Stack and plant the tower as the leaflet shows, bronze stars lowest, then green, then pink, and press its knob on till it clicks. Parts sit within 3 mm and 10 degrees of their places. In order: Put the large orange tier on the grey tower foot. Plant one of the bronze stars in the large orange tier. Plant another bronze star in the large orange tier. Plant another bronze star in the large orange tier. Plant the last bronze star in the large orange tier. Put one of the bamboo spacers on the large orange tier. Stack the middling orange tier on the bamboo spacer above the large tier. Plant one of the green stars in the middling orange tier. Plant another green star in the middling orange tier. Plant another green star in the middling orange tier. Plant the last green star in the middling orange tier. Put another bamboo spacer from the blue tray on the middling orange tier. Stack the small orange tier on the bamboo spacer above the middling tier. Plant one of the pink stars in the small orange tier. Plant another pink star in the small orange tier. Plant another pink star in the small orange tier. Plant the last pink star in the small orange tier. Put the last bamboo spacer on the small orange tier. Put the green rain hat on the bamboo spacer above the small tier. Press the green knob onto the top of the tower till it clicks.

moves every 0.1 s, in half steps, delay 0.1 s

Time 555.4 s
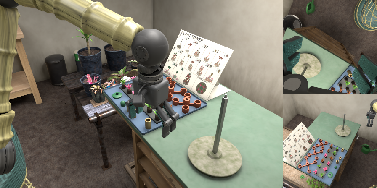C534 R504610376499600499427500568112e401523431

hold
R500496500
R498488501e500488500
R498476501e500476500
R498466501e500464500
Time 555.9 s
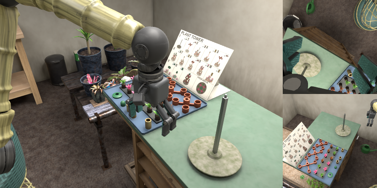C534 R505608376499600499427500568112e401522431

R500458500e500460500
R500448500e497458499
R498450501e496458498
R497456499e499458498
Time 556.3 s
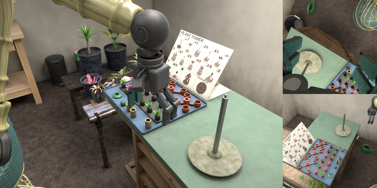C534 R505598376499600499427500568112e401514431

R499460498e500460500
R500460500e500460500
R500462500e500460500
R498460501e500460500
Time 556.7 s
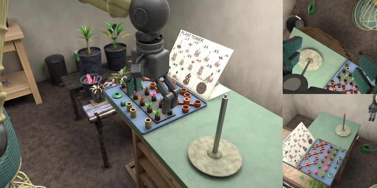C534 R504589376499600499427500568112e401505431

R498458501e500460500
R500460500e500460500
R500460500e500460500
R498460501e500460500
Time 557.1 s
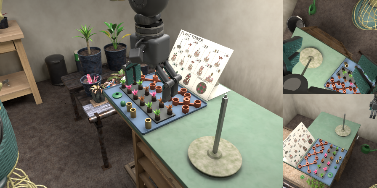C534 R504580376499600499427500568112e401496431

R498458501e500460500
R498460501e501460502
R500460500e501460502
R500460500e500460500
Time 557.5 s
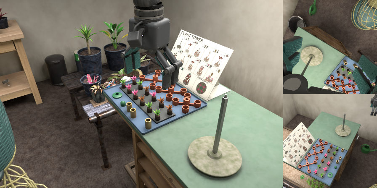C534 R504571376499600499427500568112e401487431

R500460500e500460500
R498466501e503460501
R498476501e504466502
Re503482501
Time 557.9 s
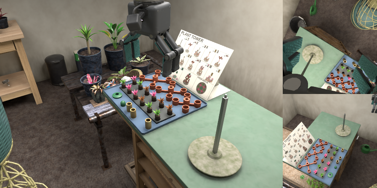C534 R504563376499600499427500568112e401478431

R500498500
hold
hold
hold
R498504513
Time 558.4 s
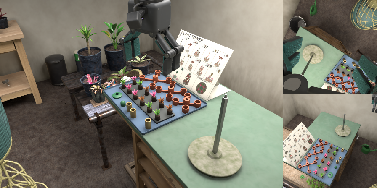C534 R505563376499600499427500568112e401476431

R499512529500498500500
R497526553500496500500
R496536575500494500500e479506520
R494542587500494500500e472492496
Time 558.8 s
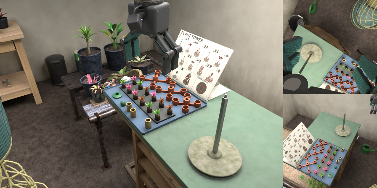C534 R504566382499600499426500567112e400477434

R494546595500492500500e472484482
R494546595502492499500e477482474
R495546596502492499500e487494494
R495548599502492499500e493500500
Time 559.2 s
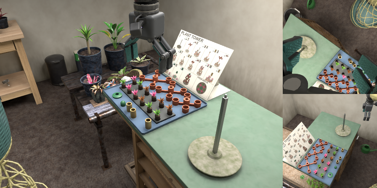C534 R503576402499600499422500563112e395475432

R495548599502494499500e499500498
R495548596502494499500e504504507
R495548596502492499500e512502500
R495548596503492501500e513506506
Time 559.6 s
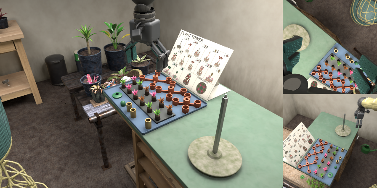C534 R502587423500600498419501558112e394476434

R495548599503492501500e514514520
R495550599502494499500e521508508
R495548596502494499500
R497548595503492501500
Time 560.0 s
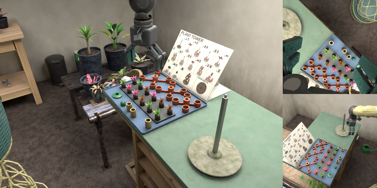C534 R501599445500600498416501554112e398478437

R496548598503492501500e525520522
R496548598502492499500e532516514
R496548594502492499500e530522522
R496548594502494499500e538522517
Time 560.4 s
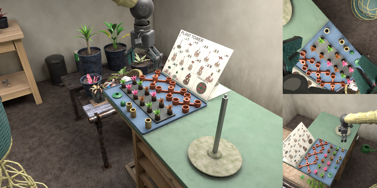C534 R500610466499600498413500548112e403483443

R496550598502494499500
R498548597504492500500
R495550599503492501500e539534526
R495548596502494499500e537536527
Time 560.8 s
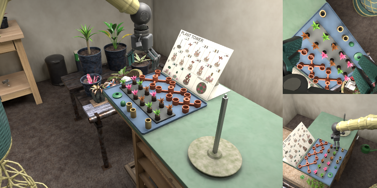C534 R499621488500600499410500544112e410490450

R499548594502494499500e529542536
R498548597502492499500e537544531
R496548598502492499500e536546532
R497550595502492499500e524554544
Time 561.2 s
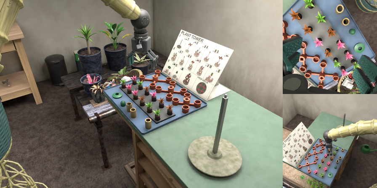C534 R498632509500600499408500539112e417499458

R495550596502492499500e519560547
R495550596502494499500e532560534
R498550597502494499500
R500550593503494501500
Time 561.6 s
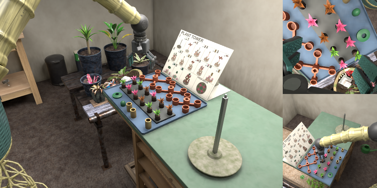C534 R496643530500600499406500533112e423512467

R497550595503494501500e527572537
R496550598503492498500e534576533
R499550592503494498460e523580535
R500548584502494499460e515584536
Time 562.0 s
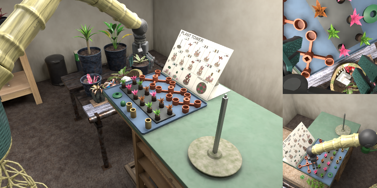C534 R495655552500600499404500528112e429529476

R499542575502494499460
R500530554502494499460
R500518531502496499479
hold
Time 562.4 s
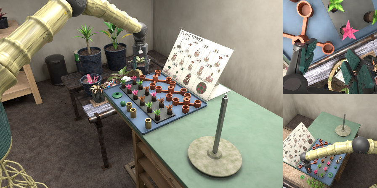C534 R495664568500600499403500524057e432546483

hold
R500500500
hold
hold
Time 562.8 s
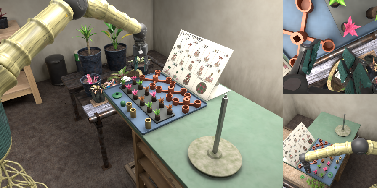C534 R494665569500600500403500524051e432548484

hold
hold
R502510499
R503522498
R505534497
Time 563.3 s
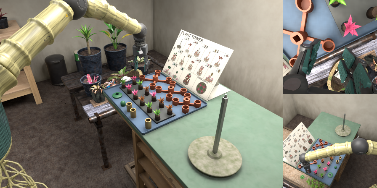C534 R495665569500600500403500523051e432549484

R506538499
R503540498
R500538500
R500530500
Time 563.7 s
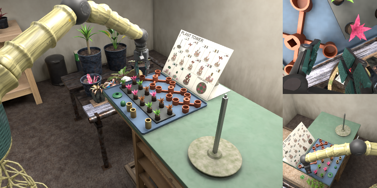C534 R496674569500600500403500523051e434554485

R500524500
R500516500
R500508500
hold
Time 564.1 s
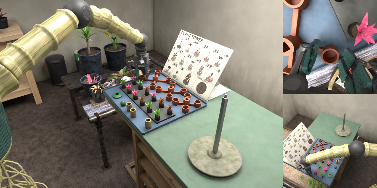C534 R496680569500600500403500523052e435558485

R497500499500500500460
R498500501500500500460
R500500500500500500460
R500500500500500500467
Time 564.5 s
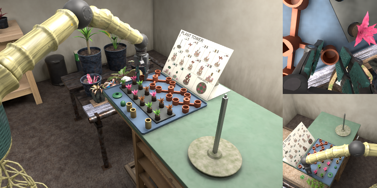C534 R496680569500600500403500523032e435558485

R500498500
R500488500
R500474500
R499454498
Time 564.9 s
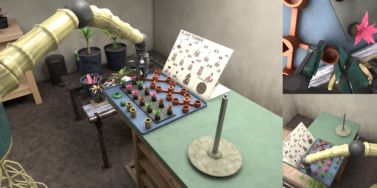C534 R496678569500600500403500523032e435558485

R499438498
R497432499
R498438501
R500458500
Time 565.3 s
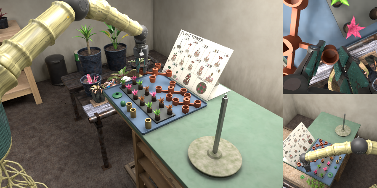C534 R495666569500600500403500524032e434549483

R500478500
R500492500
R500496500
hold
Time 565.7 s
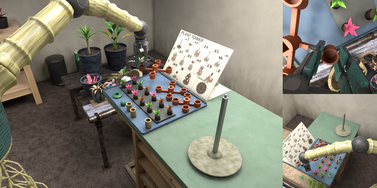C534 R496661569500600500403500524032e433546482

hold
R503492489499500498500
R508482474
R516468453
R521460431500502500500e502436468
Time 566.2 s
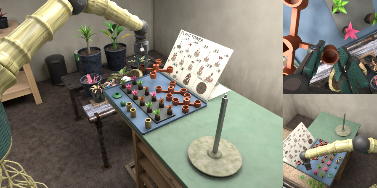C534 R497659565500600500403500523032e433543481

R528456418e501428460
R530456414500502500500e506432456
R532456410
R531458409
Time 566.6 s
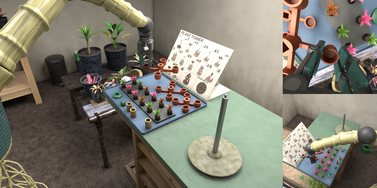C534 R503649547500600501403500525032e434528472

R531458409497502499500
R532458410
R532458410499502498500
R532458410
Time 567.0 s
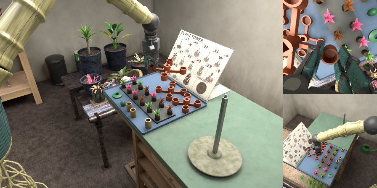C534 R511640527500600501403500526032e437514461

R531458409
R531460409498502501500
R532460410e507462446
R532458410499502498500e505462446
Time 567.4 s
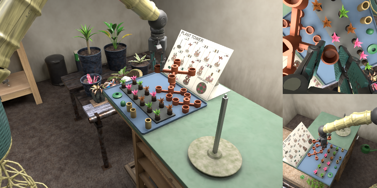C534 R518632507500600501404500527032e440504447

R531458409499502498500e505462443
R530458410e505466443
R532460410500502500500e505470443
R532460410
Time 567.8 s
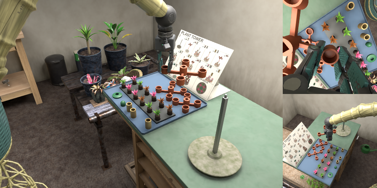C534 R525622487500600501404500528032e442495434

R532458410497502499500
R531458411497502499500
R531458409
R531458409499502498500
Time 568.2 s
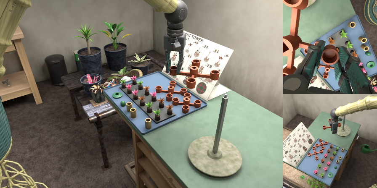C534 R533614467500600501405500530032e443489420

R532460410
R532460410
R531458411500502500500
R530458410e501486448
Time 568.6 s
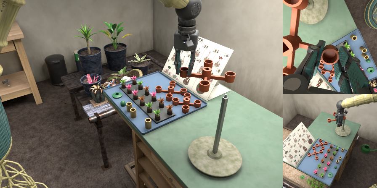C534 R540605446500600501405500531032e445485406

R531460409499502498500
R532462410
R529470417499502498500
R527480425
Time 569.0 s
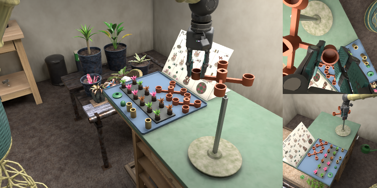C534 R547596427501600502405500532032e445482393

R518498449
R510508473
R502506492497502499500
hold
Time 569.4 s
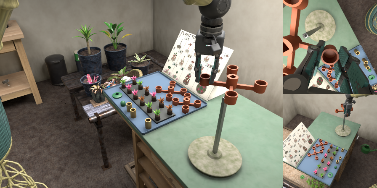C534 R551596417500600502406500533032e447482386

hold
hold
R492508498
R486518497498498501500
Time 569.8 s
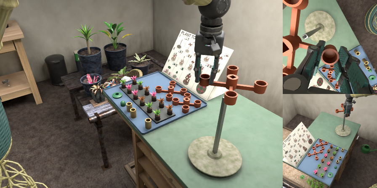C534 R551597416500600501406500534032e447482387

R485524495
R486528497
R492528498
R496524500
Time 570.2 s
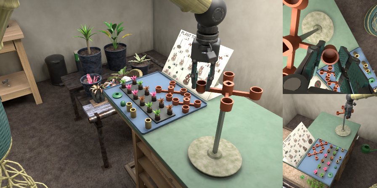C534 R548603415500600500406500533032e448483386

R498520501
R500518500
R500524500
R498534501
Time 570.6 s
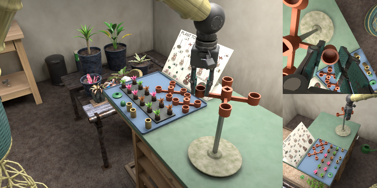C534 R548608415500600500406499533032e450484387

R498544501
R498550501
R498554501
R500552500
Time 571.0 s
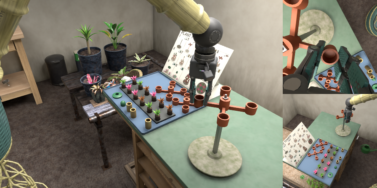C534 R548618415499600500405499533032e454487388

R500554500
R498554501
R498552501
R498554501
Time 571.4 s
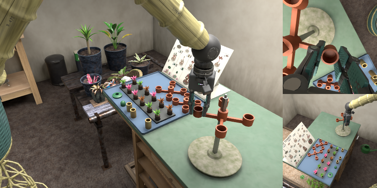C534 R548631415499600500405499533032e460492389

R498554501e525526518
R500554500e525526518
R498554501e525528511
R498552501
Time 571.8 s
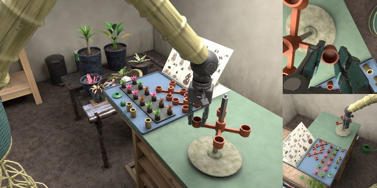C534 R548643415499600500406499533032e466498392

R499554498
R500552500
R498554501
R498554501
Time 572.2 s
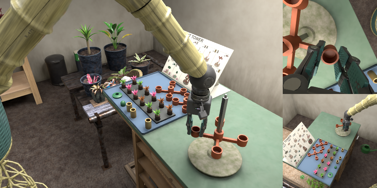C534 R548656415499600500405499533032e472505394

R500554500
R500550500
R498544501
R498536501
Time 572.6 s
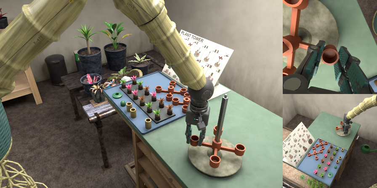C534 R548668415500600500405500533032e477512395

R500524500
R498512501
R498504501
hold
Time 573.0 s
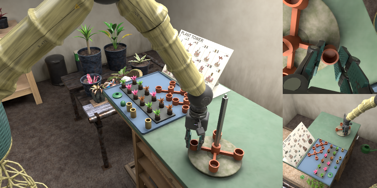C534 R548673415500600500405500533032e480516396

hold
R500498500500500500520
hold
hold
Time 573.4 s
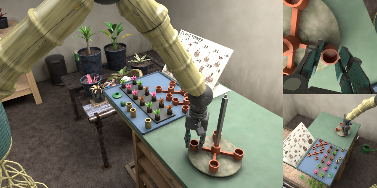C534 R548673415500600500405500533046e480516396

hold
R498492501
R498480501
R496470505
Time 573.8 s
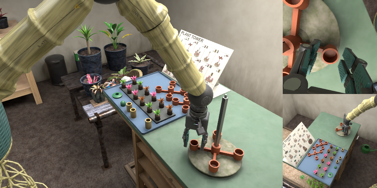C534 R548672415500600500405500533052e480516396

R493462511498498501500
R489464532498494501500
R484476559500490500500
R477488577500486500500
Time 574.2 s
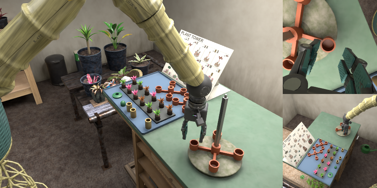C534 R546664420499600500404500530052e476511397

R474488593500484500500
R473486598500484500500
R471484599500482500500
R471486599500482500500e477496558
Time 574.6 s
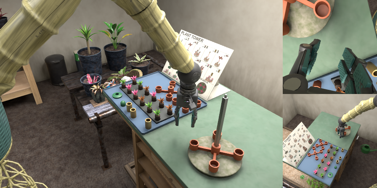C534 R541662440499600499402500518052e472510407

R471488599502484499500
R473494598502486499500
R473498598500484500500
R473506594500482500497
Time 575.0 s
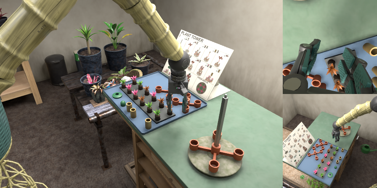C534 R535660462500600500400500505052e467510420

R477516582502484499500
R483518561502486499500
R489514537502490499500
R494508518
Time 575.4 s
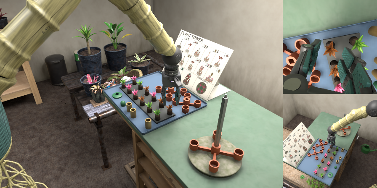C534 R530664478500600499400500494049e465514430

hold
hold
hold
R497506499
R496516498
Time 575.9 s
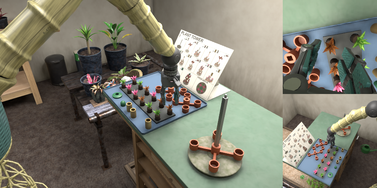C534 R530664480500600500400500493049e465515431

R496526498500498500500
R497530499
R499526498
R500520500
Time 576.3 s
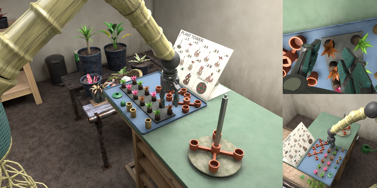C534 R529669479500600500400500492049e467518432

R498514501
R498508501
hold
hold
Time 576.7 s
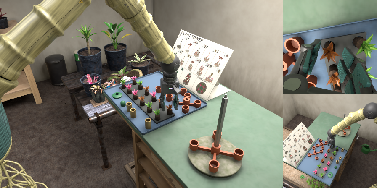C534 R529673479500600500400500492049e468520433

R500498500500500500483
hold
hold
hold
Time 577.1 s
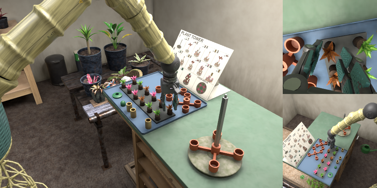C534 R529673479500600500400500492037e468520433

R498498501
R498488501
R500476500
R499454498
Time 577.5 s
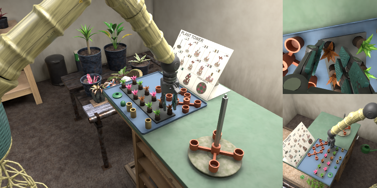C534 R529672479500600500400500492036e468520433

R497440499
R497434499
R497442499
R500460500
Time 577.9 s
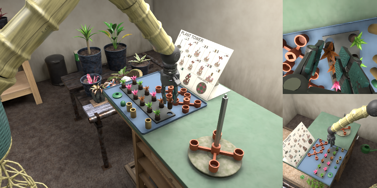C534 R529660479501600500400501492036e464512429

R500478500e488490500
R500490500
hold
hold
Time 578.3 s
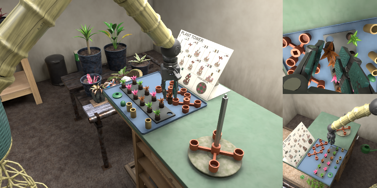C534 R529654479500600500400500492036e462509428

hold
R506494491
R515488479500502500500
R533480461
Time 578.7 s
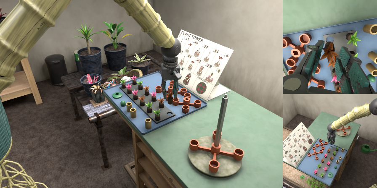C534 R530654478500600500400500492036e462509428

R549478445500502500500
R561484435
R568494431500502500500
R572500430500504500500
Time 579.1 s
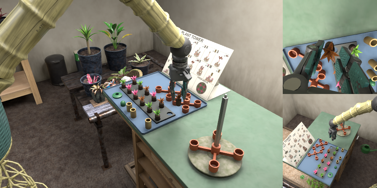C534 R540650467500600500400500493036e466508419

R574504429
R572506430499502498500
R572506430499502498500
R572506430499504498500e533530466
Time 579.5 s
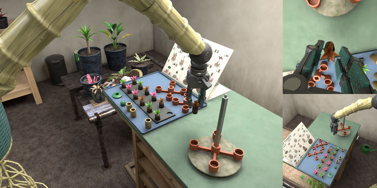C534 R556651452499600500400500495036e475514408

R572508430e534534468
R574508432e534538463
R571508432500502500500e533540461
R569508428500504500500
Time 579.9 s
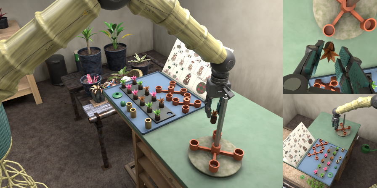C534 R573652436500600500400500497036e483522400

R567506425501504497500
R552508420
R536506413499502498500
R512504416499504498500
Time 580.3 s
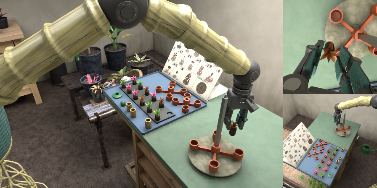C534 R587654420500600500400500499036e490530390

R494500431
R486498454
R484498474498502501500
hold
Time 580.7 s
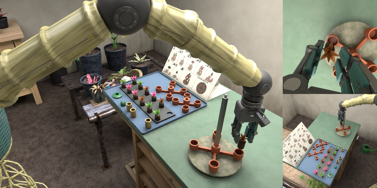C534 R588655404500600500400500501036e490529381

R497498499
hold
hold
hold
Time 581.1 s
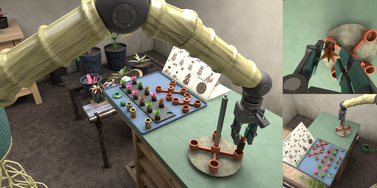C534 R588655403500600500400500502036e490529380

hold
R497496502
R495496503
R497496502
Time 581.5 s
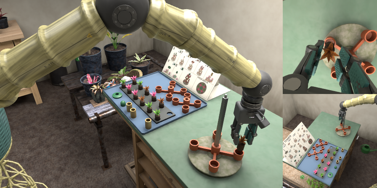C534 R587655403500600500400500502036e490529380

hold
hold
hold
R497506499
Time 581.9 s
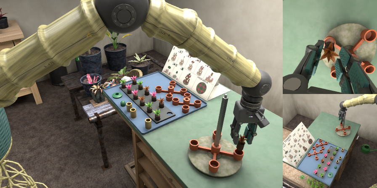C534 R587655403500600500400500502036e490528380

R497516499
R498522501
R500522500
R500522500
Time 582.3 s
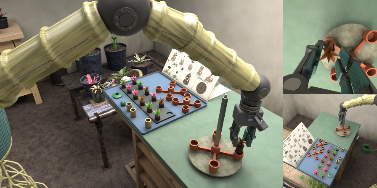C534 R587659403500600500400500502036e491530381

R498522501
R497518502
R498512501
R498504501
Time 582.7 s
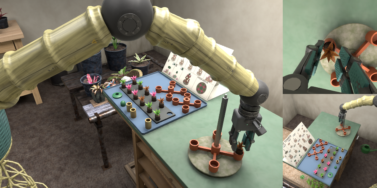C534 R587664403500600500400500502036e492533381

hold
hold
hold
R498498501500500500512
hold
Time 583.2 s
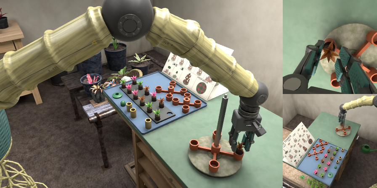C534 R587664403500600500400500502036e492534381

hold
hold
R498492501
R500480500
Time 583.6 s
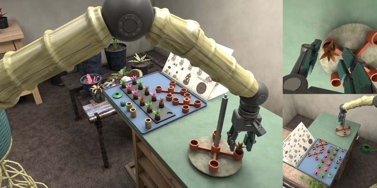C534 R587664403500600500400500502048e492534381

R497470507
R496468521
R496476544500498500500
R496488570
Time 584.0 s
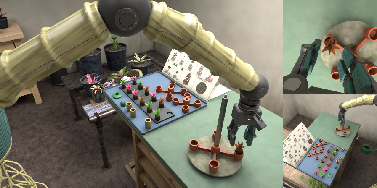C534 R587658406500600500400500502048e491531382

R490498588500498500500
R481498600
R471496602500498500500
R457496599500496500500
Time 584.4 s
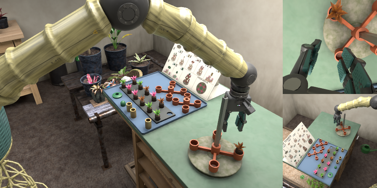C534 R584658426500600500400500500048e490531392

R445498591
R436498588502498499500e470472555
R428496581500496500500
R423496574
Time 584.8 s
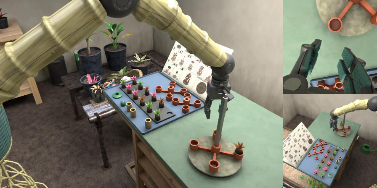C534 R572658446500600500400500498048e485527405

R420498572500498500500
R420500569501498502500
R420498572501498502500
R420498569500498500500
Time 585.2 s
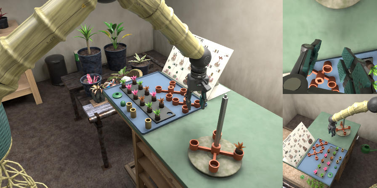C534 R554658462500600500400500496048e477519416

R419500570500496500500
R420500572
R422504573501498502500
R424510572
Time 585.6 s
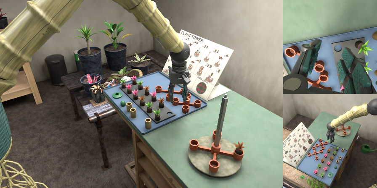C534 R537658477501600500400501494048e468514426

R430516570500498500500e464500557
R439522565e470508555
R452522552501498502500e482512539
R475516532501498502500
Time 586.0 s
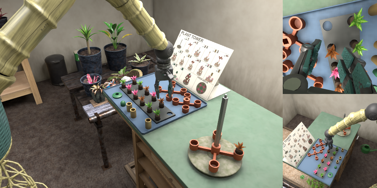C534 R522662492501600500400501493048e460514438

R489510513
hold
hold
R498498501
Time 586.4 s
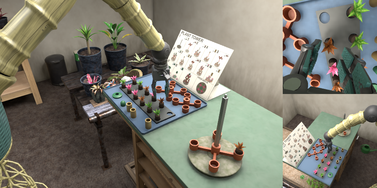C534 R520664495500600500400500492048e458516441

hold
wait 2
R502500499
hold
hold
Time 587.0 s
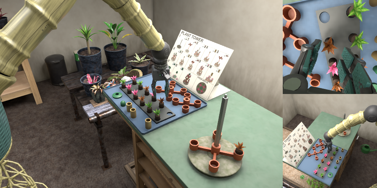C534 R520664495500600500400500492048e459516441

R499500498
hold
R500500500
R500508500
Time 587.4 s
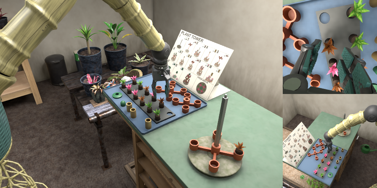C534 R520664494500600500400500492048e459516441

R500518500
R500526500
R500530500
R498526501
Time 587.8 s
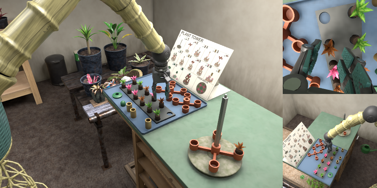C534 R520668494500600500400500492048e460518442

R498520501
R498512501
R499508498
R500504500
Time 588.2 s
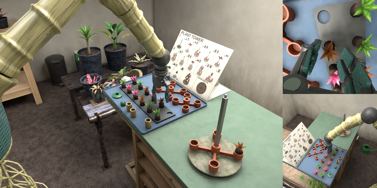C534 R520672494500600500400500492048e461521443

hold
hold
R497498499500500500484
hold
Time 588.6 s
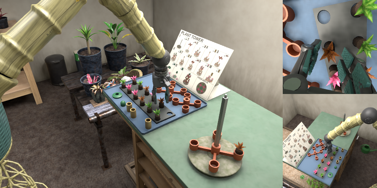C534 R520673494500600500400500492048e462522443

R500500500
hold
R500498500
R500490500500500500495
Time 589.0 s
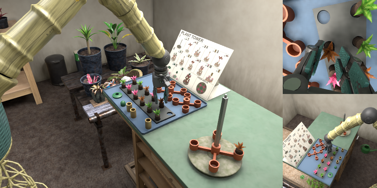C534 R520673494500600500400500492036e462522443

R500476500
R497454499
R497438499
R498434501
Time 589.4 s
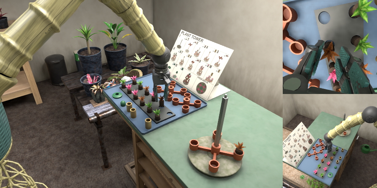C534 R520668494500600500400500492036e460518442

R500440500
R500458500
R500478500
R500492500
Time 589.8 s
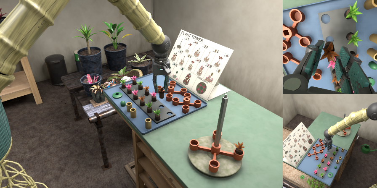C534 R520655494500600500400500492036e456511438

hold
hold
R503492489
R510484473
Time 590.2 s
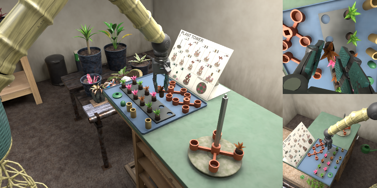C534 R520654494500600500400500492036e456510438

R517480447500502500500
R522480424
R522484409500502500500
R523490399e511476444
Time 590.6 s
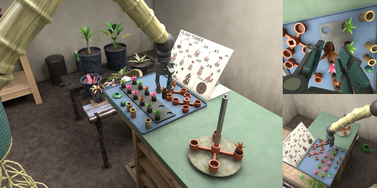C534 R523651484500600500400500493036e458506430

R523498399500502500500e514482445
R523504399497504499500e519488442
R522506398e518490440
R522508398500502500500e518492440
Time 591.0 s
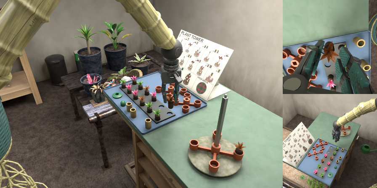C534 R529650461500600500400500495036e461502416

R521508396500502500500e517494439
R521506399
R521506399498502501500
R522506400498504501500
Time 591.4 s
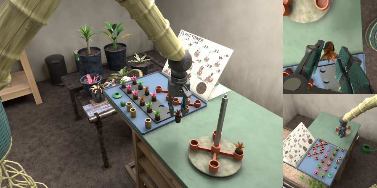C534 R534652438500600501400500497036e466500401

R522508398
R522508398499502498500
R523508399499502498500
R529506401499502498500
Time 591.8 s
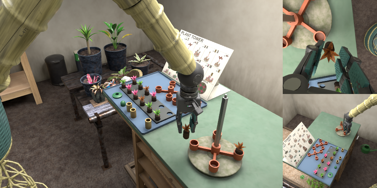C534 R539653415499600500400499499036e469501386

R542506407499502498500
R554506416500504500500
R565502437
R564502463497502499500
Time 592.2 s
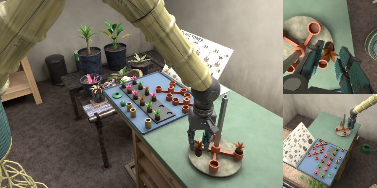C534 R548655395500600501400500501036e474505372

R549500484
R528498497499502498500
R508496502
hold
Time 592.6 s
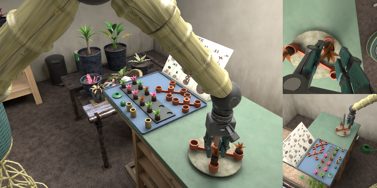C534 R560656389499600500400499502036e478510369

R499496503
hold
hold
hold
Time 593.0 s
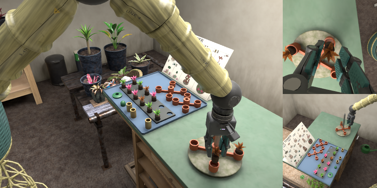C534 R560655390500600500400500502036e478510369

hold
R498496504
hold
hold
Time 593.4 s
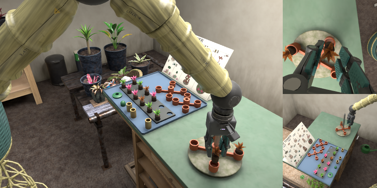C534 R560655390500600500400500502036e478510369

hold
hold
R497506499
R497516499
R497522499
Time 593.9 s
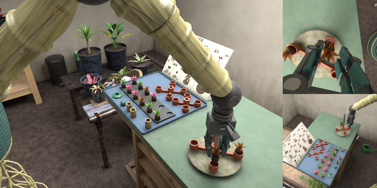C534 R560656390500600500400500502036e478511369

R498524501
R498524501
R498522501
R500518500
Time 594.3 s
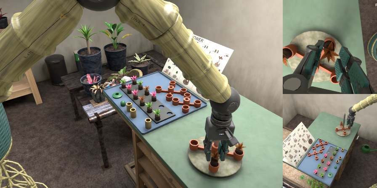C534 R560661390500600500400500502036e481514370

R499514498
hold
hold
R498498501
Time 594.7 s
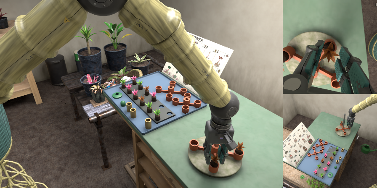C534 R560664389500600500400500502036e482516370

hold
R498500501500500500512
hold
hold
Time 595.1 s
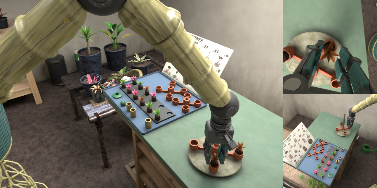C534 R560664390500600500400500502036e482516370

hold
R498496501
R498484501
R497472502
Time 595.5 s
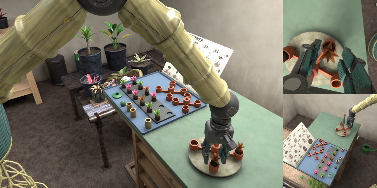C534 R560664390500600500400500502048e482516370

R487464506
R475464513
R457468529500498500500e471462522
R439476546
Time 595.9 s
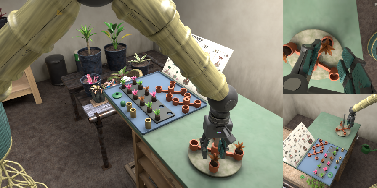C534 R557658391500600500400500502048e478510370

R431484567500496500500
R432488581
R439494588
R445500591498498501500
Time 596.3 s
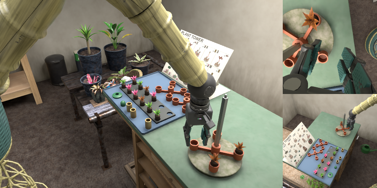C534 R543654404501600500400501500048e471502379

R450502596
R451502597501498502500
R451502597
R452504594501496502500
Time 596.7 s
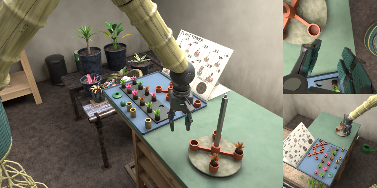C534 R532654425500600499400500499048e466499395

R453504596
R454504598
R453504596502498499500e474502569
R453502596502496499500e471502569
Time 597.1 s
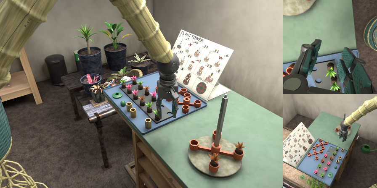C534 R521656446500600499400500497048e461499410

R451502597
R453504596501498502500
R455506595
R454508593500498500500
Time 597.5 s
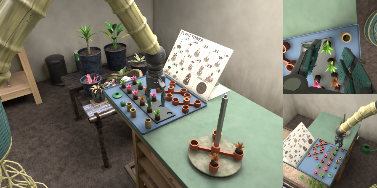C534 R511656468500600500400500495048e454500425

R452510594
R452516594500498500500
R456522585503496501500
R463524569
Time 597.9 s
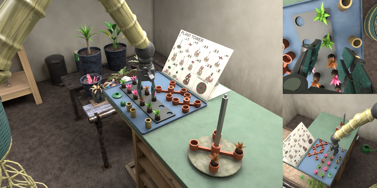C534 R500659489500600499400500494048e448504440

R474520546
R484514528
hold
R498502501
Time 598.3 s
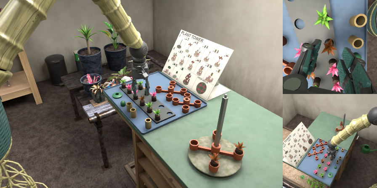C534 R494664500500600500400500492048e445508447

hold
hold
hold
hold
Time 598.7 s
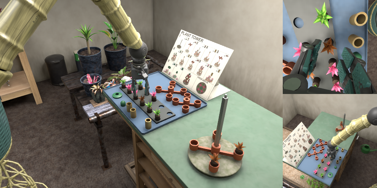C534 R494664500500600500400500492048e445508447

hold
R502500499
hold
hold
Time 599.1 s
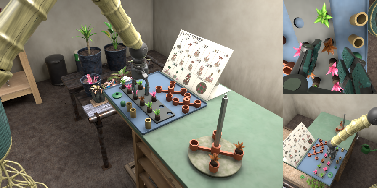C534 R494664500500600500400500492048e445508447

hold
R500506500
R500516500
R501526502
R501530502
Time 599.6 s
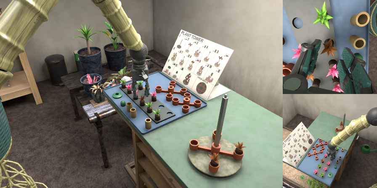C534 R494667500500600500400500492048e446509448

R500528500
R500520500
R500512500
R500508500
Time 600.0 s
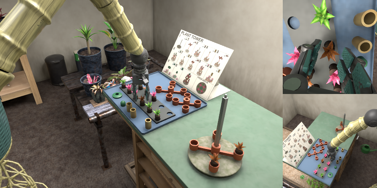C534 R495672500500600500400500492048e448513450

hold
hold
R497500499500500500484
hold
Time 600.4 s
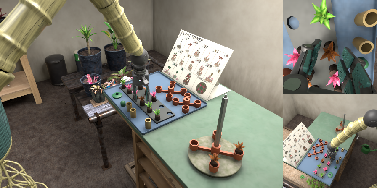C534 R495673500500600500400500492048e449514450

hold
hold
R500498500
R500488500e489494504
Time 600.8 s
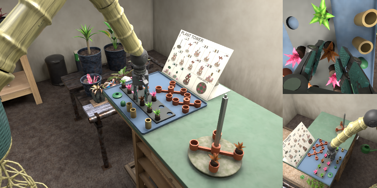C534 R494673500500600500400500492036e449514450

R500476500e485484498
R498456501e483472487
R499438498e480462479
R499432498e477460477
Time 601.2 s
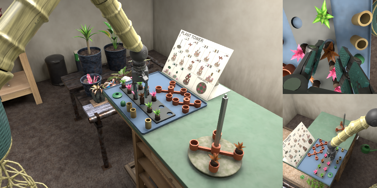C534 R495666500500600501400500492036e446511449

R500440500e480466479
R500460500e487478487
R500478500e493488492
R500492500e496496498
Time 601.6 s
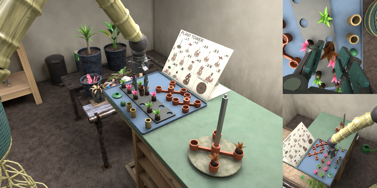C534 R495655500500600500400500492036e442503445

Re499500498
hold
hold
R509492492
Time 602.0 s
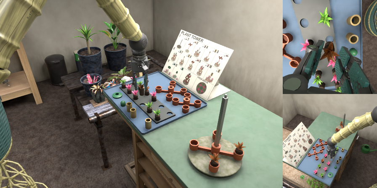C534 R495654500500600500400500492036e441503444

R523486479
R543480462500502500500
R561480449
R574486441500504500500
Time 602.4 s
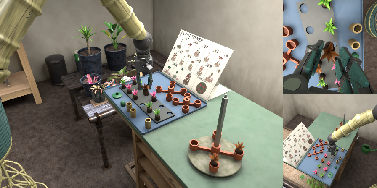C534 R502651494500600500400500493036e444501440

R583494436
R586502437
R586506437499502498500
R584508438499504498500
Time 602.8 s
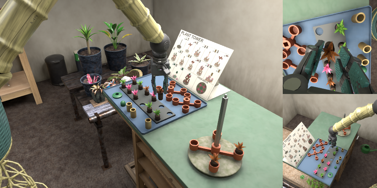C534 R520650481500600500400500495036e455503429

R584508438
R586510437500502500500
R584510438500504500500
R584510438e541530468
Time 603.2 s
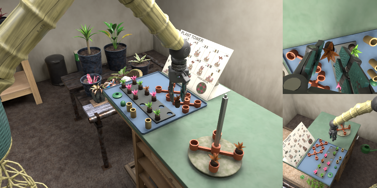C534 R539652467499600500400499497036e466509420

R584508438499502498500
R581508437499502498500
R580508431501504497500
R573508423
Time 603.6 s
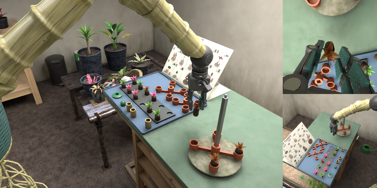C534 R558654453499600500400499499036e476516412

R566508420499502498500
R551504422499502498500
R535500430
R521498450500502500500
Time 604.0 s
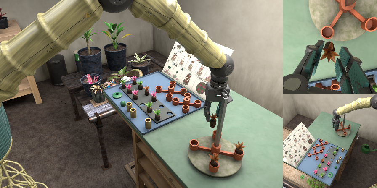C534 R571656435500600500400500501036e483522401

R508498472500502500500
R502500487
hold
hold
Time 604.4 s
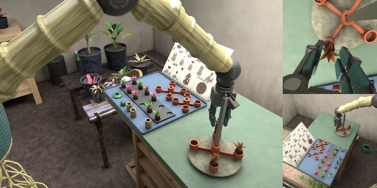C534 R574656430500600500400500502036e485523396

R498498501
hold
R499506503
R499512503
R501518502
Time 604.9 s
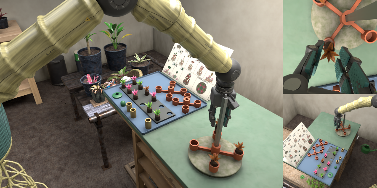C534 R574657430500600500400500502036e485523396

R500522500
R498524501
R498522501
R498516501
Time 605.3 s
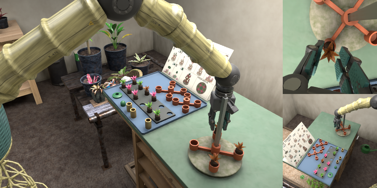C534 R574663430500600500400500502036e487526397

R498510501
hold
hold
hold
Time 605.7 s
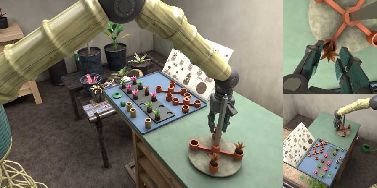C534 R574665430500600500400500502036e487528397

hold
R498500501500500500512
hold
hold
hold
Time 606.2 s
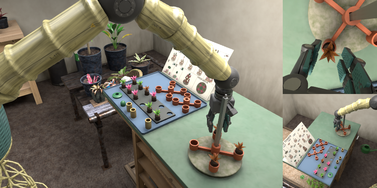C534 R574665430500600500400500502048e487528397

R500490500
R500478500
R492468507
R483464518
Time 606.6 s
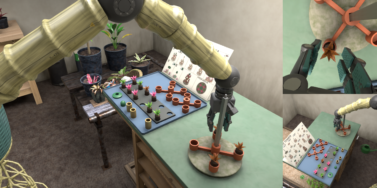C534 R574663430500600500400500502048e487527397

R469468537
R455478560500498500500
R443484576
R438486582498498501500e465472558
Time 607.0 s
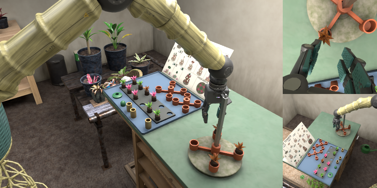C534 R568657438500600500400500501048e482521401

R434488584e463476562
R433492587500498500500e464480557
R435496586500496500500e467484553
R437498585e469488554
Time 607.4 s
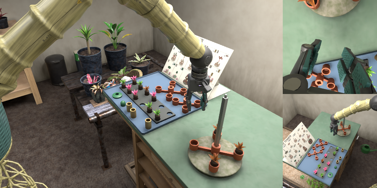C534 R554654456500600500400500500048e474515413

R437500585501498502500e469490554
R433504587501496502500e468494555
R435504586
R435506586500498500500
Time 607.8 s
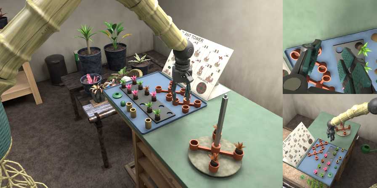C534 R540655475500600500400500497048e467513426

R434506584500498500500
R433506587
R437504585500496500500
R435506586
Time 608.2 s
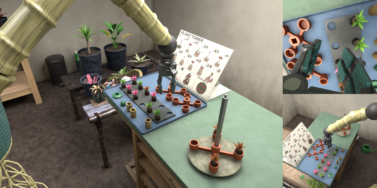C534 R525656494500600499400500496048e458513439

R436510583
R436516583503498501500
R441520580
R449524570500498500500
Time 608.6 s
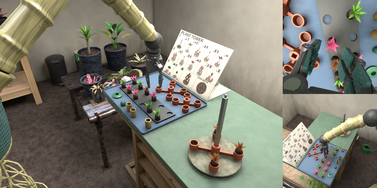C534 R511659513500600500400500494048e450516451

R459524553
R473518533501498502500
R486508515
R496502505
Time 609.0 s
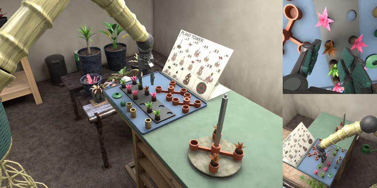C534 R502664525500600499400500492048e446520459

hold
R500500500
hold
R500504500
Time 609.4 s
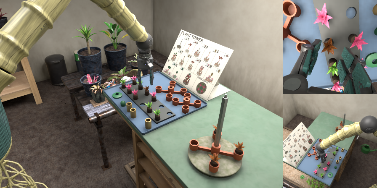C534 R501664525500600500400500492048e446521459

R500512500
R500522500e498514513
R501530502e499518514
R501528502e503518510
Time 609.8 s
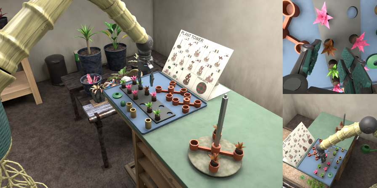C534 R501667525499600500400499492048e446523460

R500524500e506514506
R499518498e505510504
R500510500e501506502
R500504500e500502500
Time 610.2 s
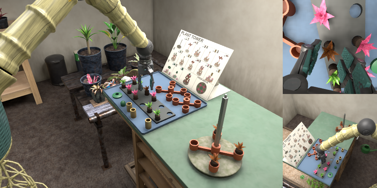C534 R501672525500600500400500492048e447526462

hold
R500500500500500500484
hold
hold
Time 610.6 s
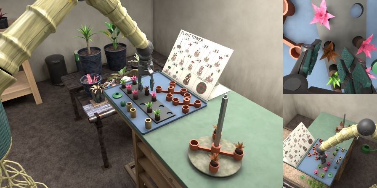C534 R501673525500600500400500492048e447527462

hold
R497498499
R497488499500500500495
R500474500
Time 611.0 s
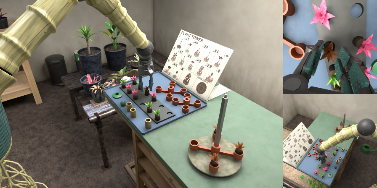C534 R501673525500600500400500492036e447527462

R500454500
R499440498
R499436498
R498440501
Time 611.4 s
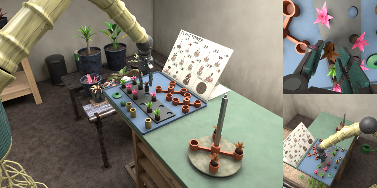C534 R501664525500600500400500492036e445521460

R500458500
R500478500
hold
hold
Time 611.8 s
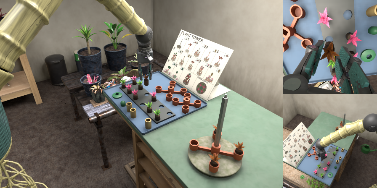C534 R501655525500600500400500492036e443515457

hold
R504492488
R510484470
R521476445500502500500
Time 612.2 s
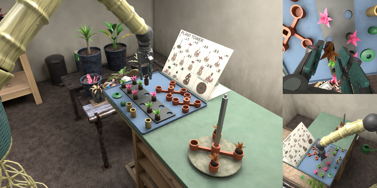C534 R502654525500600500400500492036e443515456

R528476427
R534480414500502500500
R538486405
R542490402500502500500
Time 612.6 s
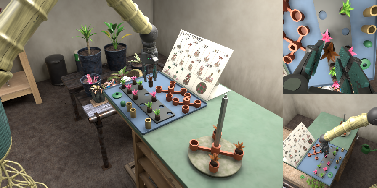C534 R508649509500600500400500493036e447508446

R540496403
R540498401497504499500
R539500402e519486451
R539498402499502498500e521486445
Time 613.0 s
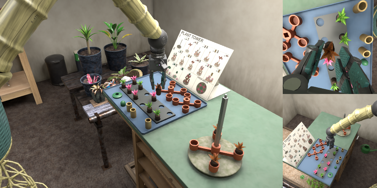C534 R517648488500600500400500495036e453503432

R539498402500502500500e523490442
R540498401500502500500e525492441
R543500401
R542500402497504499500
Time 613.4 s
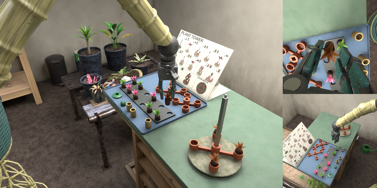C534 R526648466500600501400500497036e459500418

R539498402
R539498402500502500500
R539500402500502500500
R540502401
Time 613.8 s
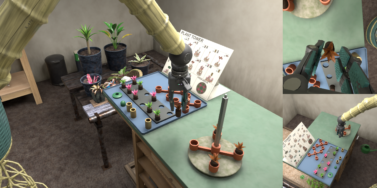C534 R535648444500600500400500499036e464500404

R540508403499502498500
R536518413499504498500
R529526429
R518528456
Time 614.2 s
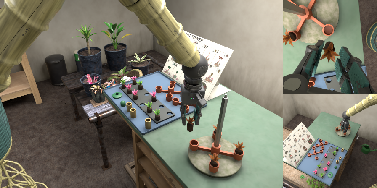C534 R544650423500600501400500501036e470502390

R507524481
R500512496
R498502501500502500500
hold
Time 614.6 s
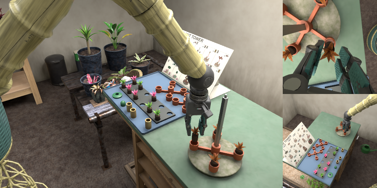C534 R547655416500600500400500501036e473505387

R498500501500500500500
R498502501
R498508501
R498514501
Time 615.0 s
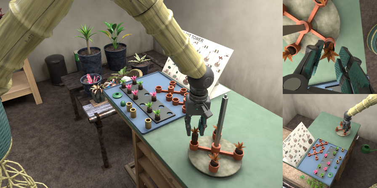C534 R547655416500600500400500502036e473505387

R498520501
R498524501
R498524501
R498522501
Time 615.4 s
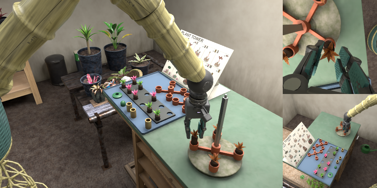C534 R547660416500600500400500502036e475508388

R500518500
R500512500
R498506501
hold
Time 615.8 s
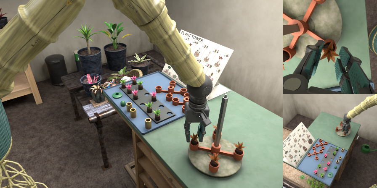C534 R547664416500600500400500502036e477511389

hold
hold
hold
R500500500500500500512
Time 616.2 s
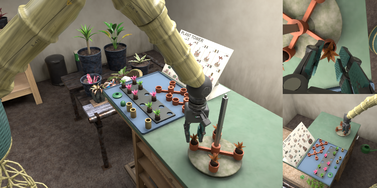C534 R547664416500600500400500502036e478511389

hold
hold
hold
R497494499
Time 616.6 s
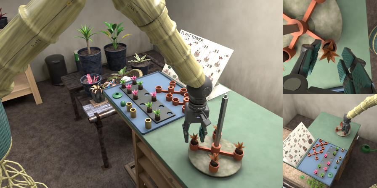C534 R547664416500600500400500502048e478511389

R497484499
R497468502
R487448510506496499500
R477432521513490499500
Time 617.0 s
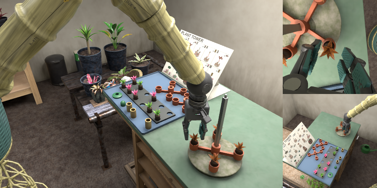C534 R546660417500600501400500501048e476509388

R461428533522484501500e469460425
R450434542527480502497e474470406
R445454548528478504500
R444476550528476504500
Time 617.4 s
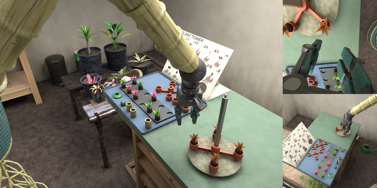C534 R537645424498598518401500489045e469500372

R442502554529476506500
R438522556530478507500
R436542557528478508500
R435556558528478508500
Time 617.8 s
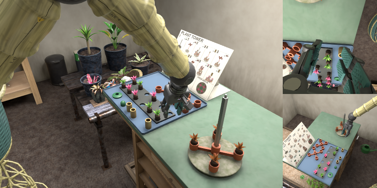C534 R524647436489592537404500472045e472506353

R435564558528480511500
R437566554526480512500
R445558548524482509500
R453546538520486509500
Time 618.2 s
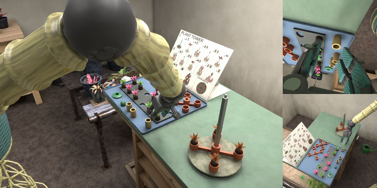C534 R510661448475582551410500457045e484527342

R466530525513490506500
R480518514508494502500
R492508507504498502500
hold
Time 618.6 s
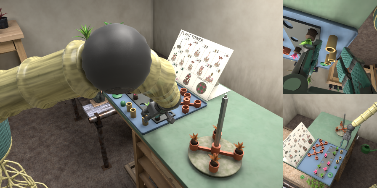C534 R504667453469577556413500451045e490540338

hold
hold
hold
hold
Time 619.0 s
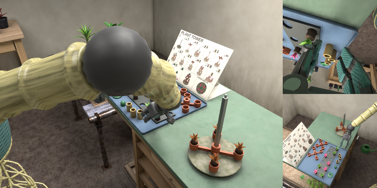C534 R504667453468577556413500451045e490541337

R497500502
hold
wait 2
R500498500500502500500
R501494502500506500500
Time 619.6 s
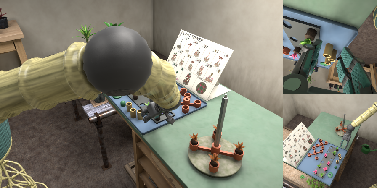C534 R504667454468577556413500451045e490541337

R507488503500512500500
R510480505500520500500
R516470507500528500500
R520464509500534500500
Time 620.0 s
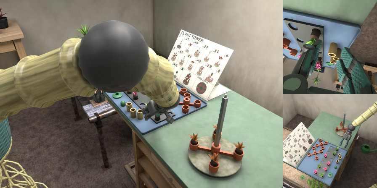C534 R506664454475577559407500462045e489539337

R520464509500536500500
R518466510500538500500
R514468512500538500500
R512470512500536500500
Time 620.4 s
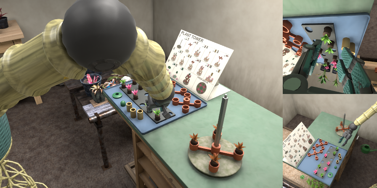C534 R511656456493577564401500489045e484529338

R508474509500538500500
R504474511502538499500
R502480511500536500500
R498482513500536500494
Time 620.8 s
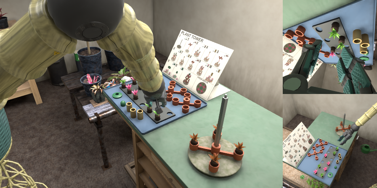C534 R513651459511576563402500518045e480519343

R497484514500538500500
R494486513500538500500
R487490513500536500500e483464557
R484492512500536500500e482468560
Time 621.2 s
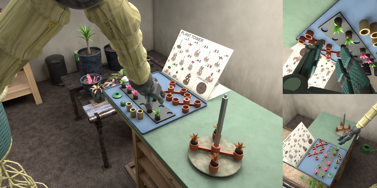C534 R512647461529576558411500545039e475509355

R484498512500538500500e482470567
R480500514500536500500e484474570
R476500514500536500500e483476573
R472504512500538500500e482480579
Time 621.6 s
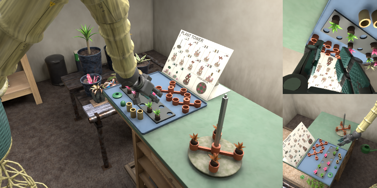C534 R508647464544576547427500568039e471502369

R471508513498538501500e482484583
R472508515498536501500e481488584
R472512515500536500500e482492586
R473514514500538500500e483498588
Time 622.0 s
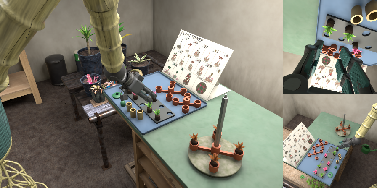C534 R502648466555577532449500586039e467499386

R476516514500538500500e482502586
R477518516500538500500
R478522513501536502500
R478524513501536502500
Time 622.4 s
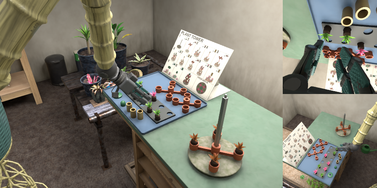C534 R497652470563576515476500597039e463499405

R480526514500538500500
R482528513498538501500
R482530513498536501500
R484532512500536500500
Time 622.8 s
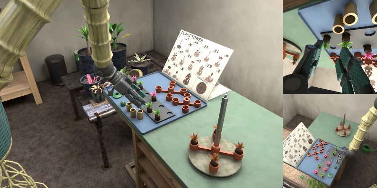C534 R493658472564577497505500600039e460503421

R487534513500536500500
R490532511500532500500
R492524510500524500500
R494514506501514502500
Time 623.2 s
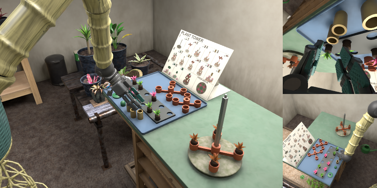C534 R490665475562576481530500595039e460510433

R497508502501508502500
R500504500500504500500
hold
R498498501
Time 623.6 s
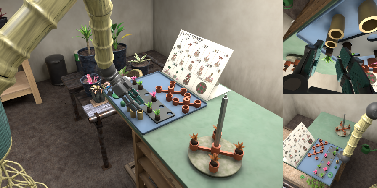C534 R490667475560577477535500594039e460513436

hold
hold
hold
hold
R500500500
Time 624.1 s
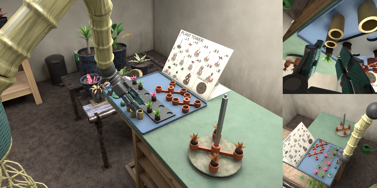C534 R490667475560577478535500594039e460513436

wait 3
R501508497
R502516496
R505526497
R505532497
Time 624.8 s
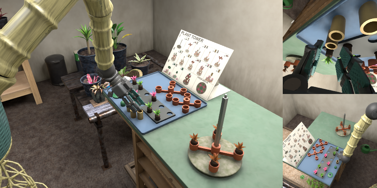C534 R490669475560577478535500594039e461514437

R505534497
R506530499
R505526497
R503520498
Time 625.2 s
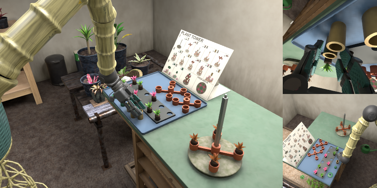C534 R492676474560577477535500594039e463520440

R500514500
R500508500
hold
R500500500
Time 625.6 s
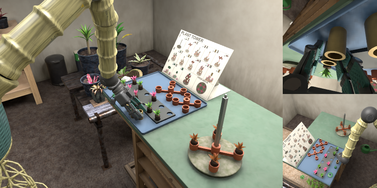C534 R492679474560577477535500594039e464523441

R498500501500500500461
hold
hold
hold
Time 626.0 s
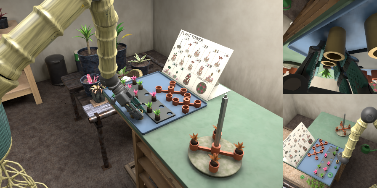C534 R492679474560577477535500594028e464523441

R500498500
R500488500
R500476500
R499456498
R499440498
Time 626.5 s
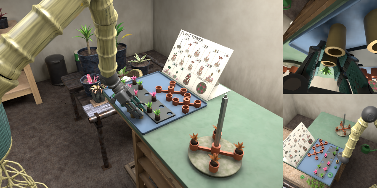C534 R492677474560577478535500594028e464521440

R497434499
R498440501
R500458500
R502478499
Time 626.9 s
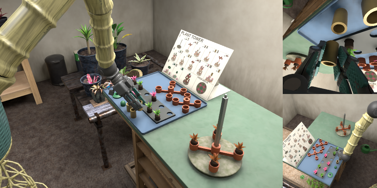C534 R492664474560577478535500594028e460511433

R500490500
hold
hold
R500500500
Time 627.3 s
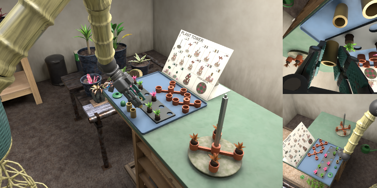C534 R492661474560577477535500594028e459508431

R502500499
R509492492
R519482481500502500500
R536468467500504500500
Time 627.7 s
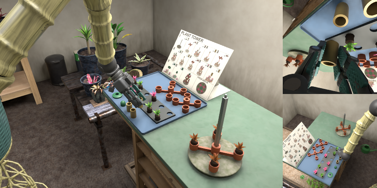C534 R493660473560577477535500594028e459508430

R549454454500504500500
R558446446500506500500
R564444443499506498500
R565440442499506498500
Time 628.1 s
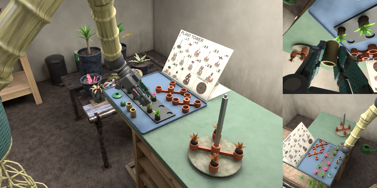C534 R503651464559577476538500592028e461502417

R565440442
R564440440499504498500
R563440441497506499500
R564440443497506499500
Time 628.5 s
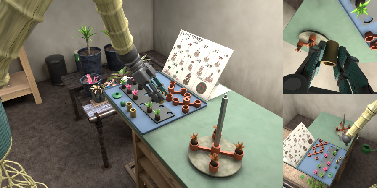C534 R518638451559577474541500591028e462496398

R565440445500506500500
R564442443500506500500
R564440440499506498500
R564440443499506498500
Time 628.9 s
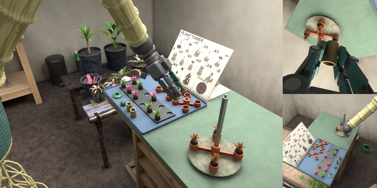C534 R533625438557577471545501589028e461493381

R562440444499506498500
R563440441497506499500
R564442443
R565442442499504498500
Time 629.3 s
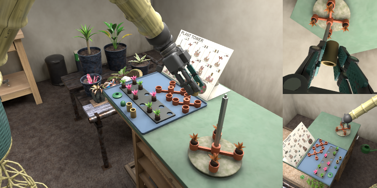C534 R547612426556577468549501587028e460491368

R565444442499506498500
R560452448499506498500
R551466453
R534488468499504498500
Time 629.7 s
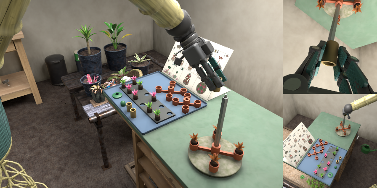C534 R562600413554577466552501585028e460493357

R518504484
R507506496
hold
hold
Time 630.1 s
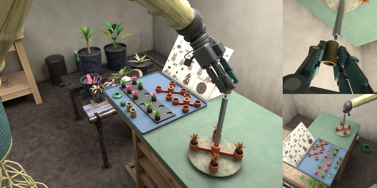C534 R567600408554576464554501584028e461494355

hold
hold
R503510505
R504520507
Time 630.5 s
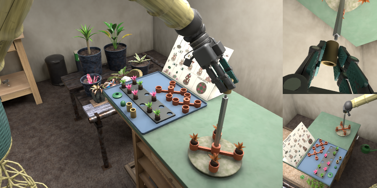C534 R567600408554576464554501584028e461494355

R503526505
R502526503
R498522501
R498518501
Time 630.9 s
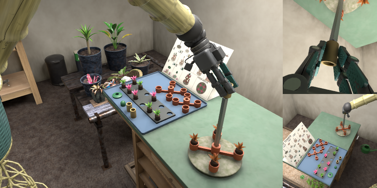C534 R568605409554576464554501584028e464496358

R498520501
R498532501
R502554499
R502564499
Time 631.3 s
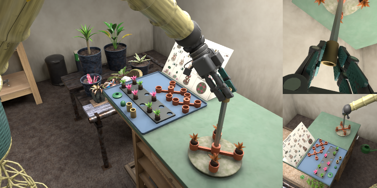C534 R568610409554576464554501584028e466498359

R500568500
R500570500
R500570500
R500570500
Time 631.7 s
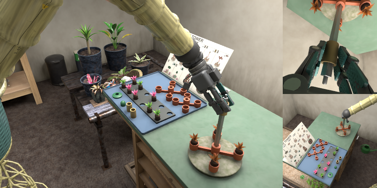C534 R568625409554576464554501584028e472503363

R502572499
R500572500
R500572500
R500570500
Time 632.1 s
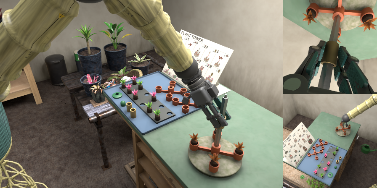C534 R568641409554576464554501584028e478510368

R500568500
R500568500
R498556501
R498542501
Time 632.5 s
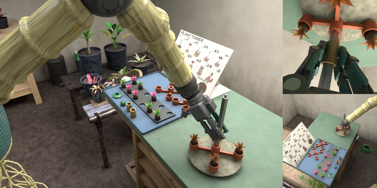C534 R568656409554576464554501584028e484518374

R498524501
R498512501
R498506501
hold
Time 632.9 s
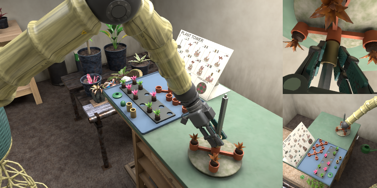C534 R568663409554576464554501584028e486522376

hold
R497500499500500500518
hold
R500498500
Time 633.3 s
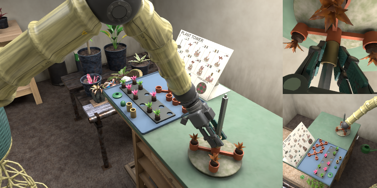C534 R568664409554576464554501584034e487523376

hold
R498496501
R493486504
R490472506
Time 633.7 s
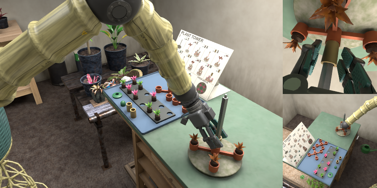C534 R568663409554576464554501584046e487523376

R485456509
R479446512
R475448508
R470458504
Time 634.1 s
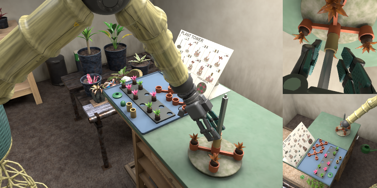C534 R564653411554576465553501585046e483516374

R458478500
R445496503501500502506
R447504528504498507500
R454506558506494510500
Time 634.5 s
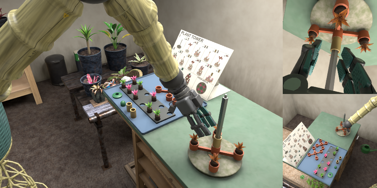C534 R554650412554577466553501585049e478510372

R468508587507492512500
R482510602507492515500
R491510606507494515500
R495510608508494514500
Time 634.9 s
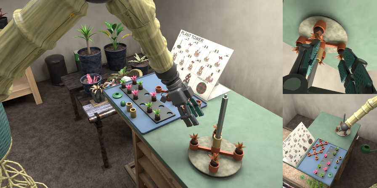C534 R548652431548583472549502587052e479511378

R495508608510492513500
R495508608508492514500
R495508608508492514500
R497510607508492514500
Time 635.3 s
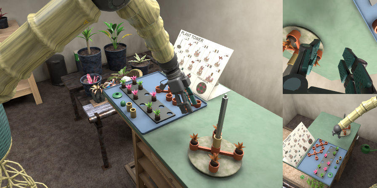C534 R547654455540589479544502590052e483518388

R496510605508492514500
R496508605508492514500
R497508607508492514500
R497508607508492514500
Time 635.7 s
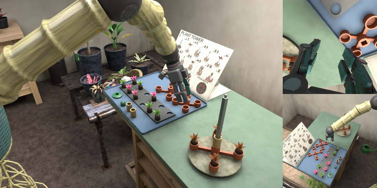C534 R546657478531594485539502592052e487527398

R497510607508492514500
R498510604507494512500e506548560
R496508605507494512500e503550566
R495508608508492514500e503558566
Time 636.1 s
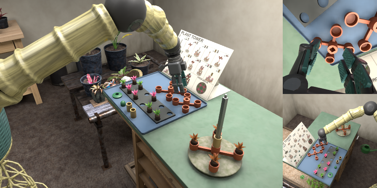C534 R545659502521597491534501594052e489538411

R497510607507492512500
R498512604504494511500
R496516605506494513500
R493522605507494512500
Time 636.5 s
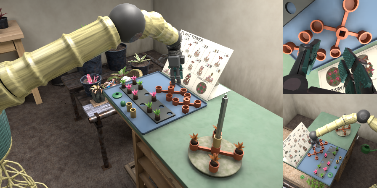C534 R543661525511599495529501596052e488552427

R494526590507494512500
R493526577504494511500
R495522554504494507500
R496516533503496505500
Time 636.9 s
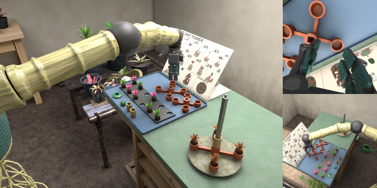C534 R542667544502600499525501597052e483570444

R500506512
hold
hold
R499500498
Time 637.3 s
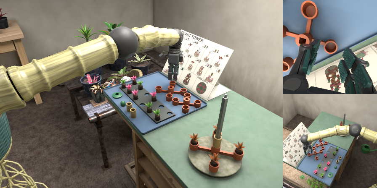C534 R541668547500600500524500597052e481576448

hold
R498500501
R497512502
R495524503500498500500
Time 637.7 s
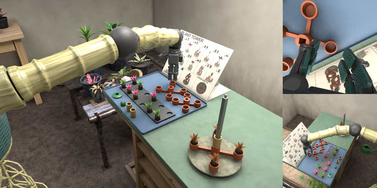C534 R541669547500600500524500597052e482575448

R498536504
R499538503
R498536501
R497528499
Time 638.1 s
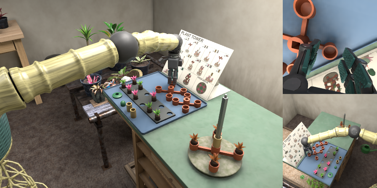C534 R541677547500600500523500597052e481580450

R498518501
R500508500
hold
R498500501
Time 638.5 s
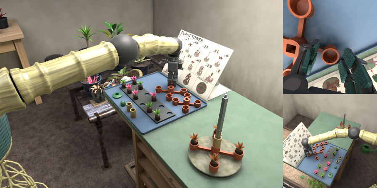C534 R541680547500600500523500597052e481583450

hold
R498500501500500500460
R500500500500500500460
R500498500500500500460
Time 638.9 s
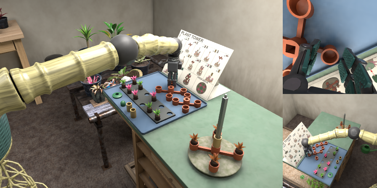C534 R541681547500600500523500597047e481583450

R500498500500500500462
Re497494502
hold
R497492499
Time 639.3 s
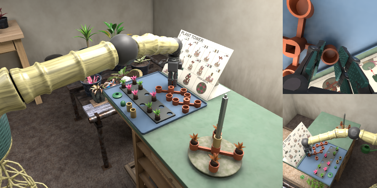C534 R541680547500600500523500597032e481583450

R497482499
R500464500
R498444501
R497434499
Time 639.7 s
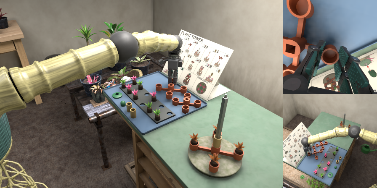C534 R541675547500600500523500597032e481580450

R499434498
R499448498
R499468498
R500484500
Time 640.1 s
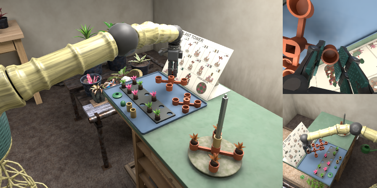C534 R541663547500600500523500597032e482572447

hold
R498498501
hold
hold
R502490487500498500500
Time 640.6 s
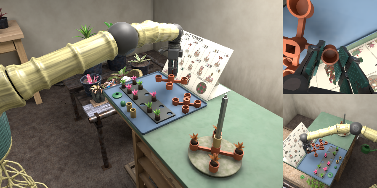C534 R541662547500600500523500597032e481571447

R504480472500494500500
R508466448500490500500e521450445
R511456430500488500500e527440432
R516446418498488501500e528442415
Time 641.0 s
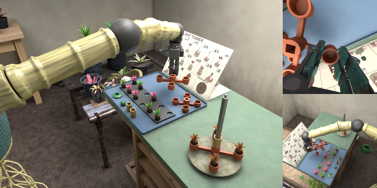C534 R542658541500600500518500598032e485565440

R519444411498486501500e527446413
R521444408498486501500e523448411
R520444409499488503500e519454411
R521446410498488501500
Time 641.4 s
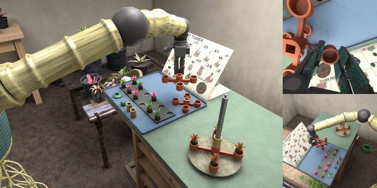C534 R547647522501600500508499600032e491552421

R522444409498486501500
R521444408498486501500
R521446408498486501500
R521446408497484502500
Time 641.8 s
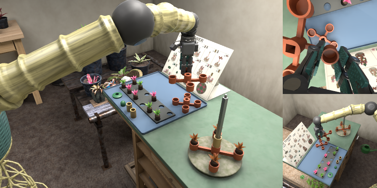C534 R552635503500600501498499600032e494544401

R521446410497484502500e498476424
R522444409498486501500
R522444409498486501500
R521444408497486499500
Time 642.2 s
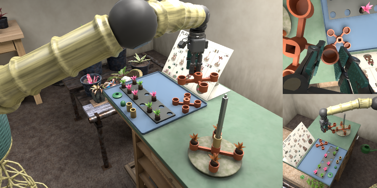C534 R557624483499600500487500599032e495539382

R522446409497486499500
R521446410498486501500
R520446409498486501500
R519448407497486499500
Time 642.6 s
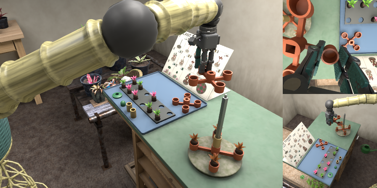C534 R562612463499600500476500597032e494537364

R516448406497486499500e486496431
R508454404498486501500e483498426
R498460401498486501500
R489470408498486501500
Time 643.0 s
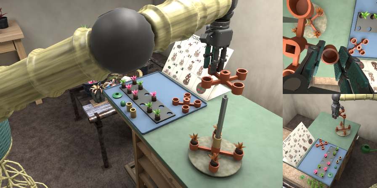C534 R565601442499600500466500594032e491537347

R483482422497488499500
R484490447496492500500
R489494470497494502500
R493496488
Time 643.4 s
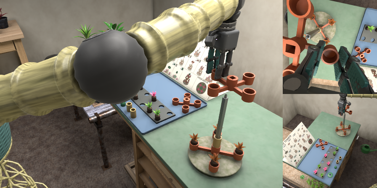C534 R563597425499600500457500590032e488541331

hold
R495496503499500498500
hold
hold
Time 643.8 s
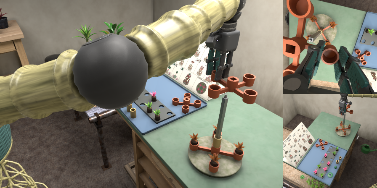C534 R562597423498600499456500590032e487541330

hold
hold
R498508504
R494518509
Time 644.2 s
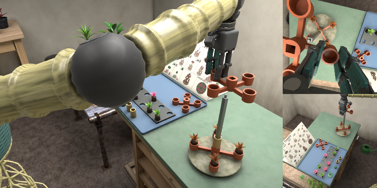C534 R562597424499600499456501590032e487541330

R489524513
R488526514
R491524508
R495522503
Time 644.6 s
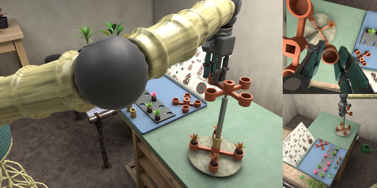C534 R561602426499600499456501590032e488543330

R498518501
R500518500
R498522501
R497528502
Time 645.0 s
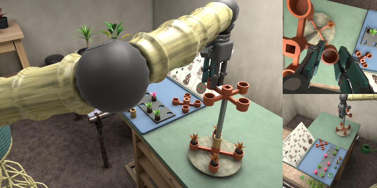C534 R560607426499600499456500590032e489544330

R497538502
R498548501
R500552500
R500552500
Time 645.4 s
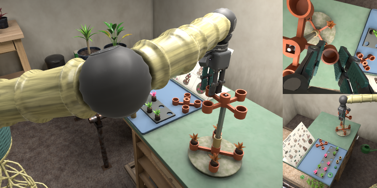C534 R560616426499600499456501590032e490547330

R497552499
R497550502
R498552501
R498552501
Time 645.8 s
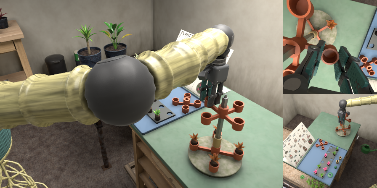C534 R560628426499600499456500590032e491551330

R498552501
R499550498
R498550501
R498550501
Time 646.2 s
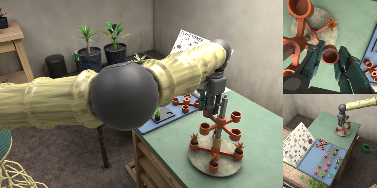C534 R560640426499600499456501590032e493554331

R498542501
R498532501
R498520501
R498512501
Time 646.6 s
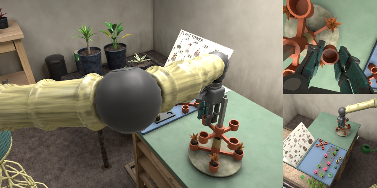C534 R560650426499600499456500590032e494557332

R498504501
hold
hold
hold
hold
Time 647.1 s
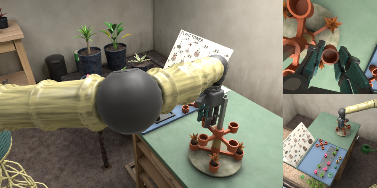C534 R560652426499600499456500590032e494558332

R498496501
hold
R497496502
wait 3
R497498499500500500520
hold
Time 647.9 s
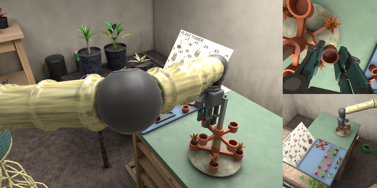C534 R560652426499600499456500590032e494558332

hold
hold
R498492501
R498480501
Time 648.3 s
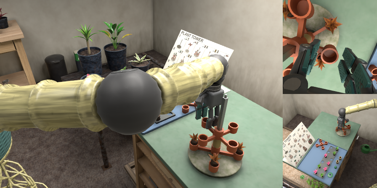C534 R560652426499600499456500590052e494558332

R501462502500504500500
R506448506500508500500
R513440511500516500500
R524440516500526500500
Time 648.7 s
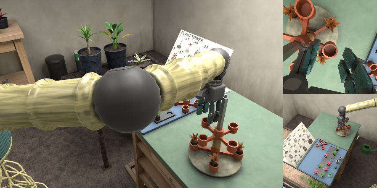C534 R561644426499600499459500591052e493556332

R525446522500534500500
R518454526500536500500
R509462527500536500497e500468535
R500470531500536500500e500472531
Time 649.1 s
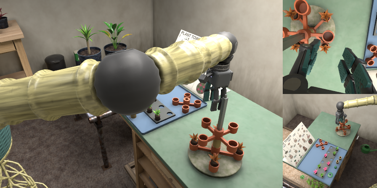C534 R566633431499600500481500598052e494550338

R492478533500536500500e499478526
R483490534500534500500
R472502535500534500500
R463510539500536500500
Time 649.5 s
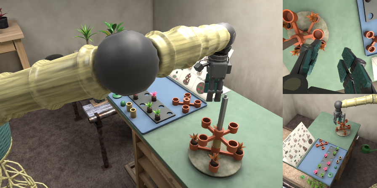C534 R565628437499600500509500600049e493545344

R455518541500536500500
R447526544500534500500
R445532545502534499500
R444532546502536499500
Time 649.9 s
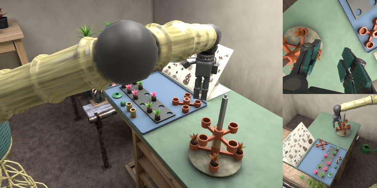C534 R555633446499600500536501593049e493542348

R443532544501536502500
R443534544501536502500
R443534544500534500500
R443534544500534500500
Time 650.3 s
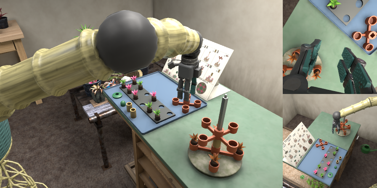C534 R543640456500600500560500580049e493539354

R443532544501536502500
R443532544501536502500e496482544
R443532544501534502500e495480550
R443532544500534500500
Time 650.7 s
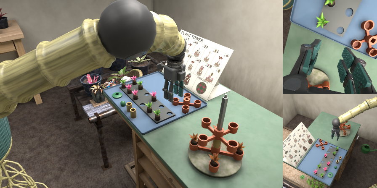C534 R530648465500600500580500561049e493535364

R441534545502536499500
R443534544503536501500
R441534542501536502500
R446532542500534500500
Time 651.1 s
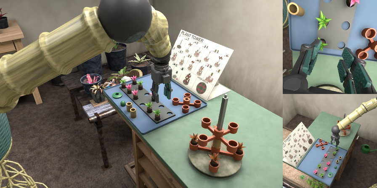C534 R517656475500600500593500537049e492532376

R449530540500532500500
R455524534501526502500
R468516524501518502500
R482510513500512500500
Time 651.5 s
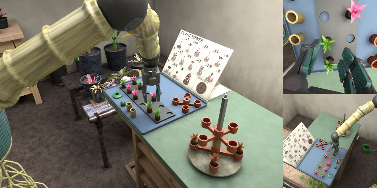C534 R506663483500600500599500513049e490530389

R491504505
R495500503
hold
R500500500
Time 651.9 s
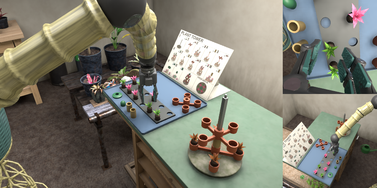C534 R504664485500600500600500508049e489529392

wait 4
R500500500
hold
hold
hold
R498508501
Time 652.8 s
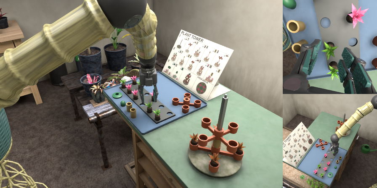C534 R504664485500600500600500508049e489530392

R498518501
R498528501e502508515
R500530500e503510517
R498526501
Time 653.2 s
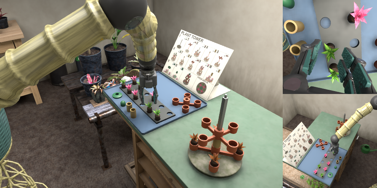C534 R504668485500600500600500508049e490531394

R498520501
R500514500
R500508500
hold
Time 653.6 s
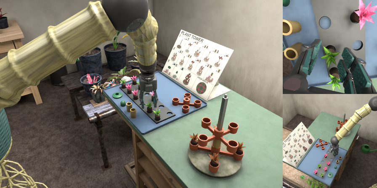C534 R504673485500600500600500508049e490533397

hold
R498498501500500500483
hold
R500500500
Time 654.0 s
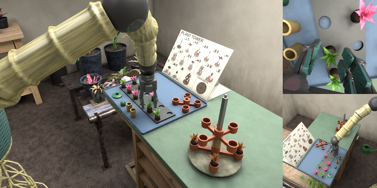C534 R504673485500600500600500508048e490534397

hold
R500498500
R500490500
R498476501
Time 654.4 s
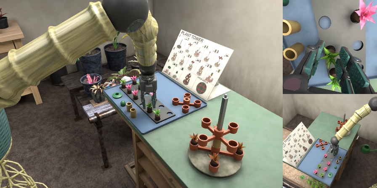C534 R504673485500600500600500508036e491534397

R497454499
R497438499
R497434499
R497440499
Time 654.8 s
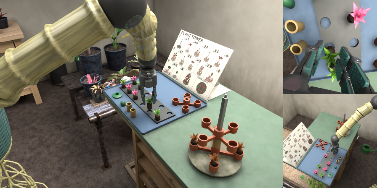C534 R504664485500600500600500508036e489529392

R500460500e490480487
R500478500e492486495
R499490503
hold
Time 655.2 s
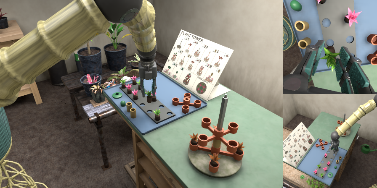C534 R504655485500600500600500508036e487525389

hold
hold
R504498488500496500500
R510494473500490500500
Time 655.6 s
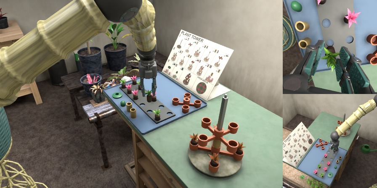C534 R504655485500600500600500509036e487525389

R517486450500484500500
R526480431500478500500
R534476417500474500500
R537478407499472498500e501510397
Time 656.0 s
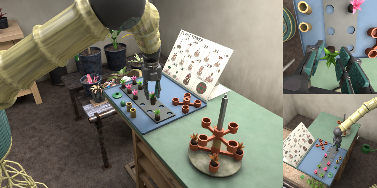C534 R509651473500600500597500522036e488526377

R537476407499470498500e496512397
R536476408497470499500e493516396
R536474406497470499500e491522396
R538476405497468499500e487526398
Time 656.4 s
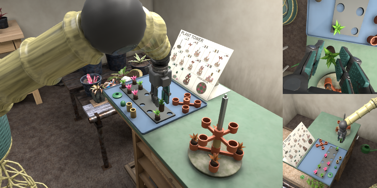C534 R517646452500600501590500544036e488529353

R536476406497468499500e484532400
R536476406497470499500e482536401
R537474407497470499500e480540405
R539474406497470499500e477544408
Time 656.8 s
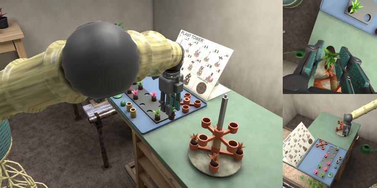C534 R526641431500600501577499564036e485537329

R536476406497470499500e475550412
R534476409497472499500e475554419
R527482432497478499500e480540444
R517488459497486499500
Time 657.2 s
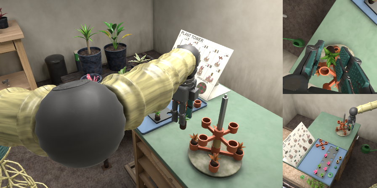C534 R534636412500600501561499579036e480549308

R511490472497490499500
R509490476497492499500
R506488475497492499500e495536477
R507490477499490498500e503594466
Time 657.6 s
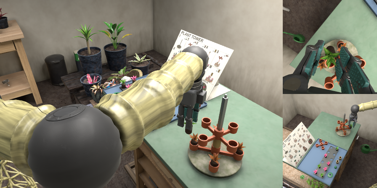C534 R537634405500600500554500584036e478554302

R519490465499486498500e505640462
R539490441498478501500e499640468
R558490430498470501500e496600479
R570494441497468499500e501528497
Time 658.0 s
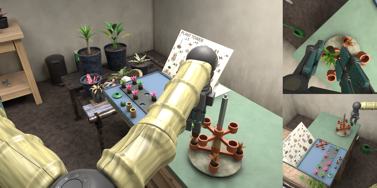C534 R543631396500600501542499591036e478580295

R576496463497466499500e509460515
R582498493498466497500e516408535
R583500513500468496500e523396554
R571498525498472497500e527418563
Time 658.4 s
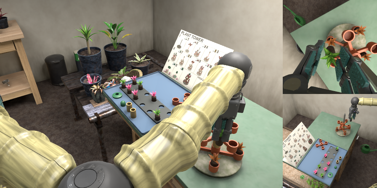C534 R562633388498600501517500599036e480574298

R554498531498478497500
R531496528500486496500
R510492520501492495500
R498492513
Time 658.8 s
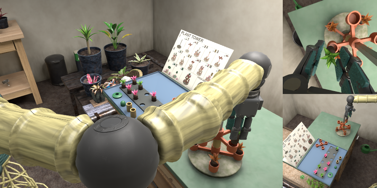C534 R575634391499600500503500600036e485559311

hold
hold
hold
hold
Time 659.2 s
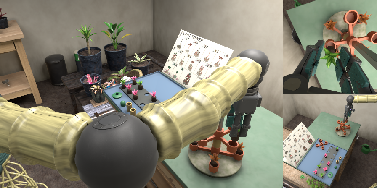C534 R574633393501600500502500600036e485558311

hold
R499504498
R501506497
hold
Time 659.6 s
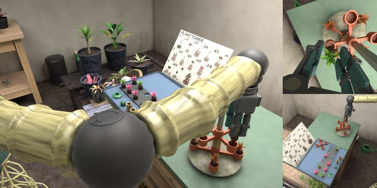C534 R574633393501600500502500600036e485559311

R499504498
hold
hold
R499510498
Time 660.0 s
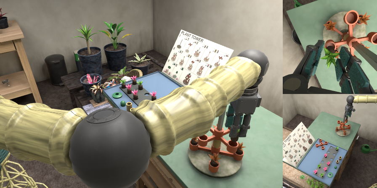C534 R574633392500600500502500600036e485559311

R499518498
R499524498
R499528498
R499528498
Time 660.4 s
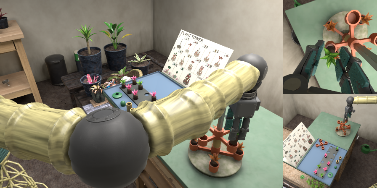C534 R574637392500600500502500600036e485560311

R500528500
R500526500
R498518501
R498510501
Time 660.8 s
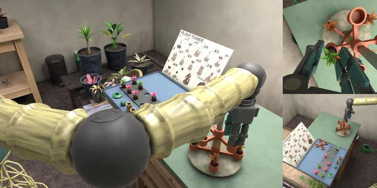C534 R574643392500600500502500600036e486562312

hold
hold
hold
hold
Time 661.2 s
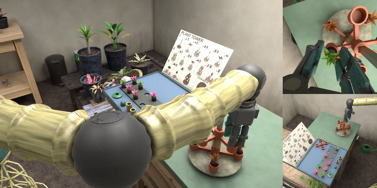C534 R574644392500600500502500600036e486562312

hold
R493498504
R494496506
hold
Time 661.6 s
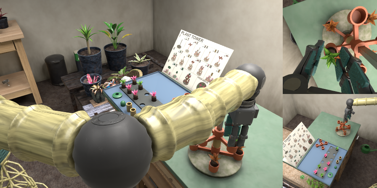C534 R574644392500600500502500600036e486562312

hold
hold
R496500500500500500512
hold
R497500502
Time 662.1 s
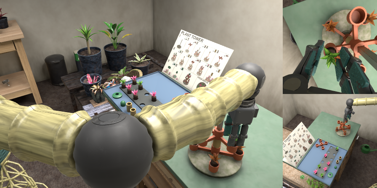C534 R574643392500600500502500600041e486562312

hold
R497494502
R497482502
R493474500500502500500
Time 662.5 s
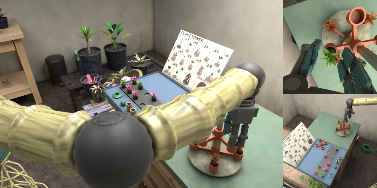C534 R574642392500600500502500600048e486562312

R482470497498504501500
R463478489498510501500
R439490481500522500500
R419502481501530502500e472598430
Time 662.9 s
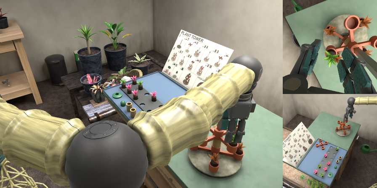C534 R568637391500600500509500600048e484563308

R415508491501532502500e472618438
R418516503499534503500e478608455
R426518517499536503500e486570476
R433520536499536503500e494526490
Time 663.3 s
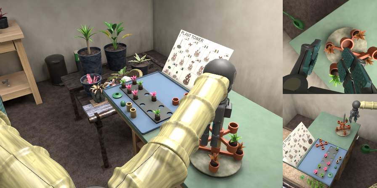C534 R551638390501600501533499594048e478585295

R440520552499536503500e506490506
R449524570499536503500e518466522
R455526588501534502500e526444538
R454532605501538502500
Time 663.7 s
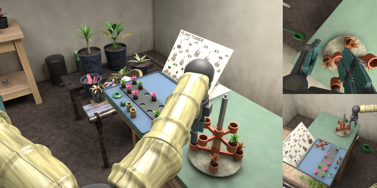C534 R540642400500600500556500583048e479584296

R457532608500538500500e534418568
R463528602502536499500e530426573
R463526597503534501500
R465526596503534501500
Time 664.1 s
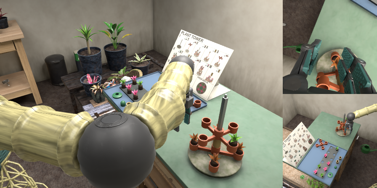C534 R530649422500600499577500564048e487563313

R468530594503534501500
R470532593503534501500
R472532589504534502500
R476532587504536502500
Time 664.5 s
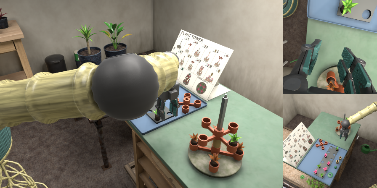C534 R521655444501600498591500542048e493552334

R476534587503536501500
R471528588503532501500
R470520581504528500500
R474514562503522498500
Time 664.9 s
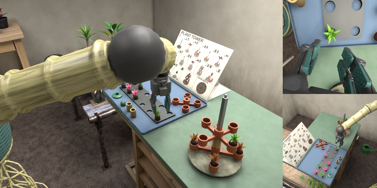C534 R516662462500600499599501517048e497547356

R485508537502512499500
R496506516501506502500
R499504505
hold
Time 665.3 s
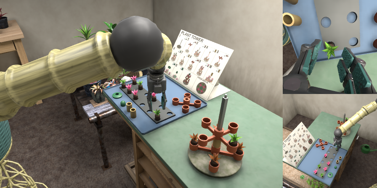C534 R513664470500600500600501508048e497546366

hold
hold
hold
R502500499
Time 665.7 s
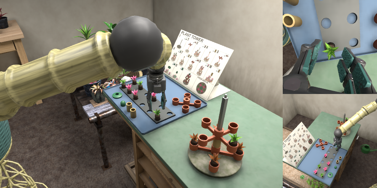C534 R512664470500600500600500508048e497546367

R503498498
R503498498
hold
hold
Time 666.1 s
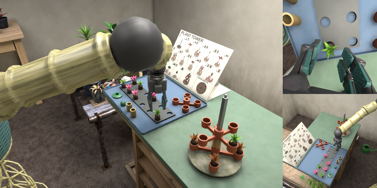C534 R513664469500600500600500508048e497546366

hold
R497508502
R497518502
R498526501
R498532501
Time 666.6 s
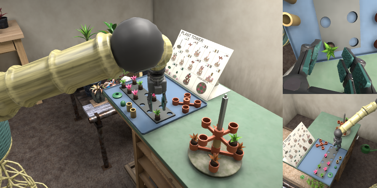C534 R513666470500600500600500508048e498547367

R498528501
R498520501
R498514501
R498508501
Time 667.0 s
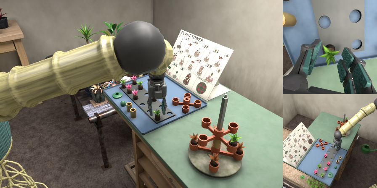C534 R513672470500600500600500508048e499549369

hold
hold
R498500501502500499484
hold
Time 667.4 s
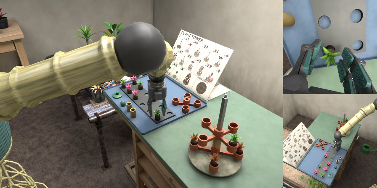C534 R513674470500600500600500508048e499549369

hold
R500498500
R499496498
R497488499500498500495
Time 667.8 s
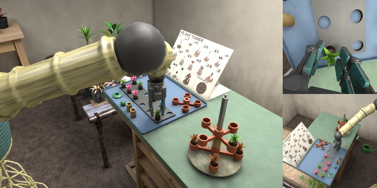C534 R513674470500600501600500508036e499550369

R498476501
R500456500
R497440499
R497434499
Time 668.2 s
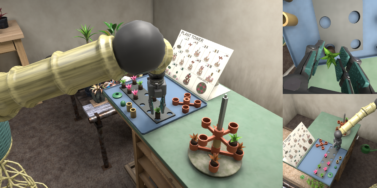C534 R513668470500600501600500509036e498547367

R498440501
R498458501497500499500
R498478501
R498490501
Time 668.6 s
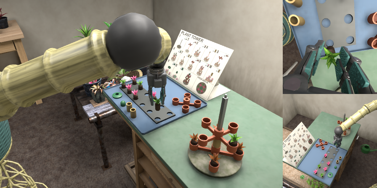C534 R513656469500600500600500509036e496543363

hold
hold
hold
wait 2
R497498502
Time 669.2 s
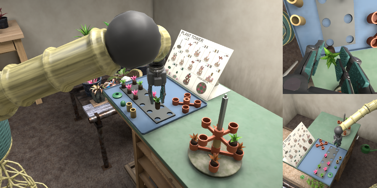C534 R513655470500600500600500509036e496542363

hold
hold
hold
R509492492
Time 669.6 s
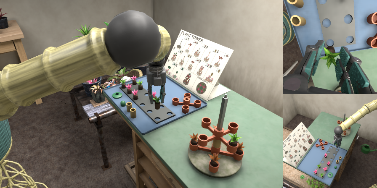C534 R513655470500600500600500509036e496542363

R521484485500502500500
R540476473501504502500
R559470462500504500500
R573468454
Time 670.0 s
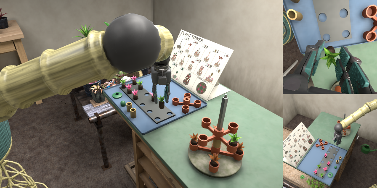C534 R520651465500600500600500507036e495542359

R579470450499504498500
R582474450
R585476451500504500500
R583478452
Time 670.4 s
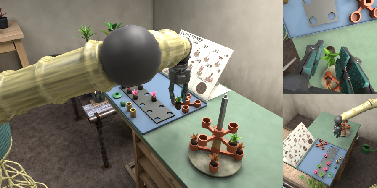C534 R538645455500600501600500505036e495545350

R585478451497504499500
R586478453
R584480454499504498500
R583480448
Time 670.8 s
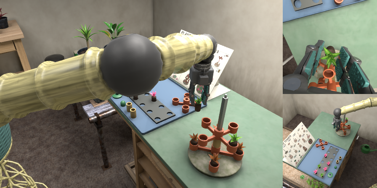C534 R557640444499600500600501502036e495548346

R580480442499502498500
R574482437499504498500
R569486433
R553490433499504498500
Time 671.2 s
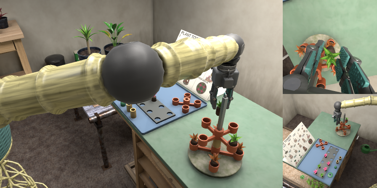C534 R575636431499600500600501499036e496551344

R538494440499504498500
R522496456
R510498473
hold
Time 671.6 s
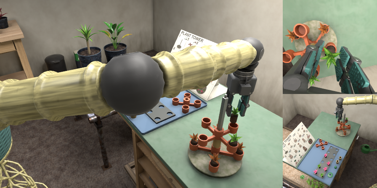C534 R583635419500600500600500498036e495553340

hold
hold
R495496503
hold
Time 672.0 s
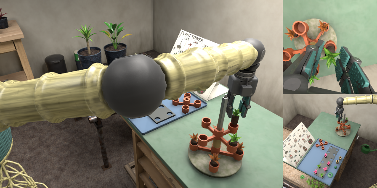C534 R583636418500600500600500498036e495553339

R495494503
R495494503
hold
hold
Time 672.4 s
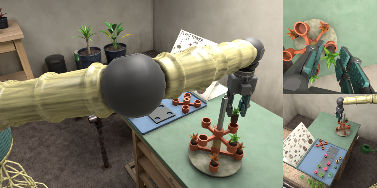C534 R583635419500600500600500498036e495553339

hold
hold
R501508497
R502516496
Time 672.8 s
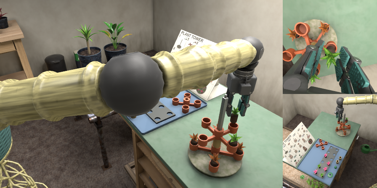C534 R582635419500600500600500498036e495553339

R502522496
R501526497
R498526501
R497520502
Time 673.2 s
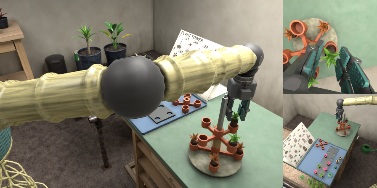C534 R583640418500600500600500498036e496555339

R497514502
R497510502
hold
hold
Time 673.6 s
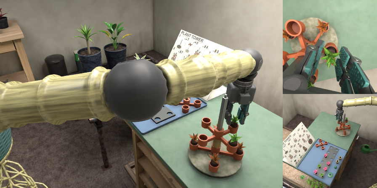C534 R583644418500600500600500498036e496556340

R497498502
hold
hold
hold
R500500500
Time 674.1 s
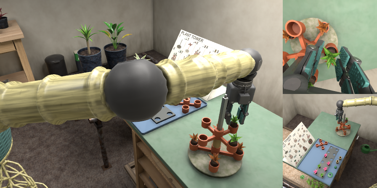C534 R583644418500600500600500498036e496556340

R502502499
hold
hold
hold
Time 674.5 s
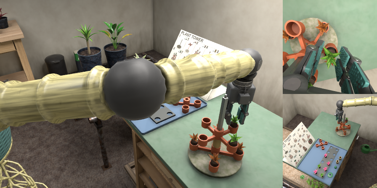C534 R583644418500600500600500498036e496556340

R499500498500502500512
hold
hold
hold
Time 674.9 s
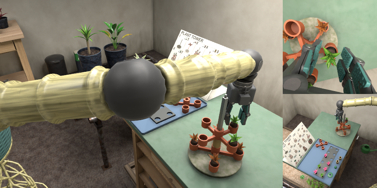C534 R583644418500600500600500497048e496556340

R497488502
R497476502
R503462505500494500500
R516452511500488500500
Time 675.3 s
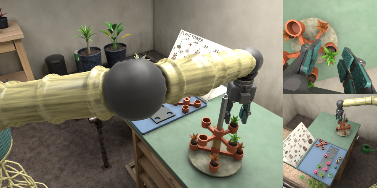C534 R583642418500600500600500497048e496556339

R534446521500480500500
R551444530500470500500
R556448534499464498500
R552450536499462498500
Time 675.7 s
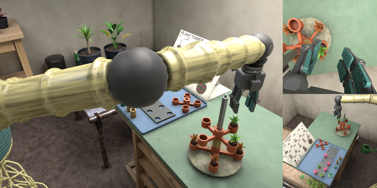C534 R591631422499600500599501512048e497553348

R540456539499462498500
R527464540501462497500
R513474541501462497500
R500484542499462498500
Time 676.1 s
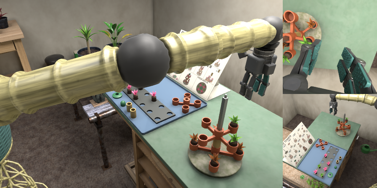C534 R601622430499600500591501540048e500553364

R485492544499462498500
R471502548499462498500
R456508550499464498500
R440514555500464500500
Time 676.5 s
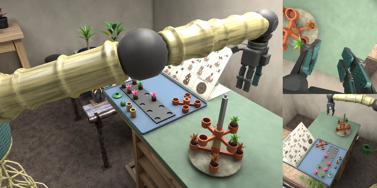C534 R598620441500600500576500565048e500553370

R432518558502462499500
R429520557502462499500
R429520557500464500500
R429522557500464500500
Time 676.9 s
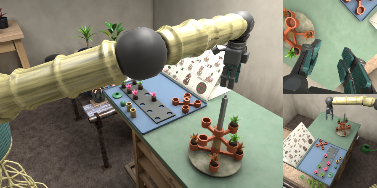C534 R584624453500600500554500584048e499551367

R430522559500462500500e499492505
R430522559500462500500e498492513
R429520557501462502500
R429522557501462502500
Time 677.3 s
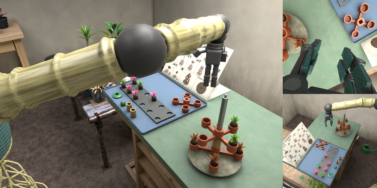C534 R568630465501600500528500596048e499550368

R448516541500472500500
R475508520
R493500504501498502500
hold
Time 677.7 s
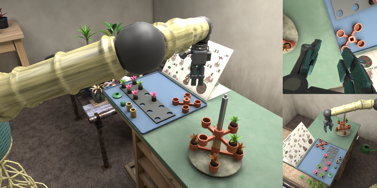C534 R557633474501600500508500600048e499550371

hold
hold
R469508526500484500500
R439518551499468498500
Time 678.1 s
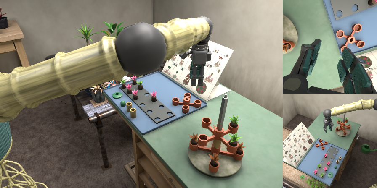C534 R557633474500600500508500600048e499550371

R430522559499462498500
R427522558500462500500
R428522555500462500500
R431522556500462500500
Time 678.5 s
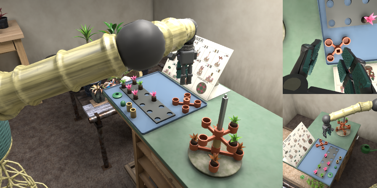C534 R543638485500600500481500598048e499550376

R430522559500462500500
R429524557500464500500
R429524557500464500500
R431522556500462500500
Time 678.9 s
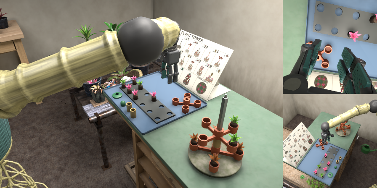C534 R528643497500600500454501589048e499551385

R431522556500462500500
R429524557500462500500
R430522559503462501500
R429522557503462501500
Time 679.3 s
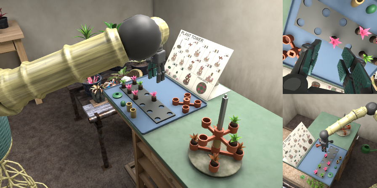C534 R513649509500600499430501571048e498552396

R431524556500464500500
R429522557500462500500
R429524557500462500500
R431522556500464500500e483506561
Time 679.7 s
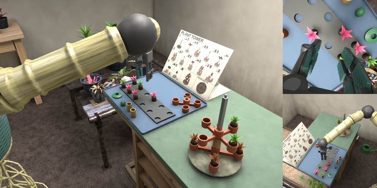C534 R497654522500600500412500548048e496555408

R431522556502464499500
R431524556502462499500
R431524556500462500500
R433522555500464500500
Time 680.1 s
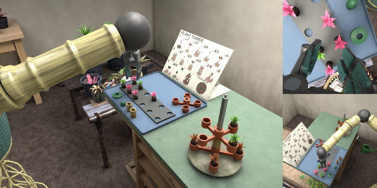C534 R482659534500600500402500521048e492557422

R438520549500468500500
R451516539502474499500
R466510525502482499500
R483504515500490500500
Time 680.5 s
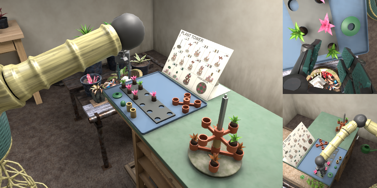C534 R468664545500600500400500496048e487561434

hold
hold
R499500498
hold
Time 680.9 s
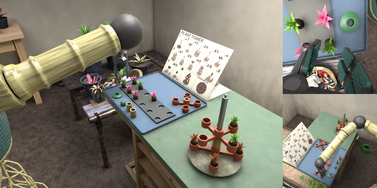C534 R466664547500600500400500492048e486562436

hold
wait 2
R502500499
hold
hold
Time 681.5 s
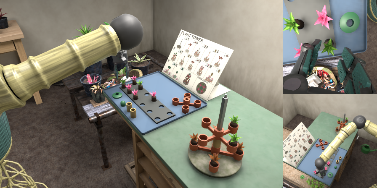C534 R466664546500600500400500492048e486562436

hold
R499508503
R498518504
R499526503
R499532503
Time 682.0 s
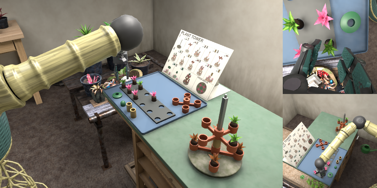C534 R466666547500600500400500492048e486563437

R498528501
R500520500
R500512500
R499508498
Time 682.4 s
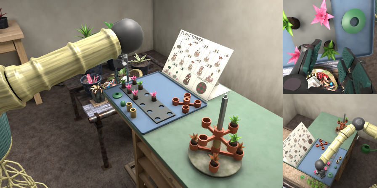C534 R466672547500600500400500492048e486566438

hold
hold
R500500500500500500484
hold
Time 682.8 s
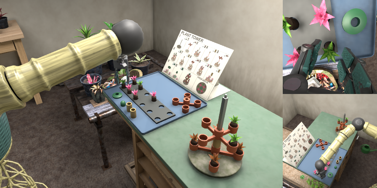C534 R466674547500600500400500492048e486567438

hold
hold
R498498501
R498490501
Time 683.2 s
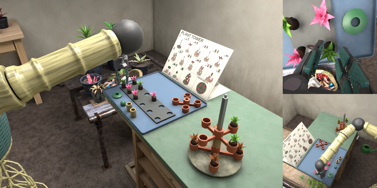C534 R466674547500600500400500492036e486567438

R500476500
R499454498
R499438498
R498434501
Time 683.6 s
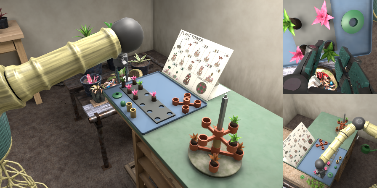C534 R466668547500600500400500492036e486564437

R497442499
R500460500500500500500
R500478500
R500490500
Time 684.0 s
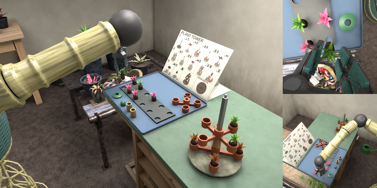C534 R466656547500600500400500492036e486558434

hold
hold
hold
R505498490500504500500
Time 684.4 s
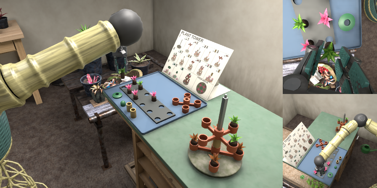C534 R466655547500600500400500492036e486558434

R513496476500508500500
R526490454501514502500
R537486433500520500500e523478434
R545484419500526500500e524476424
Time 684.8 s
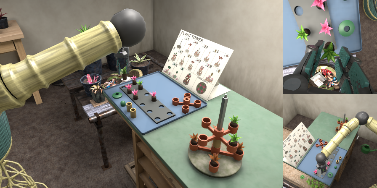C534 R471653539500600501400500500036e489556428

R549482414498528501500e525480415
R550484413498528501500e523482411
R552484412498530501500
R553482410498530501500
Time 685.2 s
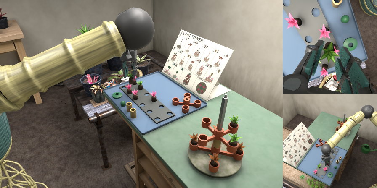C534 R482650520500600501402500522036e494551410

R551482411500528500500
R551482411500528500500
R550482413498530501500
R552482412498530501500
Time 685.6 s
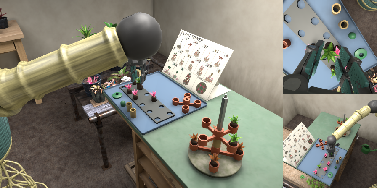C534 R493646501500600501410500543036e498549388

R550484413498528501500
R551482411498528501500
R551482411497530499500
R551482411497530499500
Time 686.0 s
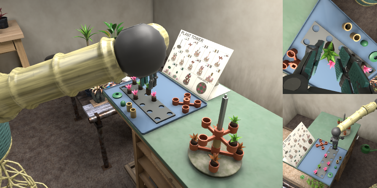C534 R505642481500600501422499562036e499550368

R550482413500528500500
R550484413500528500500
R551482411498530501500
R550482413498530501500
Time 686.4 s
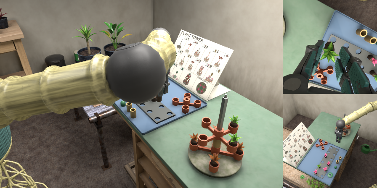C534 R517639462500600501438499578036e497552347

R550482413497530499500
R549482412497528499500
R551482411497528499500
R552482412500530500500
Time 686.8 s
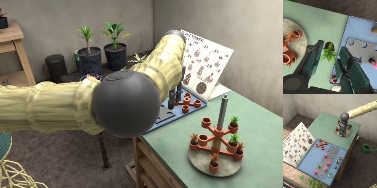C534 R528635442500600500457499590036e493558330

R552482412500530500500
R551482411497528499500
R551482411497526499500
R552486412498526501500
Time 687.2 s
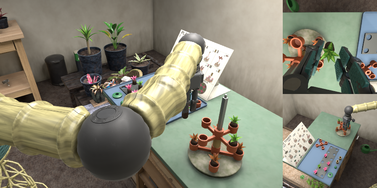C534 R540631422500600501477499597036e489565315

R550492413498526501500
R543502425497526499500
R533514443499526498500
R520520467499516498500
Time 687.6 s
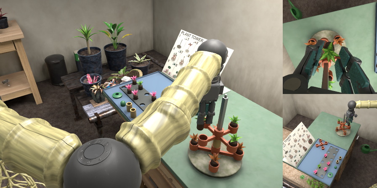C534 R551631405499600501497499600036e484573305

R509518488
R501510497
hold
hold
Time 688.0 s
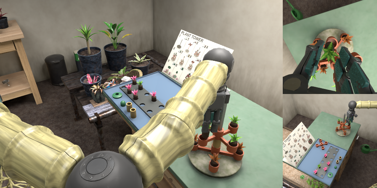C534 R554635401499600501502499600036e483576303

hold
hold
hold
R492498507
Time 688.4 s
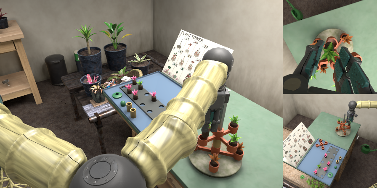C534 R553635401500600500502500600036e483576303

R492498510
R494498509
hold
hold
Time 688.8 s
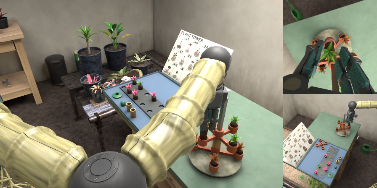C534 R552634402500600500502500600036e484575304

hold
R499502498
R500506500
R501514502
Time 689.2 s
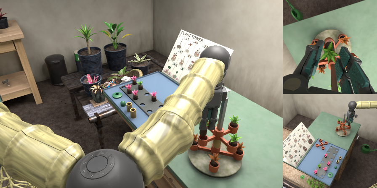C534 R552634403500600500502500600036e484575303

R501520502
R503526501
R502528499
R501528497
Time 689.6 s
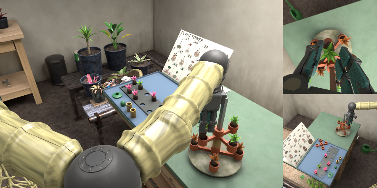C534 R552638403500600500502500600036e484576304

R501526497
R502530499500500500504
R503524501
R498514501
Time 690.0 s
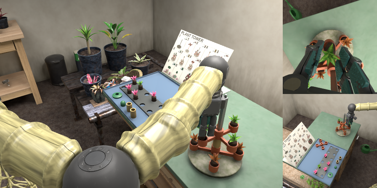C534 R552642403500600500502500600036e484576304

R497508502500500500507
R493502504500500500500
hold
hold
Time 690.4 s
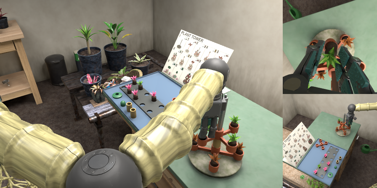C534 R553644402500600500502500600034e484577304

R491500505
hold
hold
R491492505
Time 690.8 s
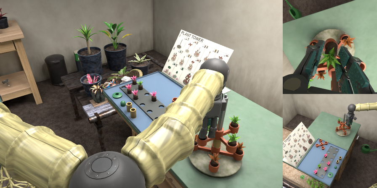C534 R553644402500600501502499600035e484577304

R493482504
R493476504
R490472503
R485466498
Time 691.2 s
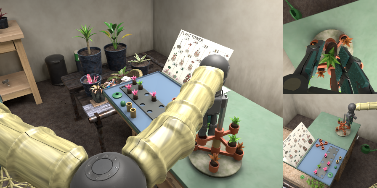C534 R552640403500600500502500600035e484576304

R480464494
R482470494
R489482497
R497494499
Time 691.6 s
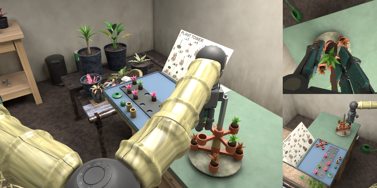C534 R549633402500600501502499600035e482577301

R500500500
hold
hold
hold
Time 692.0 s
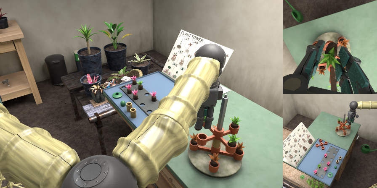C534 R548632402500600500502500600035e482577301

hold
R502502496
R504504495
R505504492
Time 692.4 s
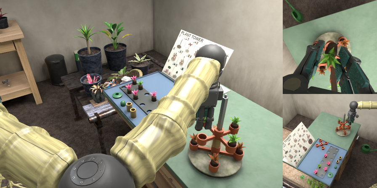C534 R549632401500600500502500600035e482578301

R504502495
R502500499
hold
hold
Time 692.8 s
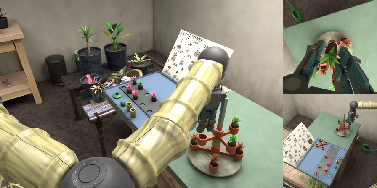C534 R550633400500600500502500600035e482578301

hold
hold
hold
Re496488498
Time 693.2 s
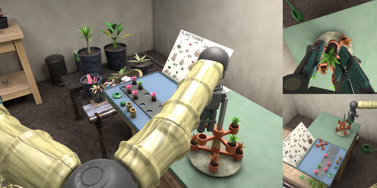C534 R550633400500600500502500600035e482578301

hold
Re497482499
R496498505e499478503
R496498505e495474499
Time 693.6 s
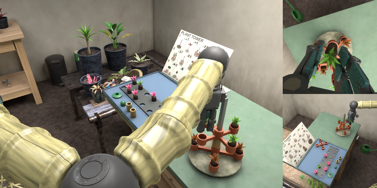C534 R550633400500600500502500600035e482574301

Re496476500
Re496476500
Re495468503
R498500501e496466505
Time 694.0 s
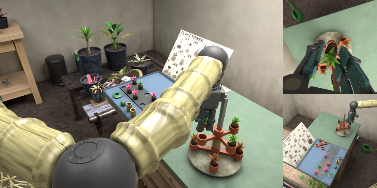C534 R550633401500600500502500600035e481567302

Re495462508
Re495456510
R498500501e494454513
Re491446517
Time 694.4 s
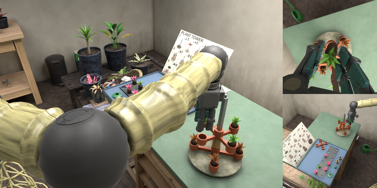C534 R549633401500600500502500600035e480556304

R500502500e492446521
Re493448523
Re492446526
Re491442531
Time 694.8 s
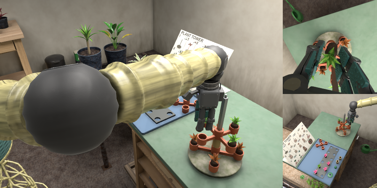C534 R549633401500600500502500600035e478543309

R500500500e491442536
Re491442538
Re490444541
Re489446544
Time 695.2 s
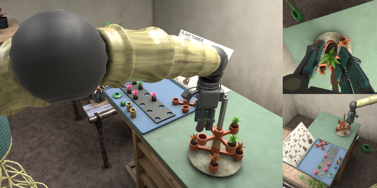C534 R550633400500600500502500600035e475530317

Re491454538
hold
hold
hold
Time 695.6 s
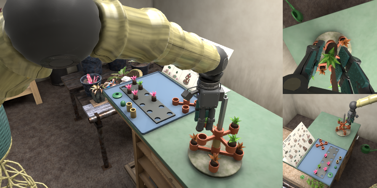C534 R549633401500600500502500600035e473521324

hold
hold
R498500504499498498500
R498502504496498498500
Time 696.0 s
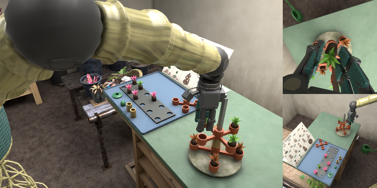C534 R550633400500600500502500600035e473521324

R500508504493496492500
R504512507491494489500
R508516509489492486500e500474542
R508520509488492484500
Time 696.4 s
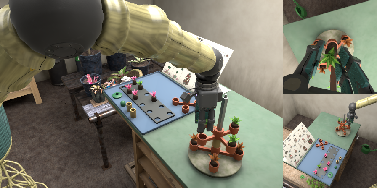C534 R551636401506600495498505600035e474519328

R504514507492494486500
R502508503495496491500
R500502500497498495500
R501500502498498497500
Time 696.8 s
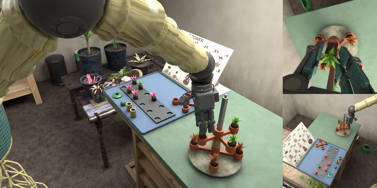C534 R552639402515598489495511599035e474514336

R499500503
hold
hold
hold
hold
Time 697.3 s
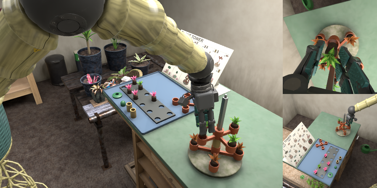C534 R552639403516598489494512599035e474514337

hold
R497496502
R495494503
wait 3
R502506499
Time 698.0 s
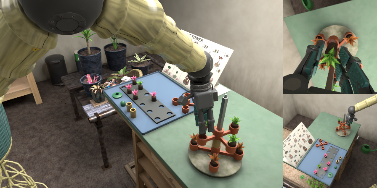C534 R552638403516598489494512599035e473513336

R503512498
R503518498502502499500
R502520499
R497520499499500498500
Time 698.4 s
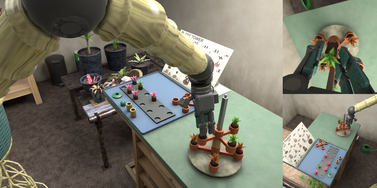C534 R552641402516598490495511599035e475515337

R498520501
R499518503
R498514501
R497508499
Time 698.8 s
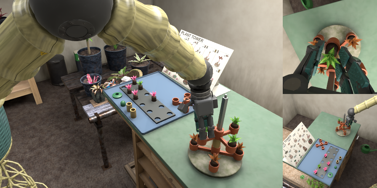C534 R552646402517598489495512599035e476517338

hold
R498498501
hold
hold
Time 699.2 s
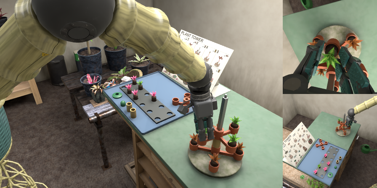C534 R552647402517598489495512599035e477517338

R499498498
R500498496
R501498495
R501498495
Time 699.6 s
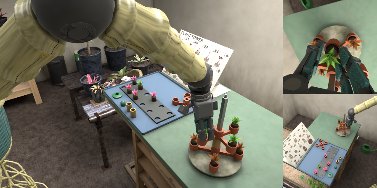C534 R553647402517598489495512599035e477517338

Re498498501
R501500497
hold
hold
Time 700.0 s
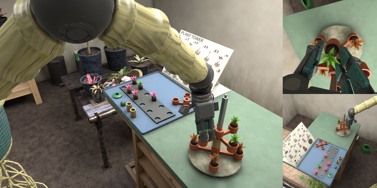C534 R553647401517598489495512599035e476517337

R498498501
R498498504
hold
hold
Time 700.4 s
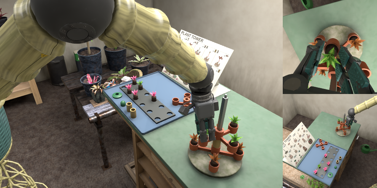C534 R553647401517598489495512599035e476517337

hold
R498498501500500500515
hold
hold
hold
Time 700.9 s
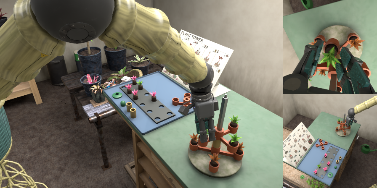C534 R553647401517598489495512599048e477517338

R497492502
R495480503
R490464503
R487448506e479476492
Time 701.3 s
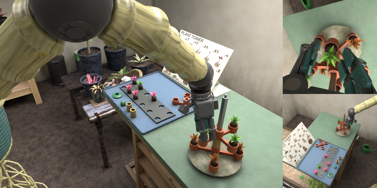C534 R553645401517598489495512599050e476516337

R486448515500502500500e480472502
R483464529501508502500e490478518
R475482552502516503500e499480540
R469494572502522503500
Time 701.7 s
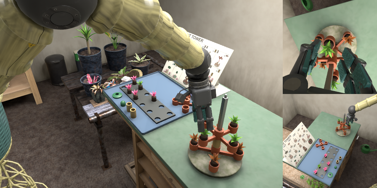C534 R550635405516598489498511599050e472511338

R463500590502526503500
R457504596502528503500
R457506596502530503500e506486587
R457508596505532504500e505488590
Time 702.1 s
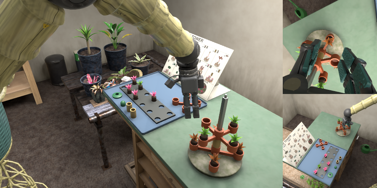C534 R542635423512599488516510598050e474507353

R459512595505530504500e505492586
R460516597504530502500
R458518598505530501500
R459520595505530501500e499506580
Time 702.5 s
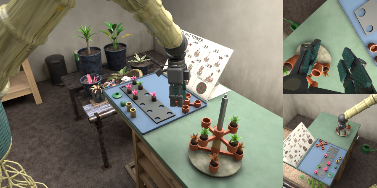C534 R533638444507599487539509592050e474505374

R459520595507530503500e497506584
R459520595507530503500e497508584
R461520594505530501500e495510580
R461522594505530501500e492514580
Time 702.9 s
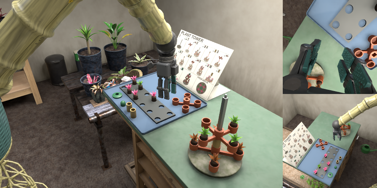C534 R524643465503599489559507580050e473506393

R461520594505530501500e500522566
R461520594505530501500e507528554
R461522594505530501500e511534549
R461522594504530500500e509536550
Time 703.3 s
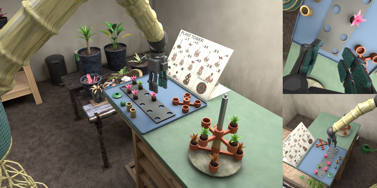C534 R515648486500600492576505564050e473511409

R462520595506530499500e499530557
R462520595506530499500e500534554
R461520594504530500500e499536557
R463520593504530500500e502540553
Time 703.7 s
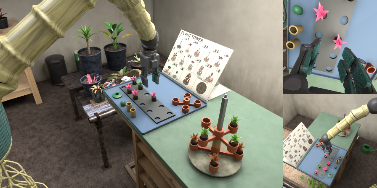C534 R506653507499600494589503545050e473519422

R463520593506530499500
R461522594506530499500
R465518589505528497500e487536557
R468516578505526497500e493536546
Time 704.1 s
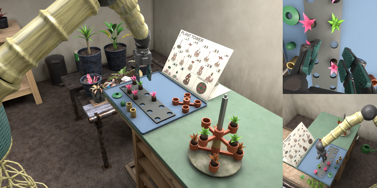C534 R497658528499600497597502523050e470527437

R479512555504518500500e488522538
R487506533503510501500e488510526
R494502518502506499500e493504511
hold
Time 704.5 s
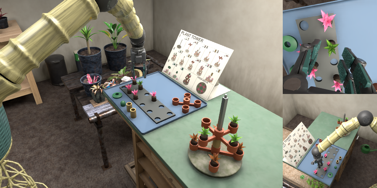C534 R492661540499600499600501509050e468532445

hold
hold
hold
hold
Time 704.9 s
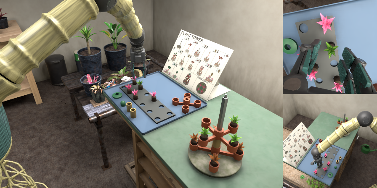C534 R491661541500600500600500508050e467532446

R498500501
R496500505 B500500499
R494500506 B500500496
R494498506500498500500 B500500493
R492498507 B500500491
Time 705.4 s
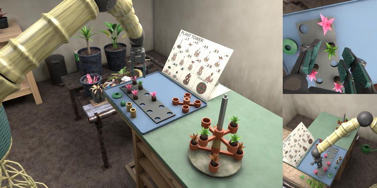C534 R491661541500600500600500508050e467533446

R488500514500498500500 B500500488
R482500520500496500500 B500500486
R480498524500496500500 B500500484
R475498532500494500500 B500500482
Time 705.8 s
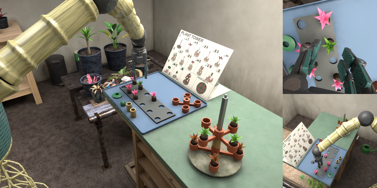C534 R493661539500600500600500506050e468533443

R471500536500494500500 B500500481
R465502540500494500500 B500500480
R463500543502492499500e479506534 B500500478
R461498547502492499500e477506535 B500500477
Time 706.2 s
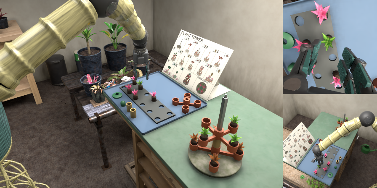C534 R495661536500600500600500505050e468536440

R459498548500492500500e478510537 B500500477
R458500551500492500500e479512538 B500500478
R459502553500492500500e478514537 B500500478
R458500554500490500500e478514537 B500500478
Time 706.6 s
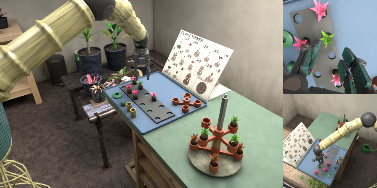C534 R496661535500600500600500504050e465538438

R458498551500490500500e479512534 B500500479
R460498550500492500500e479510534 B500500480
R459502548500492500500 B500500481
R462500546502492499500 B500500483
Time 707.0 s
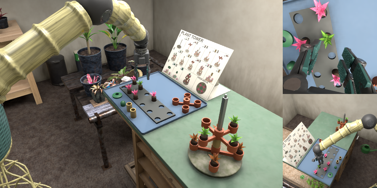C534 R496661535500600500600500505050e463541437

R465500542502494499500 B500500485
R468500540500494500500 B500500487
R471500536500494500500 B500500490
R475500529500496500500 B500500493
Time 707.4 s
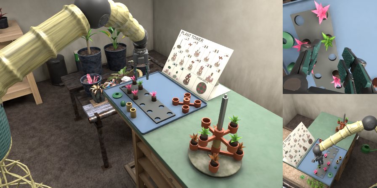C534 R495661537500600500600500505050e461544437

R480500524500496500500e485504518 B500500495
R484500519e486502515
R488498514500498500500
R490500511500498500500
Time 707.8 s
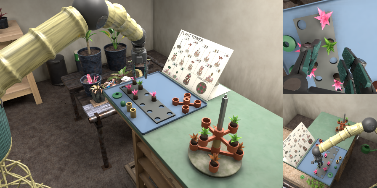C534 R493661540500600500600500507050e459545439

R494500506500498500500
R498500504
hold
R498500501
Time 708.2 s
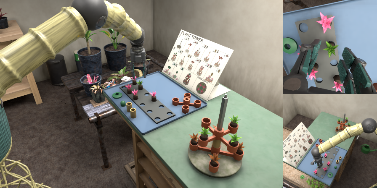C534 R491661541500600500600500508050e458546440

hold
hold
R502512499e511516496
R504526500e520530490
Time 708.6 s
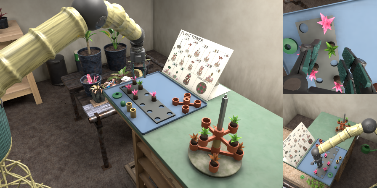C534 R491661542500600500600500508050e458546440

R504538500e519534496
R504542500
R502538499
R500530500
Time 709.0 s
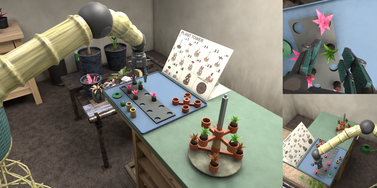C534 R492670541500600500600500508050e462553440

R500518500
R499508498
R499502498
hold
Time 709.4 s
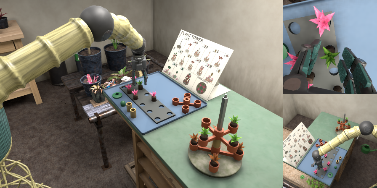C534 R492674541500600500600500508050e462555441

R500500500500500500483
hold
hold
hold
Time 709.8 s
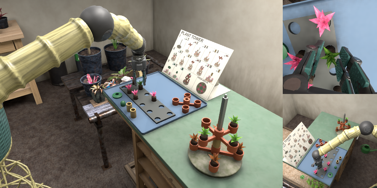C534 R492674541500600500600500508037e462555441

R500498500
R500490500500500500495
R500476500
R497454499
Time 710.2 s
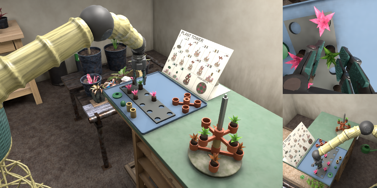C534 R492672541500600500600500508036e462555440

R497438499
R500434500e489460490
R500440500
R498458501
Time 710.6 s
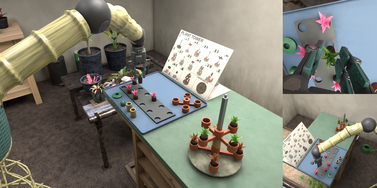C534 R492659541500600500600500508036e461548438

R500476500
hold
hold
R498500501
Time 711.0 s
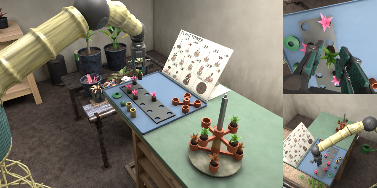C534 R492655541500600500600500508036e460544437

hold
R501498497
R506492487
R514484473
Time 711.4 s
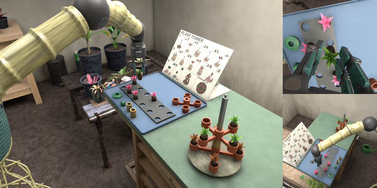C534 R492655541500600500600500508036e460544437

R528474450500502500500
R541466429e520458441
R547466415500502500500
R550470409500502500500
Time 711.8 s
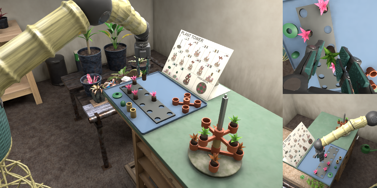C534 R499649528500600500600500507036e464538428

R552476408
R555478406498502501500e523472423
R554480404498504501500e518474426
R553478405e517476424
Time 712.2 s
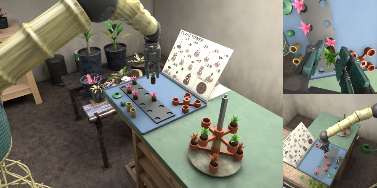C534 R512644508500600500600500505036e470530410

R553480405e517482424
R555480406500502500500e516484422
R552482408500504500500e514488426
R554480407e512488427
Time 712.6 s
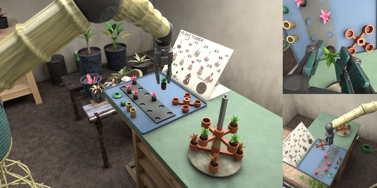C534 R524640487500600501600500504036e474526393

R553480405497502499500
R553480405498502501500
R554480407500504500500
R554480404e503496431
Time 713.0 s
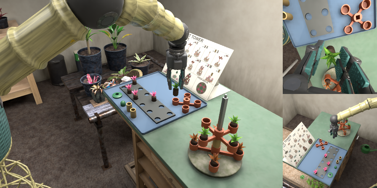C534 R536635466500600501600500502036e477524376

R553480405e501496436
R552478408497502499500e502500438
R554482407e502504438
R554490407500502500500e502508441
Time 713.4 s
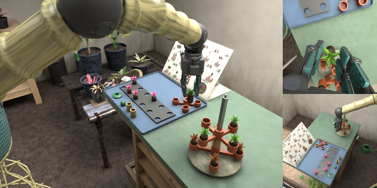C534 R548631445500600500600500500036e478524360

R550500413500504500500
R543510425
R528520453
R509522480499502498500
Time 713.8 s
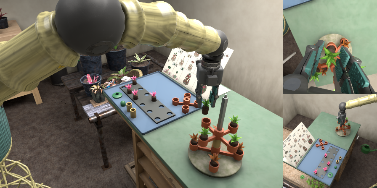C534 R558632427500600501600500498036e479527348

R501514495
R498504501
hold
hold
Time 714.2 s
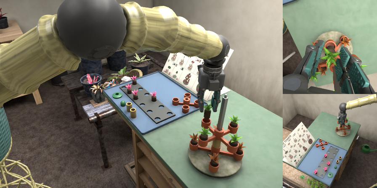C534 R559634426500600500600500497036e480529347

R501508502
R501516502
R501522502
R501524502
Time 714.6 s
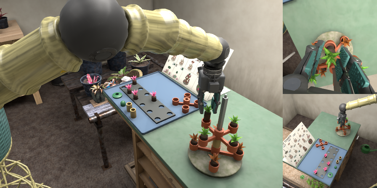C534 R559637426500600500600500497036e480530348

R499524503
R498524501
R498520501
R498514501
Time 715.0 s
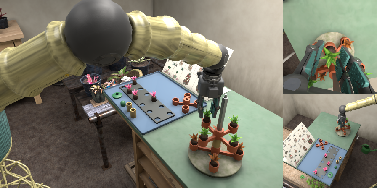C534 R559643426500600500600500497036e482532348

hold
hold
hold
R500500500
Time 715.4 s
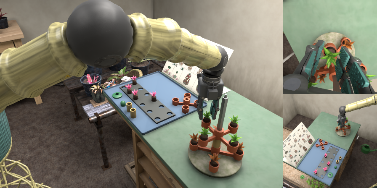C534 R559644426500600500600500497036e482533349

hold
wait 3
R500500500
hold
hold
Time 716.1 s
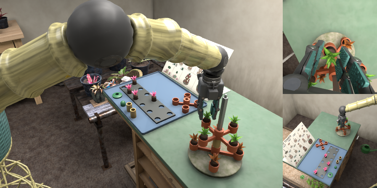C534 R560644426500600500600500497036e482533349

R498500501500500500512
hold
hold
hold
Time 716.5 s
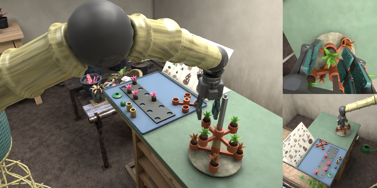C534 R559644426500600500600500497048e482533348

R500496500
R498484501
R497472502e492484502
R487470510498500501500
R471472522494498501500
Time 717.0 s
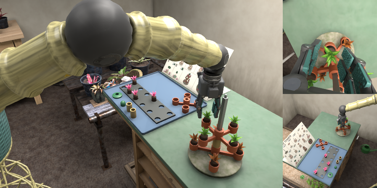C534 R560641426500600500600500497048e482532348

R450484542488498500500
R434496556484498500500
R424506567481496500500e485468579
R419510570479496501497e482470590
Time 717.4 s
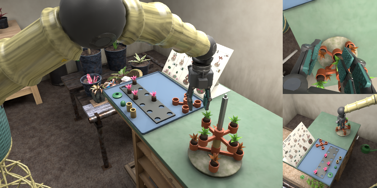C534 R550638434500600493600500499048e479526356

R415514572479498501500e482476595
R418520569479498501500e481484593
R419526567479496501500e482494597
R419530567480496502500e480500599
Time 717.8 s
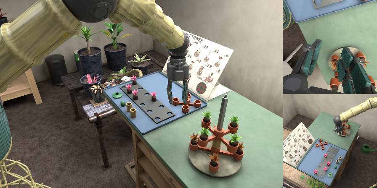C534 R531641449501597477600499501045e474520377

R420534569482496501500
R421536566481498500500
R421536566481498500500
R421536566481496500500e470522605
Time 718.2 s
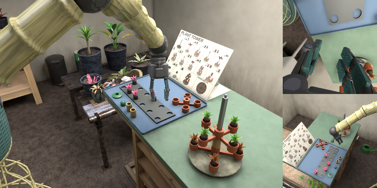C534 R514648463502593463600500504045e469521398

R423536565481496500500
R423538565483498499500
R423540565483498499500
R425540562483498499500e463542593
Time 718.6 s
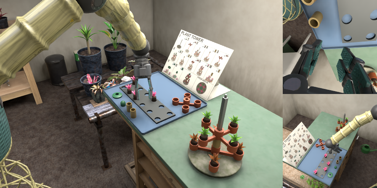C534 R496656478504587450600500507045e462527420

R430540559481496500500e461546589
R439538551484496500500e467548576
R458528535488498500500e482540548
R478516518492500498500e497530523
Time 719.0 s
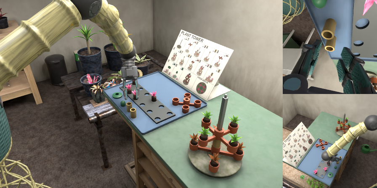C534 R481665491505579439600500509045e454537440

R490508506
hold
R500498500
hold
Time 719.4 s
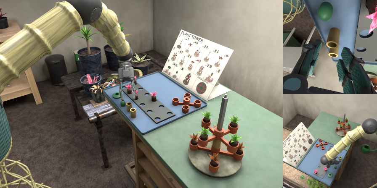C534 R478667493506577436600500509045e454541443

hold
R500500500
R500504500
R501512497
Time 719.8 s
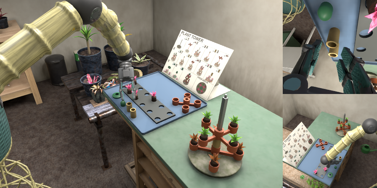C534 R478667493506577436600500509045e454541443

R502520496
R501528495
R501532495
R501532495
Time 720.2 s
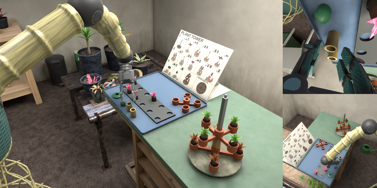C534 R478672492506577436600500509045e455544443

R501530495
R500526496
R501516497
R499508498
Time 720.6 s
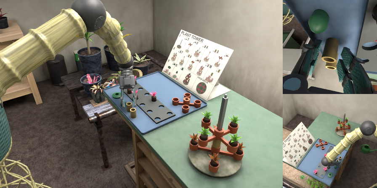C534 R478678491506577436600500509045e456548444

R499504498
hold
R500500500498500501460
R500500500498500501460
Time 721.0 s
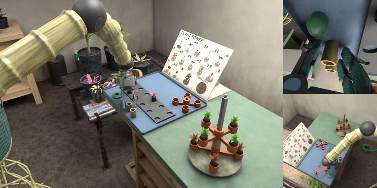C534 R478680491506577436600500509045e456549444

R500500500500500500460
R499500498502500499471
R499498498
R500490500
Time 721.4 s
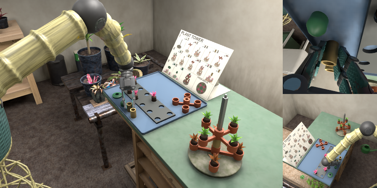C534 R478680491506577436600500509028e456549444

R500476500
R498454501e491468494
R498438501e488456488
R497434499e491456485
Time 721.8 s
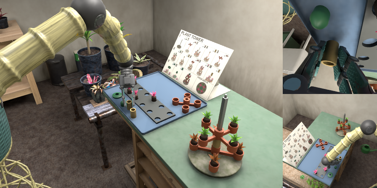C534 R479674491506577436600500509028e456545443

R499442498498500501500e492464486
R500460500
R500478500
R500490500
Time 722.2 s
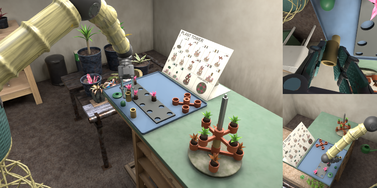C534 R478662491506577436600500509028e454537440

hold
hold
R509492492
R523482479500498500500
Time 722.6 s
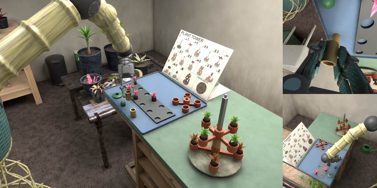C534 R478661491506576436600500509028e454536439

R540466462500496500500
R554456446500496500500
R563450441500496500500e516460446
R567448436e514460445
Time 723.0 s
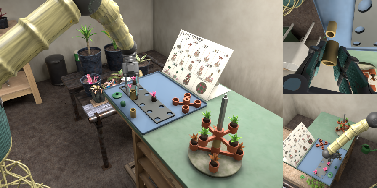C534 R487654483507577436599500512028e457531432

R569446437498496501500e514464442
R570448434498496501500e515468440
R570448434499496498500e513468441
R568448435499496498500e511470442
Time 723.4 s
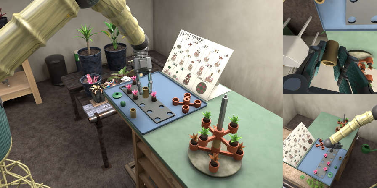C534 R502643469508577436599501514028e460522419

R568448435500496500500e510472443
R568450435498496501500
R570448434497496499500
R570448434499496498500
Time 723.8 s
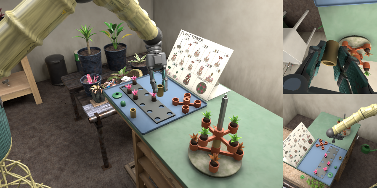C534 R518631454510577436598501517028e463517405

R570446434499494498500
R570446434
R568448435500496500500e503486454
R568450435500494500500
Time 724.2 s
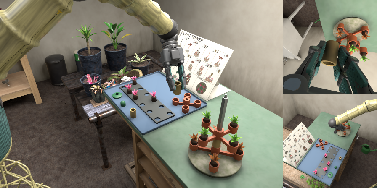C534 R534620440512576437598501520028e466513393

R568448435
R568448435497496499500
R570448434497496499500
R572450433499496498500
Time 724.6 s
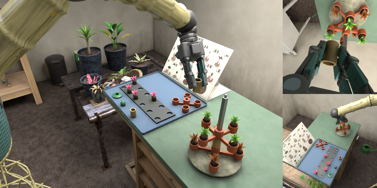C534 R550609426514576437597502524028e467511383

R567458436499496498500
R557472444499494498500e507504477
R539492465
R522504482499496498500
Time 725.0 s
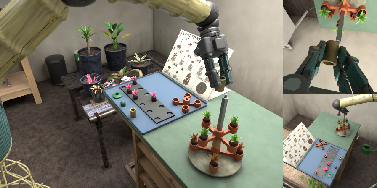C534 R565600412516576437596502527028e469512375

R508506493
R500502500
R497500502500500500500
hold
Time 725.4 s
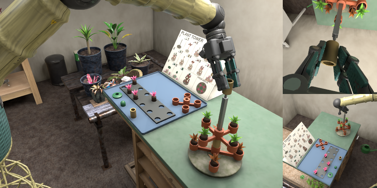C534 R568601409518576437596501528028e470513374

hold
hold
R502508503
R503518505
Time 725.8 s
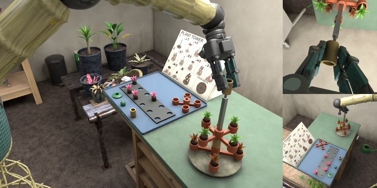C534 R568601409517576437596501528028e470513374

R501524506
R499524503
R498520501
R499518498
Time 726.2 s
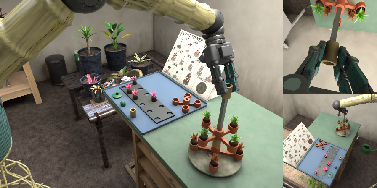C534 R568606410517576437596501528028e471516375

R500530500
R500544500
R501558502
R500566500
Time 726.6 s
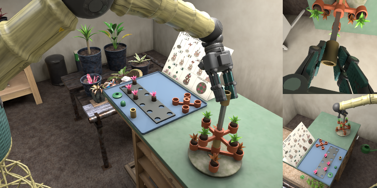C534 R568614410517576437596501528028e473518375

R500568500e515526514
R498570501
R498570501
R500568500
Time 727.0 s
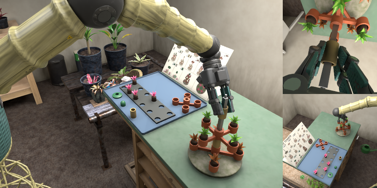C534 R568630410517576437596501528028e477525378

R500554500
R500540500
R500526500
R500514500
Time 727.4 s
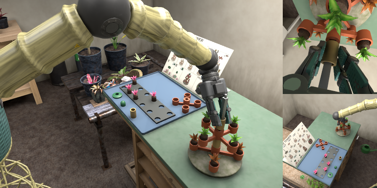C534 R568641410517576437596501528028e480531380

R500506500
hold
hold
R500500500500500500518
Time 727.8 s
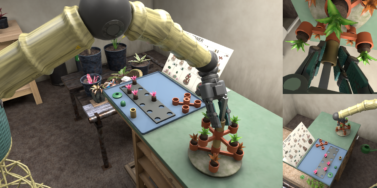C534 R568642410517576437596501528028e481532380

hold
hold
hold
R498496501
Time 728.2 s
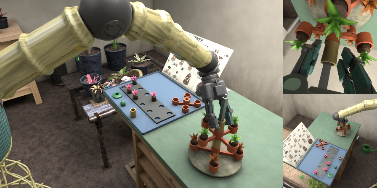C534 R568642410517576437596501528046e481532380

R497486507
R496472512
R494456518
R490446522
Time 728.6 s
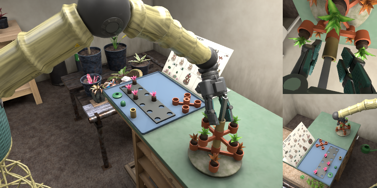C534 R568638411518576437596501528046e480531380

R484448528503498501500
R477460535505498501500e483472506
R460478550509494504500
R447494567515490505500
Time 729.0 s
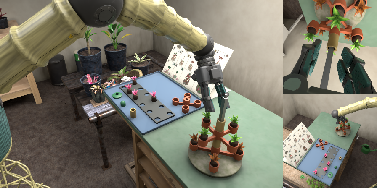C534 R564628418518578440595501530046e476525381

R444508581520488506500
R447516590522488510504
R460526597522486510500e504510511
R474538600524486509500e511524519
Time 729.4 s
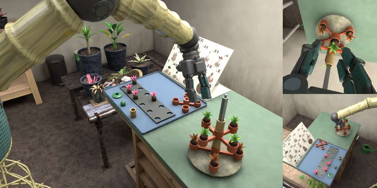C534 R552631436518587454592502539049e475522380

R490546600524488509500e521542523
R505552597523488512500e527556528
R515554594521486511500e527564533
R518558592521486511500e528572535
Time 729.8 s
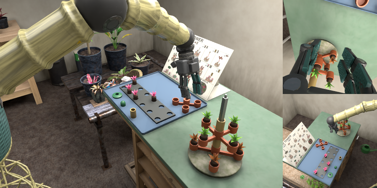C534 R550641458515594470588502548050e478530386

R518558592520488509500
R518558592519490507500
R516560593520490509500
R514558592520488509500
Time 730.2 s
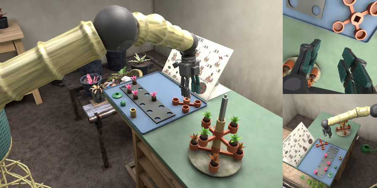C534 R554653479509598484583502555050e483546396

R509554584518488510500
R502548573518490510500
R501534551516492507500
R500520531509494504500
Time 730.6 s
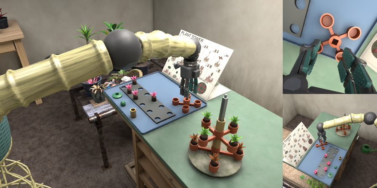C534 R555665496501600497578501562050e485565406

R500508512
R499504505
R500500500502500499500
R500500500
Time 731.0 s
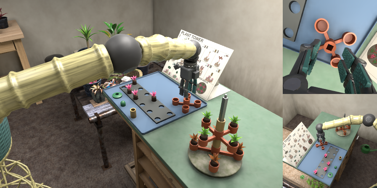C534 R554666499500600499577501563050e485569408

R500500500
R498510501
R497520502500498500500
R497530502
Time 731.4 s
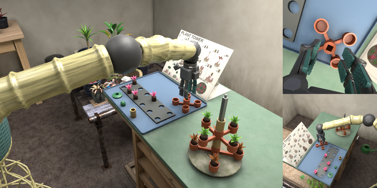C534 R554668499500600500577500564050e485569408

R498534501
R498532501
R498526501
R500516500
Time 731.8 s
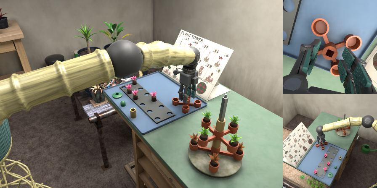C534 R554675499500600500577500564050e485574409

R500508500
hold
hold
R498500501500500500460
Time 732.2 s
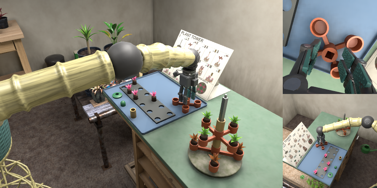C534 R554677499500600500577500564050e485575409

R500500500500500500460
R500500500500500500460
R500500500500500500469
hold
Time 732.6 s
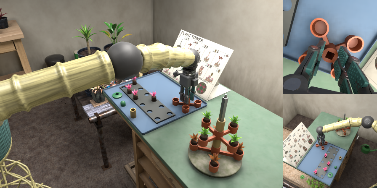C534 R554677499500600500577500564031e485575409

hold
R497494499
R497484499e497482499
R500464500
R498442501
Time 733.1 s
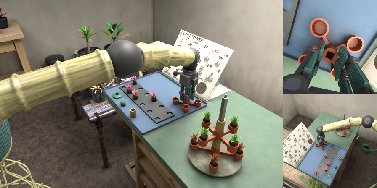C534 R554675499500600500577500564031e485574409

R498432501
R497434499
R499448498
R500468500
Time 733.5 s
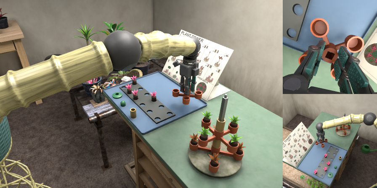C534 R554661499500600500577500564031e485566407

R500484500
hold
hold
hold
R503492489
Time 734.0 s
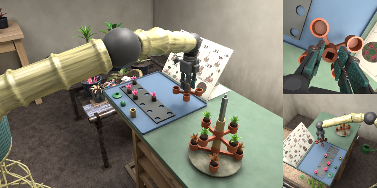C534 R554658499500600500577500564031e484564407

R503482475500502500500
R504464453
R505450434500502500500e507448438
R505442422e504440430
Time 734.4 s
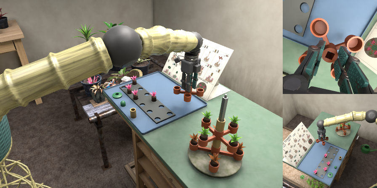C534 R555654493500600500577500563031e486559401

R504438421498502501500
R504434418498504501500
R504432418
R502432419
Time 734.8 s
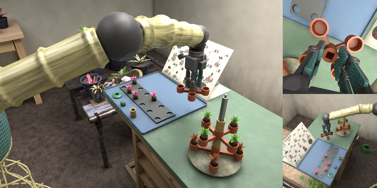C534 R556641476500600500579500562031e486547384

R501432420498502501500
R501432420498504501500
R501432420e484458430
R502432419501502502500e482462431
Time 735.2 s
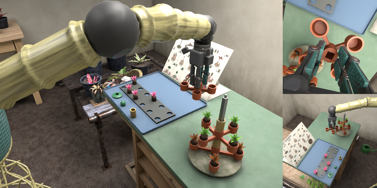C534 R557627458500600500580500560031e484537366

R502432419
R502434419498504501500
R502434419
R504434418498502501500
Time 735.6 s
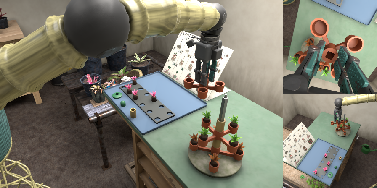C534 R558612440500600500581500559031e480529350

R510436417498502501500
R519444416
R528452415498504501500
R535466423e491496470
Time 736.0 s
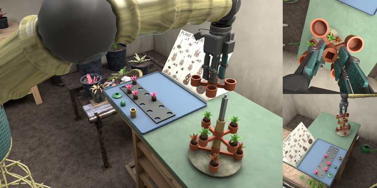C534 R561599421500600500582500557031e476526336

R537478438
R529488459499502498500
R520496479499502498500
R509496492
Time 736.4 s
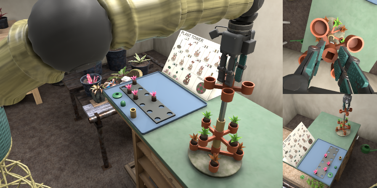C534 R569594407499600500583501556031e476526331

hold
R497498502
hold
hold
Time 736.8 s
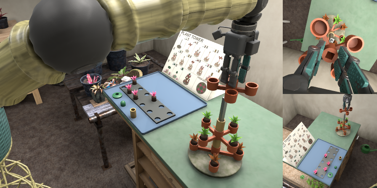C534 R570594406500600499583501555031e476527331

hold
hold
R498496504
hold
hold
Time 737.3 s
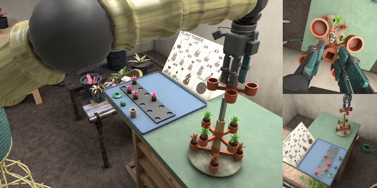C534 R570594406500600499583501555031e476527331

hold
R497508507
R494516513
R491522517
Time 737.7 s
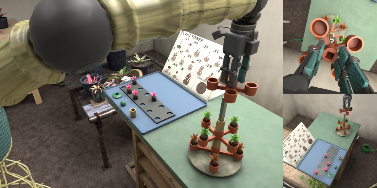C534 R570594407500600499583501555031e476527332

R493526516
R494526509
R497524502
R500520500
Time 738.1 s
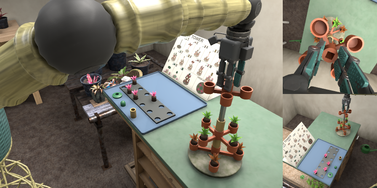C534 R568600410500600499583501555031e477528332

R500518500
R498520501
R498530501
R498546501
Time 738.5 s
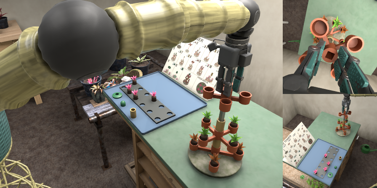C534 R568605410500600499583501555031e478530332

R498560501
R498564501
R499562503
R498550501
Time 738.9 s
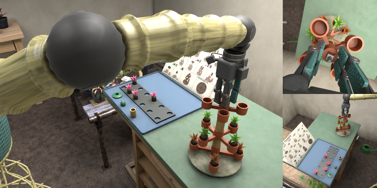C534 R568618409499600499583501556031e480534331

R500534500e505508504
R500522500
R498512501
R498506501
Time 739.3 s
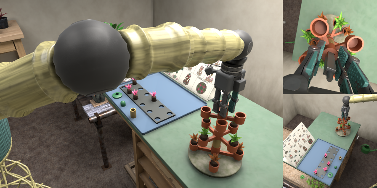C534 R568626409500600499583501556031e481537332

hold
hold
R498498501500500500519
hold
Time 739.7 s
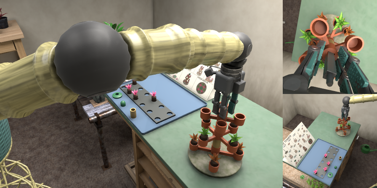C534 R568628409500600499583501556031e481538332

hold
hold
R498496501
R499484503
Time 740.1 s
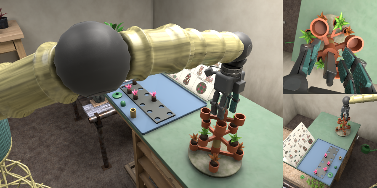C534 R568627409499600499583501556050e481538332

R497472507
R486472520500504500500
R476476538500506500500
R465486561500508500500
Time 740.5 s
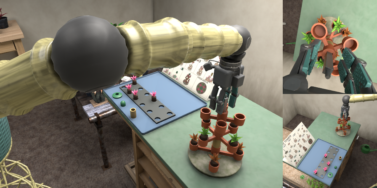C534 R566623412499600500584501554050e481536332

R454496582500512500500
R448510592500514500500
R447520595500512500500e503484559
R448530592500512500500e502486562
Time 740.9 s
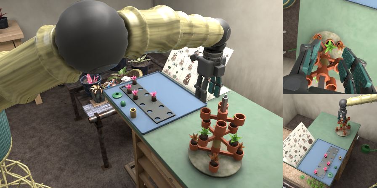C534 R556623430500600499589501546050e481532341

R449538589500512500500
R451542588501512502500
R451544588503512501500
R451544588502512499500
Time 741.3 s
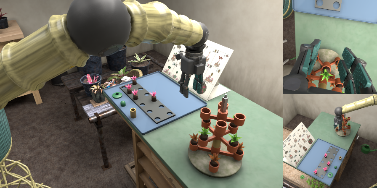C534 R545632449499600499593501538050e481531355

R450542587500512500500e501504572
R451542588500512500500e499506575
R451542588502512499500e498508574
R451544588503512501500e496512575
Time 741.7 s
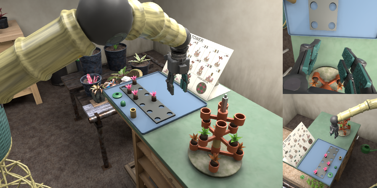C534 R534641469500600499596500529050e482532371

R450544587503512501500
R450544587500512500500
R451544588500510500500
R452544587502510499500
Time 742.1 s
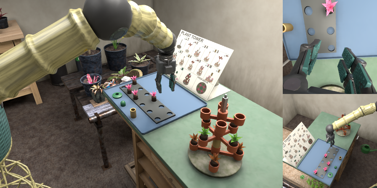C534 R523651488500600499598501520050e480535388

R453546585502512499500e486524581
R458544577502512499500e484524578
R461540568502510499500e485524565
R472530547502508499500e489520544
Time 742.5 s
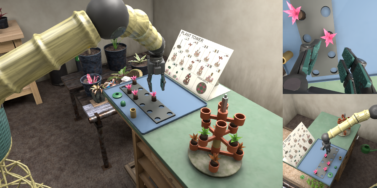C534 R513661506500600499599500511050e477541406

R485516525502506499500e494510525
R492506510e498504508
Re499500503
hold
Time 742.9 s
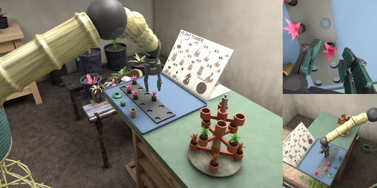C534 R510665511500600500600500508050e476544413

hold
R502508499
R503518498
R503528498
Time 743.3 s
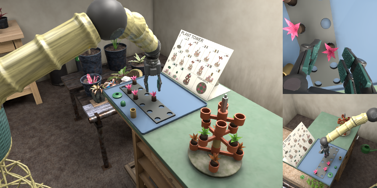C534 R510666511500600500600500508050e476544413

R502530499
R500526500500498500500
R500520500
R500514500500500500500
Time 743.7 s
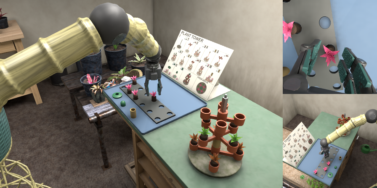C534 R510672510500600500600500509050e477548414

R500508500
R498504501
hold
R500500500500500500482
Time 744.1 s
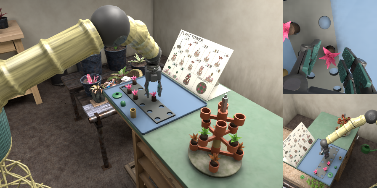C534 R510674511500600500600500508050e477550414

hold
hold
hold
R498498501
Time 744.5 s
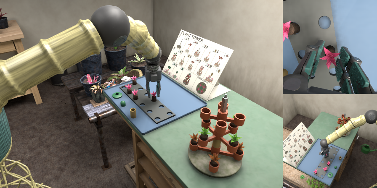C534 R511674510500600500600500508036e477550414

R498488501
R500474500
R499454498
R497440499e489462490
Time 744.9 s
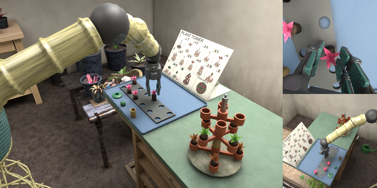C534 R511670510500600500600500508036e477548414

R498434501
R498440501
R500460500
R500478500
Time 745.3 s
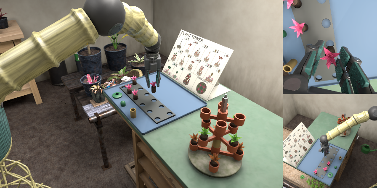C534 R510657511500600500600500508036e475541411

R500490500
hold
hold
hold
hold
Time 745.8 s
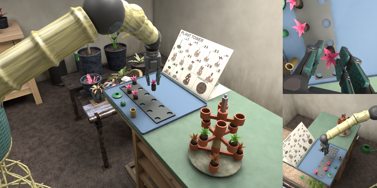C534 R510655511500600500600500508036e475539410

R500500500
R501500497
hold
R500500500
hold
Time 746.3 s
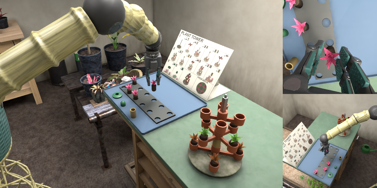C534 R511655510500600500600500508036e475539410

hold
R508494490500496500500
R519486477500490500500
R534476456500484500500
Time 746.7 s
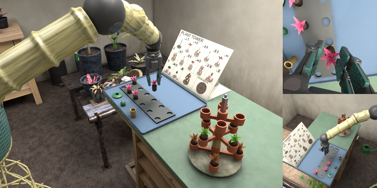C534 R512654509500600500599500511036e475539409

R545466440500478500500e515486444
R556458431500474500500e516486434
R560456426500472500500e518492429
R565456421500470500500e518494426
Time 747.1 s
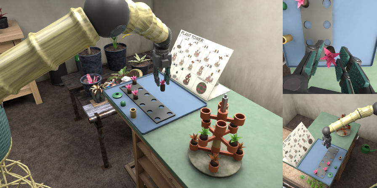C534 R523647496500600500596500528036e479537397

R565456421500470500500
R563456422497470499500
R563456422497470499500
R563456422499470498500
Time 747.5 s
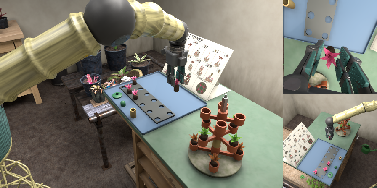C534 R537637478500600500587500550036e482536381

R563456422500470500500
R562454421500470500500e503498447
R562456421499470498500
R561454423499472498500
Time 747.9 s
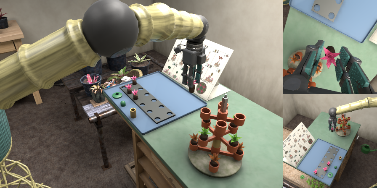C534 R552627461500600501573500568036e484537367

R561456423497472499500
R565456421497470499500
R564456424499470498500
R561456423499470498500
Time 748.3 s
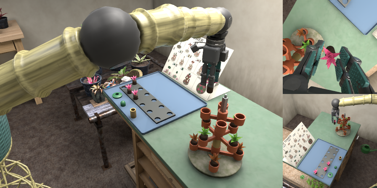C534 R566617444500600500556500583036e485538357

R559456424499470498500
R559460420499470498500
R553468417499468498500e500506477
R538486412499466498500
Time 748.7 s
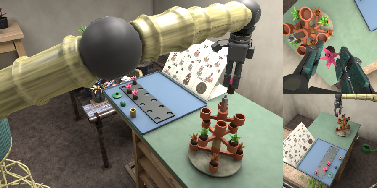C534 R580609426500600500535500594036e486541351

R519502411499464498500
R498520419497466499500
R484530435498472501500
R481528460500482500500
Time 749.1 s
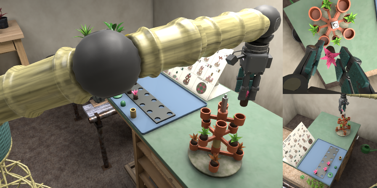C534 R583611408500600500509500600036e485543339

R486516480500490500500
R492506495
hold
hold
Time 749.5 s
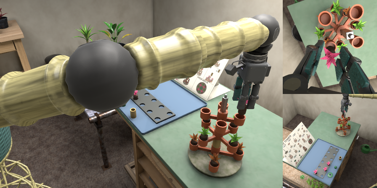C534 R581614404500600500502500600036e484545331

hold
hold
hold
hold
R497498502
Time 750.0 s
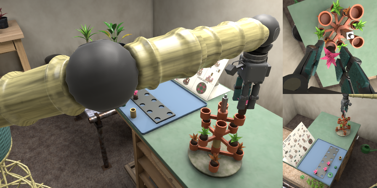C534 R581614404500600500502500600036e484545332

hold
hold
hold
R498506501
R498514504
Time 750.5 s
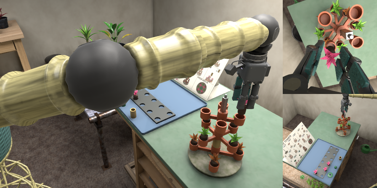C534 R581614404500600500502500600036e484544331

R498520504
R498522501
R500524500
R500524500
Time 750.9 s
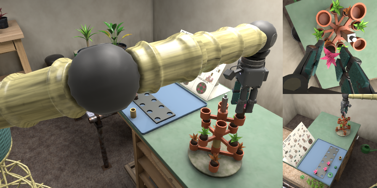C534 R580619404500600500502500600036e485546331

R498518501
R498512501
hold
R498500501
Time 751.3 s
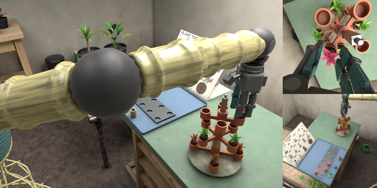C534 R580623404500600500502500600036e485548331

hold
hold
R498498501500500500512
hold
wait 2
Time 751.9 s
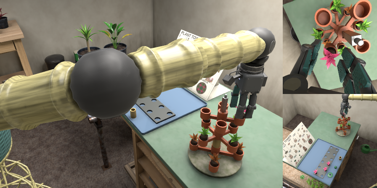C534 R580623404500600500502500600048e485548331

R498492501
R498480501
R501468506
R506462517500504500500
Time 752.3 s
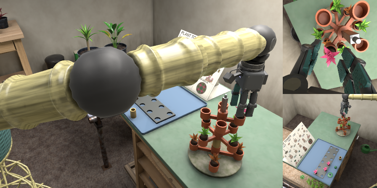C534 R581620404500600500502500600048e485547331

R511466538500512500500
R511478564500520500500
R497492584500526500500
R474506593500528500500e505484558
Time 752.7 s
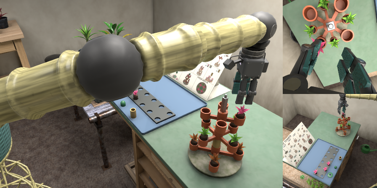C534 R583614414500600500514500599048e486545340

R453516592500528500500
R439522584499524498500
R430528577500522500500
R429530576500524500500
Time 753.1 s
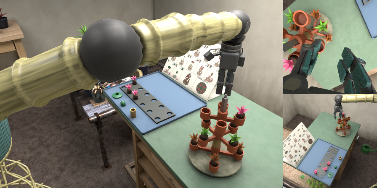C534 R572619433500600500533500594048e486542350

R430530573501524502500
R428530574503524501500
R427530577503524501500e493482535
R428530574501524502500e493482542
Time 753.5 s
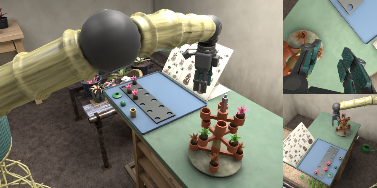C534 R556626450500600500550500586048e485539355

R426530575500524500500
R428532574500524500500
R428532574501524502500
R430530573501524502500
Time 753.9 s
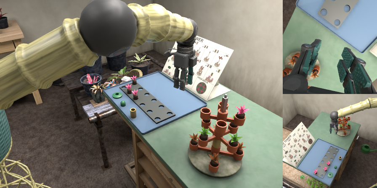C534 R540633466501600500566500575048e484535365

R428532574501524502500
R428532574501524502500e489490563
R428532574500524500500
R430528573502524499500
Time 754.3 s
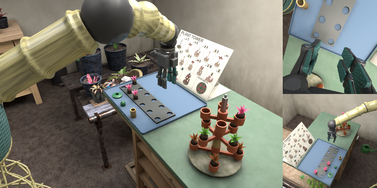C534 R524640482500600500579500562048e482534378

R428530574501524502500
R428530574501524502500
R429532576502524499500e477496575
R428532574500524500500e472496578
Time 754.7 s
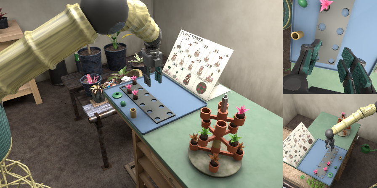C534 R508647498500600500589500546048e478533393

R426532575501522502500e472504578
R430532573501520502500
R431534572500522500500
R430536573502522499500
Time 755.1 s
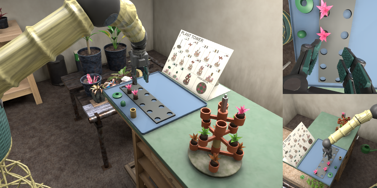C534 R492654514500600499596501530048e472534410

R435536570502522499500
R444536562500522500500e468516566
R456532547501518502500e472514554
R474520530503514501500e483510534
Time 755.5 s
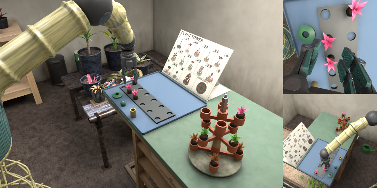C534 R478663529500600499599500513048e465538427

R488510514502508499500
R496504505
R498500501
hold
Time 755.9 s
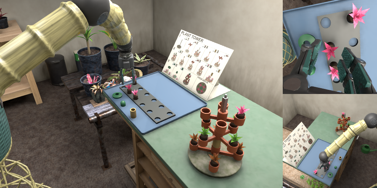C534 R476665532500600500600500508048e462539432

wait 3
R502500499
hold
R501500497
hold
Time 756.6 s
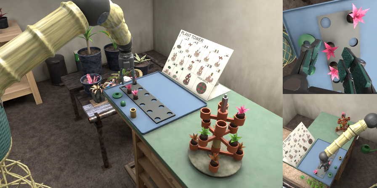C534 R476665531500600500600500508048e462539432

hold
R500508500
R500518500
R501526502
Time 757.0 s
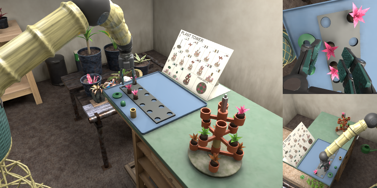C534 R476665531500600500600500508048e462540432

R499530503
R498528501
R500522500
R500514500
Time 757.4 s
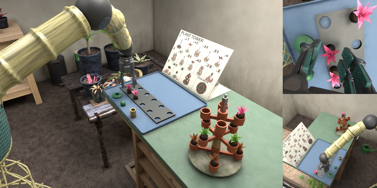C534 R476672531500600500600500508048e463544433

R500508500
hold
hold
R499500498500500500484
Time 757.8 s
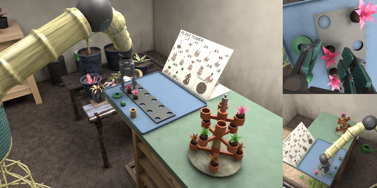C534 R476674531500600500600500508048e463545434

hold
hold
hold
hold
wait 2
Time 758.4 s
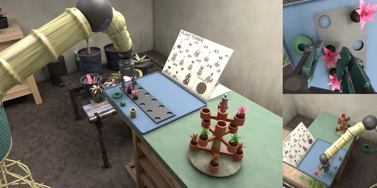C534 R476674531500600500600500508037e463545434

hold
R500498500500500500495
R500488500
R500476500
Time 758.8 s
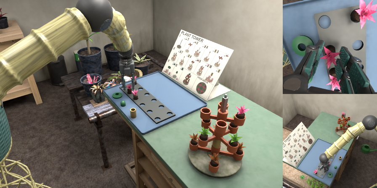C534 R476673531500600500600500508036e463545434

R497456499
R497440499e492462486
R500432500e489460486
R499440498e493470485
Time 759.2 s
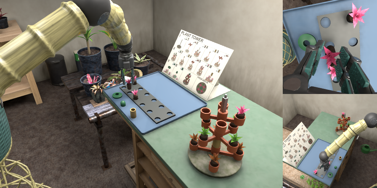C534 R476663531500600500600500508036e462539431

R500460500e496480489
R500478500
hold
hold
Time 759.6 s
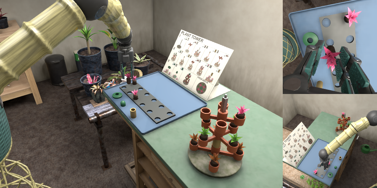C534 R476655531500600500600500508036e461534429

R498500501
hold
R502498499
R507492489
R515482475
R527472451
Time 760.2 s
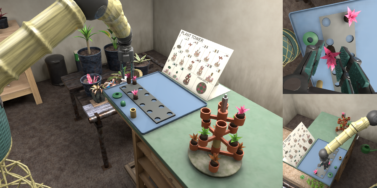C534 R477654530500600500600500508036e461533428

R537466431500502500500
R544464418e520462425
R547466411498502501500e518462421
R549470407498502501500e518468417
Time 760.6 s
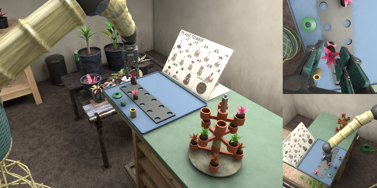C534 R484648516501600501600499507036e466527414

R546474407498502501500e518474417
R548474406e517476415
R548472406498502501500e514478415
R547474404e511480414
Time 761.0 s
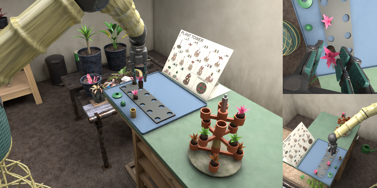C534 R495642496500600500600500506036e470520396

R547474404
R548474406499502498500
R546474407
R546474409498502501500e500492418
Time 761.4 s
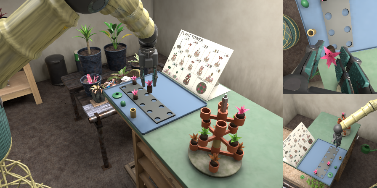C534 R506636475500600500600500505036e472516376

R547474408498502501500e496492420
R548474406498502501500e495494419
R546474407500502500500
R545474405
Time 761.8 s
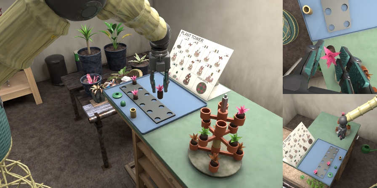C534 R517630454500600500600500503036e472515357

R546474407497502499500
R546474407497502499500
R547474408e486502431
R546474407500502500500
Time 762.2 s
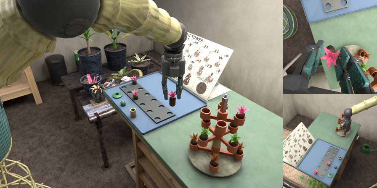C534 R528624433500600500600500502036e471516338

R547472408500504500500
R549474407
R551474411497502499500
R562476418e495512465
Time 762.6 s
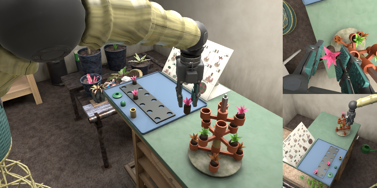C534 R538619412500600501600500500036e468519323

R571478432497502499500e502514485
R578482455e515518505
R575490478499502498500e522518524
R556496496499502498500
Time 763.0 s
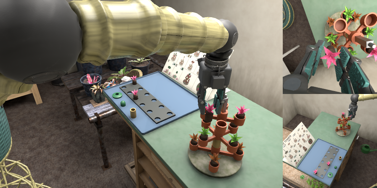C534 R554614397499600500600501499036e469523318

R533498504
R512496504
hold
R499498503
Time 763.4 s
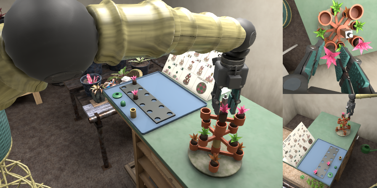C534 R563614396500600500600500498036e472525322

hold
hold
hold
R497498502
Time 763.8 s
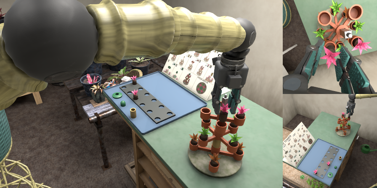C534 R563614397500600500600500498036e472525322

R498498504
hold
hold
hold
R497506499
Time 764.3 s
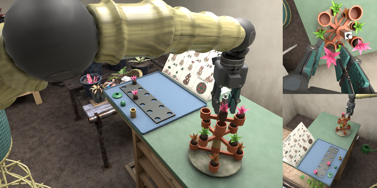C534 R563614397500600500600500498036e472525323

R499516498
R499522498
R500524500
R498524501
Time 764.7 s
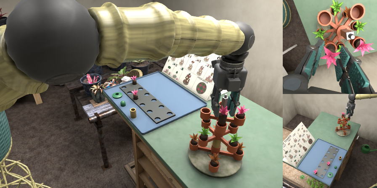C534 R563617397500600500600500498036e473526322

R498522501
R498518501
R498514501
hold
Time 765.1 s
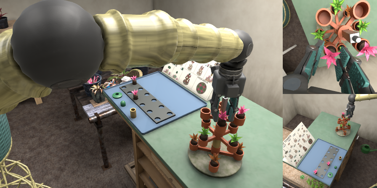C534 R563622397500600500600500498036e474528322

hold
R498498501
hold
R500500500500500500512
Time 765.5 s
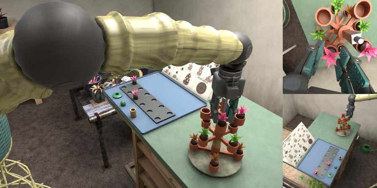C534 R563623397500600500600500498036e474528322

hold
R498498501
hold
R498496501
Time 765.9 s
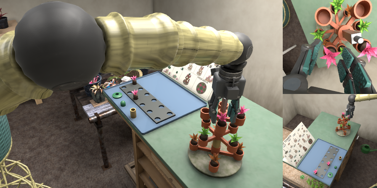C534 R563623396500600500600500498048e474528322

R498484501
R496472500
R486466499
R471466499
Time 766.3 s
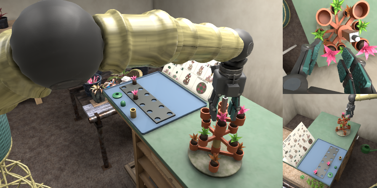C534 R562620396500600500600500498048e473527322

R448474506500498500500e473472479
R426486517
R419502544
R425516569500498500500
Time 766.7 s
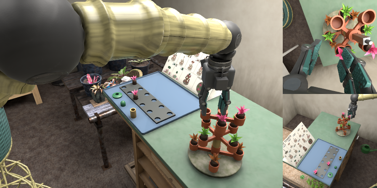C534 R552615397500600500600500499048e468522317

R439528584
R448534592499498503500
R453536592e517488567
R454536593500498500500e516490570
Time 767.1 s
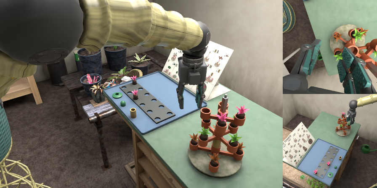C534 R538620414500600500600500500048e469518325

R453536596502496499500e516496572
R454538593e516500572
R455536592501498502500e515502575
R455538592e513502579
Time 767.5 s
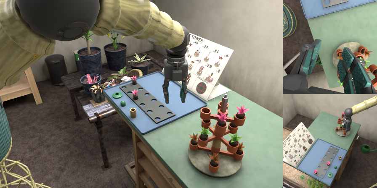C534 R527628434500600499600500502048e472517341

R455538592
R454536593502498499500
R454538593
R455536592502498499500
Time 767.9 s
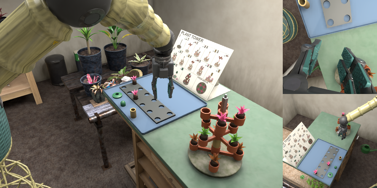C534 R517637455500600499600500503048e474518360

R455536592501498502500e502514585
R455536592501498502500e500516589
R455536592502498499500e498518585
R455538592502498499500e495522585
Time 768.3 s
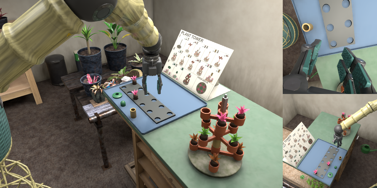C534 R507645475500600499600501505048e474521379

R455538592e493526586
R454538591502498499500e491528585
R453540589e488530584
R455540588502498499500e487534583
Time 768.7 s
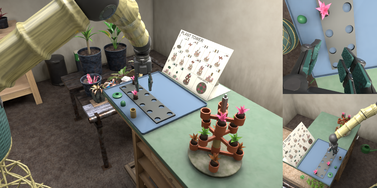C534 R497654495500600499600500506048e473527399

R459540579500498500500e487536576
R463538567500498500500e487534564
R472528547e489524544
R483516526e494514525
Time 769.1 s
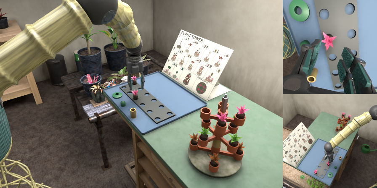C534 R487662513500600499600500507048e469534416

R495506510e498504508
R498502501
hold
hold
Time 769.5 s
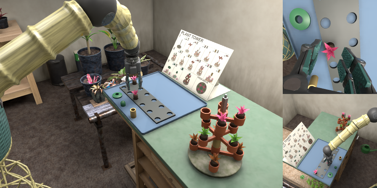C534 R485665516500600500600500508048e468536419

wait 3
R502500499
hold
hold
R499500498
hold
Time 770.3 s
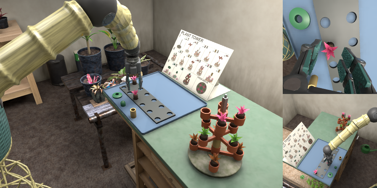C534 R485665516500600500600500508048e469536419

R500504500
R500512500500498500500
R498522501
R498530501
R500530500
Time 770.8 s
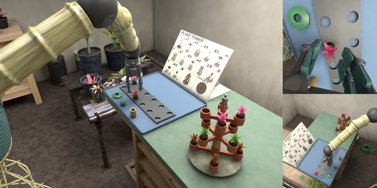C534 R485668516500600500600500509048e469538420

R500524500
R500516500
R500510500
R500504500
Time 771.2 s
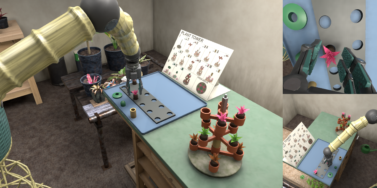C534 R485673516500600500600500509048e470541421

R500502500
R500500500500500500484
hold
hold
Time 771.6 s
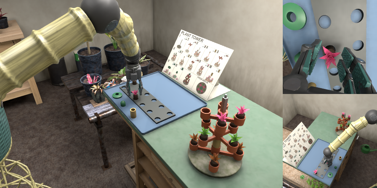C534 R485674516500600500600500509042e470542421

hold
R500498500
R498488501
R498476501e492482495
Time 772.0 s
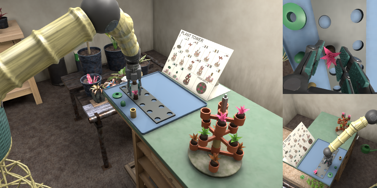C534 R485674516500600500600500509036e470542421

R499456498e491470489
R497440499e491464482
R500434500e493464481
R497442499e492470484
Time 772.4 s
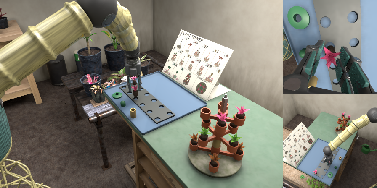C534 R485665516500600500600500508036e469536419

R498458501e494478487
R498478501e498490492
R500490500e498494497
hold
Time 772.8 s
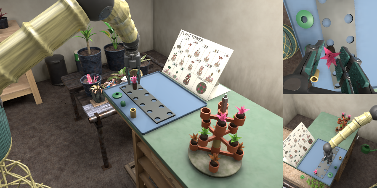C534 R485655516500600500600500508036e468531416

hold
R508492490
R522482478
R538470458501502502500
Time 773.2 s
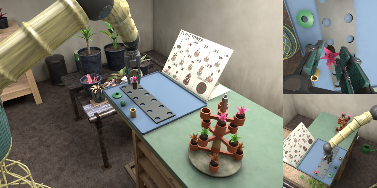C534 R486655515500600500600500508036e468530415

R552462443
R564458431500502500500e515476432
R566458427e511476433
R566458427499502498500
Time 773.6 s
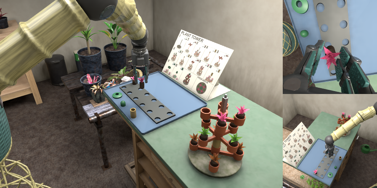C534 R497647503500600500600500507036e471527402

R569462425500504500500
R571462424
R570464423498502501500e510492435
R568462424497502499500
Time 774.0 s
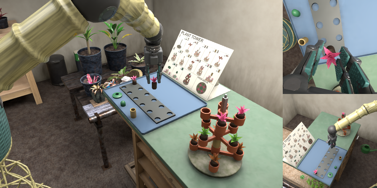C534 R513638487500600501600500505036e475524386

R568460426499502498500
R568462426
R569464425500502500500e505498446
R569464425498504501500
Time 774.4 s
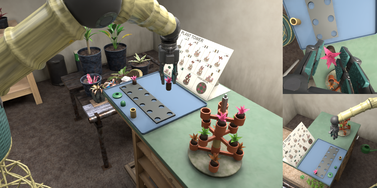C534 R528630470500600501600500504036e477523372

R569460425
R568462426499502498500
R568462424499502498500
R570464423e501504462
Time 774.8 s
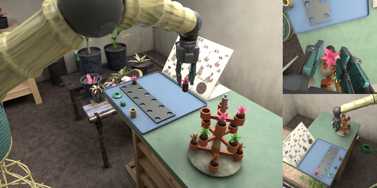C534 R544622454500600500600500502036e478524360

R569464425500502500500
R568464426500504500500
R568470426
R564484431499502498500
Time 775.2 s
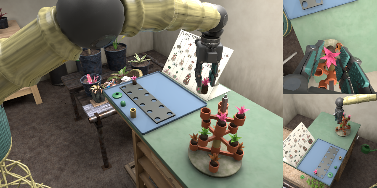C534 R560614437499600501600501500036e479526351

R555498441499502498500
R536510462499502498500
R514518485499502498500
R503514498
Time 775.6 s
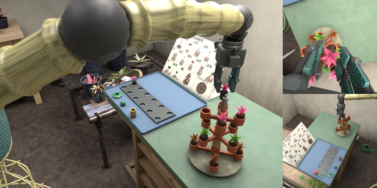C534 R572613424499600501600501499036e481531347

hold
hold
hold
hold
hold
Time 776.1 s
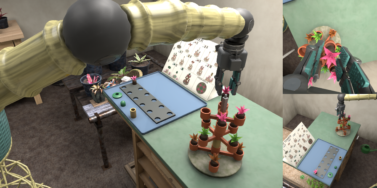C534 R572615424500600500600500498036e481532348

R497498502
R495498503
hold
hold
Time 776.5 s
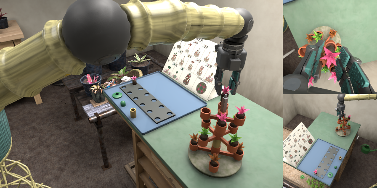C534 R572614424500600500600500498036e481531347

hold
R500506500
R500514500e501502506
R500520500
R499522503
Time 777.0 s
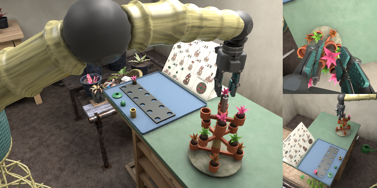C534 R572617424500600500600500498036e481532348

R499522503
R500522500
R500518500
R498512501
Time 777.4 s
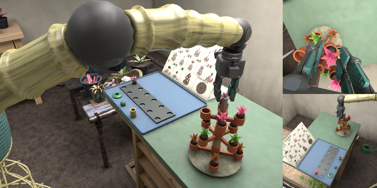C534 R572622424500600500600500498036e482534348

hold
hold
hold
R498500501500500500512
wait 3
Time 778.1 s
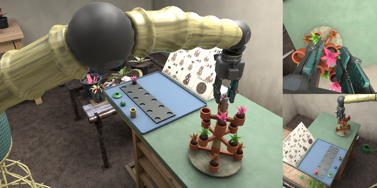C534 R572623424500600500600500498036e483534348

hold
hold
R500490500
R500478500
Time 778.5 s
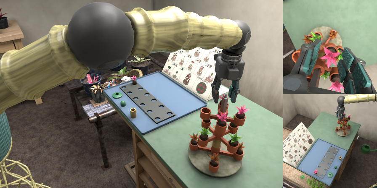C534 R572623424500600500600500498048e483534348

R494468509
R485466521
R471470541
R457478564
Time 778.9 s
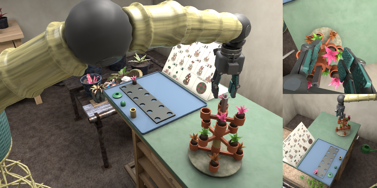C534 R571618426500600500600500498048e482532349

R447486579500498500500e490472541
R442494586e490474548
R438500591500498500500e492482549
R440508590500498500500
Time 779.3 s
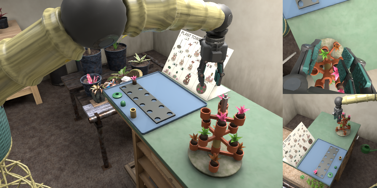C534 R560614442500600500600500499048e479526357

R442516589500498500500
R442524586500498500500
R442530586
R444536585501498502500e497504560
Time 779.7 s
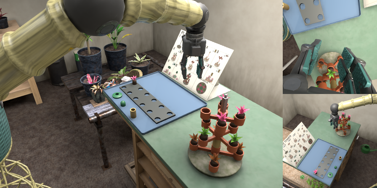C534 R547618461500600500600500501048e478525368

R445538583
R444538585500498500500
R443538584500498500500
R443538584
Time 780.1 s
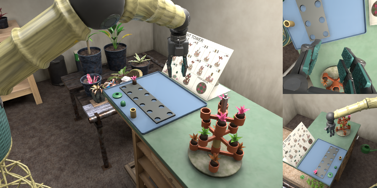C534 R535626480500600499600500502048e477526382

R444538585502498499500e489512567
R446538584502496499500e489514570
R445538583e489520570
R445538583e486522569
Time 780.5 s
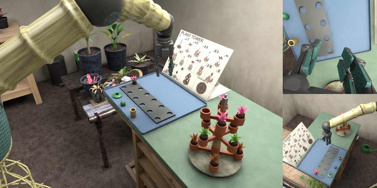C534 R522635498500600500600500504048e475530397

R445538583501498502500e484526570
R443538584e482528571
R443538584e481530572
R445538583502498499500e478532572
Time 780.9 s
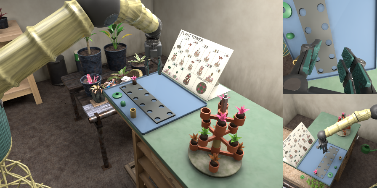C534 R509644517499600500600501505048e471535414

R445538583e475534574
R446540581500498500500
R445540583
R445542583502498499500
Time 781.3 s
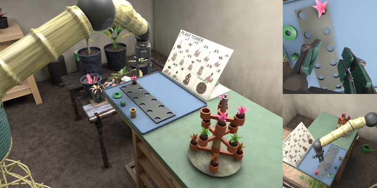C534 R497652535499600499600501506048e465544430

R449542578
R455542569502498499500e464544564
R467534553e471536548
R476522533
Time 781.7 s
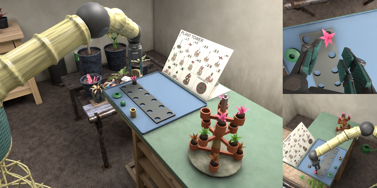C534 R486661552500600500600500508048e458554445

R489510516
hold
hold
hold
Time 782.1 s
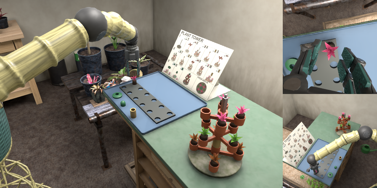C534 R482665557500600500600500508048e455558449

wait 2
R501500497
hold
R502500499
hold
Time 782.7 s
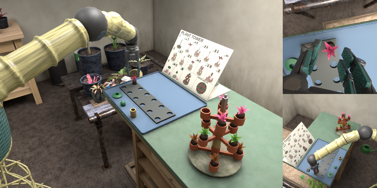C534 R482665556500600500600500508048e455558449

hold
R498508501
R498518501
R499526503
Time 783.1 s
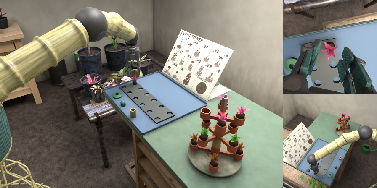C534 R483665556500600500600500508048e456559449

R501530502
R500528500
R499522498
R500514500
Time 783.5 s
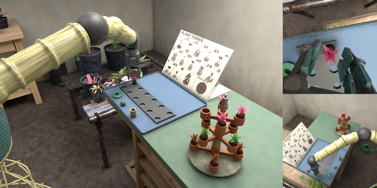C534 R483672557500600500600500508048e456563450

R500508500
hold
R500500500500500500484
hold
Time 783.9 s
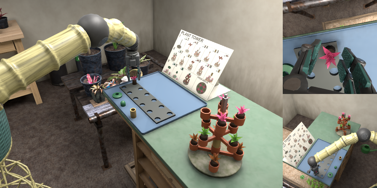C534 R483674557500600500600500508048e456564450

hold
hold
hold
R500490500500500500495
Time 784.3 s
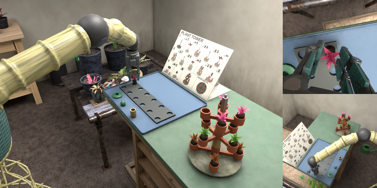C534 R483674557500600500600500508036e456564450

R499476498
R499454498
R497438499e494460494
R497434499e491458494
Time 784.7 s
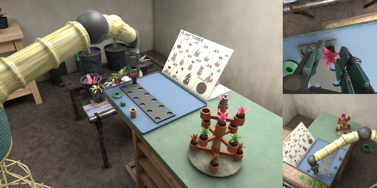C534 R483667557500600500600500508036e456561449

R498442501
R500460500
R502476499
R500490500
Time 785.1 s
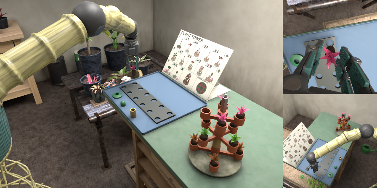C534 R483656557500600500600500508036e455553448

hold
hold
hold
R504492488500494500500
R512484474500488500500
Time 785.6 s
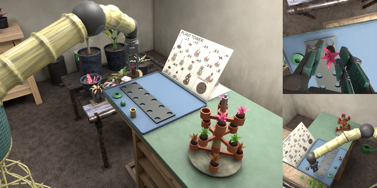C534 R483655557500600500600500508036e455553447

R524472451500482500500
R532464429500476500500
R540460415500474500500e538448423
R543462409498474501500e536452420
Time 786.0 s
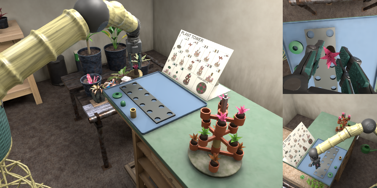C534 R487650547500600501598500521036e461546437

R545464408498476501500e535460416
R546468407498476501500e535466411
R545468405498476501500
R545470408497474499500
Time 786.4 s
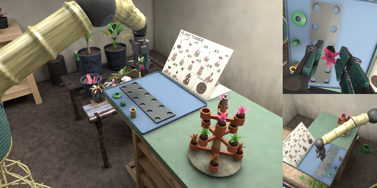C534 R497642527500600501592500539036e469536419

R545470408499474498500
R546470407500474500500e524480408
R545470405498472501500e520484413
R544470406497472499500e518488414
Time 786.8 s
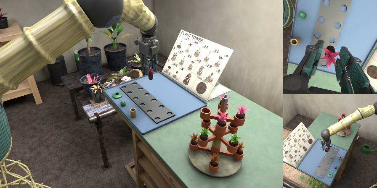C534 R508636506500600501582499557036e475531398

R545470408497474499500e516490411
R545470408498474501500e513494413
R545470408498474501500e510496412
R546470407499474498500e508498413
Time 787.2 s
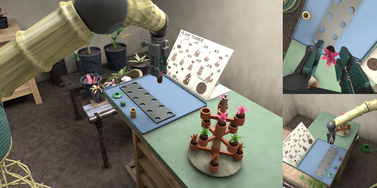C534 R518629485500600500569500573036e479529378

R545470405499472498500e505498415
R544470406498474501500
R545470408498474501500
R545470408497474499500
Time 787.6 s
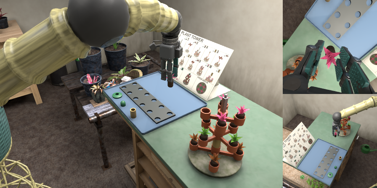C534 R528622464500600501552499585036e481529359

R545470408499474498500
R544468406499472498500
R542470407498474501500
R543470409498474501500e489508436
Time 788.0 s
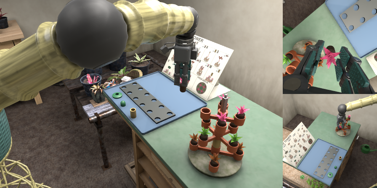C534 R538616444500600501533499594036e480531340

R546474409499476498500e487506440
R544478410499478498500
R537490419497476499500
R531504432497476499500
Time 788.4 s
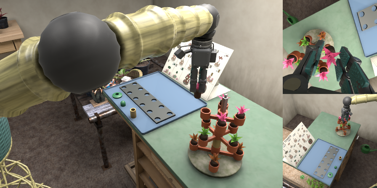C534 R548610423500600501515499599036e478534326

R520518460499484498500
R509522483
R502512496
hold
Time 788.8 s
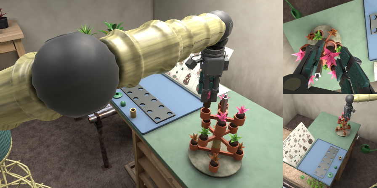C534 R554613413500600500503500600036e478538320

hold
R498500501
hold
hold
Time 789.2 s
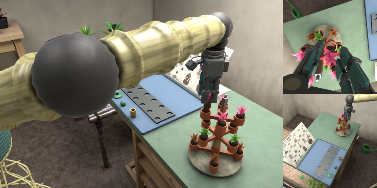C534 R554614413500600500503500600036e478538320

R498498504
hold
R497500502
hold
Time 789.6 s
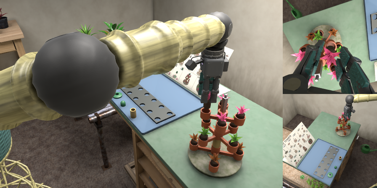C534 R553614413500600500503500600036e478538320

R498498501
hold
R499502503
R498512504
R498520504
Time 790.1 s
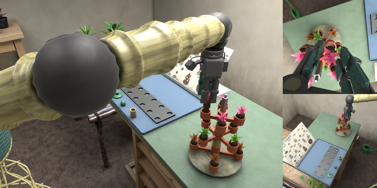C534 R553614413500600500503500600036e478538320

R498524501
R498524501
R498524501
R498520501
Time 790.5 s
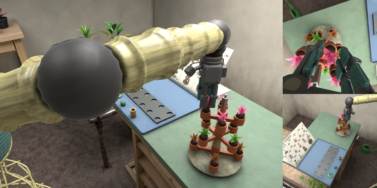C534 R553620414500600500503500600036e479540320

R498516501
R498510501
hold
hold
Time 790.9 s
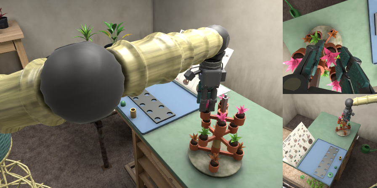C534 R553623414500600500503500600036e480541320

hold
R498500501500500500512
hold
hold
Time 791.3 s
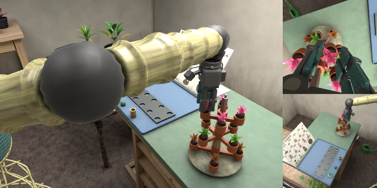C534 R553623414500600500503500600041e480541320

hold
R498490501
R498476501
R494466506500498500500
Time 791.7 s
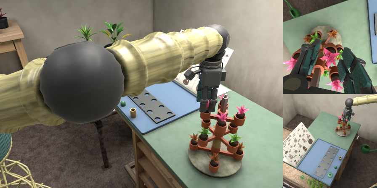C534 R553622414500600500503500600048e480541320

R485464514498494501500
R469472530498486501497
R450484549500478500500
R434502561500472500500
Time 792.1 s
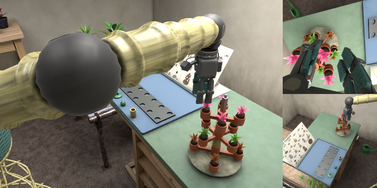C534 R548616418500600500495500600046e479538321

R426520568500468500500
R426538571500468500500
R431548567500472500500
R433556566500472500500
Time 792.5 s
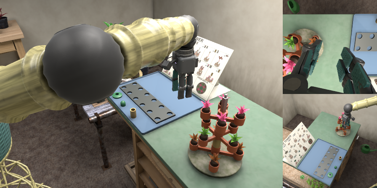C534 R533621433500600500472500596045e480537326

R433560564500472500500
R435562563500470500500e515508545
R435562563501470502500e516510549
R435562563501470502500
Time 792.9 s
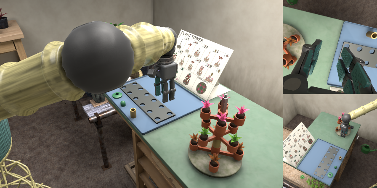C534 R518635446500600499451501587045e483539336

R435562563502472499500
R435560563502472499500
R434560561500474500500
R434560561500474500500
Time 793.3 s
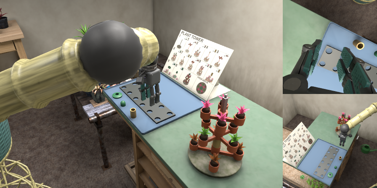C534 R503648460500600500433500575045e486542348

R435560563500474500500
R437556559501472502500
R444550555503472501500
R457538540502478499500
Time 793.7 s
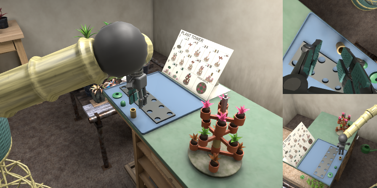C534 R489661473500600499419500559045e489547364

R472524524500486500500
R487510513500492500500
R496504505
hold
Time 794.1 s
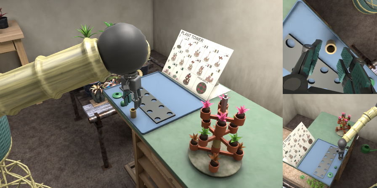C534 R484666478500600499414501551045e489550372

hold
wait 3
R501498497
hold
hold
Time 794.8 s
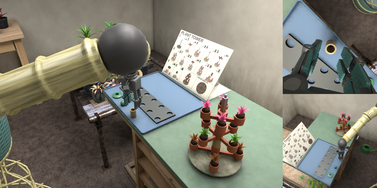C534 R484666477500600500414500551045e489550372

hold
R497510502
R496522500
R496532500
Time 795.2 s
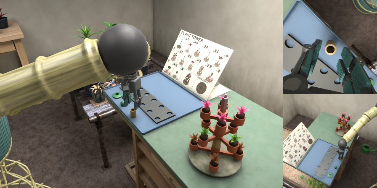C534 R483668478500600500414500551045e489551372

R498534501
R499530503
R498524501
R500516500
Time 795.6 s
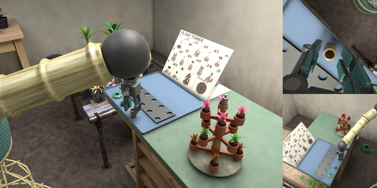C534 R483675478500600499414500551045e490554374

R500508500
R500502500
hold
R500498500500500500460
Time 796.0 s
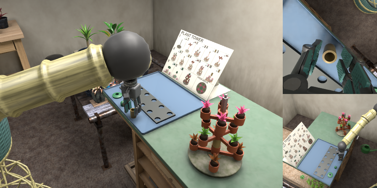C534 R483676477500600500414500551045e491556375

R500498500500500500460
R500500500500500500461
hold
R500498500
R500488500
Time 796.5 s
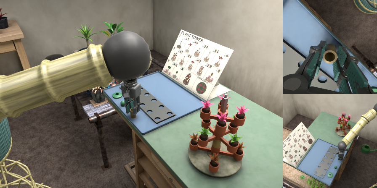C534 R483676477500600500414500551026e491556374

R498476501
R498456501
R498440501
R497434499
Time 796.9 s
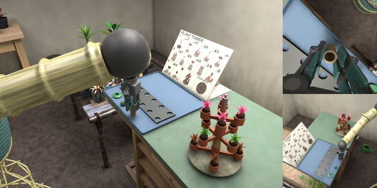C534 R483671478500600500414500551026e490553373

R497442499
R500460500
R500478500
R500492500
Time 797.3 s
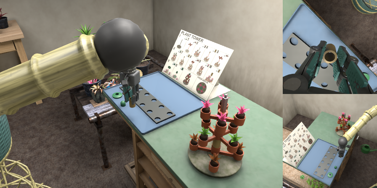C534 R483659478500600500414500551026e488547370

hold
hold
hold
R508492493500504500500
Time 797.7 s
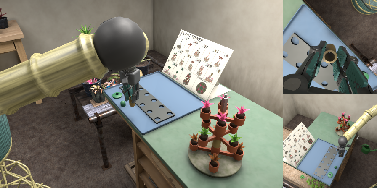C534 R483658478500600500414500551026e488546369

R520484483500508500500
R538470470502516499500
R551456457500522500500e492478449
R562448448500526500500e491478442
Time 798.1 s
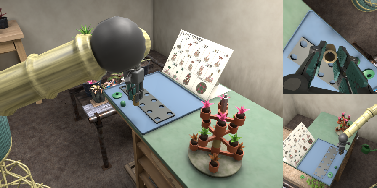C534 R490653473500600500419500559026e488545364

R567444445500528500500e490478441
R571444443500528500500
R571444443497530499500
R569444444497530499500
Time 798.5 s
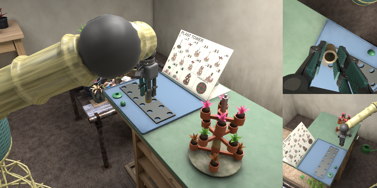C534 R505641460500600500433500575026e486540350

R572442445499528498500
R571442443499530498500
R569444444499530498500
R569444444498530501500
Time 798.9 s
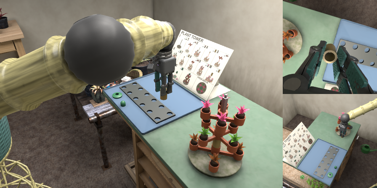C534 R521628448501600500452501588026e483537339

R571442443498530501500
R571444443499528498500
R569442444499528498500
R569442444497530499500
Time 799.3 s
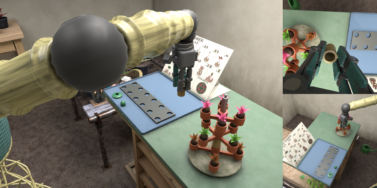C534 R537616435500600499473501596026e481535332

R570444446497530499500
R570444446499530498500
R569444444499528498500
R571444443499526498500e494488506
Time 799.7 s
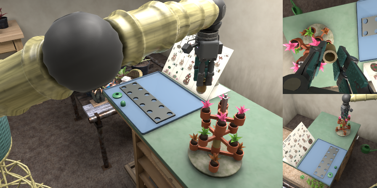C534 R553603423500600498496502600026e479534329

R569448444497524499500
R562462451497524499500
R551476460499524498500
R532494476499518498500
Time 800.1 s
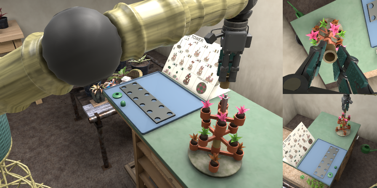C534 R568593411499600498515502599026e479532331

R514506489499510498500
hold
R498502501
hold
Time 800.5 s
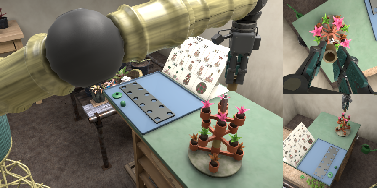C534 R571594409500600497522503598026e479533332

hold
R493508504
R487516506
R484522505
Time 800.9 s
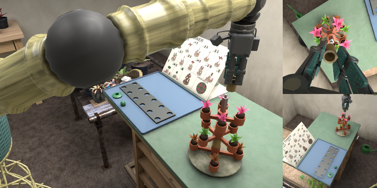C534 R571595409500600497522503598026e479533331

R486526504
R492526502
R497524502501500502500
R499522503
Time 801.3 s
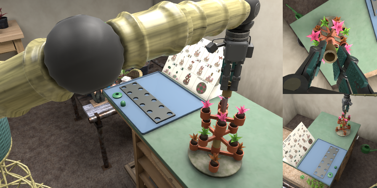C534 R568601410500600497522503598026e479535329

R499518503
R498516501
R498524501
R500542500
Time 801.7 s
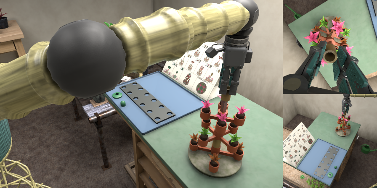C534 R568605410500600498522502598026e480536329

R500550500
R498546501
R500532500
R500520500
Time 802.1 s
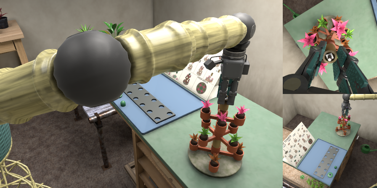C534 R568615410499600497522503598026e482540329

R500512500
hold
hold
hold
R500500500500500500519
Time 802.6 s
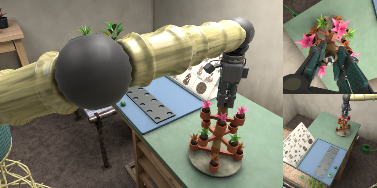C534 R568618410500600498522502598026e482541328

hold
hold
hold
R498490504
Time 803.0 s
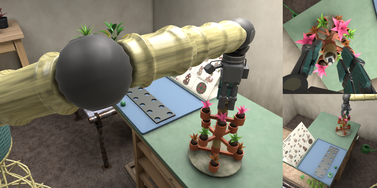C534 R568618409500600498522502598046e482541328

R495478503
R484474505
R465480507
R441488515e482474478
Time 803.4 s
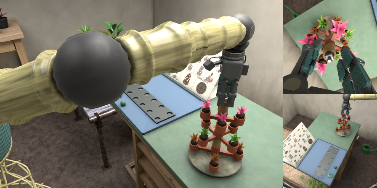C534 R567614410500600498522502598046e481540328

R417494525e479472473
R402504536498500501530
R400512544498498501500
R407520554500492500500
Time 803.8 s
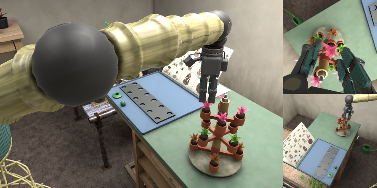C534 R550614415500600497522503598046e477535322

R413528562501484502500
R423534570501480502500
R431538579501478502500
R437540585501476502500
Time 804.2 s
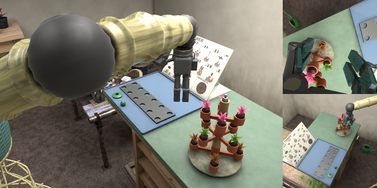C534 R531619427501600497512503599076e477533325

R441544585501476502500
R441544585501478502500
R443544584502478499500
R441544585502478499500
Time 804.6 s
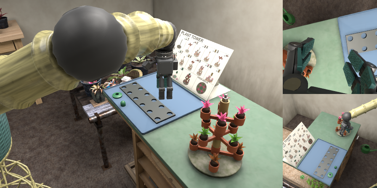C534 R518629446500600498494502600076e481533338

R441542585503478501500
R443544584501478502500e511508575
R443544584501478502500
R443542584502478499500
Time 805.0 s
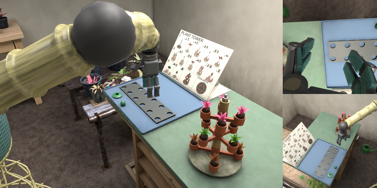C534 R505639464501600498477502597076e484535355

R443542584502478499500
R443544584503478501500
R441544585503478501500
R442544582500478500500
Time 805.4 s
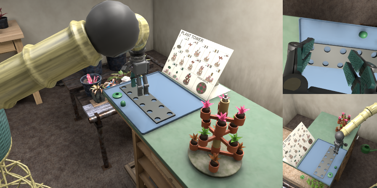C534 R492648482501600499461501592076e485539374

R443544584500478500500
R441544585503478501500e490528588
R442544582503480501500
R443544579502482499500
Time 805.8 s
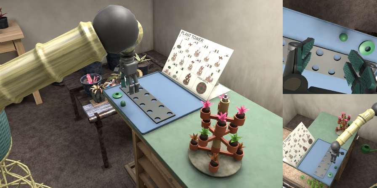C534 R478658501500600499446501584076e483546393

R442544582502480499500
R443544576502480499500
R447544567503480501500
R458536551503482501500
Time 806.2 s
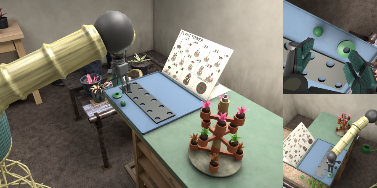C534 R466668518500600499434501575076e479554412

R474524530500488500500
R486512515500494500500
hold
hold
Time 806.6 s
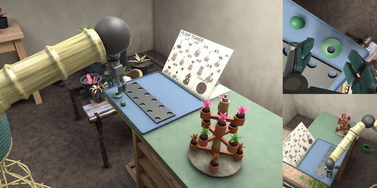C534 R459674526500600499427500568076e477560421

hold
hold
R498508501
R497520502
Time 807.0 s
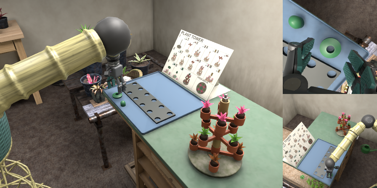C534 R459674526500600500427500568076e477560421

R498530501e497510511
R500534500
R500530500
R500524500
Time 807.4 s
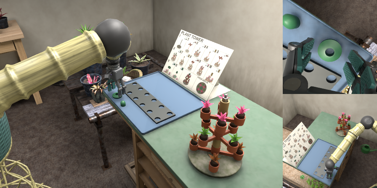C534 R458680526500600500426500568076e476562423

R500514500
R500508500
hold
hold
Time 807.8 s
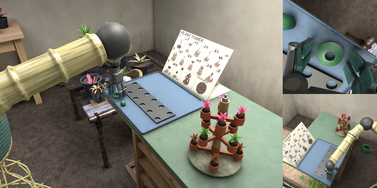C534 R458684526500600500427500568076e477565424

R498500501500500500460
R498500501500500500460
R500500500500500500460
R500500500502500499460
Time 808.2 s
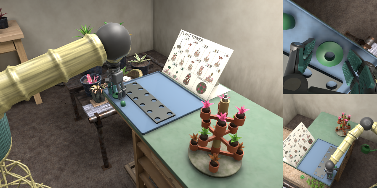C534 R458684526500600500427500568062e477565424

R500500500500500500490
R500500500500500500490
R500498500500500500490
R499488498
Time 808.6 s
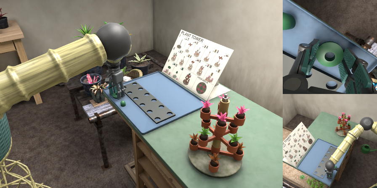C534 R458684526500600500427500568054e477565424

R498476501
R498456501
R499440498
R499434498
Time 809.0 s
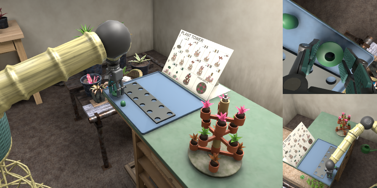C534 R458679526500600500427500568054e477562422

R500440500
R500460500
R498478501
R498490501
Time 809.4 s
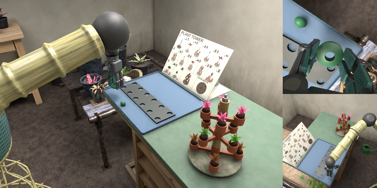C534 R458666526500600500427500568054e476555419

hold
R500500500
hold
R502498499
R508492490
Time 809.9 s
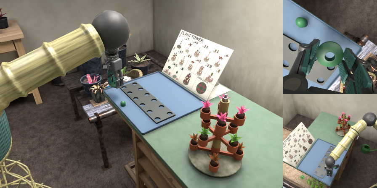C534 R458665526500600500427500568054e476555419

R518484480500504500500
R537472464500508500500e510474459
R551462448500508500500
R561456438500508500500
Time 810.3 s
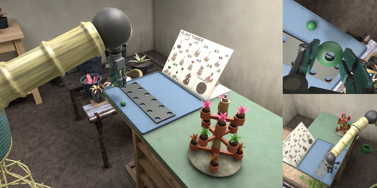C534 R464661521500600500429500571054e478552414

R566456432500510500500
R566458432498510501500
R568458431498510501500
R569460433497510499500e510476428
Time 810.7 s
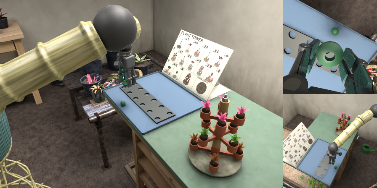C534 R479651506500600500435500576054e483546397

R569460433499510498500e507476430
R568460431500510500500e506482429
R568458431498510501500
R568460431497510499500
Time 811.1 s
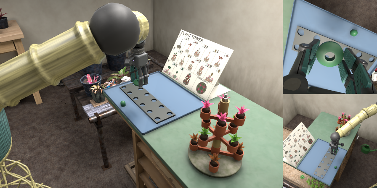C534 R495642491500600500441500580054e485542380

R568460431499510498500
R568458431500510500500
R568460431498510501500
R569460433497510499500
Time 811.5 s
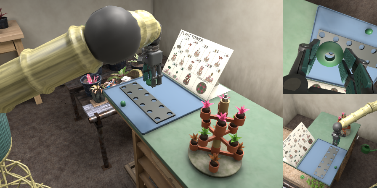C534 R510633475500600500447500585054e486540364

R567460434499510498500
R566460432500510500500
R570458430500512500500
R568460431499512498500e491490459
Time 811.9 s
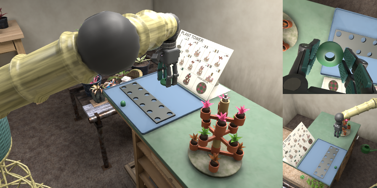C534 R526625460500600500454500589054e485539351

R568460431497510499500e491490461
R567458434497510499500e494496466
R567460434499510498500e494498466
R568462431500510500500
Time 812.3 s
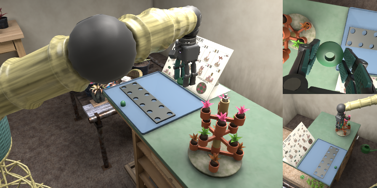C534 R541616445500600499461501592054e484538342

R568460431500510500500
R566460432499510498500
R566460432499510498500
R566460432497510499500
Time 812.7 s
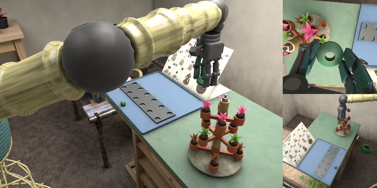C534 R557607430500600500469500595054e483538336

R567462434497510499500
R563472438499508498500
R557482444499508498500
R537498461499510498500
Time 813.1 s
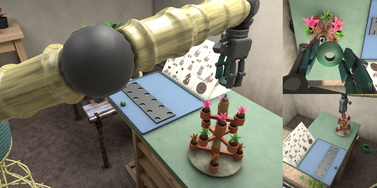C534 R572600415500600499475501597054e483539334

R519510481499508498500
R506510494499504498500
R500502500500502500500
hold
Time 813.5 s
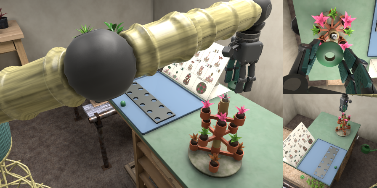C534 R576602411500600499480501598054e484541334

hold
hold
hold
R498498504
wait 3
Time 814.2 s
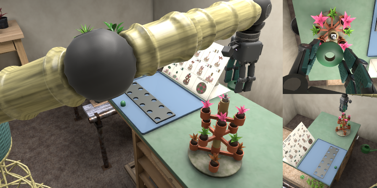C534 R576601411500600499480501598054e484541334

R488502500
R477508497
R472512496
R470514497
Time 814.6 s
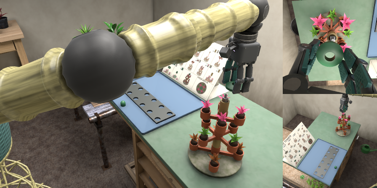C534 R574603411500600499480501598054e483541332

R473518498
R479522496
R487522498
R496520500
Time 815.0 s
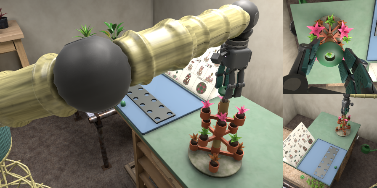C534 R568607410500600499480501598054e482542326

R499518503
R500514500
R500512500
R498512501
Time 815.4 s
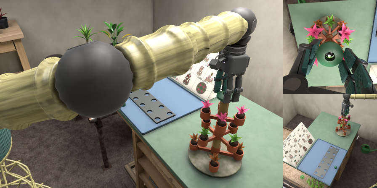C534 R568611410500600499480501598054e482543326

R498512501
R498510501
hold
R498500501
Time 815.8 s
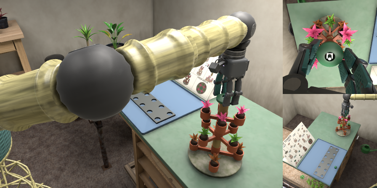C534 R568614410500600499480501598054e483544326

hold
hold
R498498501500500500522
hold
hold
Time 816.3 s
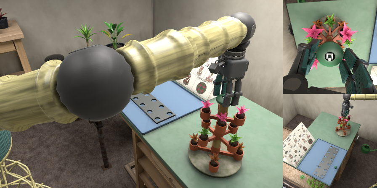C534 R568614410500600499480501598064e483544325

hold
R498492501
R498480501e495486503
R492470502
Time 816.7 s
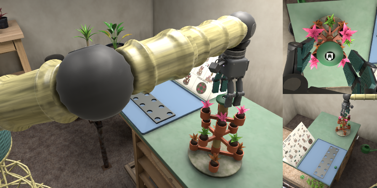C534 R568613410500600499480501598076e483544325

R480464505500498500500
R460470510500496500461
R435482520500494500500
R421498536500494500500
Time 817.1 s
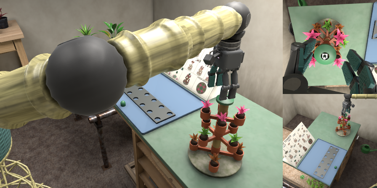C534 R562607411500600499478501598060e480540324

R414512552500494500500
R419528563500492500500
R428538567500492500500
R432548569501494502500
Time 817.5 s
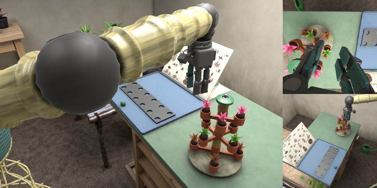C534 R544611423501600499473501596037e479538321

R435550570501494502500
R436550572501494502500
R436550572501494502500
R436552572500492500500
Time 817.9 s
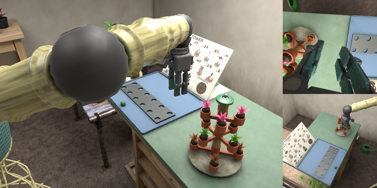C534 R530622438501600499469501595037e481538329

R437550571500492500500
R437550571501494502500
R437550571501494502500
R437550571502492499500
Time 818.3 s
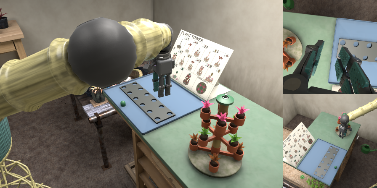C534 R515633453500600499464501593037e484539341

R437548571502492499500
R437550571501494502500e507506570
R437550571501494502500
R437550571500494500500
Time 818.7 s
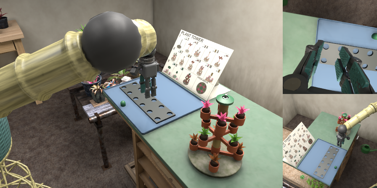C534 R502644468500600499459501591037e486540356

R437550571502492499500
R436550569503492501500
R438550568501494502500
R438550568500496500500
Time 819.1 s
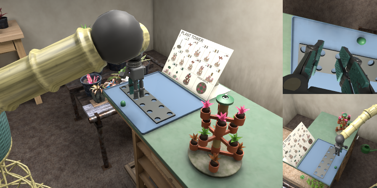C534 R487655483500600499454501589037e487544373

R435552570502494499500
R439550565503494501500
R445544556503494501500
R458536542500494500500
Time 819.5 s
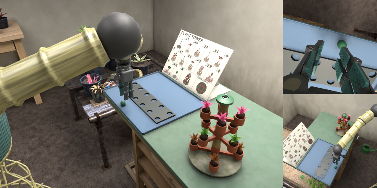C534 R474667498500600500450500587037e486549391

R473522528500496500500
R484512517
hold
hold
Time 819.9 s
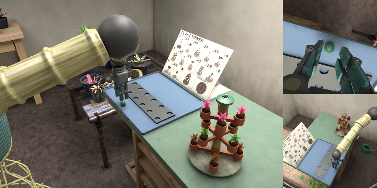C534 R468671503500600499448500585037e484553400

hold
hold
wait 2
R501500497
hold
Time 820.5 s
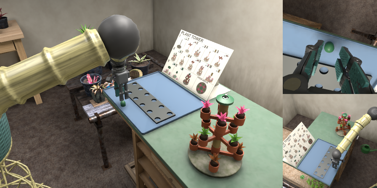C534 R468671503500600500448500585037e484553400

hold
hold
R500512500
R500526500
R500536500e500512512
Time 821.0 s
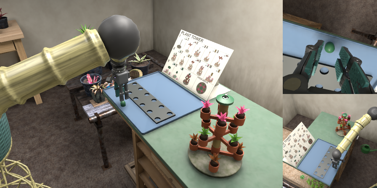C534 R468672503500600500448500585037e484554399

R500540500
R498538501
R499530498
R500518500
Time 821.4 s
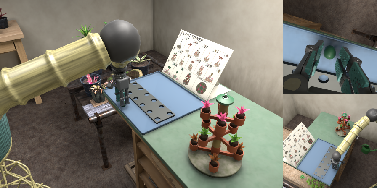C534 R468681503500600500448500585037e485558402

R500510500
hold
hold
R498500501500500500463
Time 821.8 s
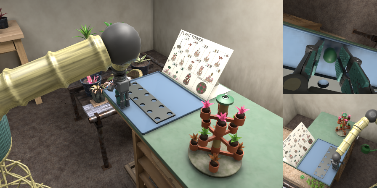C534 R468683503500600500448500585037e485559403

hold
hold
hold
R500498500
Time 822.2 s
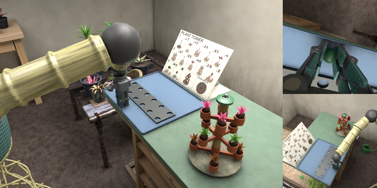C534 R468683503500600500448500585024e485559403

R500488500
R500476500
R499456498
R499440498
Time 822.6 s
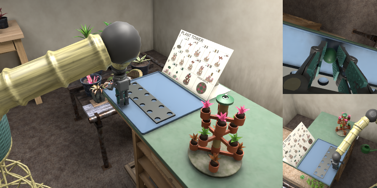C534 R468681503500600500448500585024e485558402

R497434499
R498440501
R500458500
R500478500
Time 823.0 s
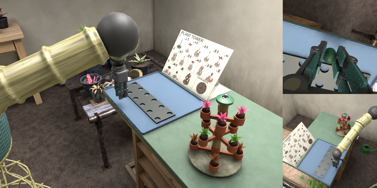C534 R468668503500600500448500585024e484550398

hold
R500496500
hold
hold
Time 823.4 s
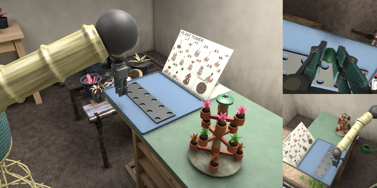C534 R468665503500600500448500585024e484549397

R509492492
R520484483
R536470467500502500500
R550460451500504500500
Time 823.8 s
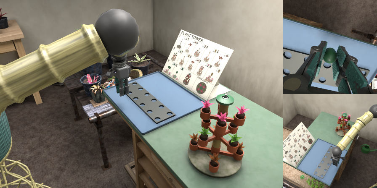C534 R471663501500600500448500585024e484548395

R561454442500504500500
R568452438500504500500e505476427
R569452437498504501500
R568452438498504501500
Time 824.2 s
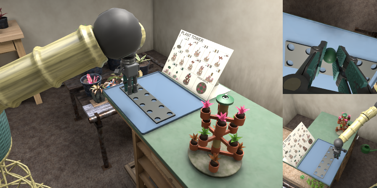C534 R484653489500600500451500587024e486544379

R571454436499504498500
R569456437499504498500
R568454435498504501500
R568452435498504501500
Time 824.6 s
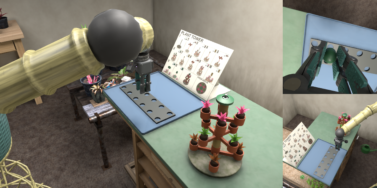C534 R499643475500600500453500588024e486541363

R568454438497504499500
R568454438499504498500
R568454438499504498500
R569452437498504501500
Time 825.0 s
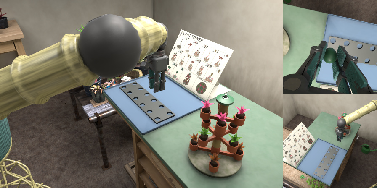C534 R515633461499600500456500590024e486540349

R569454437498504501500
R569454437499504498500
R569454437499506498500
R568452438
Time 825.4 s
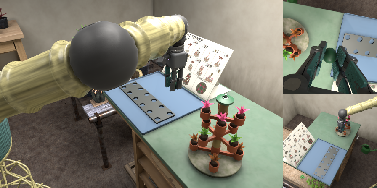C534 R531623447499600499459500591024e484540339

R568452438500504500500e490490476
R568452438497504499500e490492480
R568452438497504499500e494498483
R569454437499504498500e495498484
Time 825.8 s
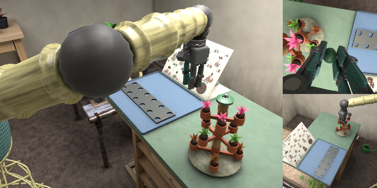C534 R546612433499600499462500592024e482539333

R568456438499504498500
R567458436499504498500
R564466443500504500500
R556476450498504501500
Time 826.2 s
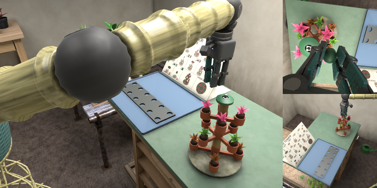C534 R562602419499600499465500594024e482539330

R539494465
R522508482499502498500
R506508494
R498502501499500498500
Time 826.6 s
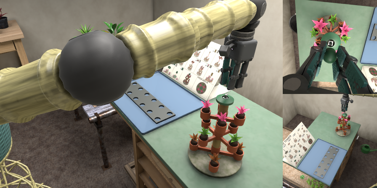C534 R572601411498600499467500594024e483541331

hold
hold
hold
hold
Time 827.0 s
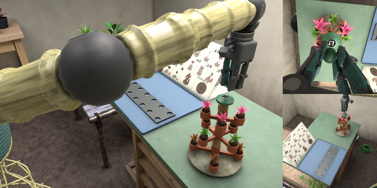C534 R572601411499600499467501594024e483541330

R498498501
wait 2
R493506500
R487516498
R484522496
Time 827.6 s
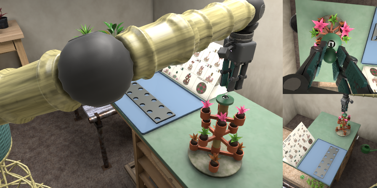C534 R571602411499600499467501594024e483541330

R484522496
R490518499
R494516501
R497512502
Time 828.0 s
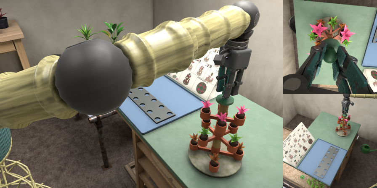C534 R568607410499600499467501594024e482542327

R498508501
R498504501
hold
hold
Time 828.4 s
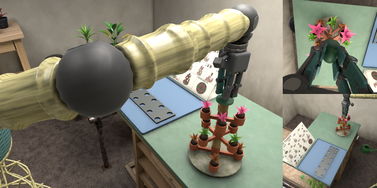C534 R568609410499600499467501594024e482543326

hold
R498502501
R498506501
R500510500
R500510500
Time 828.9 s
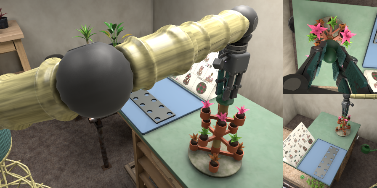C534 R568610410499600499467501594024e483543326

R498512501
R498516501
R500520500
R500524500
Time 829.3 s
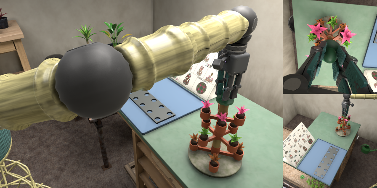C534 R568610410499600499467501594024e483544326

hold
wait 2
R498518501
R498512501
R498508501
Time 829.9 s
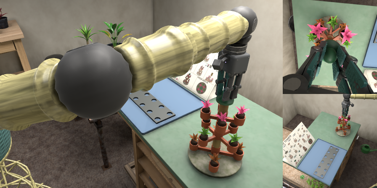C534 R568610410500600499467501594024e483544326

R498502501500500500500
R498498501
R498494501
hold
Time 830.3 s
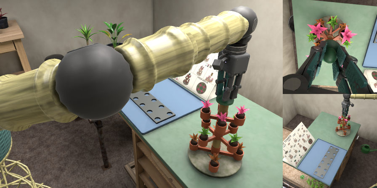C534 R568610410499600499467501594024e482544326

hold
R498498501
hold
hold
hold
R498498501500500500522
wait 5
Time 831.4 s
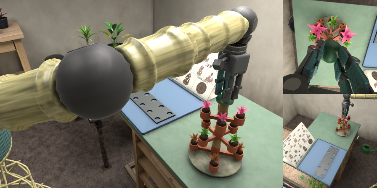C534 R568610410499600499467501594042e482544326

hold
hold
R498494501
R498482501
R496466500
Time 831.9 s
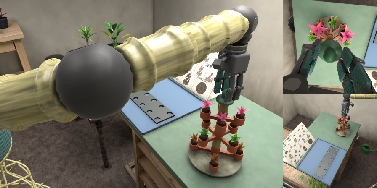C534 R568609410499600499467501594046e482544326

R493452500
R486442499
R469434495
R453430488
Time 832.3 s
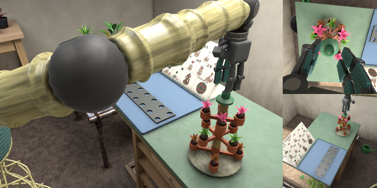C534 R566598409499600499467501594046e481540325

R442426486
R436434487500500500540
R434452488500500500540
R442472489498500501540
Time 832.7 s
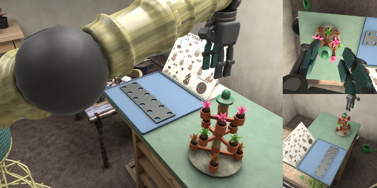C534 R554584406500600499467501594060e475534317

R460490492499500503540
R476502496
hold
hold
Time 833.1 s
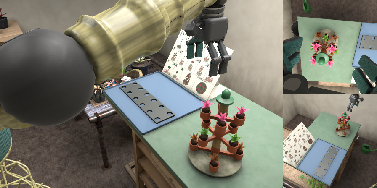C534 R546582404500600499467501594112e472533310

R497498502500500500500
hold
hold
hold
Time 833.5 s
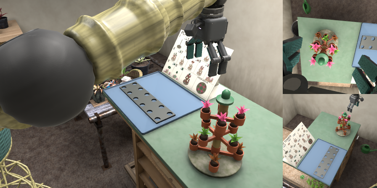C534 R546582404500600499467501594112e472533310

hold
hold
hold
hold
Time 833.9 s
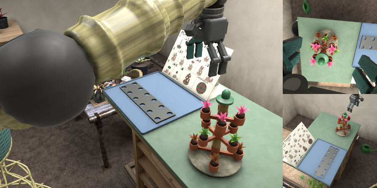C534 R546582404500600499467501594112e472533310

hold
hold
hold
hold
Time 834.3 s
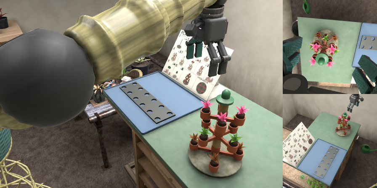C534 R546582404500600499467501594112e472533310

done
